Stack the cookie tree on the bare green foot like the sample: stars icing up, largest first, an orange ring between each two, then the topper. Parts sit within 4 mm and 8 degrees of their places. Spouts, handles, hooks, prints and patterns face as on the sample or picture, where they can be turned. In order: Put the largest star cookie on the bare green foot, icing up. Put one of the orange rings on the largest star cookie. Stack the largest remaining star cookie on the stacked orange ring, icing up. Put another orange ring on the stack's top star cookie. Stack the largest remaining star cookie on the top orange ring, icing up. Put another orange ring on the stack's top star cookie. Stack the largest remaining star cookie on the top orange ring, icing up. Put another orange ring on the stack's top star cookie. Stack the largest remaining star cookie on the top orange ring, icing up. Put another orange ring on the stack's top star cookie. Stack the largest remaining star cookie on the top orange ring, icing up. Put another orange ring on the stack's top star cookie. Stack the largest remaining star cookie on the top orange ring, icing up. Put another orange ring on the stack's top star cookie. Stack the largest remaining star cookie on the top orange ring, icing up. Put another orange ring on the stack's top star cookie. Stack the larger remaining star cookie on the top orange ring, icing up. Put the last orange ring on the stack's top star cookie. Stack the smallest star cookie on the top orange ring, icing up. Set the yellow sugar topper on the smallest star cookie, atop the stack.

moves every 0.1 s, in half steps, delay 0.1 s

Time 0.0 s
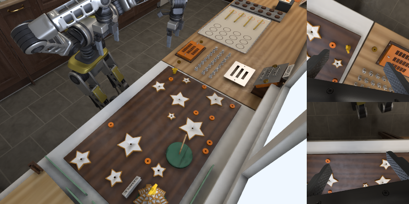C552 R454635432500600500545500589110e397600393 L532659483500600500544500590110e516615552

hold
B500500497
B500500490
B500500481
B500500471
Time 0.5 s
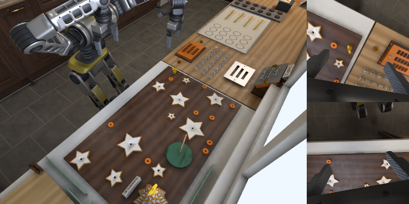C552 R452635431500600500547500588110e393600394 L531659480500600500547500588110e517615550

L499500498 B500500461
R499500498 B500500452
L499500498 B500500444
L499500498 B500500437
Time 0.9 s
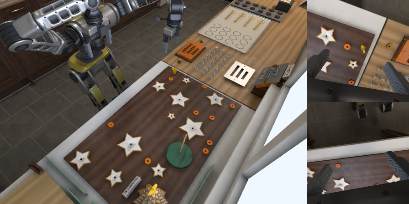C552 R441635426500600500559500581110e378600397 L527659464500600500559500581110e522615535

R498500501 B500500431
B500500426
B500500422
B500500420
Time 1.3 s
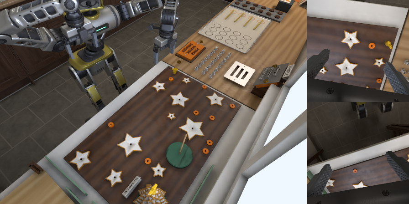C552 R423635422500600500575500566110e355600407 L514659440500600500575500567110e525615510

L499500498 B500500418
B500500418
B500500419
B500500421
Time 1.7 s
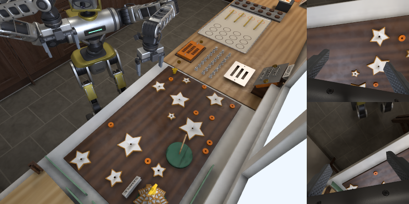C552 R402635422500600500589500546110e333600424 L495659417500600500589500547110e523615483

R500500500 B500500424
B500500429
B500500435
L503500501 B500500441
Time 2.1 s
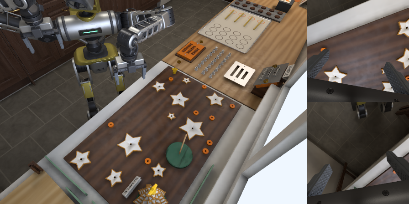C552 R384635426500600500596500527110e317600443 L474659401500600500596500527110e515615460

B500500449
B500500457
B500500466
R502500499 L501500502 B500500476
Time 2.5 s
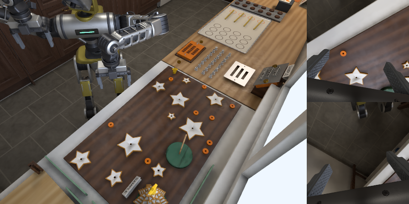C552 R374635431500600500599500513110e309600456 L460659394500600500599500514110e508615447

B500500486
L503500501 B502500495
B512500499
R502500499 L502500499 B528500500
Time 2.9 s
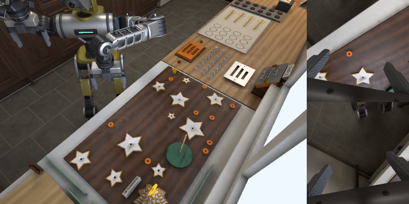C552 R372635430500600500599500511110e309600457 L457659392500600500599500511110e507615443

B542500500
B549500501
B547500500
B537500500
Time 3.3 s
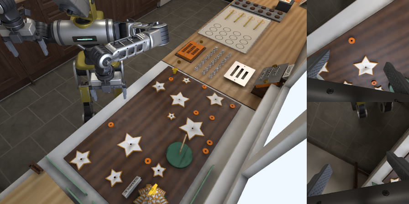C552 R375635411500600500599500511110e311600438 L460659372500600500599500511110e509615424

B520500500
B506500504
B501500514
B503500528
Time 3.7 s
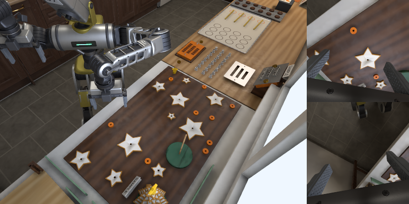C552 R376635405500600500599500513110e312600431 L462659368500600500599500513110e511615420

B508500542
L503502498 B511501554
R502500499 L503500501 B514501563
B515501570
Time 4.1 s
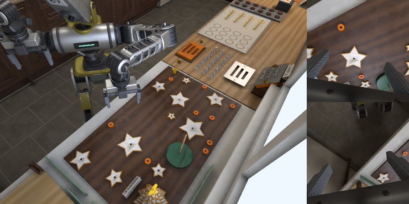C552 R389635396500600500596500527110e322600412 L480659372500600500596500528110e520615431

B515501574
R502500499 L500500500 B515501576
B515501574
B514501570
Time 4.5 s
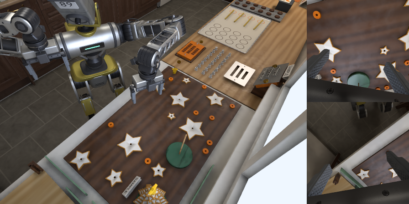C552 R411635386500600500588500548110e341599386 L504659383500600500588500548110e530615449

B513501563
R498500501 B511500553
B508500541
L497500499 B505500528
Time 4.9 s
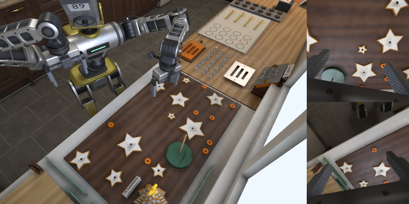C552 R427635381500600500579500562110e358599371 L519659394500600500579500562110e534615464

B503500514
R496500501 L497500499
R497500499 L498500497
hold
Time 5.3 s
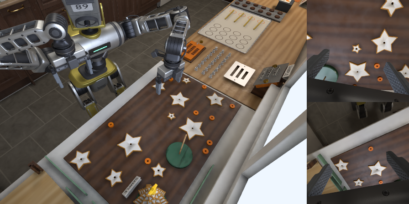C552 R429635381500600500577500563110e361600369 L521659395500600500577500564110e535615465

hold
hold
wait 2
L502500499
L504500495497500499500
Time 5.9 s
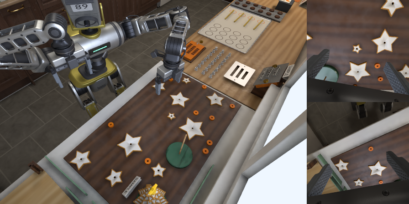C552 R429635381500600500577500563110e361600369 L521659395500600500577500564110e535615465

L507502488492500496500
L512502482488500493500
L518502476484500491500
L524500467479500490500
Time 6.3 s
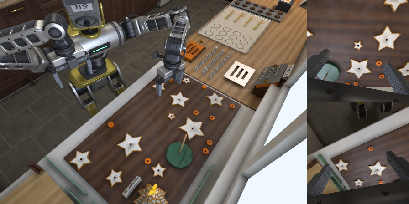C552 R429635381500600500577500563110e361600369 L523659392503600494577501563110e535615466

L528496459474500486500
L532492454470502484500
L536488449466504482500
L537482444462506480500
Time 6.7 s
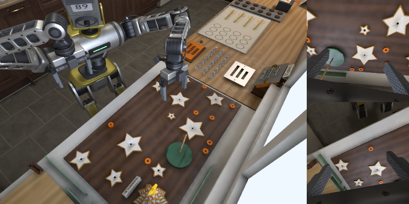C552 R429635381500600500577500563110e361600369 L529658383513596474578506562110e537616468

L536472439458508477500
L535462438454512475500e508506516
L533450437453516473500e508504519
L526438439451520470500e507502522
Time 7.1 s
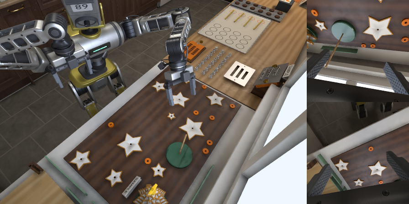C552 R429635381500600500577500563110e361600369 L537652370525580445584510553110e538618471

L517428443449524467500
L502420448448528465500
L487414456447532464500e510512522
L471410467449538460500e509510525
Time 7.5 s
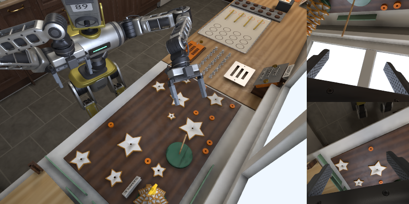C552 R429635381500600500577500563110e361600369 L539636359527547416594505533110e540620475

L451410480451544456500e509510525
L433414494452548453500e509512525
L419422508456552448500e509514525
L409436522459554443500e508514523
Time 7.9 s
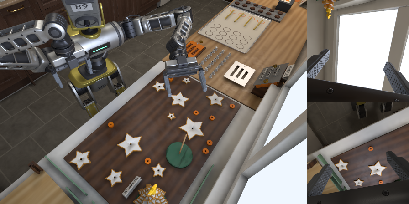C552 R429635381500600500577500563110e361600369 L528618355505507400598479504110e542622480

L405452535464552440500
L409472544469548436500
L420486549472544432500e505510518
L433504547475538427500e504512514
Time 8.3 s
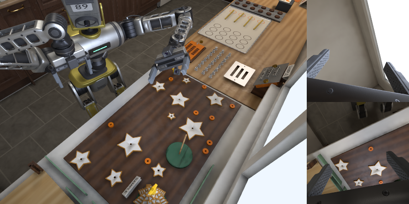C552 R429635381500600500577500563110e361600369 L509609363467489406575437481110e543624485

L450520543479532425500e505514511
L467534537483526425500e504510509
L487540531485522423500e503506508
L502548525488516424500e502506506
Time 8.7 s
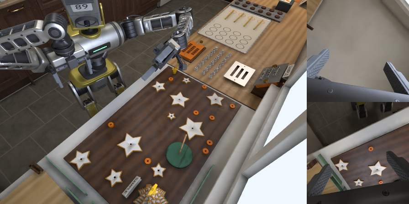C552 R429635381500600500577500563110e361600369 L499614372444501417525405481110e544626487

L521554520490512425500e502506506
L536556517496508426500e502506506
L549556513500504428500e502506506
L563554511502500431500e502506506
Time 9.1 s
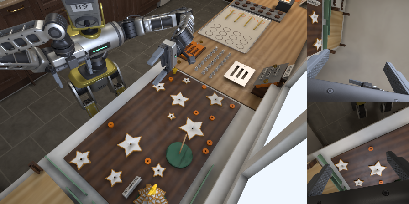C552 R429635381500600500577500563110e361600369 L504625376445528421470406487110e545628489

L573552511504498435500e502504506
L580546511507496438500e502504506
L585540513509492441500e501502504
L589532518511490445500e501504504
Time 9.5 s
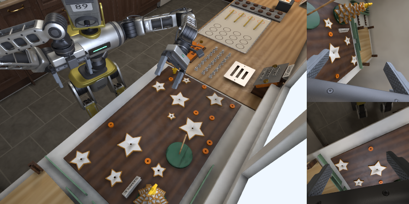C552 R429635381500600500577500563110e361600369 L520635379466553422430430483110e545629490

L590524519512488449500e501504504
L588520520512488453500e501502504
L585514523513486458500e501502504
L580508523512486461500e501504504
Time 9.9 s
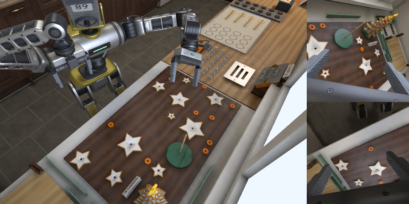C552 R429635381500600500577500563110e361600369 L539640383495567425412462472110e545629492

L573504523511486466500e501502504
L566500523510486472500e501502504
L559498523509488474500e501502504
L549498520508490480500e500500500
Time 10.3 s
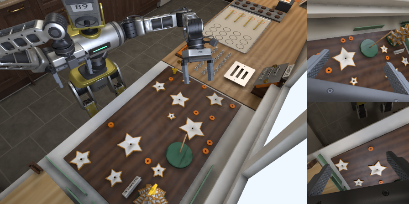C552 R429635381500600500577500563110e361600369 L554641388519570432409486461110e545630492

L538496518506490484500e501504502
L530496516506492487500
L522498512503494491500
L513498506502496496500
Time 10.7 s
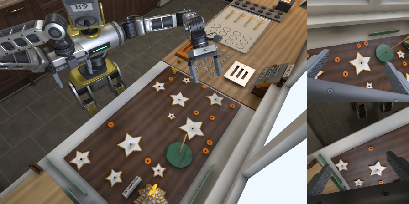C552 R429635381500600500577500563110e361600369 L562640392531571436411498455110e545630493

L504500502502498499500
hold
hold
hold
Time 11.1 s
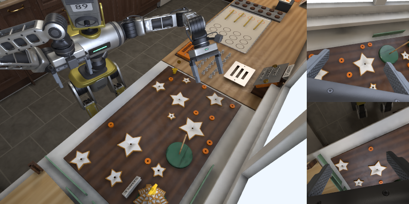C552 R429635381500600500577500563110e361600369 L563640392533571437411500453110e545630493

R502500499500502500500
R507500496499506498500
R515502490496510498500
R523502484494516499500e518498495
R532504479493524497500e523498492
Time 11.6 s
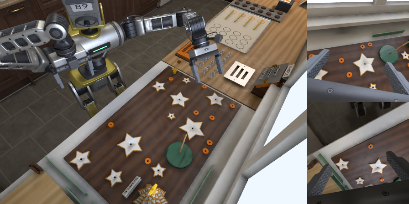C552 R432635379501600498582501558110e363599368 L563640392533571437411500454110e545630493

R537504473491530494500e528498491
R547506469490536492500e532496490
R554508466489540491500e541496489
R563512460488544489500e547498488
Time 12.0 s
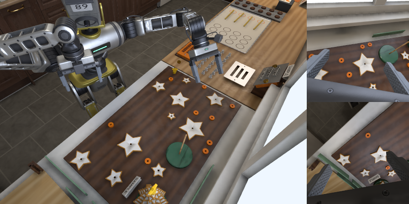C552 R442636372504599490594500535110e370598366 L563640392533571437411500454110e545630493

R570514458487548487500e552500487
R576516456486552483500e557504488
R583518454487554480500e560508486
R587520454486556476500e565512485
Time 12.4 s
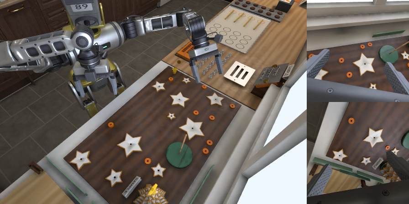C552 R458640363509597478600490498110e383599364 L563640392533571437411500453110e545630493

R594524457487556473500e569518488
R599528460489558469500e572524488
R603532463491558465500e574528489
R603536467493556461500e574534492
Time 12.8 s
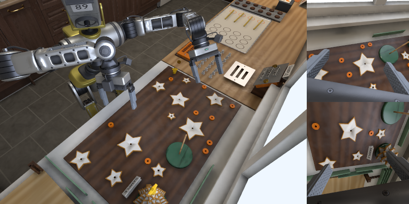C552 R478646354517592465586468459110e398604361 L563640392533571437411500454110e545630493

R605540473497554459500e576540495
R608544481497554456500e575546498
R608546488500552454500e575550500
R605548495504550452500e573554504
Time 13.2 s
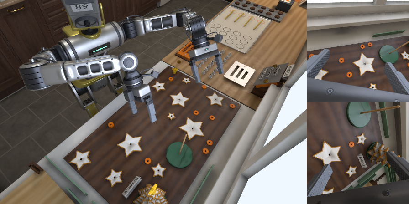C552 R501655350528584454550446432110e415613360 L563640392533571437411500453110e545630493

R600550503508546451500e569556509
R596552510511544452500e564560513
R590552516513540451500e560564515
R585552523515538451500e553562518
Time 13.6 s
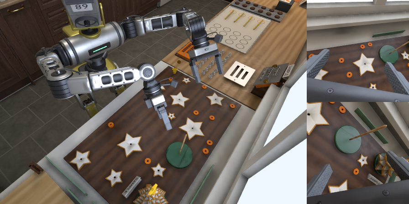C552 R521666351540576449505442418110e429626363 L563640392533571437411500453110e545630493

R579552529517536453500e553560525
R573550533519532456500e547558527
R565546536520528458500e542556527
R558542536521526459500e535550527
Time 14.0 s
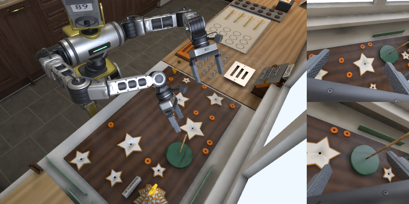C552 R537676358551568447468458415110e439638369 L563640392533571437411500453110e545630493

R551542536522524464500e531550528
R543538536519520468500e527546525
R538532535517518472500e521540527
R531528532517514474500
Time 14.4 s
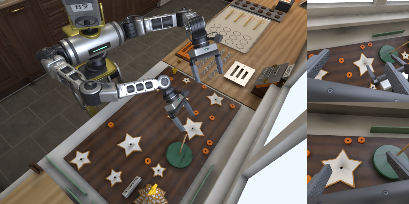C552 R547685365558562448447481417110e445648375 L563640392533571437411500454110e545630493

R526524528514512478500
R521522524513510484500
R516516520511508488500
R510510515508506490500
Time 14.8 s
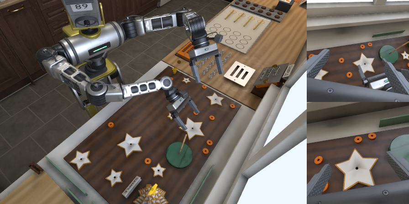C552 R552689371562560449439496421110e448653379 L563640392533571437411500453110e545630493

R506506508506504494500
hold
R501500502
hold
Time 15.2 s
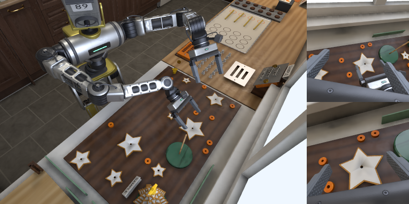C552 R552690372563559450438500422110e448653380 L563640392533571437411500454110e545630493

hold
R499520498499500498473 L500500500500500500460
R499540498 L500500500500500500460
R499552498 L500500500500500500460
R500550500500498500500 L500500500500500500464
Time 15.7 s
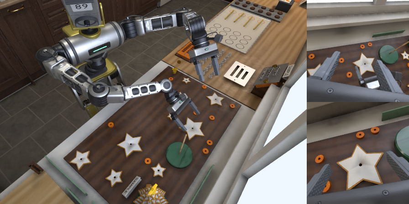C552 R552697372563558449438500422110e448657380 L563640392533571437411500454052e545630493

R500542500
R500534500
R500524500
R499514498
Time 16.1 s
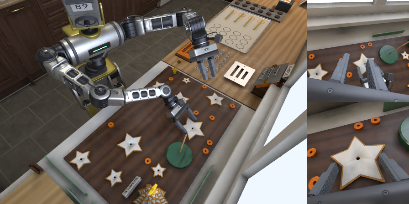C552 R552704372564558450438500421083e448661381 L563640392533571437411500454034e545630493

hold
R500502500
hold
hold
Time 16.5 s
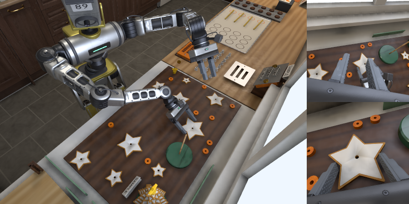C552 R552705372564558450438500421083e448661382 L563640392533571437411500454034e545630493

R500500500500500500497
hold
R500500500500500500497
hold
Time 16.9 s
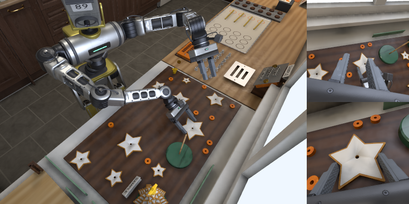C552 R552705372564558450438500421077e448661382 L563640392533571437411500454034e545630493

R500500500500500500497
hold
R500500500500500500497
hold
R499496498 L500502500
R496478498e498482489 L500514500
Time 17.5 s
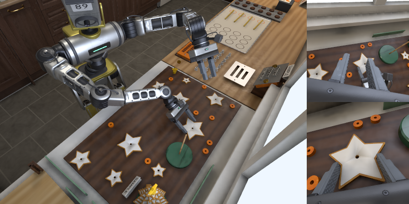C552 R552705372564558450438500421074e448661381 L563640392533571437411500454034e545630493

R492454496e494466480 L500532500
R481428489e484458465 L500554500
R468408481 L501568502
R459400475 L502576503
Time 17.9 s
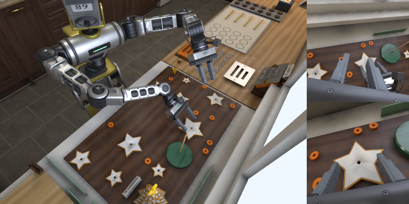C552 R549694370564558450438500421074e444653374 L563649392533571437411500454034e546635495

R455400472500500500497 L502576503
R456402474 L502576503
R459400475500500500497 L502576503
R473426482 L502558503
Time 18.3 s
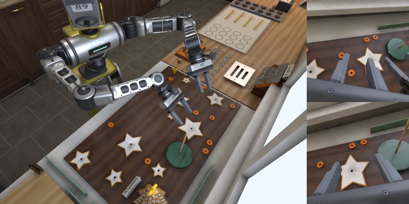C552 R540672365564558450438500421066e436642365 L564665393533571437411500454034e547641498

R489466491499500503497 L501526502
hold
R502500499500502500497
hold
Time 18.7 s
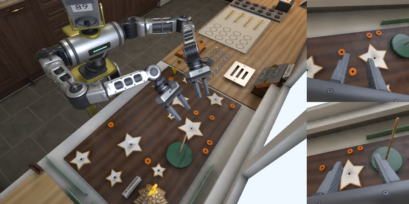C552 R537665363564559450438500421060e435640365 L564670393533571437411500454034e547642499

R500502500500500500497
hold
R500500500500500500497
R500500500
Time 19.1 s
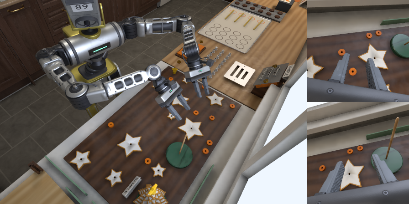C552 R537665363563559450438500422054e435640365 L564670393533571437411500454034e547642499

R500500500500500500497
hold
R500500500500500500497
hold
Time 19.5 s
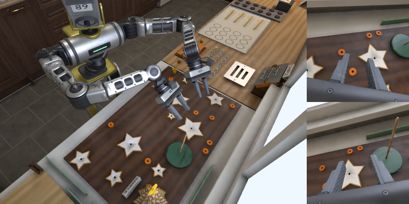C552 R537665363563559450438500422048e435640365 L564670393533571437411500453034e547642499

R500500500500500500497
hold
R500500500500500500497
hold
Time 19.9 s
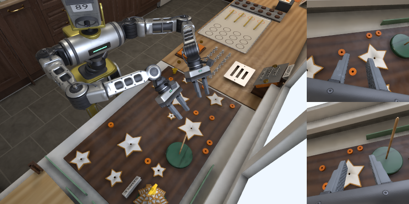C552 R537665363563559450438500422042e435640365 L564670393533571437411500454034e547642499

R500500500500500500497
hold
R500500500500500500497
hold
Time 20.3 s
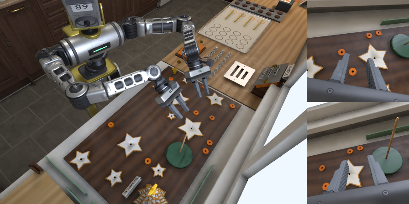C552 R537665363563559450438500422036e435640365 L564670393533571437411500454034e547642499

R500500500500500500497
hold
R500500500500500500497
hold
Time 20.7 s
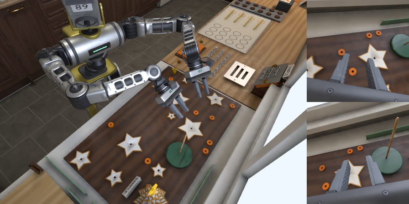C552 R537665363563559450438500422030e435640365 L564670393533571437411500454034e547642499

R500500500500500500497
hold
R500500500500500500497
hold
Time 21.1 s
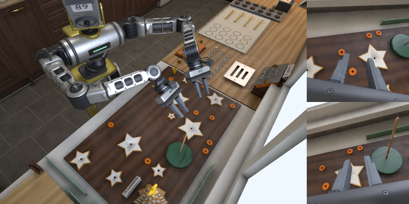C552 R537665363563559450438500422024e435640365 L564670393533571437411500454034e547642499

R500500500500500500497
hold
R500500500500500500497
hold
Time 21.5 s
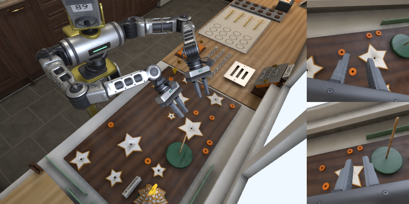C552 R537665363563559450438500422018e435640365 L564670393533571437411500454034e547642499

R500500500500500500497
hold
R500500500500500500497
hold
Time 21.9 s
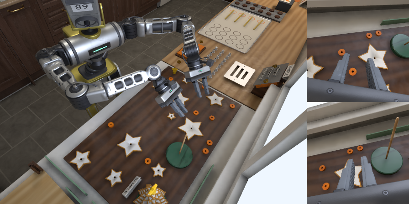C552 R537665363563559450438500422012e435640365 L564670393533571437411500454034e547642499

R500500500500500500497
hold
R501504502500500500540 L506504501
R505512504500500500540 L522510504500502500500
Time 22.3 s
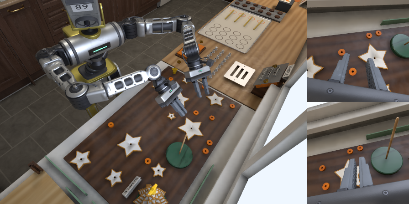C552 R537665363563559450438500422007e435640365 L564670393533571437411500454034e547642499

R513522508500500500540 L543516510500504500500
R522534514500500500540 L569520516500508500500
R527542518500500500534 L585524520500510500500
R527546518 L591526521500510500500
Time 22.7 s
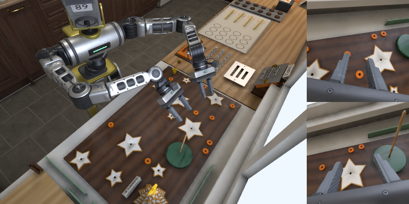C552 R541671365563559450438500422083e439644368 L575674396530571436410500457034e546645501

R526548517 L590526519500510500500
R522548514 L587530519499512498500
R519550514 L584538518499512498500
R518550512 L583544519499510498500
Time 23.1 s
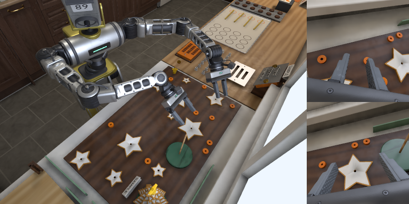C552 R546681368563559450438500422083e443649372 L594680400525571434406500465034e547648499

R518552512 L580548519502510499500
R517548511 L573552516502510499500
R514542510 L561550512499508498500
R510530508 L543540510499504498500
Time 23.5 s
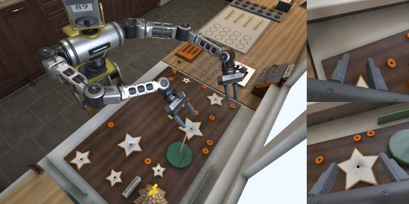C552 R549692371563559450438500422083e446654377 L610691403519571432404499472034e547653488

R506518506 L523526506
L509510503
L504502502502500499500
hold
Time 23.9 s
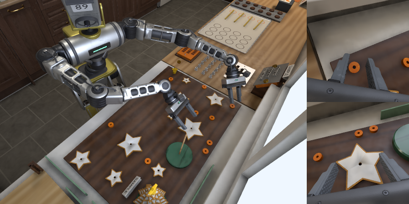C552 R551695372563559450438500422083e447656378 L615695404519570432404500473034e546655485

hold
R501522497500498500500
R502542499
R500546500
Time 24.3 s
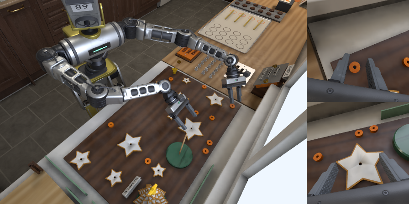C552 R551698371564559450439500421083e447658379 L615695404519571432404500473034e546655485

R501534502
R500522500
R500514500
hold
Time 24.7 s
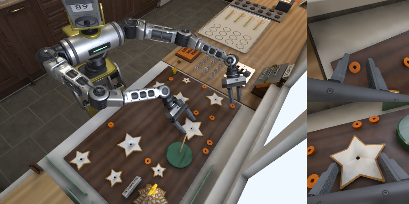C552 R551704372564559450439500421083e447661380 L615695404519571432404500473034e546655485

hold
hold
R500500500500500500497
hold
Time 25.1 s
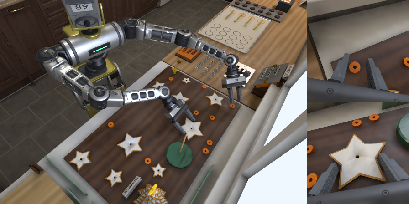C552 R551705371564559450439500421082e447661380 L615695404519571432404500473034e546655485

R500500500500500500497
hold
R500500500500500500497
hold
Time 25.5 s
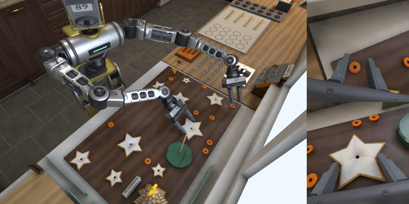C552 R551705372564559450439500421075e447661380 L615695404519571432404500473034e546655485

R499500498500500500497
hold
R499488498
R496470498
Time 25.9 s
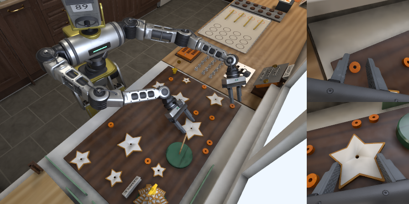C552 R551705371564559450439500421074e447661379 L615695404519571432404500473034e546655485

R486446490
R474424479
R463410470
R455410465e461448449
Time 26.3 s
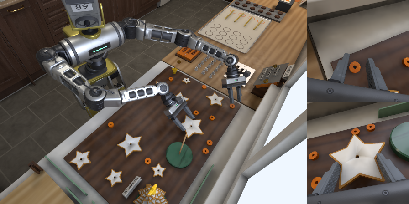C552 R547692368564559450439500421074e442653372 L615695404519571432404500473034e546655485

R453414462e458448451
R453414462
R453414462
R457412461500502500500
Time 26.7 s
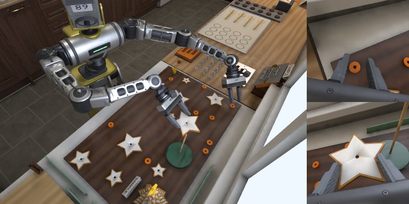C552 R537673361564559450439500421074e432643362 L615695404519571432404500473034e546655485

R466414456
R476416446
R492430433
R511452423
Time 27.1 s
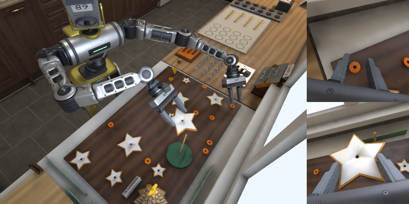C552 R530655350564559450438500421074e426635359 L615695404519571432404500473034e546655485

R520480429 L500502500
R513502451
R502512474
hold
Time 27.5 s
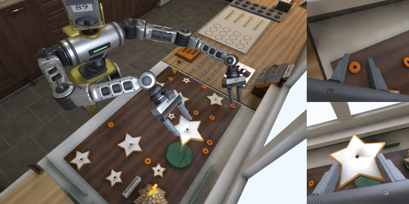C552 R532652337563559450438500421074e427636359 L615695404519571432404500473034e546655485

R501502497
hold
hold
R498506501 L500520500
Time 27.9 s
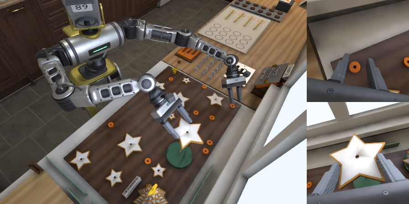C552 R532652337564559450438500421074e427636359 L615695404519571432404500473034e546655485

R498514501 L499542498
R500518500 L501546497
R500518500500498500500 L502536499
R500520500 L500522500
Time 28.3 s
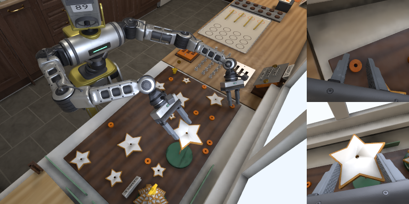C552 R532655337564559450438500421074e427637359 L615703404519571432404500473034e546659483

R500526500 L500514500
R501540502
R500556500
R500570500
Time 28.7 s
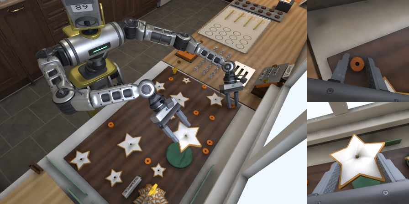C552 R532662337564559450439500421074e426642358 L615705404519571432404500473034e545659482

R500576500
R500578500
R498578501e497534499
R498578501e498534501
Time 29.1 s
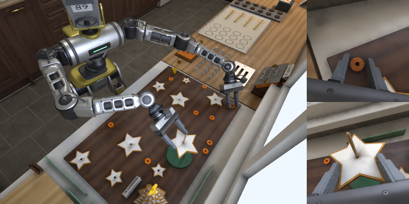C552 R532679337564559450439500421074e425650357 L615705404519571432404500473034e545659482

R500576500e499534503
R500572500
R500558500
R500542500
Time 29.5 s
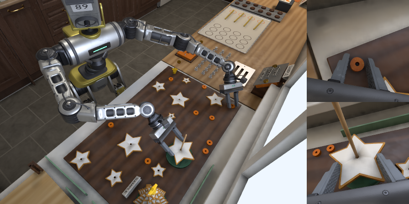C552 R532694337564559450439500421074e425657358 L615705404519571432404500473034e545659482

R500530500
R500516500
R500508500
hold
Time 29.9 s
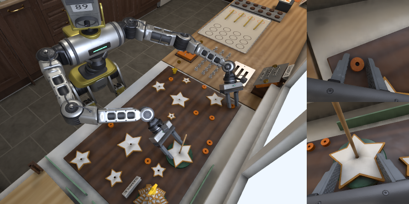C552 R532700337564559450439500421074e426659359 L615705404519571432404500473034e545659482

hold
R500502500500500500513 L500500500500500500497
L500500500500500500496
L500500500500500500497
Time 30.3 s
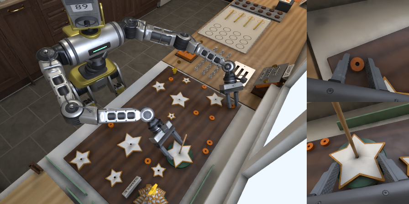C552 R532700337564559450439500421087e426660359 L615705404519571432404500473030e545659482

hold
L500500500500500500497
hold
L500500500500500500497
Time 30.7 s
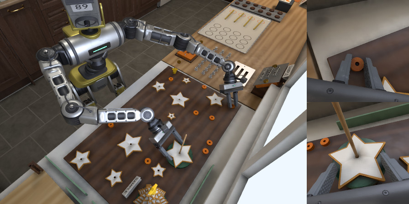C552 R532700337564559450439500421087e426660359 L615705404519571432404500473025e545659482

hold
R498498501 L498498501
R495488503 L495480496
R490476507 L489460491
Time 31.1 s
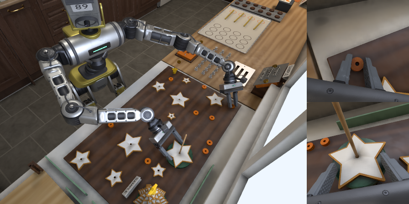C552 R532700337564559450439500421087e425659358 L614705404519571432404500473024e546659483

R472472516501500502500 L471438474
R456474525502498503500 L454426461
R446476527505496504500 L443422447
R441480520505496504500 L439430445
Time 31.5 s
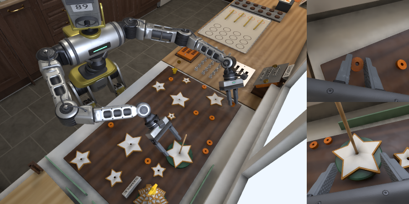C552 R525694341564560452440500420087e418656354 L607691397519571432404500473024e547652487

R440484514503496505500e447480475 L434438441
R438488512503496505500 L433440439e502466484
R436490509503496505500 L432442437e498464475
R435494507503496505500 L432442437e496464469
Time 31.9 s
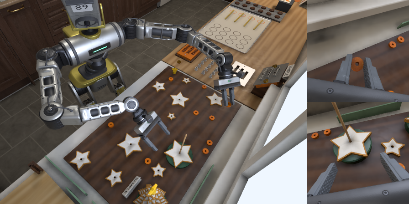C552 R512691344563563455442500419087e406653349 L593678385519571432404500473024e547645484

R435498507503496505500 L428448435
R435498507503498505500 L428448435
R435498507503498505500 L428450435
R436502509503496505500 L428452435
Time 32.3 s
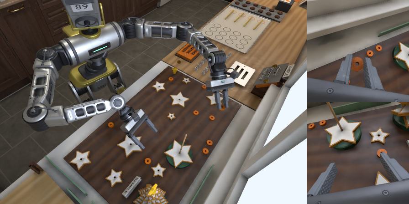C552 R498690346562566458444500417087e394652347 L578666371519571432404500473024e545639475

R435504507503496505500 L427456434
R436508509503496505500 L424460433
R439514510503496505500 L424464430
R445520508503496505500 L424468430
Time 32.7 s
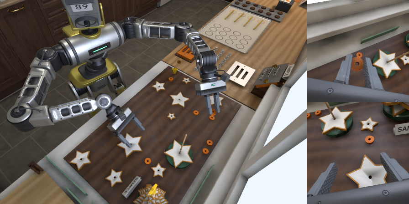C552 R484691348561569461446500416087e381652347 L562657357519571432404500473024e540633462

R462520504 L422474430
R481516503 L422478430
R492510503 L424486430
L429494437
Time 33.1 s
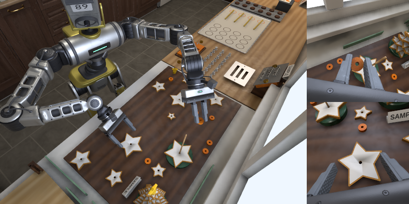C552 R477695349560571463448500415087e375653348 L545652342519571432404500473024e530629448

L446504452
L468508471
L487508487
hold
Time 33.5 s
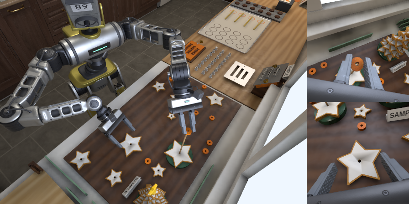C552 R477695349560571463447500415087e375653348 L535653333519571432404500473024e524629441

hold
hold
R502522499500500500497 L501508502
R502542499500500500496 L501514502
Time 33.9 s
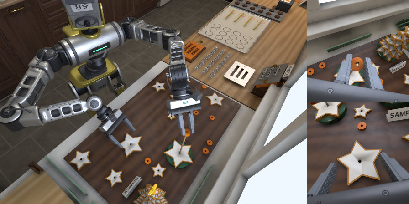C552 R477696349560571463447500415085e375654348 L535653333519571432404500473024e525629441

R500546500e503512501 L503518501
R500536500500500500497e503508501 L500516500
R500522500e501512502 L500520500
R500514500e501510502 L500528500
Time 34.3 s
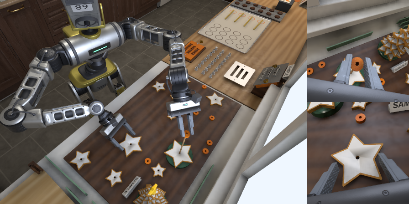C552 R477704349560571463447500415080e376657348 L535657333519571432404500473024e526631442

L500546500
R500502500 L500564500
L500580500e511530505
L500594500
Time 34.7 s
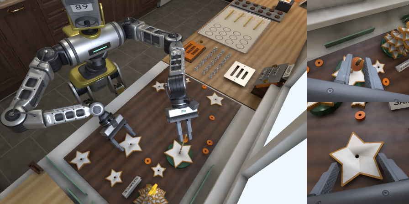C552 R477705349560571463447500415080e376657348 L535670333519571432404500473024e528637442

L500600500
L500598500
L500584500
L500568500
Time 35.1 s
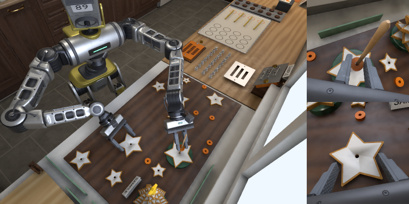C552 R477705349560571463447500415080e376657348 L535690333519571432404500473024e529646442

L500548500
L498532501
L500516500
L500510500
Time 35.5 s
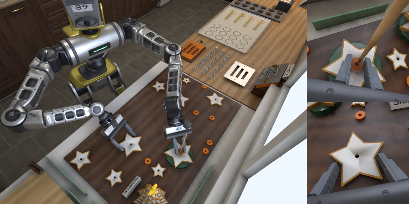C552 R477705349560571463447500415080e376657348 L535698333519571432404500473024e528650442

hold
hold
R500500500500500500497 L500502500500500500540
L500502500500500500540
R500500500500500500497 L500502500500500500540
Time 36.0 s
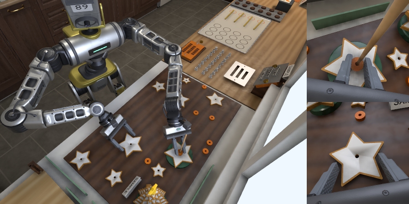C552 R477705349560571463447500415077e376657348 L535698333519571432404500473038e528650442

L500498500500500500519
R500500500500500500497
hold
R500500500500500500497
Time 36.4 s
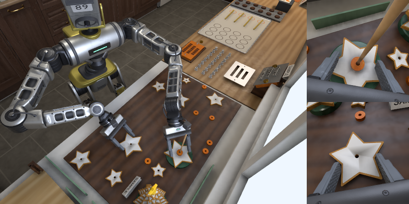C552 R477705349560571463447500415069e376657348 L535698333519571432404500473073e528650442

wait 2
R500500500500500500497
R502490499 L499492506
R506472498500498500500 L495478518
R522448497500494500500 L494468545
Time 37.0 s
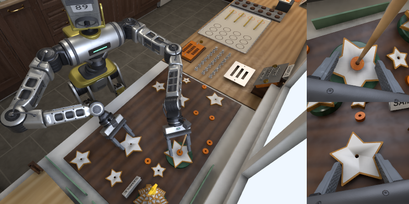C552 R478703349560571463448500415068e376656348 L535696335519571432404500473073e530649444

R540432495500486500500 L494468577500498500500
R558422493500482500500e539454493 L498476598500496500500
R567424492500480500500e547456495 L504484606501494502500e548474593
R571426491500478500500 L507490608501494502500
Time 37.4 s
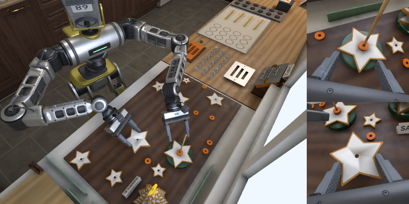C552 R489687347564571471458500409068e383648347 L534691353521570432404500471073e540644460

R574430492500478500500 L510492609500494500500
R572430493500480500500 L511498610
R572428495499480498500 L513500609501496502500
R570426497499478498500 L510502609501494502500
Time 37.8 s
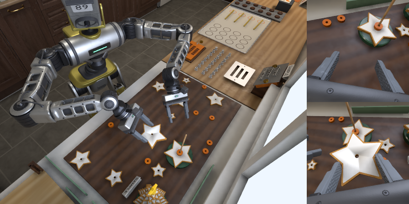C552 R504672346568571481473500404068e396642347 L537689377523570433405500467073e546643482

R570426497499478498500 L510502609502494499500
R569426492500480500500 L513506609502494499500e496502606
R567430484500480500500 L513508609e487504610
R565440471499482498500 L511512606501496502500
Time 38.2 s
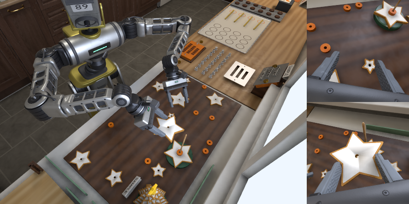C552 R519657344570571493489501401068e411635351 L539690400526570434407500464073e546644505

R564460455497486499500 L510518597501494502500
R555480453497492499500 L507520579
R537502466 L505524554
R520512479500500500500 L503518529
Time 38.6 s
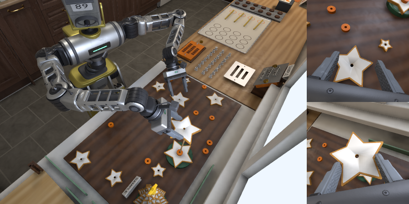C552 R531652336570571497496500400068e426633359 L541694417527571435408500461073e540646523

L501510512
R502502496
L500500500
hold
R500504500
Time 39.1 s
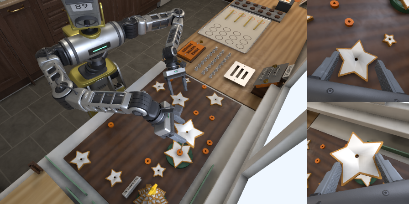C552 R532653335570571498496500400068e428634360 L541695418527571435408500461073e540647524

R499510498499500498500
R499514498
R499516498
R500518500
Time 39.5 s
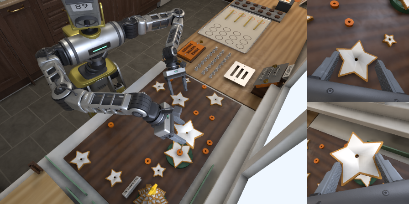C552 R532655335571571497496500400068e427635359 L541695418527571435408500461073e540647524

R500524500
R500536500
R500552500
R500568500
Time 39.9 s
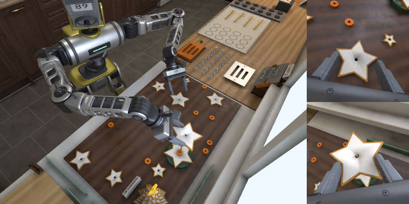C552 R532661335571571497496500400068e425640358 L541695418527571435408500461073e540647524

R500580500
R500586500
R500588500
R500584500
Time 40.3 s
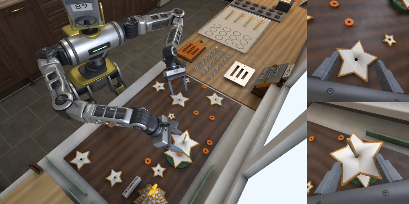C552 R532678335571571497496500400068e424649356 L541695418527571435408500461073e540647524

R500574500
R500558500
R498542501
R498526501
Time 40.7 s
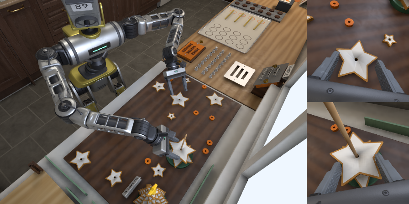C552 R532693335571571497496500400068e423655357 L541695418527571435408500461073e540647524

R499514498
hold
R500502500
hold
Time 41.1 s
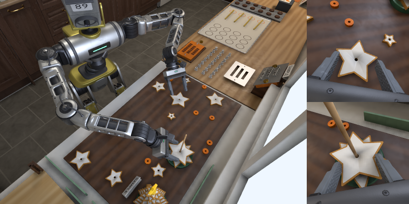C552 R531696335571570497496500400068e423656357 L541695418527571435408500461073e540647524

hold
R500502500501500502513
hold
R501500502500500500500
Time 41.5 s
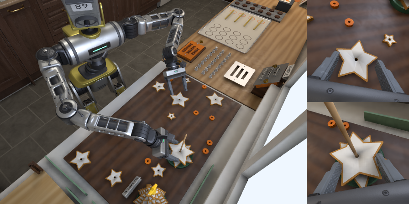C552 R531696335570571497496500400081e424656357 L541695418527571435408500461073e540647524

hold
R494492499
R483478499
R463466498500506500500
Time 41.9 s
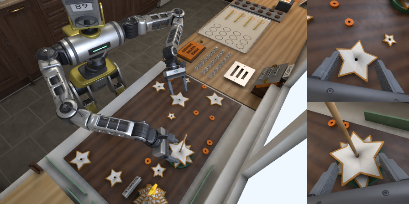C552 R531695335571571497496500400081e422655356 L541695418527571435408500461073e540647524

R440466492500520500500
R422474485500532500500
R418488478500538500500
R421506471500538500500
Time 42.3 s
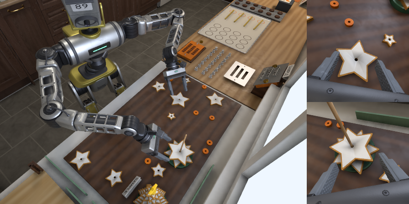C552 R517689333569571485480500402081e405650349 L541695418527571435408500461073e540647524

R428522471502536499500
R441530477503528501500
R461530485501518502500
R478524493
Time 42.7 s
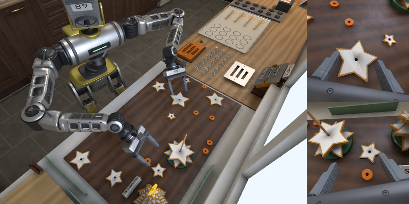C552 R503693327564571470457500409081e395652347 L541695418527571435408500461073e540647524

R492512498500502500500
hold
hold
hold
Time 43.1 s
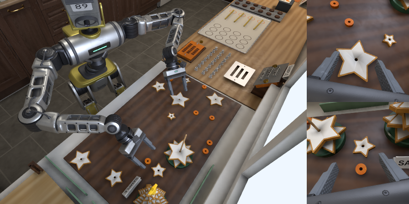C552 R501695327563571469456500410081e394653347 L541695418527571435408500461073e540647524

R502522499500500500460
R502542499500500500460e506512501
R500546500500500500460
R501534502500500500489
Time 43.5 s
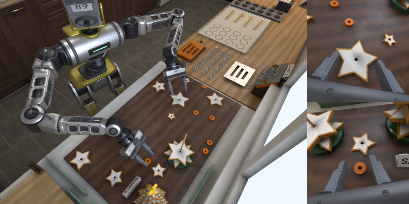C552 R502702327563571468456500410036e395655347 L541695418527571435408500461073e540647524

R501524502
R500514500
hold
hold
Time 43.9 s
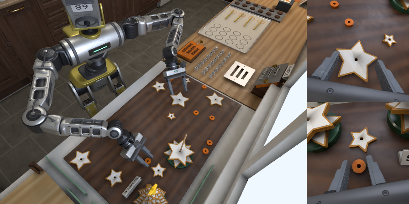C552 R502705327563571469456500410034e395656348 L541695418527571435408500461073e540647524

hold
R500500500500500500497
hold
R500500500500500500497
hold
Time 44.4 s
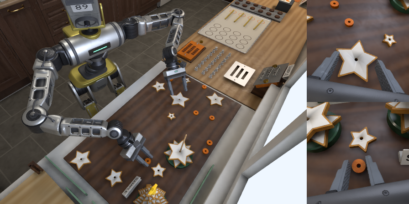C552 R502705327563571469456500410028e395656348 L541695418527571435408500461073e540647524

R500500500500500500497
hold
R500500500500500500497
hold
R500488500
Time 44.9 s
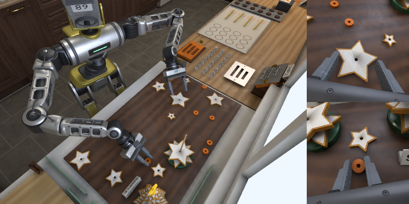C552 R502705327563571469456500410025e395656348 L541695418527571435408500461073e540647524

R503468501
R511438502
R525412505
R536396507
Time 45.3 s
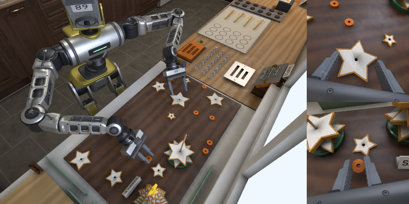C552 R504693327563571469456500410025e397652347 L541695418527571435408500461073e540647524

R543394510
R548396511e554446512
R551398512e557444517
R557402513
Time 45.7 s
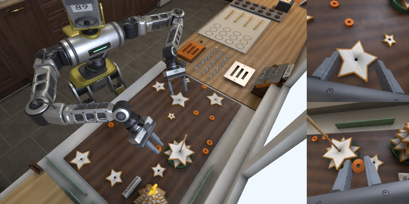C552 R514671329563571469456500410025e408641350 L541695418527571435408500461073e540647524

R562406514
R570418515
R580434516
R572460514
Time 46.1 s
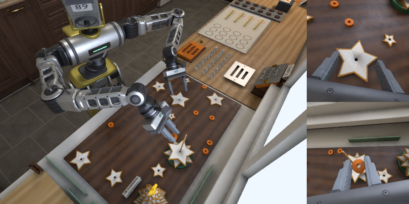C552 R529653333563571469456500410025e425632359 L541695418527571435408500461073e540647524

R553490510
R528508503
R512508499
hold
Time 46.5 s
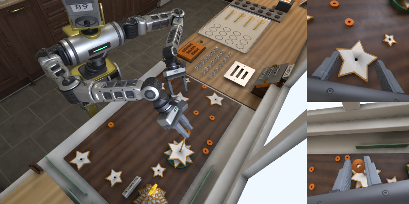C552 R536653334563571469456500410025e433631365 L541695418527571435408500461073e540647524

hold
R498508501 L500522500
R498514501 L499542498
R500516500 L499544498
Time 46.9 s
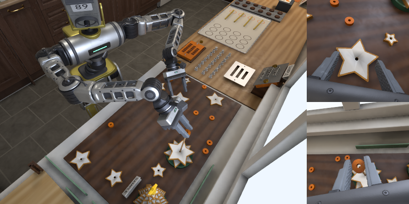C552 R536654334563571469456500410025e432632364 L541700418527571435408500461073e540648523

R499516498 L500534500
R499520498 L500524500
R500528500 L500514500500498500500
R501542502
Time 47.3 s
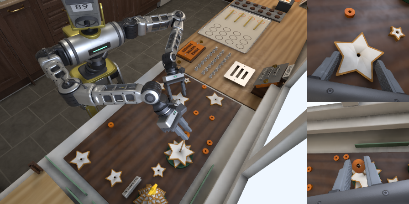C552 R536659334563571469456500410025e432634363 L541705418528571435408500461073e540649522

R500556500
R500570500 L500500500
R499584498
R500590500
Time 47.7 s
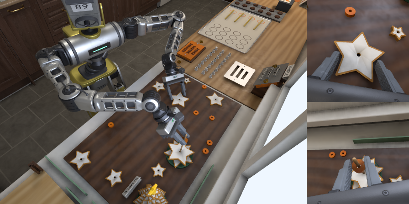C552 R536673334563571469456500410025e430641361 L541705418528571435408500460073e540649522

R500588500
R498576501
R498560501
R500542500
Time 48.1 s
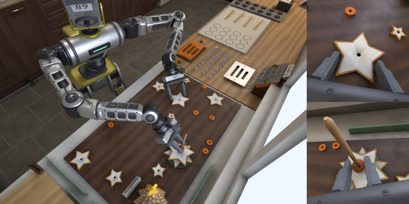C552 R536689334563571469456500410025e430649360 L541705418528571435408500460073e540649522

R500528500
R500514500
R500508500
hold
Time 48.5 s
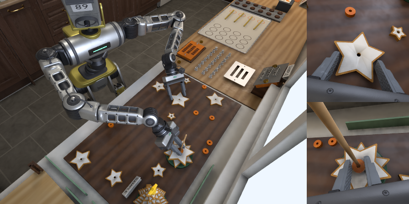C552 R536693334563571468456500410025e430651360 L541705418528571435408500460073e540649522

R500502500
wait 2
R500502500500500500512 L500500500500500500497
hold
L500500500500500500497
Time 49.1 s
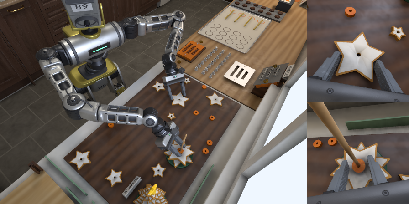C552 R536694334563571468456500410037e430651360 L541705418528571435408500460070e540649522

hold
L500500500500500500497
hold
L500500500500500500497
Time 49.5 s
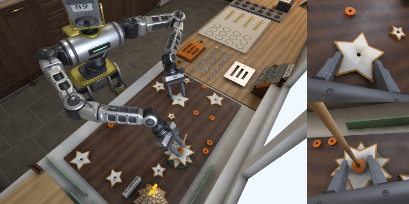C552 R536694334563571468456500410037e430651360 L541705418528571435408500460063e540649522

hold
R495492503 L501490497
R486478507 L501470490500498500500
R465470516500494500500 L496450469500494500500e517484467
R438472530500484500500 L493436442500490500500e524478431
R417478538500476500500 L490432420500486500500e530472401
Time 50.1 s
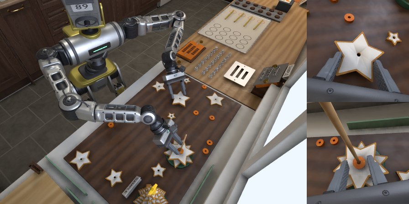C552 R531689337564571470458500409037e421649355 L541698414530571436409500458063e543646515

R411484543501474502500 L488436410500484500500e525472382
R410492546501472502500 L486440408499482498500e516470381
R409498547503470501500 L485440409499484498500e504466384
R407498545502470499500 L483438410500484500500
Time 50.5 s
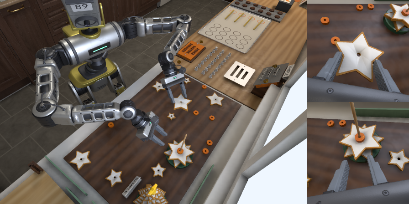C552 R512686346569571483476499403037e400648348 L538684395537571440415500447063e547640490

R407502545500470500500 L482436411500484500500
R409506547501470502500e408498496 L481434414500484500500
R409508547501470502500e410496502 L482432416499484498500
R407510545500470500500 L482430416499484498500
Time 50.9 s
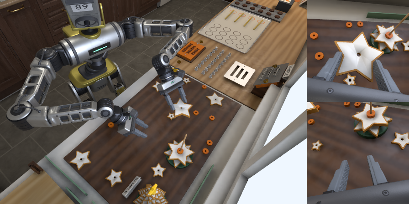C552 R493686355571571498497500400037e380648347 L534671376544571445422500437063e542632468

R407512545500470500500 L484432415500484500500
R407512545501470502500 L489436411500484500500
R407514545501470502500 L495442410499484498500
R412518545501472502500 L502452410499484498500
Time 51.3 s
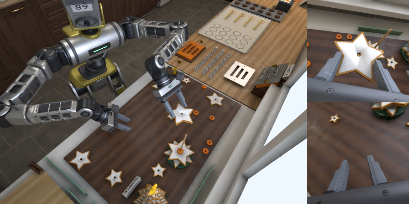C552 R473689365569571513519499402037e361649351 L531657357550571451430500428063e529625448

R419522540502474499500 L509468410499486498500
R433524533502478499500 L511486420497490499500
R454524521500486500500 L509504441497494499500
R476518514 L507512467499496498500
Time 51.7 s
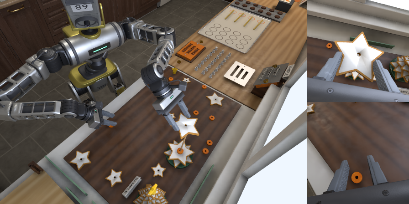C552 R457693373567570525535500406037e348650357 L532651340555571456437500422063e513625433

R490510507501498502500 L507510486
hold
hold
R500500500 L500500500
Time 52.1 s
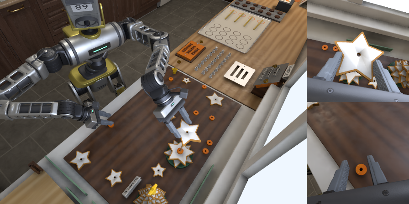C552 R455695374566571526536500407037e347651358 L533653337556571456438500421063e511626431

R500508500500500500497 L500502500
R500528500 L500508500
R500544500 L500514500
R500542500 L500516500
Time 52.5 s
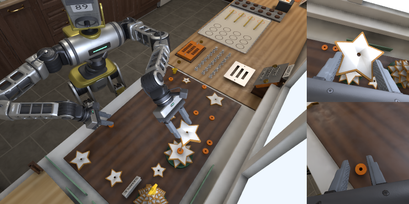C552 R455699374566571526536500407034e348652358 L532654337556571456438500422063e512627431

R498532501 L500518500
R500520500 L500522500
R500512500 L500532500
L500546500
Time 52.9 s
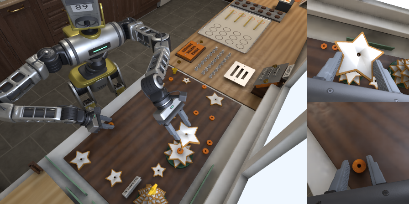C552 R455705374566571526536500407034e348653358 L532658337556571456438500422063e513629431

L500558500
L500570500
L501576502
L501578502
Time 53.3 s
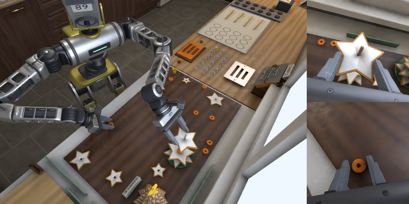C552 R455705374566571526536500407034e348654358 L532671337556571456438500421063e516636432

L500574500
L499566498
L499554498
L500538500
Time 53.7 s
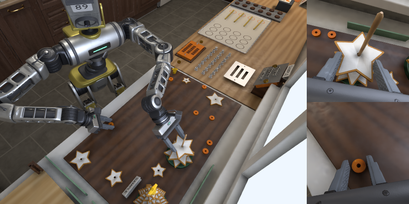C552 R455705374566571526536500407034e348654358 L533686337556571456438500421063e516643431

L500524500
L500512500
L498508501
hold
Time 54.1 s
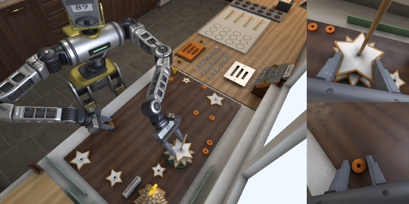C552 R455705374566571526536500407034e348653358 L533691337556571456438500421063e516645431

hold
hold
R500500500500500500497 L502500499500500500513
hold
R500500500500500500497
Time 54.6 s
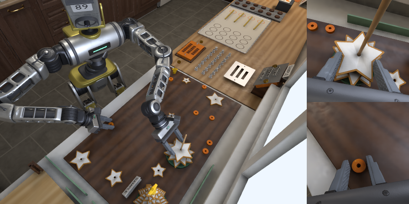C552 R455705374566571526536500407031e348654358 L533691337556570456438500421076e516645431

hold
R500500500500500500497
hold
R500500500500500500497
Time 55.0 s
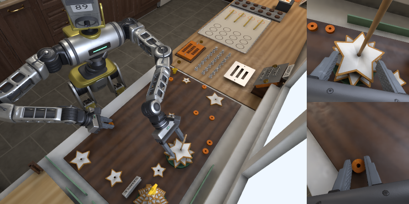C552 R455705374566571526536500407025e348654358 L533691337556570456438500422076e516645431

hold
R502492499 L496494505
R505474497 L489480512
R517452493500502500500e513482491 L488470529500502500500
R535432484500508500500 L501470559500506500500e556466551
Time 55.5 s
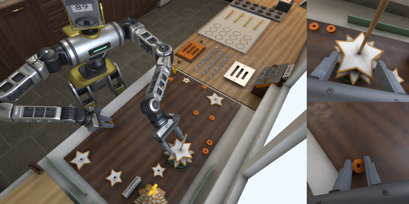C552 R457700373566571526536500407024e349652357 L531688340556570456437500422076e519642433

R555422475500512500500 L522476584501508502500
R566424470500512500500 L545486593501510502500
R571428467500512500500 L559494588500512500500
R575432464500512500500 L567500583500512500500
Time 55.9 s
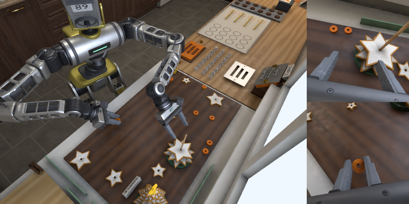C552 R470684367568571520528500404024e361648351 L539684358552570452432500427076e535638452

R576434463500512500500 L571502580501510502500
R578438462500512500500 L571504580501510502500e542500602
R578440462499514498500 L569506581500512500500e533498603
R581442463499514498500 L569508581500512500500
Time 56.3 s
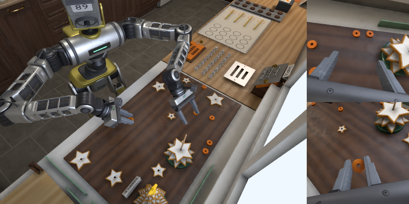C552 R486670359569571514519501402024e377642347 L553685375547571447426500433076e544638473

R583444462500512500500 L571508580500510500500
R586448459500512500500 L570510579500510500500
R585454458499512498500e586466510 L570512579500510500500
R586458457499512498500 L570512579500512500500
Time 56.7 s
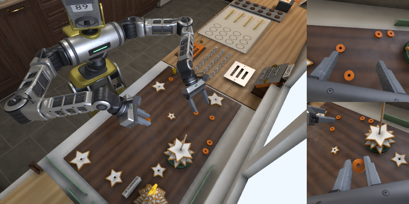C552 R504659350570571508510501401024e395636348 L568687392543570444421500439076e547641494

R588462455497514499500 L570514579500512500500
R591468456498514501500 L571516580502510499500
R591474456499512498500 L567518578502510499500
R586484459499512498500 L560520571500510500500e484504552
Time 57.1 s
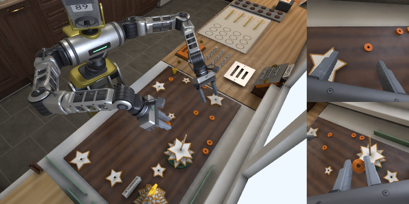C552 R524652341570571501501501400024e416632354 L583690409539571441416500445076e544644511

R575494462499510498500 L552522559500510500500
R556504472499506498500 L539522544
R535512481499504498500 L522522529
R517510489 L509512513
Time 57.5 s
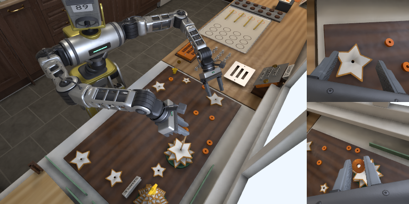C552 R536652336571571498496501400024e433631365 L592695418536570439414500449076e542645517

hold
R501500497
hold
hold
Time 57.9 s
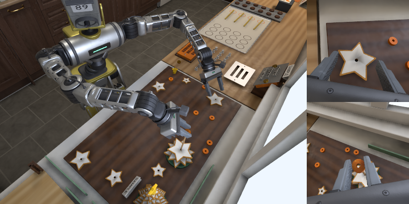C552 R537653335571571497496500400024e434632365 L592695419536571439414500449076e542645517

R500508500 L499520498500500500497
R499514498 L499540498
R499518498 L500546500500500500497
R500518500 L500536500
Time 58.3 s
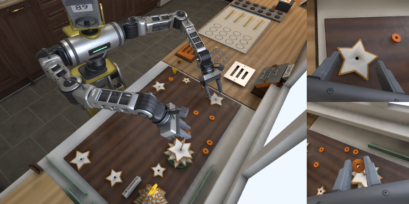C552 R536655335571571497496500400024e433633364 L592702419536571439414500449070e543646516

R498522501 L500522500500500500497
R500530500 L500514500
R500548500
R500566500
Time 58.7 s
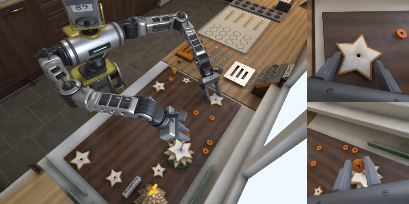C552 R536662335571570497496500400024e431637362 L592705419536571439414500449067e543647516

R500584500
R500596500
R500590500
R500572500
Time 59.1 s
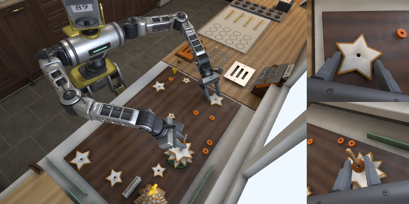C552 R536681335571571497496500400024e429646360 L592705419536571439414500449067e543647516

R500550500
R500532500
R500518500
R500510500
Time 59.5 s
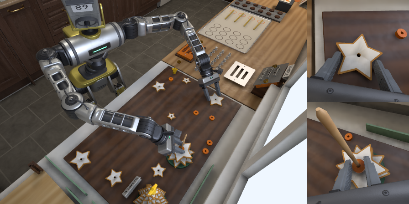C552 R536689335571570497496500400024e429650360 L592705419536571439414500449067e543647516

hold
hold
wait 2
R500502500499500503538 L500500500500500500497
hold
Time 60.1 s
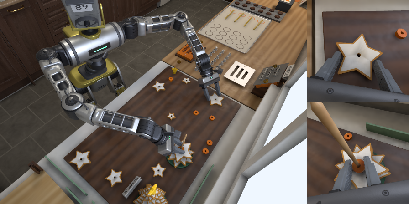C552 R536689335571571497496500400024e430650360 L592705419536571439414500449064e543647516

R500502500500500500500 L500500500500500500497
hold
L500500500500500500497
hold
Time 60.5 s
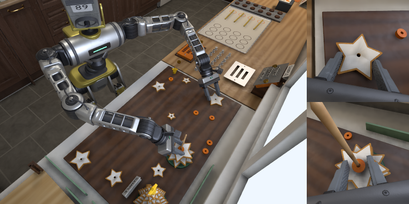C552 R536689335571571497496500400063e429651360 L592705419536571439414500449059e543647516

L500500500500500500497
hold
R493490500 L498492497
R481476501 L496476493
R460470498500508500500 L486456478500502500500
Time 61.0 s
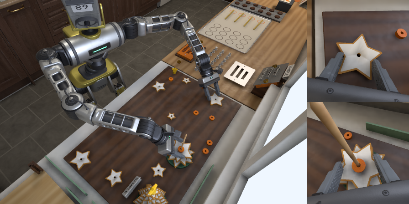C552 R535688335571571497496500400062e427649358 L591704419536571439414500449058e543647516

R434472498500522500500 L472444458500504500500
R417482498500534500500 L459444443500506500500
R412488499500536500500 L454448435500508500500e510480462
R412494499503536501500 L453456433500508500500e510476457
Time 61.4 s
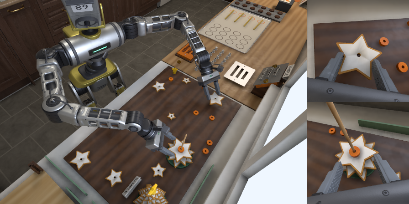C552 R521683334569571484478499402062e409641350 L585693409534571438412500452058e545644510

R411498497503538501500 L450458432500506500500
R411502497500538500500 L448458434500506500500
R411502497500538500500 L448456434500506500500
R411504497501538502500 L449456435500506500500
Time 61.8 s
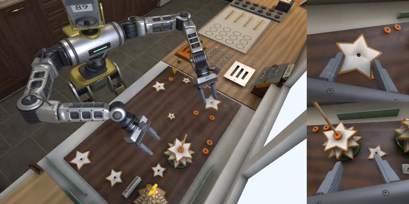C552 R502682334563570466453500412062e394638347 L574684395531571436410500457058e546640500

R410506495501538502500e450494497 L448454436500506500500
R410508495501538502500e451496499 L449452438500506500500
R413508496500538500500e455496501 L449450438500508500500
R413510496500538500500 L450450440500508500500
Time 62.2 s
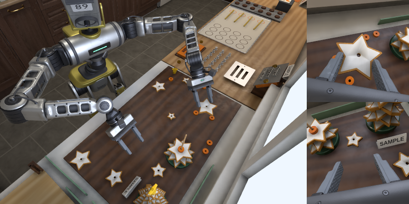C552 R483684333551571451430500428062e383637347 L563674382528571435408500461058e546635488

R411510497501538502500 L450448440497506499500
R410510495501538502500 L450448440497506499500
R410512495501538502500 L449450438500506500500e482468440
R411516497501538502500 L450452437500506500500
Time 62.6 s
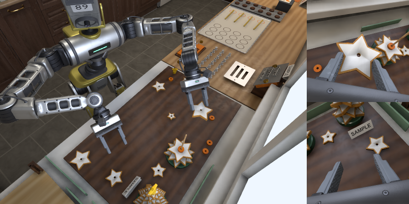C552 R464685332536570439413500450062e374639348 L552663369525570433406500465058e543629475

R411516497500538500500 L453454433500506500500
R411516497500538500500 L455460429500506500500
R411518497501538502500 L457464425500506500500
R414522497501536502500e471506510 L460472423500506500500
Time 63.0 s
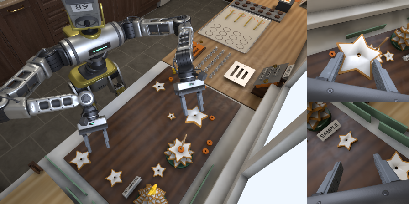C552 R445689332518571431403501476062e366641350 L542654354521571433405500469058e536625460

R418524497499536503500 L463486424500506500500
R434524498500528500500 L471500435
R456524498500516500500 L480510456499502498500
R478516500 L490508478
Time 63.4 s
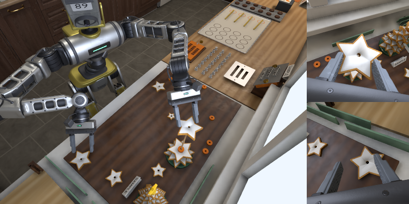C552 R429694332502571429400500498062e359643352 L535652339519571432404500473058e528625447

R493506500501502502500 L497506492
hold
hold
hold
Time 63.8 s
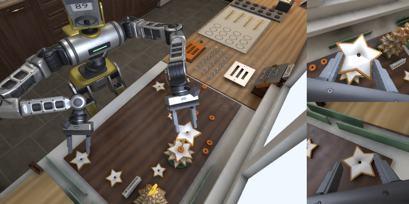C552 R428695332500571430400500500062e359644352 L534653337519571432404500473058e528625446

L501506502
L501512502
R500500500 L500516500
L498518501
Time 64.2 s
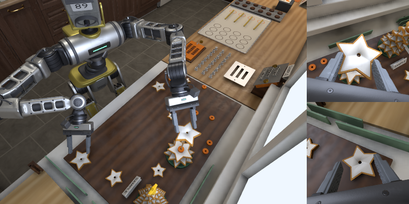C552 R428695332500571430400500500062e359644352 L534655337519571432404500473058e528626446

L498522501
L500530500
L502546499
L500564500
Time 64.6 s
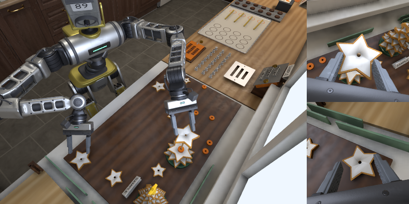C552 R428695332500571430400500500062e359644352 L534662337519571432404500473058e529629446

L501578502
L500584500
L500578500
L500566500
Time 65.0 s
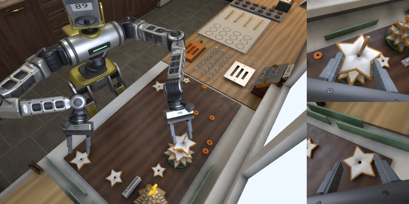C552 R428695332500571430400500500062e359644352 L534679337519571432404500473058e531636447

L500548500
L500534500
L500518500
L500510500
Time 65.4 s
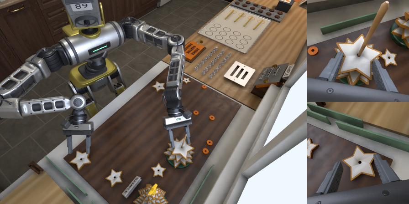C552 R428695332500571430400500500062e359644352 L534687337519571432404500473058e531640446

hold
hold
L500502500500500500513
hold
hold
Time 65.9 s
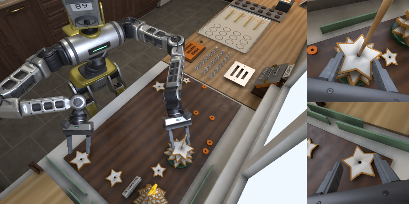C552 R427695332500571430400500500062e359644352 L534687337519571432404500473071e532641446

hold
L498490508
L494476521e511476519
L501466545500502500500
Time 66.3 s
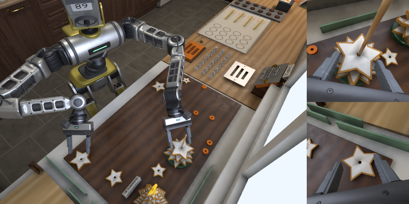C552 R428695331500571430400500500062e359644352 L534686339519571432404500473071e533638448

L512470576501508502500
L531482597501510502500
L548498600500512500500
L556510595500512500500
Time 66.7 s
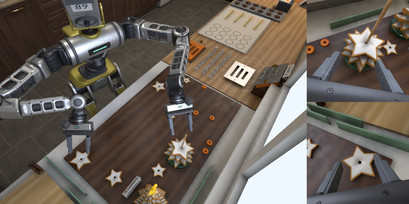C552 R428695332500571430400500500062e359644352 L538681355516571431402500478071e542636467

L560518593501512502500
L561526591501512502500e519514596
L563532590500512500500
L560536585500510500500
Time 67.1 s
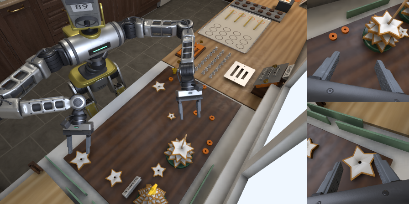C552 R428695332500571430400500500062e359644352 L551685375509571430401500487071e547640487

L555544581500510500500
L543542565500510500500
L529534543
L513522520
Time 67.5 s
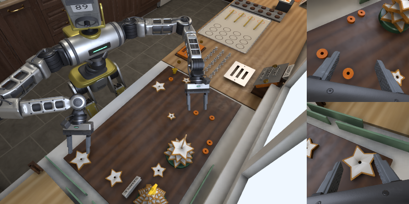C552 R428695332500571430400500500062e359644352 L562693390504570429400500494071e547645500

L504510507
L501502502
hold
hold
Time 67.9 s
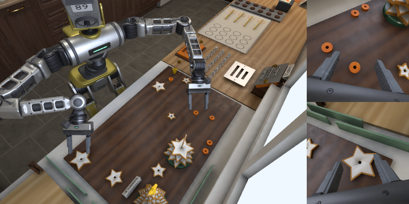C552 R427695332500571430400500500062e359644352 L563695392504571429400500494071e546646501

L499522498500500500463
L499542498
L500546500
L500534500
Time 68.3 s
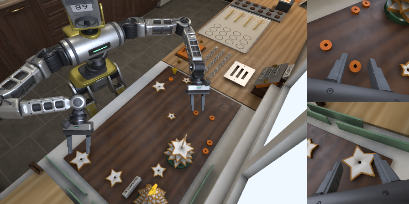C552 R428695332500571430400500500062e359644352 L562701392504571429400500494034e547648500

L500522500
L500514500
hold
hold
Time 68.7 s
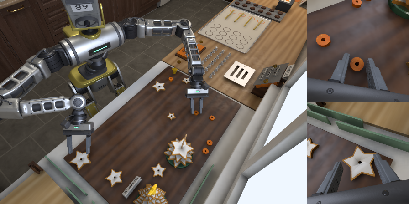C552 R428695332500571430400500500062e359644352 L562705392504571429400500494034e547649499

hold
L500500500500500500497
hold
L500500500500500500497
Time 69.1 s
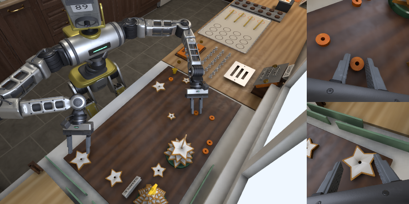C552 R428695332500571430400500500062e359644352 L562705392504571429400500494031e547649499

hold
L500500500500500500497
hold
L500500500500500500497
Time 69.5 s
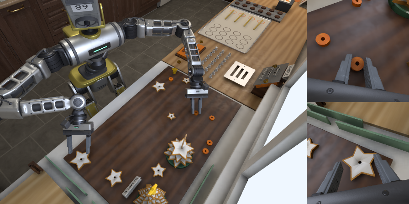C552 R428695332500571430400500500062e359644352 L562705392504571429400500494025e547649499

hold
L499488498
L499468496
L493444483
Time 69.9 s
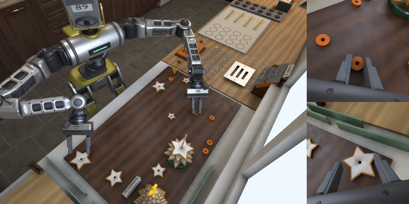C552 R428695332500571430400500500062e359644352 L562702391504571429400500494024e547648499

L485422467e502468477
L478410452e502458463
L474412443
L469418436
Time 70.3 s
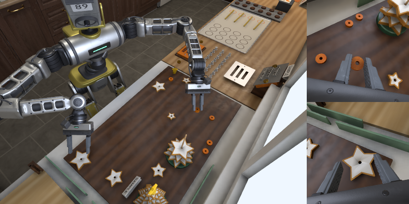C552 R427695332500571430400500500062e359644352 L558685382504571429400500494024e547641492

L469420432
L468422430
L465426427
L463428424
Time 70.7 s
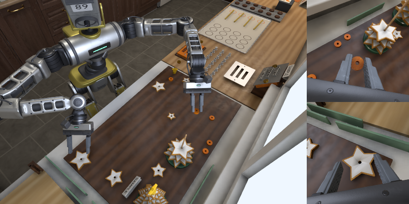C552 R428695332500571430400500500062e359644352 L551668367504571429400500494024e545634478

L464434421
L463440419
L460448416
L458458412
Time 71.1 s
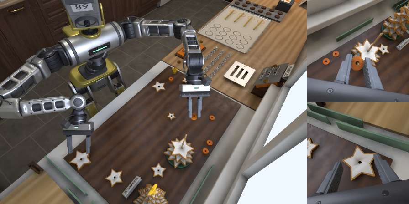C552 R428695332500571430400500500062e359644352 L543655350504571430400499494024e537628460

L459470410
L466488424
L477504448
L489510473
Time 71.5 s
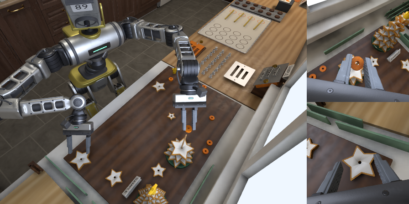C552 R427695331500571430400500500062e359644352 L535652334504571430400500494024e526627444

hold
hold
hold
R500522500 L501506502
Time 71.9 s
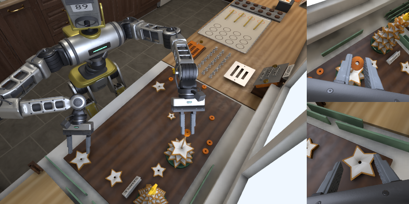C552 R428695332500571430400500500062e359644352 L535653333504571429400500494024e525627443

R500542500 L499514503
R500546500500502500500 L501518502
R500534500e508506494 L501518502
R500522500 L500520500
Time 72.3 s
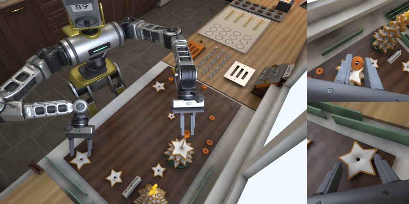C552 R427703331499571430400500501062e361647351 L535656334504571429400500494024e527629443

R500514500 L500526500
L500540500
L500558500
L500576500e509526503
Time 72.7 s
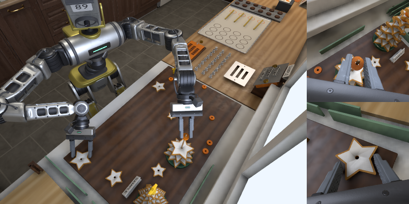C552 R427705331499571430400500501062e361647351 L535665334504571429400500494024e528633444

L500584500
L500576500
L500562500
L500544500
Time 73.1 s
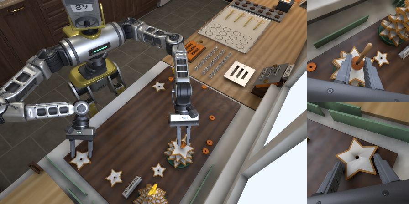C552 R428705331499571430400500501062e361647351 L535680333504571429400500494024e530639444

L500528500
L500514500
L500508500
L500504500
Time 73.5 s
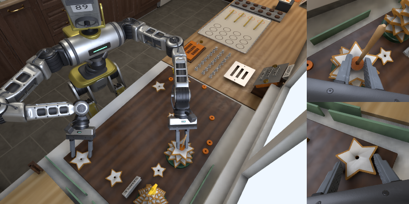C552 R427705331499571430400500501062e361647351 L535685333504571429400500494024e530641444

hold
hold
R500500500500500500497 L500502500500500500513
hold
hold
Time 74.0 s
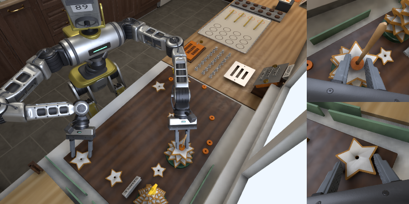C552 R427705331499571430400500501059e361647351 L535685334504570429400500494037e530641444

R500500500500500500497
hold
R500500500500500500497
hold
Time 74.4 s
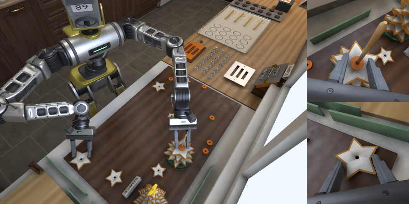C552 R427705332499571430400500501054e361647351 L535685334504570429400500494037e530641444

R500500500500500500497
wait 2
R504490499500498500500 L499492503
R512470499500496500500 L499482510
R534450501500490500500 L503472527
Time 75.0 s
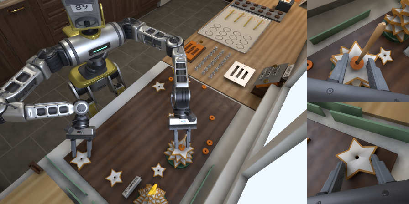C552 R428702331500571430400500499053e361646351 L535683334504570429400500494037e531640445

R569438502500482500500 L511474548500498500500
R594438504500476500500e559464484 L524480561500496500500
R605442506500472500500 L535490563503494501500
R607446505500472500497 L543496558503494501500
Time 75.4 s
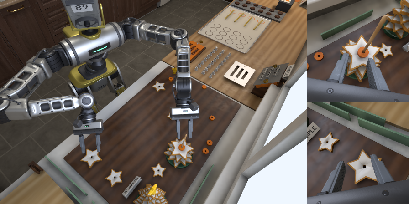C552 R446690332511571431401500483051e372640348 L540679346507571430400500491037e537636457

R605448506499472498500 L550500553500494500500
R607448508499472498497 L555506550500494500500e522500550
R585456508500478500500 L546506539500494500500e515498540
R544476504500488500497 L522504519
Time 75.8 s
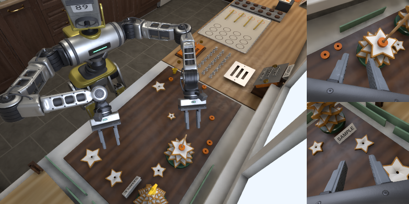C552 R468679334524571434406500465045e386634347 L550679356510571430401500486037e542636467

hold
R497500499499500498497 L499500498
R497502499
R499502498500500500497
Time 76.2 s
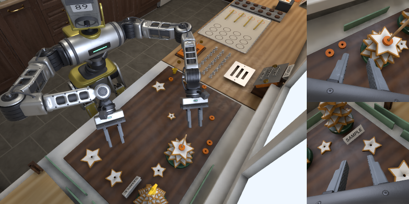C552 R469678334526571434407500464039e386634347 L551680357510571430401500486037e542636467

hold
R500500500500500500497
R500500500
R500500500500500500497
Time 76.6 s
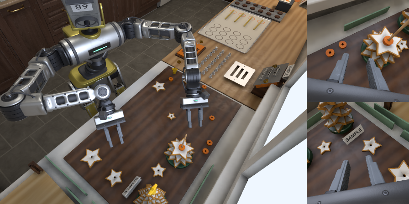C552 R469678334526571434407500464033e386634347 L551680357510571430401500486037e542636467

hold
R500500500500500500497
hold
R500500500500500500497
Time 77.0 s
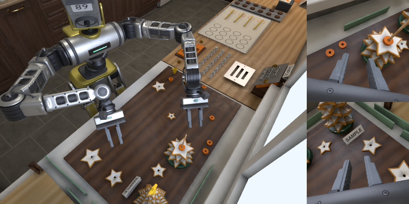C552 R469678334526571434407500464027e386634347 L551680357510571430401500486037e542636467

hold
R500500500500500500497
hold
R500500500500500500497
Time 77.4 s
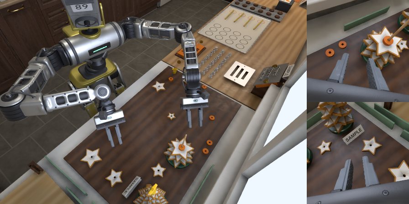C552 R469678334526571434407500464021e386634347 L551680357510571430401500486037e542636467

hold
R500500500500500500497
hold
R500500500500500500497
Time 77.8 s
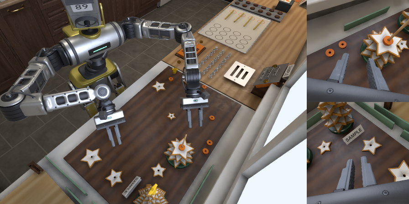C552 R469678334526571434407500464015e386634347 L551680357510571430401500486037e542636467

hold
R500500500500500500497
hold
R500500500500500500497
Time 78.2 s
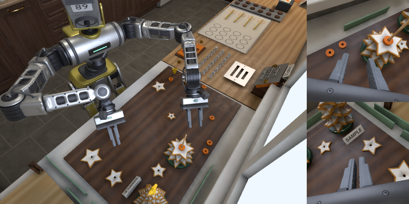C552 R469678334526571434407500464007e386634347 L551680357510571430401500486037e542636467

hold
R500500500500500500540 L500500500500500500497
R493504500500502500540 L504502514500504500500
R481508501500504500540 L512506533500508500500
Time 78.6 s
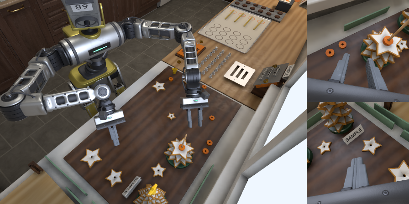C552 R468679333525571434407500464028e386634347 L551680358509571430401500487034e542636468

R467512501500508500534 L522508562500514500500
R452514501500514500500 L531510585500520500500
R445514501500518500500 L535508599500524500500
R443514502500518500500 L536508601500526500500
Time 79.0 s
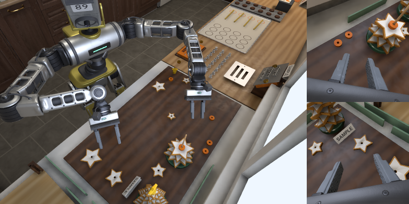C552 R459681334519571432404500473062e380636347 L557682374500571429400500500034e546640484

R443518502500516500500 L536506601500526500500
R445524501500516500500 L536506601500526500500
R448528501500518500500 L535508602500526500500
R452532501500518500500 L536512601500528500500
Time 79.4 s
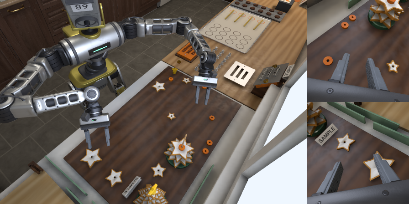C552 R447686334511571430401500485062e374639348 L565683396487571430402500519034e546645502

R457536500501516502500 L536516601500528500500
R461538500501516502500e487510502 L536518601500526500500
R471532500500512500500 L536522601502526499500e492506534
R483522499 L536524601502526499500e493500526
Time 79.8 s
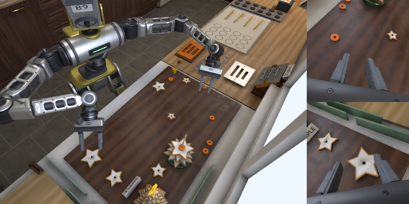C552 R439694334503571429400500495062e371642348 L573687417474571434407500537034e544648512

R491512501 L535528595500526500500e493498519
R496506501 L531536590500524500500e499510506
L525532570500518500500e499508503
L516528545500510500500e500508500
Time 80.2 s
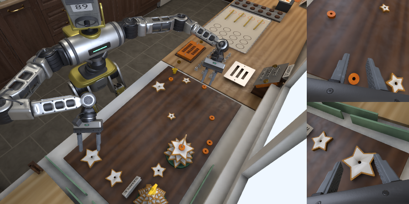C552 R438695334503571429400500496062e370642348 L579693436463570439415500552034e543649514

L508516519502504499500
hold
L500502500
hold
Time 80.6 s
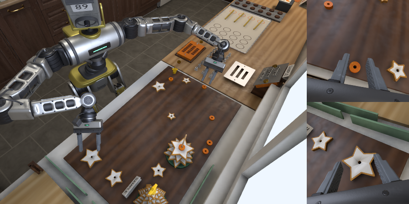C552 R438695334503571429400500496062e370642348 L580695439462571440416500554034e543650514

hold
R502516499
R502536499
R500544500
R500538500
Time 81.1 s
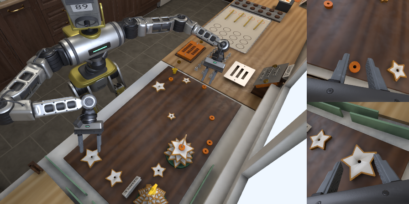C552 R438700334503571429400500496062e371645348 L580695439462571440416500554034e543650514

R500526500
R500516500
R500508500
hold
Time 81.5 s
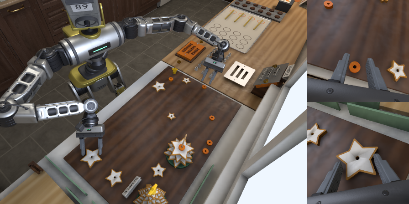C552 R438705334503571429400500496062e372647348 L580695439462571440416500553034e543650514

hold
R500500500500500500497
hold
R500500500500500500497
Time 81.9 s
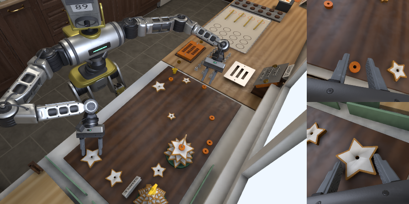C552 R438705334503571429400500496059e372647348 L580695439462571440416500553034e543650514

hold
R500500500500500500497
hold
R500500500500500500497
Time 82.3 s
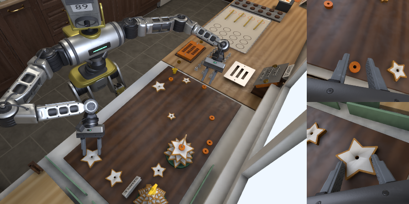C552 R438705334503571429400500496053e372647348 L580695439462571440416500553034e543650514

hold
hold
R506486501500498500500
R513468501500496500500
R538450499500490500500
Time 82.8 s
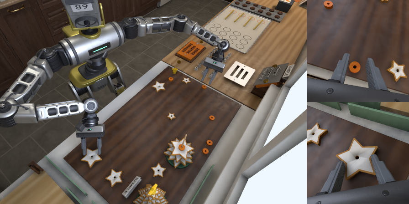C552 R439702334504571429400500494053e372645348 L580695439462571440416500553034e543650514

R567440499500482500500
R587440500500476500500
R594446500500474500500
R598448499498474501500e559472499
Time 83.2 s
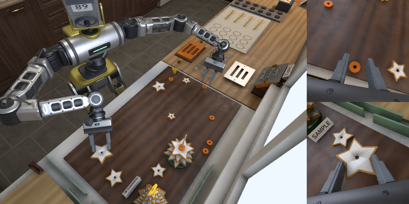C552 R456690334515571431402500479053e381640347 L580695439462571440416500553034e543650514

R599450501500474500500e556470501
R597448505500474500500e553474503
R594446504499474498500e550472507
R593442505499474498500e550474510
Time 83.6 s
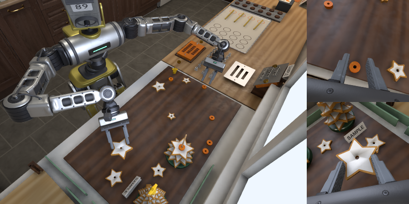C552 R477679334528571435408500461053e393634348 L580695439462571440415500553034e543650514

R591440506500474500500e551478512
R590440509500474500500e549480513
R589438508499474498500e550474517
R589438508499474498500
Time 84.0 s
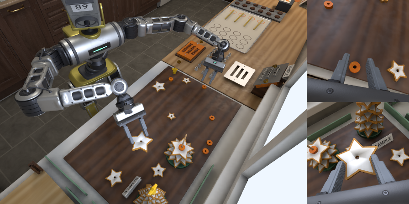C552 R496666336539571441417500444053e404629351 L580695439462571440415500553034e543650514

R589438508500474500500
R591442506500474500500
R594450504500474500500
R597464500499474498500
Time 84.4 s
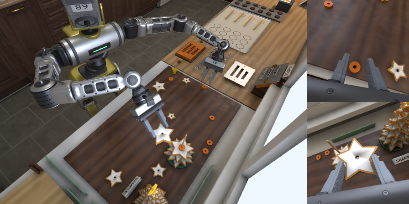C552 R516654337549571450429500429053e418626357 L580695439462571440415500553034e543650514

R595478499499476498500
R575496498499484498500
R549510498
R523512499
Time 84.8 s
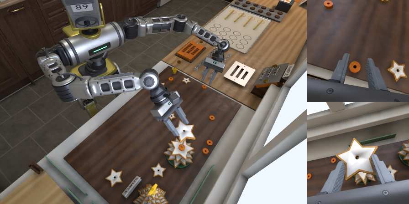C552 R532652337556571456438500421053e431627364 L580695439462571440415500553034e543650514

hold
R502502499
hold
hold
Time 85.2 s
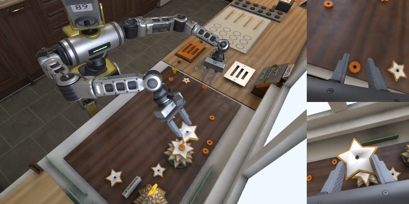C552 R533653337556570456438500421053e432628365 L580695439462571440416500553034e543650514

R499506498 L500522500
R497512499 L499542498
R499518498 L499544498
R500518500500498500500 L500534500
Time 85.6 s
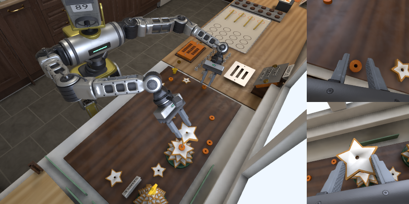C552 R533655336556570456438500422053e431629364 L580702438462571440416500554034e544652513

R500520500 L501524502
R500526500 L500514500
R500540500
R500554500
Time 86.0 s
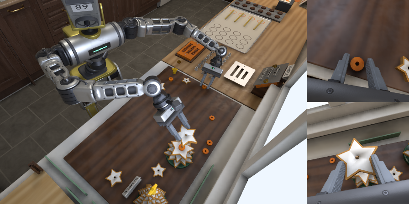C552 R533661336556570456439500421053e431632363 L580705438462571440416500553034e544653513

R500566500 L500500500
R500572500
R498568501
R500558500
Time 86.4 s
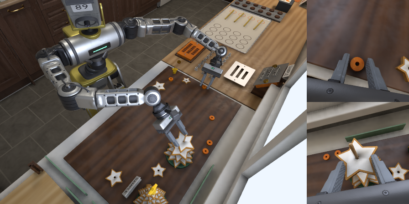C552 R533675336556570456439500421053e430638361 L580705438462571440416500554034e544653513

R500542500
R500528500
R500514500
R500508500
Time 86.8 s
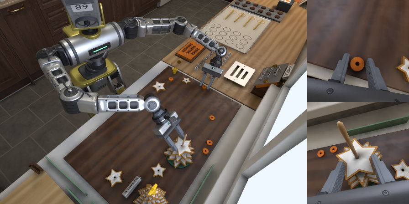C552 R533682336556570456439500421053e430642360 L580705438462571440416500553034e544653513

hold
hold
hold
R500500500501500502513 L500500500500500500497
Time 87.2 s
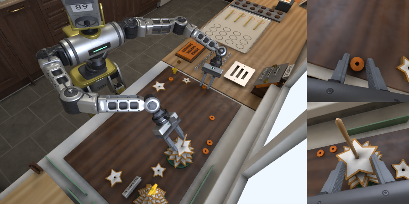C552 R533682336556570456439500421053e430642360 L580705438462571440416500553034e544653513

L500500500500500500496
L500500500500500500497
R500500500
L500500500500500500497
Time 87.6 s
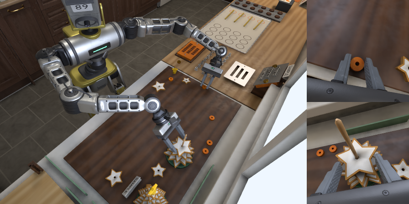C552 R533682336556571457439500421066e430642361 L580705438462571440416500553028e544653513

hold
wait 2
R495492503 L498490497
R488480511 L497472492500500500497
R477472527500494500500 L492450477500496500496
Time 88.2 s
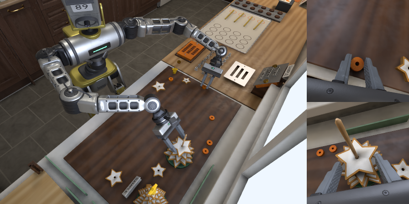C552 R532681337556571457439500421066e429641360 L580704438462571440416500553026e544652513

R468472550500484500500 L482432455500494500508
R465480569500474500500 L471428435500492500500
R471490579500468500500e459488479 L467430426500490500500
R480498585500466500500e468490485 L467438421498490501500
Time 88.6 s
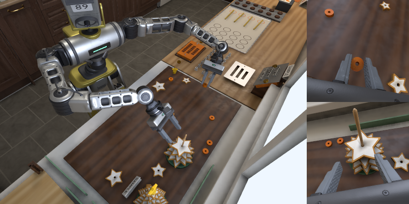C552 R526677348561571464450500413066e420638355 L576690427465571439413500549025e544648512

R486502587500468500500 L467442419498490501500
R486506587503468501500 L464446418500490500500
R489508587503468501500 L463446416500490500500
R489510587500466500500 L464446414500490500500e507476452
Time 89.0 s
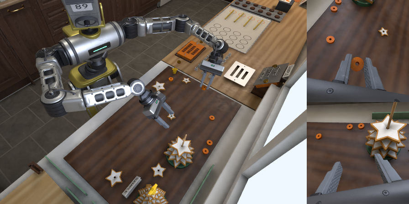C552 R522677367568571480472500404066e417638353 L568678410470571436410500543025e546645504

R490512586500466500500 L464450414498490501500e507472445
R489512584500468500500 L464452414500490500500
R489512587500468500500e507502503 L464454414500488500500
R489514587500468500500 L463456412499488498500
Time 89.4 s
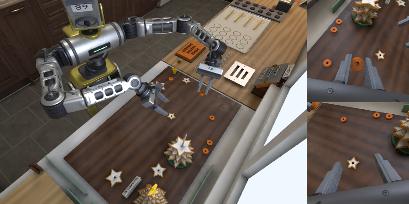C552 R520679385571571497496500400066e418639354 L560667392474571434407499536025e547639492

R487518585500468500500 L460460411499490498500
R487520585501466502500 L460462409500490500500
R489518584501466502500 L460464409498490501500
R489518584502468499500 L460468409498490501500
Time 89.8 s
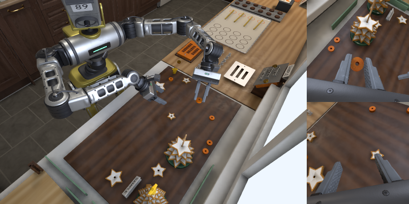C552 R518683404569571514520500402066e421641355 L552659372480571433404500529025e544633476

R487520585500468500500e522508512 L460472409500490500500
R488524583500468500500e527510515 L461476406500490500500
R488524583500468500500e528510517 L461478406499490498500
R489528580500468500500 L459484407499490498500
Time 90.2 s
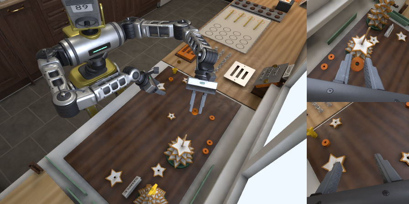C552 R515687422564571530543500410066e427644358 L543653353484571431402499522025e536629457

R488530575500470500500 L460492409499490498500
R491528562500476500500 L469500425500492500500
R493526541500486500500 L478510450500494500500
R497518521500494500500 L489510473
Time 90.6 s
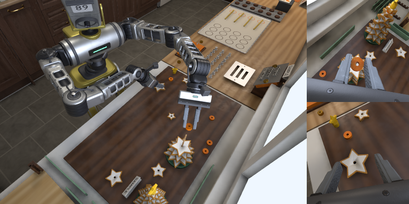C552 R513693436557571542560500420066e432648362 L535652335489571431401500516025e524628441

R498508508
hold
hold
L500500500
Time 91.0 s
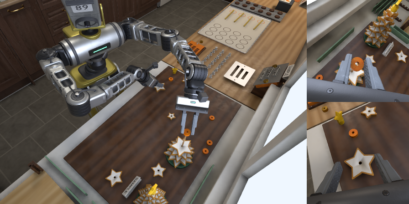C552 R513695438556571543561500421066e433648362 L535653333489571430401500515025e523629440

hold
R500502500500500500497 L500502500
R500520500500500500496 L500508500
R500540500 L500514500
R502544499501500502497 L500516500
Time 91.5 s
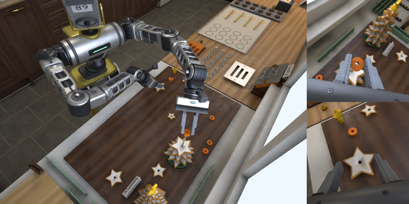C552 R513699438556571543561500421062e433651363 L535654333489571430401500515025e524630440

R501536497 L500516500
R499524498 L501520502
R500514500 L501524502
R500506500 L500534500
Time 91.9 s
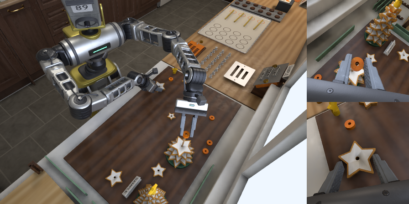C552 R513705438556571543561500421059e433655363 L535658333489571430401500515025e525631441

L500548500
L500562500
L500570500e512526504
L500566500
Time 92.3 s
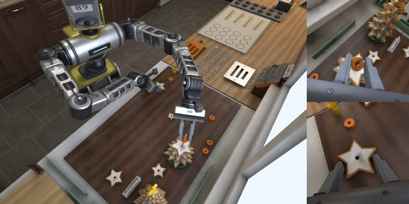C552 R513705438556571543561500421059e433655363 L535671333489571430401500515025e528637442

L500554500
L500538500
L500522500
L500512500
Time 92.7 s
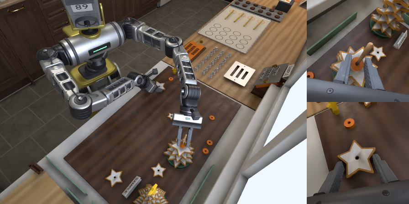C552 R513705438556571543561500421059e433655363 L534679333489571430401500515025e529641443

L500508500
hold
hold
hold
R500500500500500500497 L500502500500500500512
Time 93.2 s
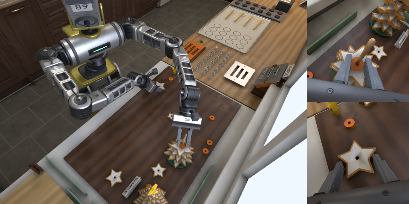C552 R513705438556571543561500421059e433655363 L534680333490571430401500515025e529641443

hold
R500500500500500500497
hold
R500500500502500499497
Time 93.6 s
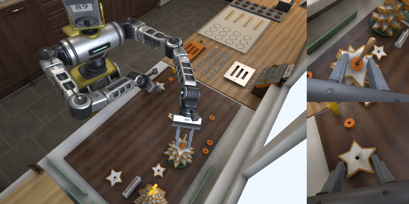C552 R513705438556571543561500421053e433655363 L534680333490571430401500515037e529641443

hold
R500500500500500500497
hold
R502496499 L501496502
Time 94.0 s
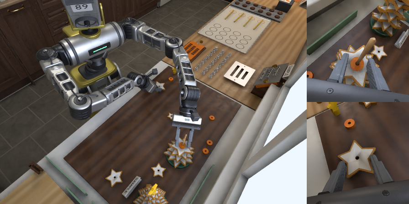C552 R513705438556571543561501421048e433655363 L534681333490571430401500515037e529641443

R502480492 L503484512
R504460481500502500497 L509470528500498500500
R509444453500510500500e482460483 L527470554500486500500
R515436422500518500500e469454475 L545480578500472500500
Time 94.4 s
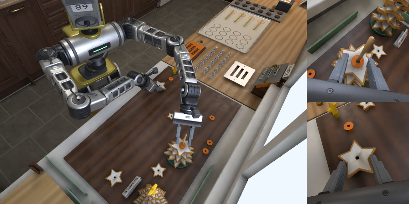C552 R514699435556571543560501420047e430650361 L536676337491571430401500513037e533637450

R519438403500520500500e459462472 L564494585501464502500
R523442398500520500500e463470477 L572506579501462502500
R525446397500522500500e466470482 L578518573500462500500
R523446398499522498500 L581526574500462500500
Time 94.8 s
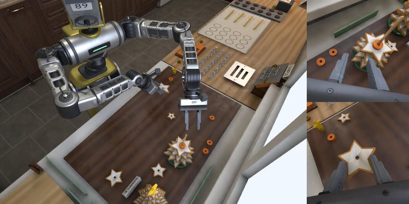C552 R518686414562571534547501412047e423642356 L550676354509571430401500487037e541630466

R521442399500520500500 L579530572501462502500
R521440399500520500500 L577532569500462500500e511492545
R521440402500522500500 L577540569500464500500e510498539
R523438401498522501500 L577544569500464500500
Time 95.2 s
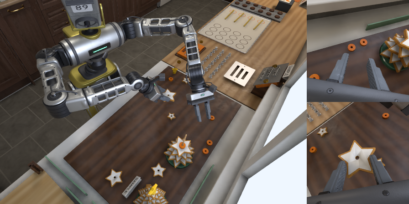C552 R522674393567571524533501406047e418637354 L567682369528570435408500460037e544630477

R521438402498522501500 L572550565501464502500
R521438402500522500500 L562550557503466501500
R520440400499520498500 L544540540502476499500
R520444397499520498500 L526530524500488500500
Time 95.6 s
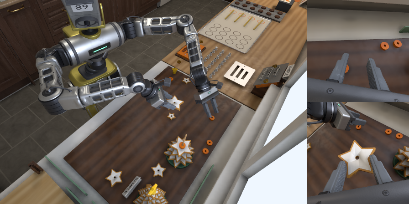C552 R527661372569571513517501402047e418633355 L581692382543571444421500439037e545634482

R519450396500522500500 L509516511500496500500
R518458394500522500500
R517476392499520498500 L500500500
R515494396499518498500
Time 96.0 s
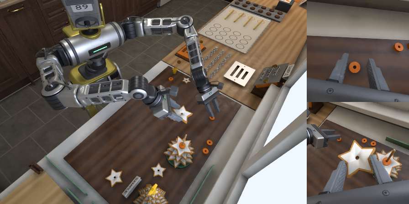C552 R530651349571571502503500400047e423630358 L583695384545571445423500436037e546635482

R511508423500512500500
R506514455
R504512481
hold
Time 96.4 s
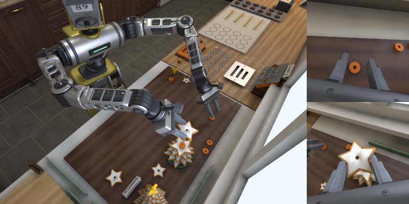C552 R532652335571571498496501400047e428632361 L583695384545571446423500436037e546635482

hold
hold
R499506498 L500522500500500500497
R499512498 L500542500
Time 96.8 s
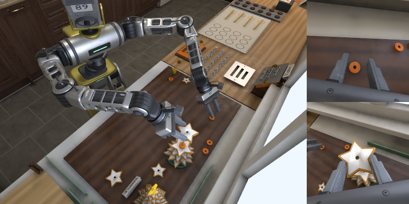C552 R532653335571571497496500400047e428632361 L583695384545571445423500436035e546636482

R500516500 L500546500e501514490
R500518500 L500534500
R500522500 L500522500
R500532500500498500500 L500514500
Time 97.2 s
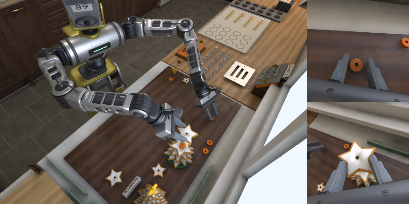C552 R532656335571571497496500400047e427634360 L583704385545571446423500436034e546639480

R500548500
R500564500
R500570500
R500566500
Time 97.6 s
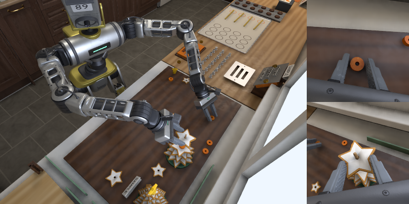C552 R532667335571571498497500400047e425640358 L583705384545571445423500437034e546639480

R499550498
R500532500
R500518500
R500510500
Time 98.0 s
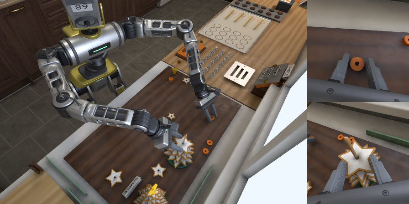C552 R532677335571571498497500400047e425644357 L583705384545571446423500437034e546639480

R500504500
hold
hold
R500500500500500500513 L500502500500500500497
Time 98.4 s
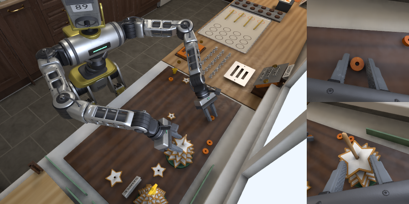C552 R532678335571571498497500400047e425644357 L583705384545571446423500436034e546639480

L500502500500500500496
L500500500500500500497
hold
L500500500500500500497
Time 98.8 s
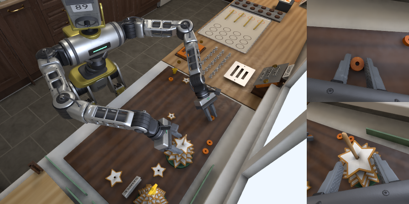C552 R532678335571571498497500400060e425644357 L583705384545571446423500436028e546639480

hold
L500500500500500500497
hold
R494492502 L497488499
R484480501 L495468496
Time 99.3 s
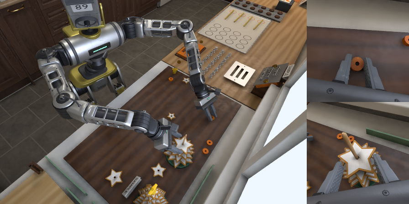C552 R532677335571571498497500400060e424644357 L583705384545571446423500436025e546639480

R462472497500504500500 L486442486
R433474490500510500500 L473420470
R412484480500516500500 L460408455e487454473
R406498471500518500500 L453410447e483452463
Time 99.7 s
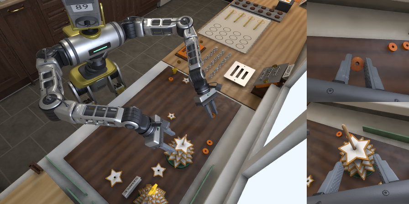C552 R519672333571570493490500401060e410641350 L578689379545571445423500437025e544632478

R408508467501518502500 L448416444e480458456
R412516465501518502500 L446420440e477462451
R413524464500518500500 L443424437e472464447
R413530464500518500500 L442424435
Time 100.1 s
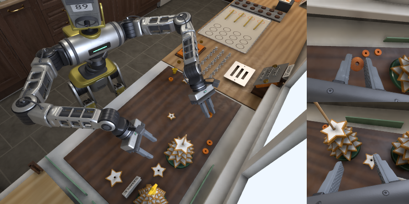C552 R500675326569570483476500403060e391640347 L566672366545571446423500437025e539623468

R413534464501518502500 L439430435
R416536465501518502500e426506504 L437434431
R418540464500518500500 L435442428
R419540465500518500500 L433448425
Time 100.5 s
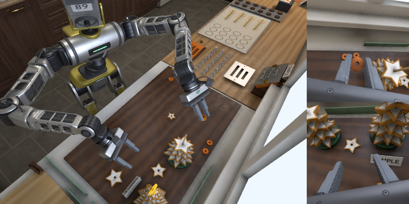C552 R482683318566570474463500407060e375642347 L553658352545571446423500437025e530618454

R421546469500518500500 L431458426
R427548470500518500500 L431472426
R440546475500514500500 L441490436
R463534484 L460504455
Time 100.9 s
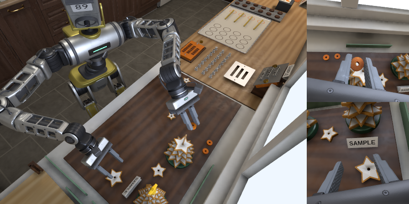C552 R466693312562570466452500412060e363646350 L538651336545571446423500436025e516618438

R483520492501502502500 L482510476
L494506492
hold
R500500500
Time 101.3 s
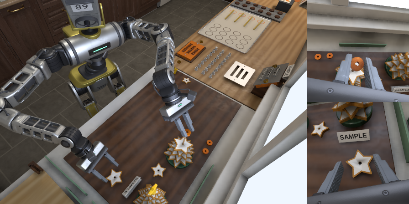C552 R464695311562571466451500413060e362647351 L536653333545571446423500436025e513620435

hold
R500512500500500500497 L501502502
R500532500500500500496 L501508502
R500542500500500500497 L500514500
R500540500 L500518500
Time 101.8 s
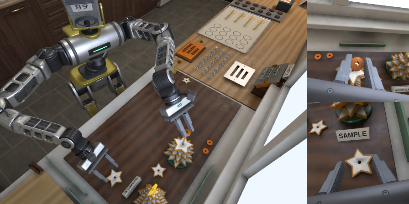C552 R464699311562571466451500413054e362649351 L536654334545571445423500437025e514620436

R500530500499500498497 L500522500
R500520500 L501524502
R500508500e502494499 L500536500
Re502490499 L500550500
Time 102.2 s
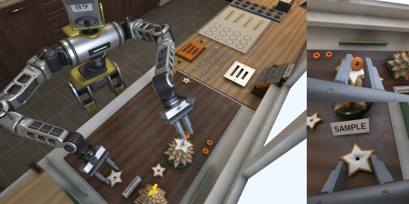C552 R464705311562570466451500413051e363650350 L536659334545571446423500436025e515622436

L500562500
L500562500
L499552498e503514498
R500500500 L500538500
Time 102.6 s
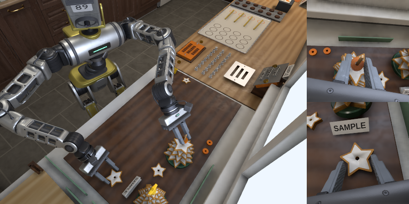C552 R464705311562570466451500413051e363649350 L536671334545571446423500436025e517626435

L498522501
L498514501
L500506500
hold
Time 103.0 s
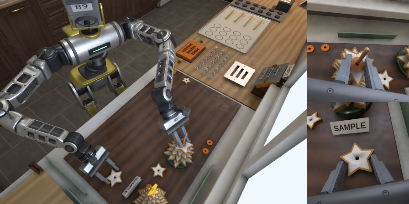C552 R464705311562570466451500413051e363649350 L536676334545571445423500436025e517627435

hold
R500500500500500500497 L500500500500500500512
R500500500500500500496
hold
R500500500500500500497
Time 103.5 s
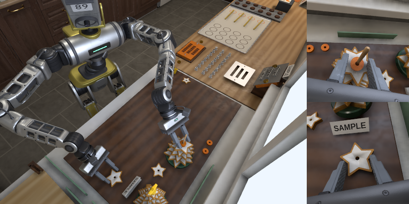C552 R464705311562570466451500413047e363649350 L536676334545571445423500437037e517627435

hold
R500500500500500500497
hold
hold
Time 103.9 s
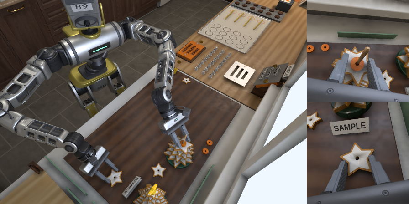C552 R464705311562570466451500413043e363649350 L536676334545571445423500436037e517627435

R503490501 L498494501
R507472503500502500500 L494482506
R524450510 L493474519500502500500
R547436519500504500500 L497474538500508500500
R565432529501504502500 L512480547500516500500
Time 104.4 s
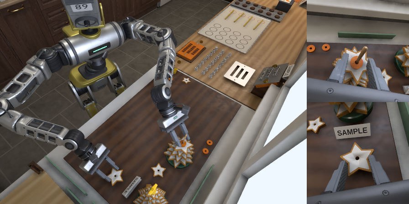C552 R468698312562570465450500413043e366647349 L535672336544571445422500437037e520623439

R574436535501506502500 L533490543500520500500
R577440535500506500500 L548502533500522500500
R576442538499506498500 L556510525500524500500
R572440543 L556516523500524500500
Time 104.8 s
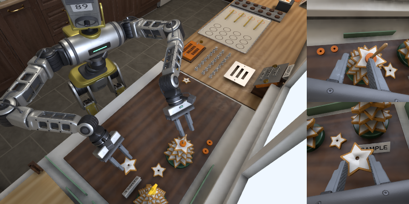C552 R483684319560571463447500415043e380642347 L542670345536570439414500450037e531623451

R571436544500504500500 L557522520500522500500
R567436542500506500500e572458507 L554528517500522500500
R567434542500506500500 L549538513501524502500
R567434539500506500500 L548542507500524500500
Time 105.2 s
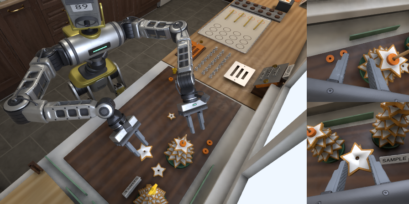C552 R498671329559571460444500417043e396634348 L554676349525571434406500465037e537631457

R572434536500504500500 L547544502500524500500
R577438528500504500500 L546546500500524500500
R581444520500504500500 L547544498500524500500
R586452510499506498500 L544546497499522498500
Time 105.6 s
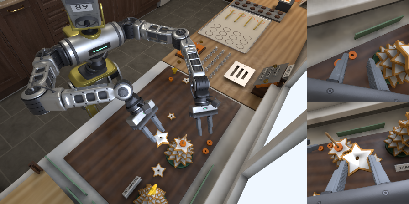C552 R514657335557571458441500419043e414628354 L564685349512571431402499482037e538643456

R589466500 L541546497499518498500
R577484499499504498500 L533540499501514497500
R552502499 L521528503
R528508498 L511516502
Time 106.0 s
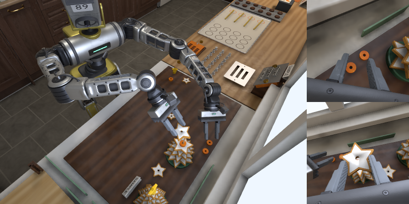C552 R531652336556571457438500421043e430627364 L572694349504571429400500494037e535651451

L503506501500500500500
R503502501500500500500
hold
hold
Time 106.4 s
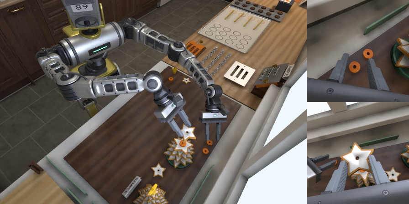C552 R533653336556571456438500422043e432627365 L572695349504571429400500494037e534651450

hold
R499506498 L502520499500500500497
R499512498500498500500 L502540499500500500496
R500518500 L499546498
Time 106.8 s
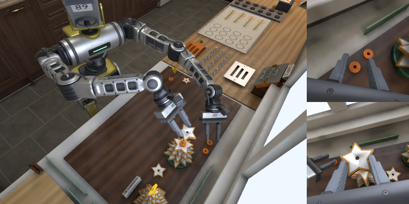C552 R533653336556571456438500421043e432628364 L573698349504571429400500494033e534654449

R500518500 L499536498
R500520500 L500524500
R500524500 L500514500
R500538500 L500506500
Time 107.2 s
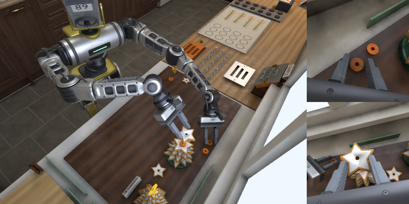C552 R533658336556571457439500421043e431630363 L573705349504571429400500494033e532657448

R500550500
R500556500 L500500500
R500552500
R499540498
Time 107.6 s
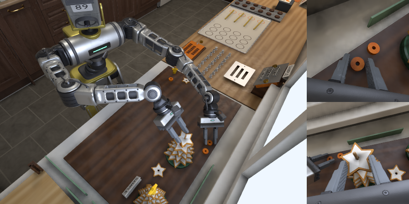C552 R533668336556571457439500421043e430635362 L573705349504571429400500494033e532657448

R500528500
R500514500
R500508500
hold
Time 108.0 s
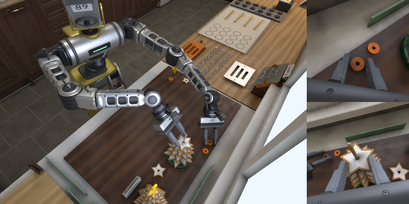C552 R533673336556571457439500421043e430637361 L573705349504571429400500494033e532657448

hold
hold
R500500500500500500512 L500500500500500500497
L500500500500500500496
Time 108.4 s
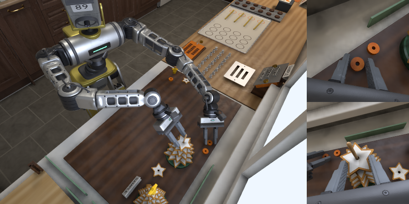C552 R533673336556571457439500421051e430637361 L573705349504571429400500494030e532657448

L500500500500500500497
hold
L500500500500500500497
hold
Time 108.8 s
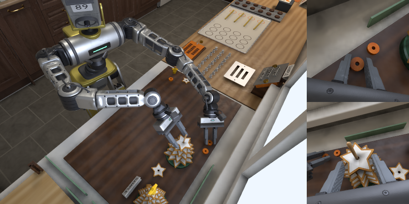C552 R533673336556571457439500421055e430637361 L573705349504571429400500494026e532657448

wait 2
R497494502 L500490500
R493482507 L497472499
R475474512500502500500 L491444497
R451476516500506500500 L480420492
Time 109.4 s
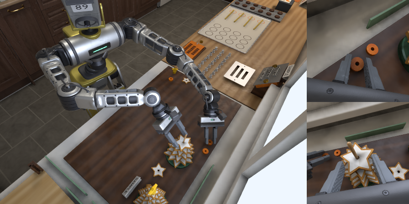C552 R532671337556571457439500421055e428635360 L572701349504571429400500494026e534653450

R437492506500512500500 L469408487
R433512487500514500500e452488475 L463408484
R437528467501516502500e453500476 L457410483
R444536456501518502500 L452412479
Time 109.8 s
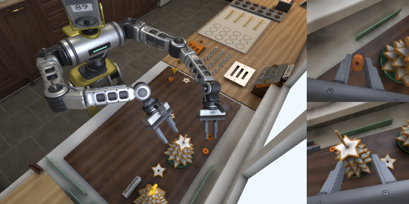C552 R519671337552570452432500427055e417633354 L566682346504571429400500494026e535642451

R452542453500518500500 L448414477
R456544452500516500500 L447418478
R465548451500516500500 L443420476
R475554452500518500500 L436424473
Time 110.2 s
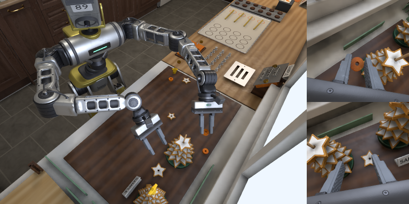C552 R509679327546571446423500436055e411638351 L555664341504571429400500494026e532632448

R496556462500516500500 L432436471e469454475
R520556477500514500500 L428452469
R527548489500512500500 L435474471
R516536494 L453500481
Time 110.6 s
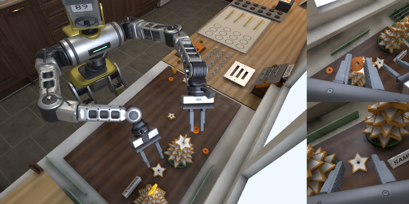C552 R509691320539571441417500445055e417644353 L540652335504571429400500494026e525625443

R505520497 L476508490
R500508500 L491506497
hold
R500500500
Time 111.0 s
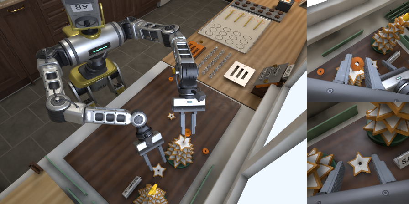C552 R510695319538571440416500446055e418645353 L535653333504571430400500494026e524625443

L500500500
R500502500500500500497 L500504500
R500504500500500500496 L500510500
R500508500500500500497 L500514500
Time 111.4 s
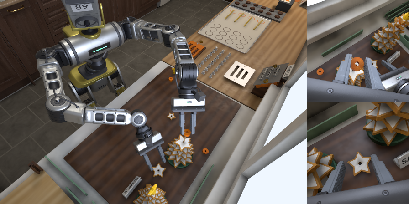C552 R510696319538571440416500446051e418646353 L535654333504571429400500494026e525625443

R500510500 L500516500
R500508500 L500518500
R500508500 L500520500
R500512500 L500528500
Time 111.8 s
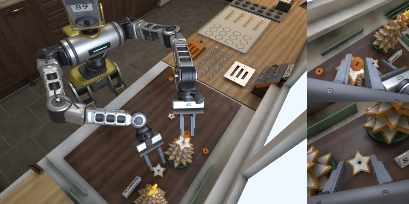C552 R510697319538571440416500446049e418647353 L535657333504571429400500494026e526627443

R500520500 L501540502
R502526499500500500497 L500548500
R500530500 L500548500
R500526500 L500542500
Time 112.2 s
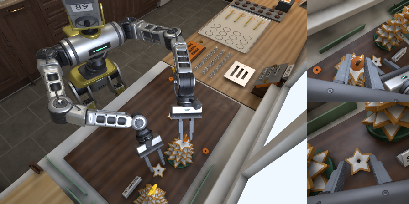C552 R510702319538571440416500446046e419649354 L535667333504571429400500494026e527631444

R500518500 L500528500
R500510500 L500518500
L500510500
hold
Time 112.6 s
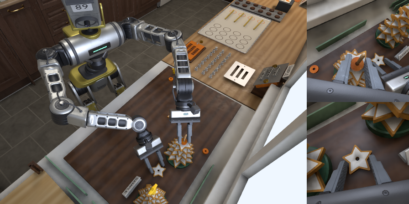C552 R510705319538571440416500446046e419651354 L535671333504571429400500494026e528633444

hold
R500500500500500500497 L500500500500500500516
R500500500500500500496
R500500500500500500497
L500500500
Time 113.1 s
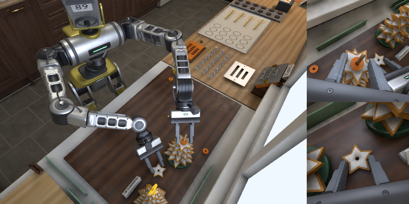C552 R510705319538571440416500446039e419651354 L535671333504571429400500494042e528633444

R500500500500500500497
hold
R500498500 L501498502
R501486497500500500497e500482500 L499486513
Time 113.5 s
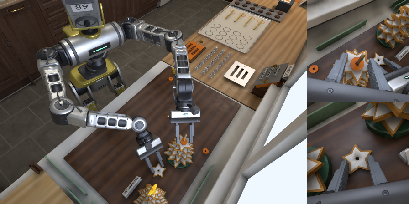C552 R510705319538571440416500446038e419651354 L535671333504571429400500494042e528633444

R502468496500496500500e501478497 L500472532
R503450491498488501500e488474493 L504470567
R503442486501480502500 L510484597500504500500
R508432483500476500500 L514492611500506500500
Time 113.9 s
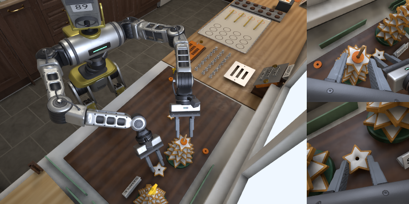C552 R511698317541571442419500442037e417645353 L536667343504571429400500494042e536627457

R509434482500474500500 L515502613
R509436482500474500500 L520510612501504502500
R510434479500474500500 L521516611501506502500
R513434484500474500500 L521518611500506500500e519514610
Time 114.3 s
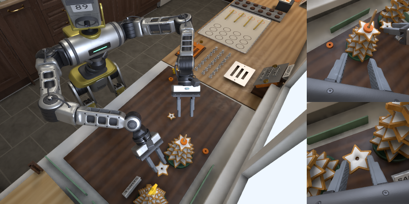C552 R513684313551571451431500427037e413640352 L539667367502570429400500497042e544628481

R516434487500474500500 L520520612502506499500
R517434493499474498500 L520524612503506501500
R520434501499474498500 L521526611501506502500
R524438510500474500500 L523528610500506500500
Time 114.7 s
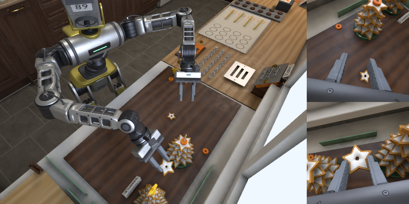C552 R516670311560571462446500416037e414636353 L544672390499571429400500501042e545634505

R528440520500474500500 L522530608500506500500
R530446530498474501500 L522534608
R530452538498474501500 L519534608503504501500
R530458545500474500500 L519536608503506501500
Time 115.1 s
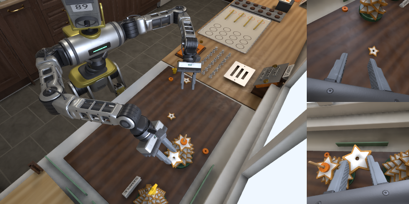C552 R522657316566571474464500407037e421633356 L548678414497570429400500505042e538643526

R531462549500474500500 L521536606500506500500
R531468554500474500500 L522538605500506500500
R530474555500474500500 L521540604500506500500e439534567
R523494549500476500500 L518544599e443532555
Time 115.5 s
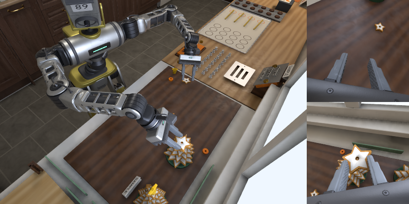C552 R528650327569571488482500402037e427630360 L553686436494570429400500509042e526650543

R521510542499478498500 L516544588500504500500e448528544
R515522526500486500500 L512538564503504501500e464518529
R512520514500494500500 L508528538
R507514503 L504514517
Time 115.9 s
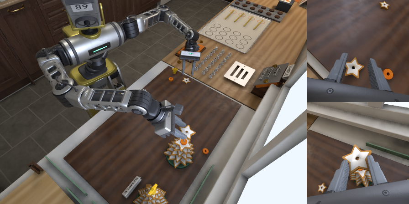C552 R532652335571571497495500400037e429633361 L556694453492570430401500511042e518654550

L502506506500500500500
L500500500
hold
hold
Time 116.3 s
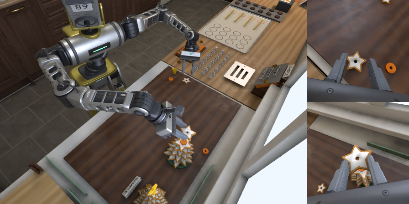C552 R533653335571571497496500400037e429633361 L556695454492570430401500512042e517655551

hold
R500506500
R500512500
R500518500
R498518501
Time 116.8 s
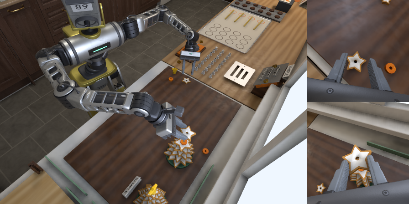C552 R533655335571571497495500400037e429634361 L556695454492571430401500512042e517654550

R498522501
R500528500500498500500
R502542499
R500554500
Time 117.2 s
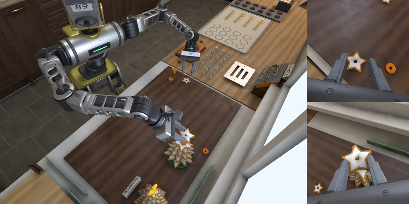C552 R533661335571571497496500400037e427638359 L556695454492571430401500512042e518654550

R499546498
R499530498
R500516500
R500510500
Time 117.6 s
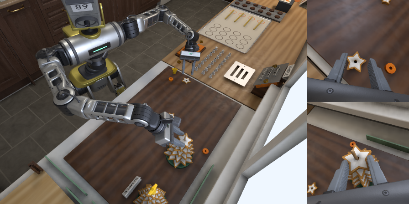C552 R533669335571571497496500400037e426641358 L556695454492571430401500512042e518654550

R500504500
hold
hold
hold
R500500500500500500513
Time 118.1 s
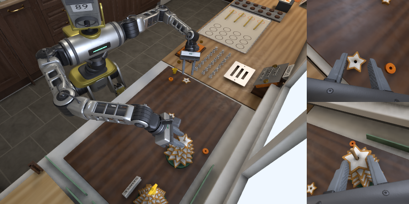C552 R533669335571571497496500400037e426642358 L556695454492571430401500512042e518654550

hold
hold
hold
R494492502
R481478503
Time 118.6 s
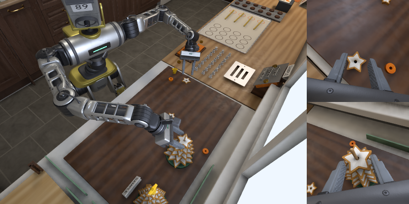C552 R533669335571571497496500400050e426641358 L556695454492571430401500512042e518654550

R470470527500496500500
R465476567501490497500
R472490598501486497500
R485502611501484497500
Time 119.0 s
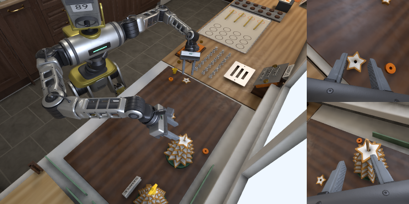C552 R526664347572570501502500400050e416640353 L556695454492571430401500512042e518655550

R500512615501482497500
R509516617502482496500
R510518616501482494500e513502506
R509520614501482494500e517502508
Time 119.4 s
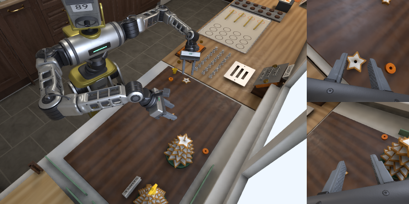C552 R527667372573567511515500401050e417640353 L556695454492571430401500512042e518655550

R509522614502484496500e528504513
R509526614502484496500e532508515
R509528614501482497500
R510530611501482497500
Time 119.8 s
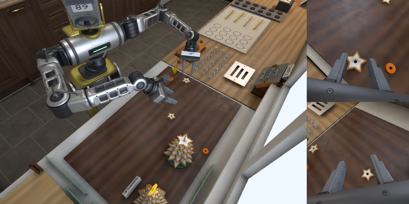C552 R529672396573565520527500404050e423641356 L556695454492571430401500512042e518654550

R510532611502482496500
R510532611502484496500
R509534610502484496500
R509536610501482494500
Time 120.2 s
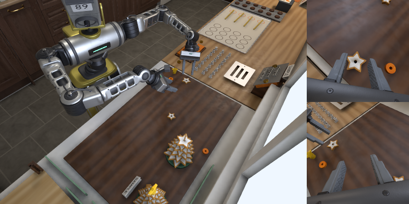C552 R531679420572563530538500408050e432646362 L556695454492571430401500512042e518654550

R507538608501482494500
R507540608502484496500
R508542605503484498500e545528549
R509544600502484496500e542528551
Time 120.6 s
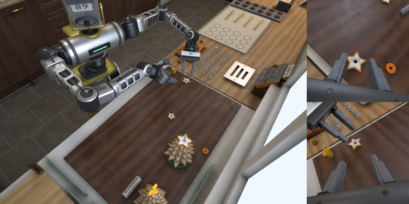C552 R533688443569560540550500413050e442652372 L556695454492571430401500512042e518655550

R507540579502488496500
R503532551502492499500
R501520526
R499508510
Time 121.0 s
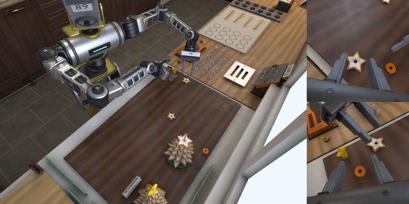C552 R534695455567559545555500417050e447657379 L556695454492571430401500512042e518655550

hold
hold
hold
R500522500500500500484
R500542500
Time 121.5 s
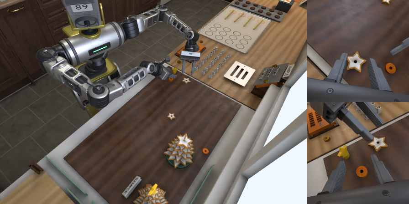C552 R534695455567559545555500417050e447658379 L556695454492571430401500512042e518655550

R500546500
R502534499
R500524500
R500514500
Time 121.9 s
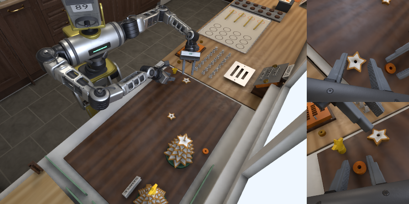C552 R534704455567559545555500417034e447663380 L556695454492571430401500512042e518655550

R500506500
hold
hold
hold
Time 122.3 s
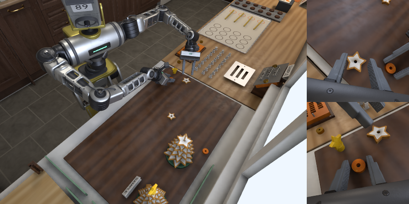C552 R534705455567559545555500417034e447664380 L556695454492571430401500512042e518655550

R500500500500500500497
R500500500500500500496
R500500500500500500497
hold
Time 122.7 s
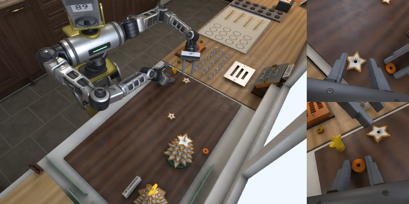C552 R534705455567559545555500417028e447664380 L556695454492571430401500512042e518655550

R500500500500500500497
hold
R500500500500500500497
hold
R499488496
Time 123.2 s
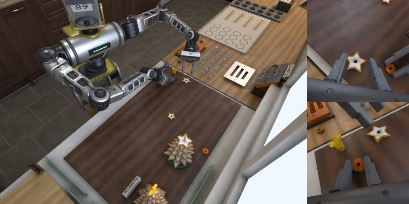C552 R534705455567559545555500417024e447664380 L556695454492571430401500512042e518655550

R501470490500502500500
R500450471500504500500e492464477
R500436447500506500500e483452463
R503428426500508500500e477446458
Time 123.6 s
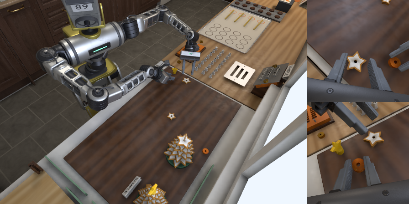C552 R534695449568559543553500415024e445657376 L556695454492570430401500512042e518655550

R502432417500510500500e467454455
R503436411500510500500e464460457
R503442407500510500500e463462460
R503446404500510500500
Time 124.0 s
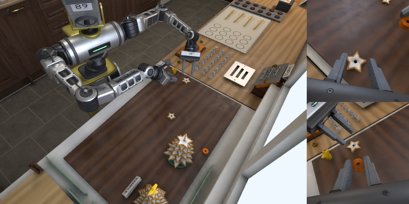C552 R535682430571559538547500412024e438648367 L556695454492571430401500512042e518654550

R503446404500510500500
R503448404500510500500
R502450402500510500500
R502454402500510500500
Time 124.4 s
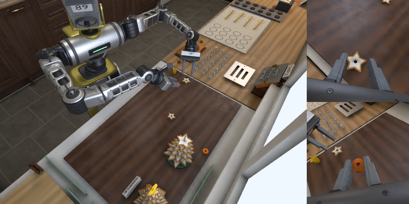C552 R535670410574559532540500408024e430643360 L556695454492571430401500512042e517655550

R503456400500510500500
R503456400500510500500
R504458398499512498500
R503462397499512498500
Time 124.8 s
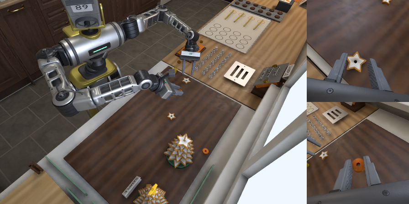C552 R535661388576559527533500406024e424641357 L556695454492571430401500512042e517655550

R503466397500510500500
R502470395500510500500
R502474395500510500500
R503476392500510500500
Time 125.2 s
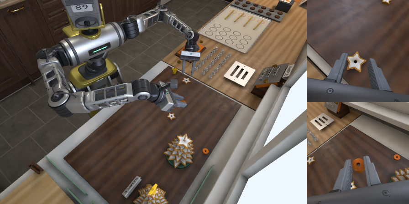C552 R536654366578559521526500403024e423640356 L556695454492571430401500512042e517655550

R503478392500510500500
R504486394498510501500
R503492397498510501500
R503500414500510500500
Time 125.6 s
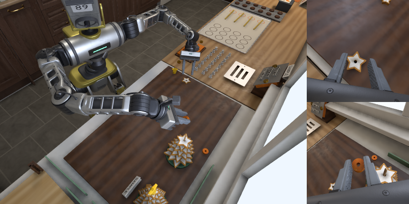C552 R536651343579559516519500402024e428638359 L556695454492571430401500512042e517655550

R502508441
R500510468
R501506487
hold
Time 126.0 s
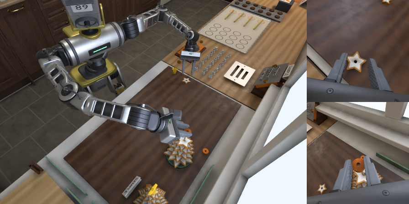C552 R536652335580559514517500401024e432638362 L556695454492571430401500512042e517655550

hold
hold
R497508499 L500520500
R497514499 L502540499
R499518498 L502544499
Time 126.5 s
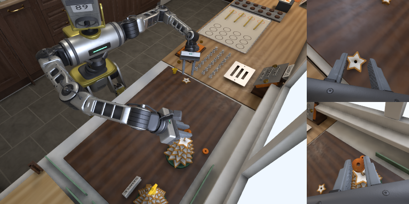C552 R536653335580559514517500401024e431639362 L556698454492571430401500512042e518655550

R500516500 L500536500
R499518498 L498524501
R499524498 L500514500
R500536500
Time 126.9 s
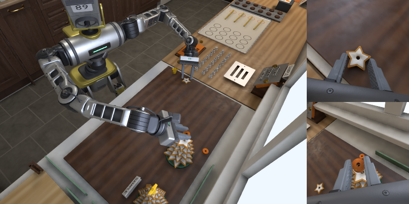C552 R536657335580559513517500401024e430641361 L556705454492571430401500512042e519654550

R500544500
R500538500
R500526500
R500514500
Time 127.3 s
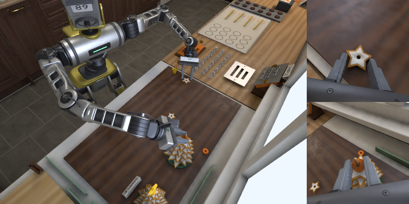C552 R536665335580559513517500401024e429646359 L556705454492571430401500512042e519654550

R500506500
R500502500
hold
hold
R500500500500500500513 L500500500500500500497
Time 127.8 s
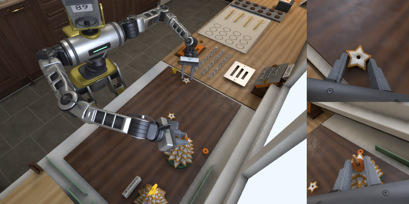C552 R536667335580559513517500401024e428646359 L556705454492571430401500512042e519654550

L500500500500500500496
L500500500500500500497
hold
L500500500500500500497
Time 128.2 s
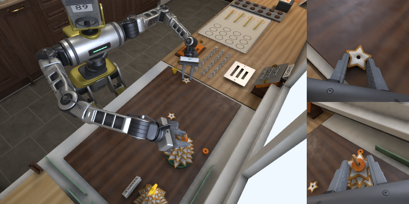C552 R536667335580559513517500401037e428646359 L556705454492571430401500512035e519654550

hold
L500500500500500500497
hold
R498494501 L499490496
R493482500 L498472487
R477474498500502500500 L495456465500496500500
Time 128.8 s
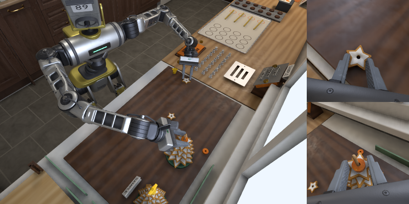C552 R536666335580559514517500401037e428646359 L556704453492571430401500512032e519654549

R457476500499508503500 L493446435500490500500
R445482508499512503500 L490444413500484500500
R443490519499514503500 L489450401500478500500
R446498531501516504500 L487456398500474500500
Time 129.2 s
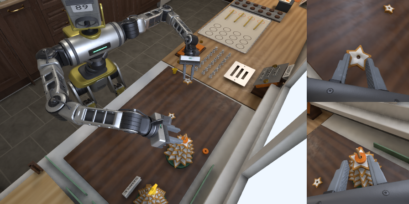C552 R527661336580560508510500401037e413644351 L555693439498571429400500503032e528650542

R449504539501516504500 L485456399500474500500
R452508544501516504500 L484456400500474500500
R454512546501516504500 L484456400498472501500e550458409
R455514544502516506500 L483454403498472501500e544450403
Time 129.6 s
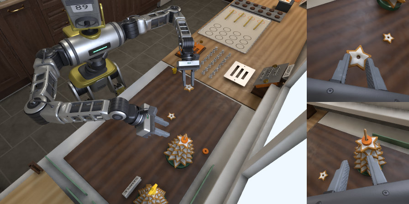C552 R516662344578562498498499400037e401641348 L551684417511571430401500485032e539643524

R457518543502516506500 L483452406500472500500
R457520543501518504500 L480452405500472500500
R457522543502518503500 L478450406498474501500
R457522543503518505500e480492499 L477448407498474501500
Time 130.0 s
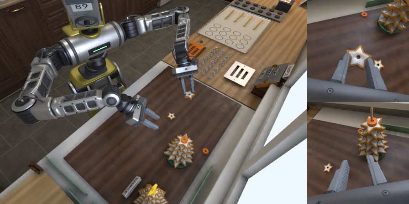C552 R506666353575565488485499401037e394639347 L547673396525571434406500465032e545632501

R457526541502516506500e483492499 L477448407500474500500
R457528541501516504500e488496501 L477448407500474500500e481450385
R459530539502518503500 L475448409499474498500e469452386
R460530541503518505500 L475450409499474498500e458456386
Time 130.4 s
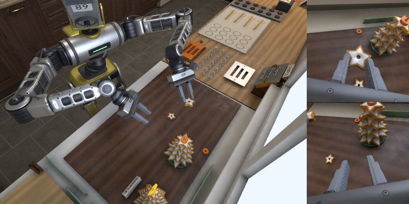C552 R497671362571567480473500404037e391638347 L542662377536571440414500448032e541622476

R459532539502518506500 L475452406500474500500
R461536538502516506500 L477456405500474500500
R463538534502516503500 L478464402500476500500
R472534526502512503500 L480476402499476498500
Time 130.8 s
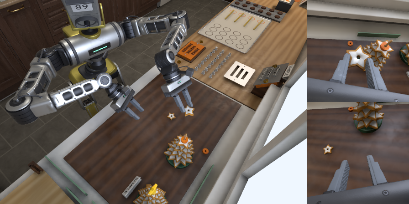C552 R489678371566570472461500408037e392640347 L537652357548571448426500433032e528617452

R482524517501506502500 L485490406499478498500
R491514508 L490504420499482498500
R496508505 L494514444500490500500
L496516469498496501500
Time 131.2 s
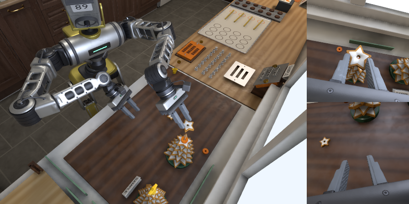C552 R485683374564570469457500410037e393642347 L534651338555571456437500422032e511621433

L501510487
L502504496499500498500
hold
hold
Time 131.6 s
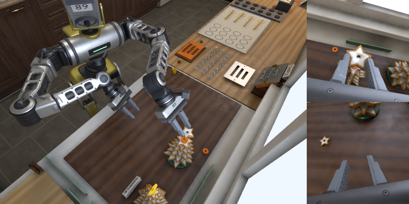C552 R485683374564571469457500410037e393642347 L534653336555571456438500422032e509622431

L501508502
L501514502500498500500
L500516500
L499516498
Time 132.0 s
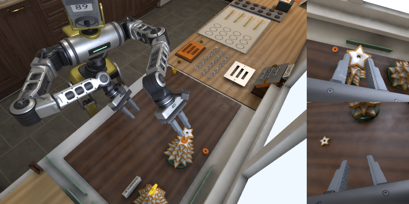C552 R485683374564571469457500410037e393642347 L534655336556571457439500421032e510623431

L500518500
L501520502
L500528500
L500534500
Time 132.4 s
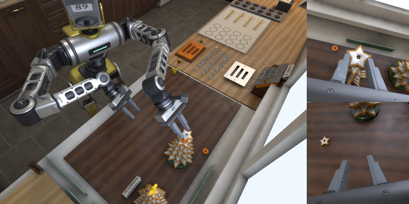C552 R485683374564570469457500410037e393642347 L534659336556571456439500421032e511625431

L500530500
L500520500
L500512500
hold
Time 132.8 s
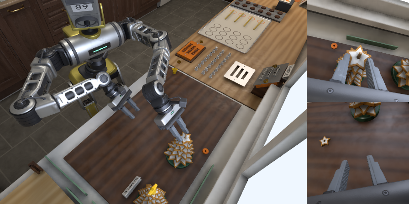C552 R485683374564570469457500410037e393642347 L534664336556571457439500421032e512627431

L500502500
hold
hold
L500502500500500500513
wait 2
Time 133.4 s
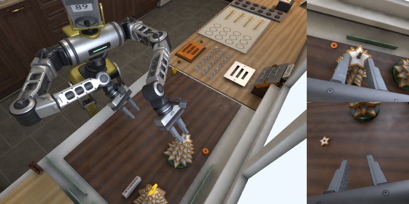C552 R485683374564570469457500410037e393642347 L534665336556571456439500421045e512627431

hold
R506500501 L496490505
R518504505 L486476512
R534508511 L494468531500504500500
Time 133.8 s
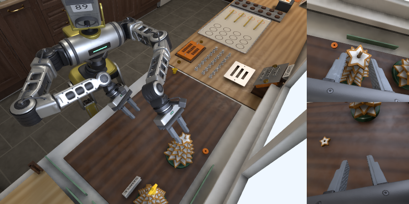C552 R487683374564570469457500410037e395642347 L532663337556571456439500421045e512625432

R548514518e557498510 L517472554500512500500
R558516522e564502513 L552486559500520500500
R563514523 L578504544501526502500
R561514519 L592522518501530502500
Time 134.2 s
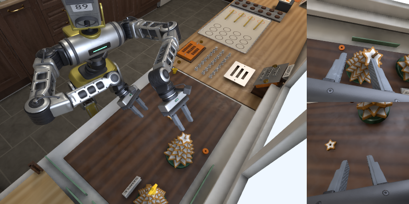C552 R498686378564571469457500410037e408643350 L541659347550571450429500430045e526622446

R559516520 L595532499500532500500
R559516520 L591542485500532500500
R559516520 L581552474500530500500
R561512519 L565568468500530500500
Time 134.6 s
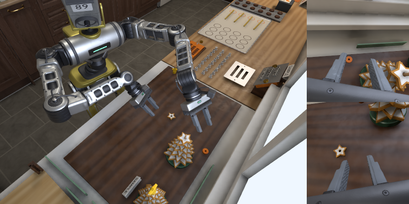C552 R511690383564571469457500410037e420646354 L561668345537571440415500448045e532632449

R562510521500498500500e553502529 L544582466499532498500
R559512520e550504532 L522594471499532498500
R556516518e546508532 L503598479499530498500
R543518514 L495584489500522500500
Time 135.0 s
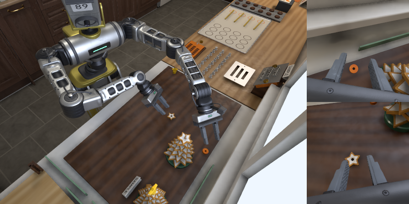C552 R524693387564571470458500409037e431647361 L566687339522571433405500468045e530646444

R528516510 L499556496500512500500
R513512506 L502530499
hold
hold
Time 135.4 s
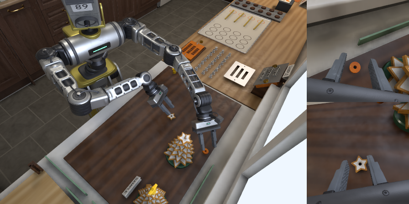C552 R528695388564571470458500409037e434649364 L567695338519571432404500473045e528652442

hold
L500500500
L500504500500500500489
L499522498
L499540498
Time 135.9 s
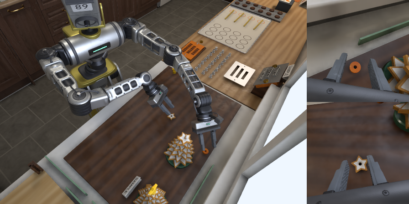C552 R528695388564571470458500409037e434649363 L567697338519571432404500473034e528652442

L499544498
L500536500
L500524500
L500514500
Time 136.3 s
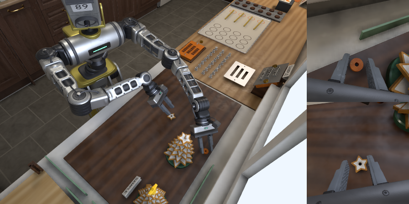C552 R528695388564571470458500409037e434649363 L566705338519571432404500473034e526657441

hold
hold
hold
L500500500500500500497
L500500500500500500496
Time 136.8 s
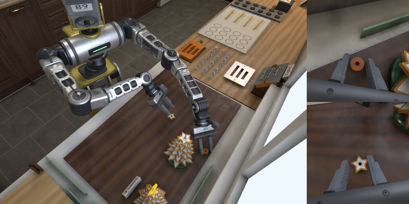C552 R528695388564571470458500409037e434649363 L566705338519571432404500473031e526657441

L500500500500500500497
hold
L500500500500500500497
hold
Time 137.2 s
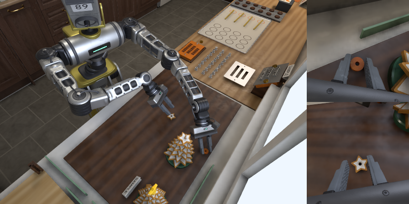C552 R528695388564571470458500409037e434649363 L566705338519571432404500473026e526657441

hold
L500500500500500500497
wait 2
L500488500
L497468499
L492438498
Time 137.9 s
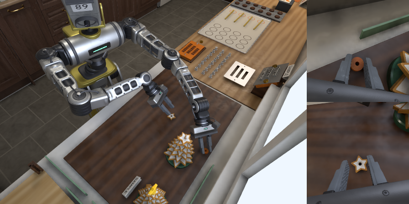C552 R528695388564571470458500409037e434649363 L566702338519571432404500473025e527655441

L483412497
L475396495
L469392490
L465392487
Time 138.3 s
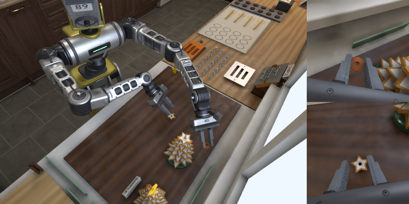C552 R528695388564571470458500409037e434649363 L562682337519570432404500473025e529644443

L459394486
L454398490
L445404489
L433418490
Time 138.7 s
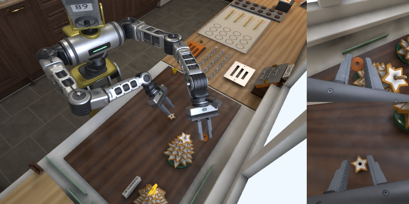C552 R528695388564571470458500409037e434649363 L552660334519571432404500473025e526633442

L420440491
L425468495
L445494496
L472508497
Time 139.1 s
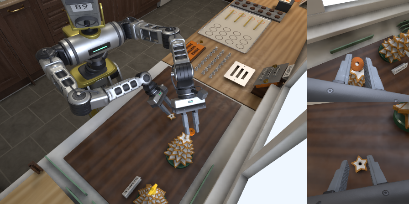C552 R528695388564571470458500409037e434649363 L537652333519571432404500473025e524626442

L489508498
hold
hold
hold
R500522500 L501506502
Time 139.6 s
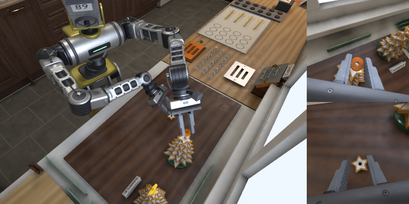C552 R528695388564571470458500409037e434649363 L535653333519571432404500473025e524627442

R502542499 L501512502
R502546499 L500518500
R500534500 L500518500
R498522501 L500522500e502500503
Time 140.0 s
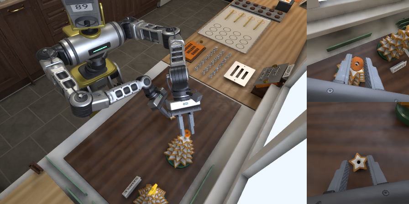C552 R528703388564571470458500409037e434654364 L535656333519571432404500473025e525628442

R500514500 L500526500e503502501
L500526500
L500524500
L500516500
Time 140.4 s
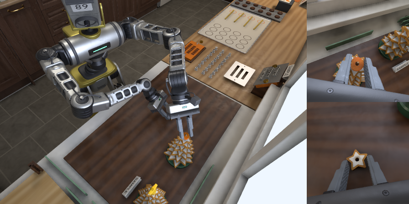C552 R528705388564571470458500409037e434655364 L535661333519571432404500473025e526629443

L500508500
hold
L500502500
hold
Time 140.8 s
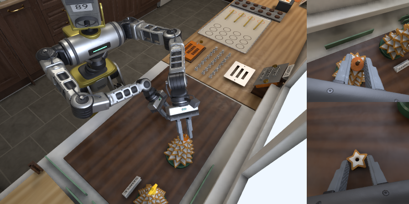C552 R528705388564571470458500409037e434655364 L535662333519570432404500473025e526630443

hold
R500500500500500500497 L500502500502500499517
R500500500500500500496
R500500500500500500497 L500500500500500500500
hold
R500500500500500500497
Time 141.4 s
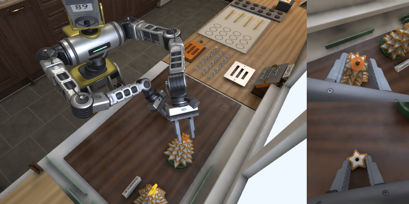C552 R528705388564571470458500409031e434655364 L535663333519571432404500473042e526630443

hold
R500500500500500500497
hold
R500492500 L499492506
R501480497 L497476517
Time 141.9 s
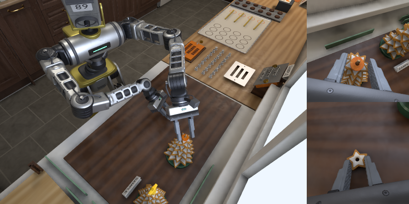C552 R528705388564571470458500409027e434654364 L535662333519571432404500473042e526629443

R502462489500496500500 L513458527
R503448479500492500500 L543446529500504500500
R504442466500490500500 L567454539500506500500
R505444458500488500500e476462478 L569476557500508500500
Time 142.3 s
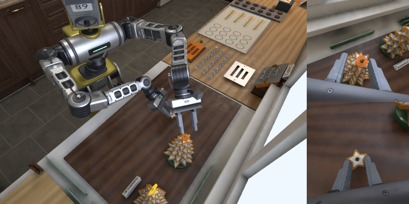C552 R529696385565571472461500408027e431649361 L541653339518571431403500475042e530626449

R506446455500488500500 L552500578500508500500
R508448454500488500500 L523518593500508500500
R507450452500488500500 L502528600500506500500
R508448451500488500500 L491532602501506502500
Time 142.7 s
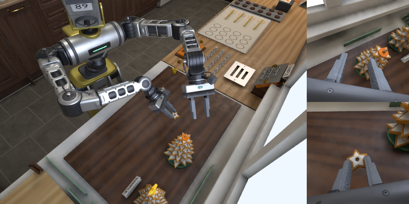C552 R530685375567571478469500405027e426643358 L550654356514570430402500480042e541628468

R509446453500488500500 L484534602501508502500
R510446454500488500500 L481536602501508502500
R510446457500488500500 L480536600500508500500
R508444458500490500500 L480536600502508499500
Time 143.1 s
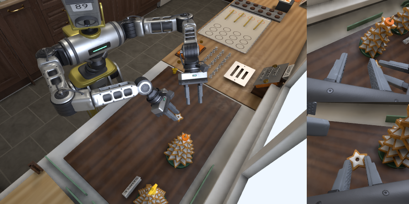C552 R532674365569571485478500402027e424639357 L547661378510570430401500485042e546633490

R508444458500490500500 L480538600503508501500
R508444458499488498500 L480538600501506502500
R509446456499488498500 L480536600501506502500
R508448454500488500500 L480534600500508500500
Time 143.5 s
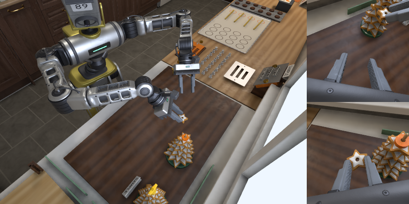C552 R534662356570571490486500401027e424636358 L543669399507570429400500490042e544639512

R505452451498488501500 L481536602501508502500
R499458445498488501500 L484536602501508502500
R496470440500492500500 L486534601500508500500
R494486437 L489534602502508499500e429528596
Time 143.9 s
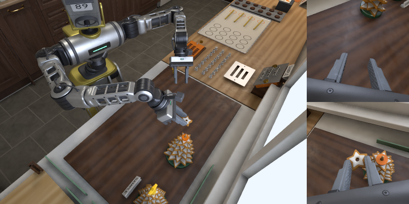C552 R534652345570571497495500400027e428633360 L539676421503570429400500496042e533645534

R496502447 L493534601503508501500e420536589
R498510465 L496532602501506502500e413536582
R499510481 L499530602501506502500
R500506493 L500534604501508502500
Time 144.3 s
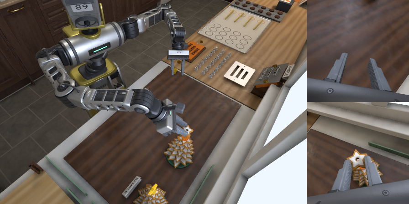C552 R533652335570571497496500400027e430634362 L538682443500570429400500500042e515652552

L505534600500508500500
L509534595502506499500
L507532579502504499500e435520522
L506528552
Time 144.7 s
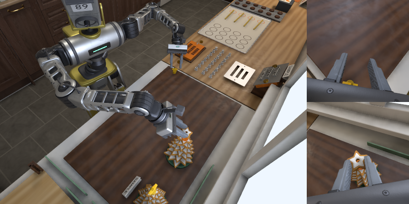C552 R533652335571571497495500400026e430634362 L539690464497571429400500505042e497657561

L503518527
L502508511
hold
hold
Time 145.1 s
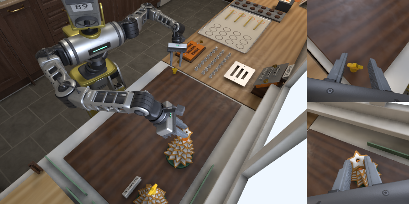C552 R533653335571571497495500400026e430634362 L539693469496571429400500506042e494658562

R500500500500498500500
hold
hold
hold
R503506501 L500520500
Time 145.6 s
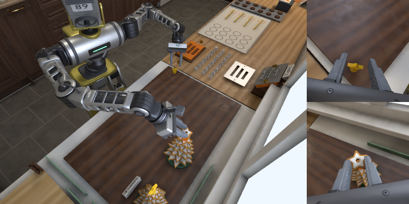C552 R533653335571571497496500400026e430634362 L539693469496571429400500506042e494658562

R506512501 L500538500
R504518499 L500540500
R502518499 L500530500
R499518498 L500518500
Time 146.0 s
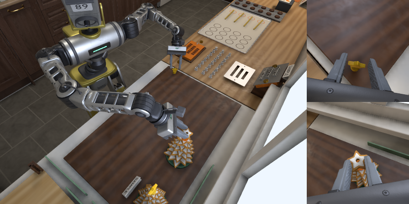C552 R534655335571571497496500400026e430635362 L539699469496571429400500506042e494658562

R500518500 L500512500
R500516500
R500514500
R500510500
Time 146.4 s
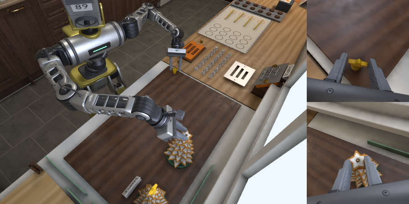C552 R534659335571571497496500400026e429637361 L540702469496571429400500506042e494657562

R500508500
hold
hold
hold
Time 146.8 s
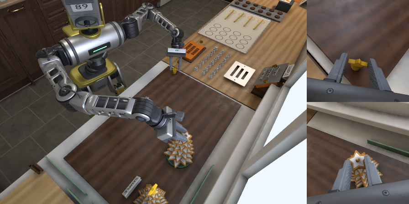C552 R534660335571571497496500400026e429638360 L539701469496571429400500506042e494657562

R499500498500500500513 L500500500500500500497
hold
R500500500 L500500500500500500497
hold
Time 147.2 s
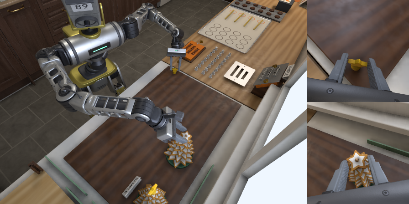C552 R534660335571571497496500400039e429638360 L539701469496571429400500506036e494657562

L500500500500500500497
hold
R497494499 L499490496
R491482501 L499470488500498500500e506502498
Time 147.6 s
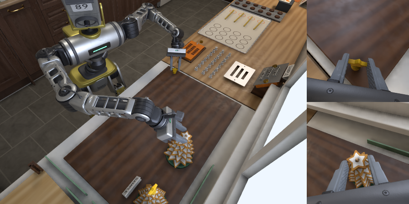C552 R534660335571571497496500400039e429638360 L539701469496571429400500506035e495657562

R474470501 L500450468500492500500e520498494
R451466502 L500434442500486500500e543488485
R435468500 L497430420500480500500e565476475
R431472501 L496434408500478500500e582474464
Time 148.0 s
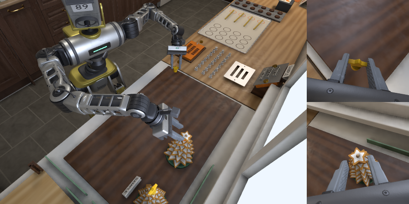C552 R527654335571571497496500400039e419636355 L539690460501571430400500498035e503655559

R432476502 L499442405498478501500e591474453
R430478503 L499444402498478501500e599472439
R429484502 L496448401498478501500e601470420
R427490503 L498448400500478500500
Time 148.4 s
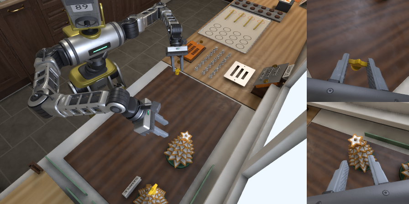C552 R512649336571571497496500400039e404635349 L539677439512571431401500483035e524649546

R429502502 L500452399500478500500
R433514501 L500452399498478501500
R448522501 L497454398498478501500
R468522502 L497458398500478500500e549452371
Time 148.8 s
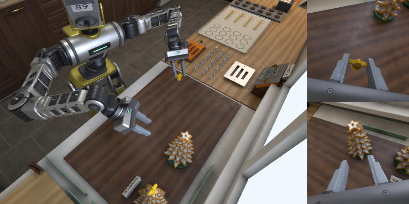C552 R497650336571571497496500400039e390638347 L539667418523571433405500468035e541641521

R487516502 L498458396499478498500
R496506501 L499460397499478498500
L496464397498478501500
R500500500 L498466396498480501500
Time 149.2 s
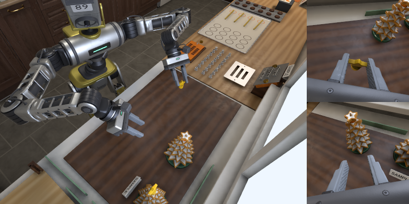C552 R494652336571571497496500400039e388639347 L538659396534571438412500453035e545631493

L496468394500480500500
L496470394499480498500
L496474394499480498500
L498476393500480500500e449472388
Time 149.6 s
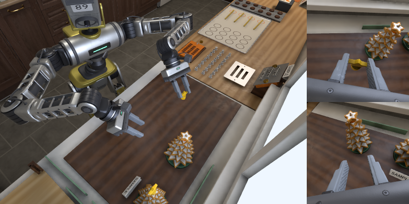C552 R494653336571571497496500400039e388639347 L537652373543571444420500440035e540625467

L497480391500478500500
L497482391499480498500
L497490398499482498500
L499496412499484498500
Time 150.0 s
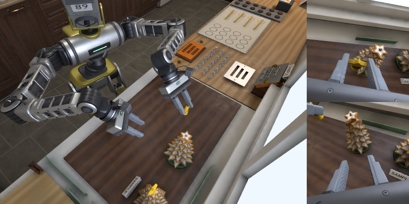C552 R494653336571571497496500400039e388639347 L537648350551571451430500428035e524622443

L499500423500486500500
L500506440500490500500
L500510457
L503508479499498498500
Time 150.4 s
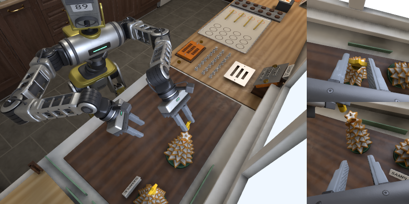C552 R494653336571571497496500400039e388639347 L536648335555571457438500422035e507625429

hold
L502502499
hold
hold
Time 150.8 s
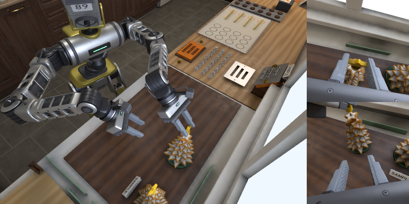C552 R494652336571571497496500400039e388639347 L536649334556571456438500421035e506625428

L500506500
L500512500500502500500
L500516500
L500516500
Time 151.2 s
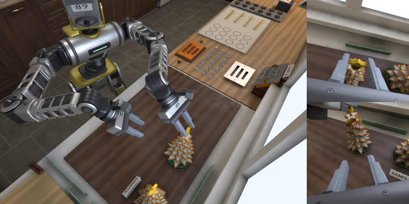C552 R494652336571571497496500400039e388639347 L536651334555571456437500422035e507626429

L501514502
L500512500
L500508500
hold
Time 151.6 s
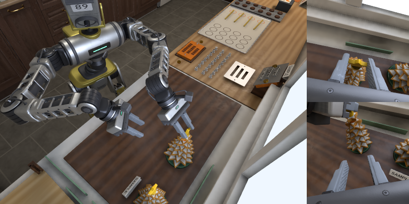C552 R494653336571571497496500400039e388639347 L536654334555571456437500422035e508627429

L500502500
hold
hold
L500502500500500500516
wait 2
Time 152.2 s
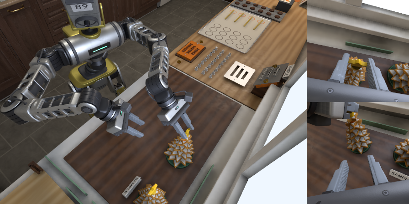C552 R494652336571571497496500400039e388639347 L536654334555571456437500422051e509627429

hold
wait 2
L490486507
L480472516
L466454528
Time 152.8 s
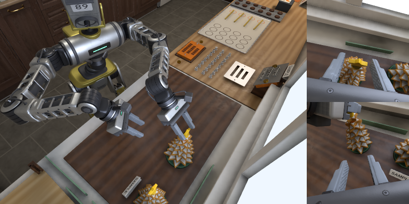C552 R494653336571571497496500400039e388639347 L535652335555571456437500422051e510625430

L457444536
L450440541
L447444543
L444460545
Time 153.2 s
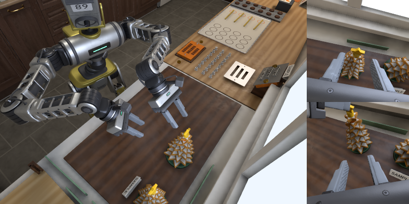C552 R494652336571571497496500400039e388639347 L525641343555570456437500422051e512617436

L444482545
L459504532
L478514517
L492514506
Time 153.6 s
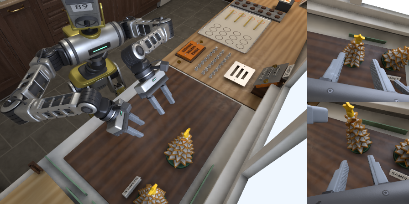C552 R494652336571571497496500400039e388639347 L515638351555570456437500422051e515615439

hold
hold
L500500500
hold
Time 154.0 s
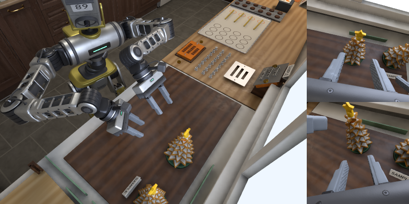C552 R494652336571571497496500400039e388639347 L515639351555571456437500422051e515615439

hold
hold
hold
hold
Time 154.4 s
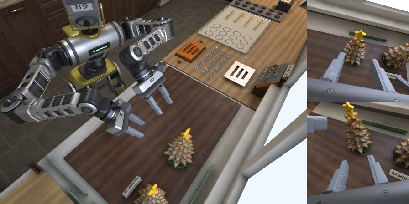C552 R494652336571571497496500400039e388639347 L515639351555571456437500422051e515615439

hold
hold
hold
hold
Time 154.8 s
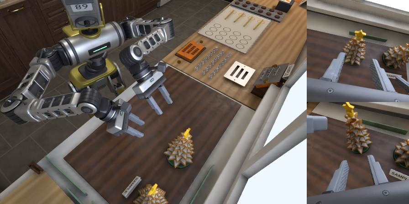C552 R494652336571571497496500400039e388639347 L515639351555571456437500422051e515615439

done
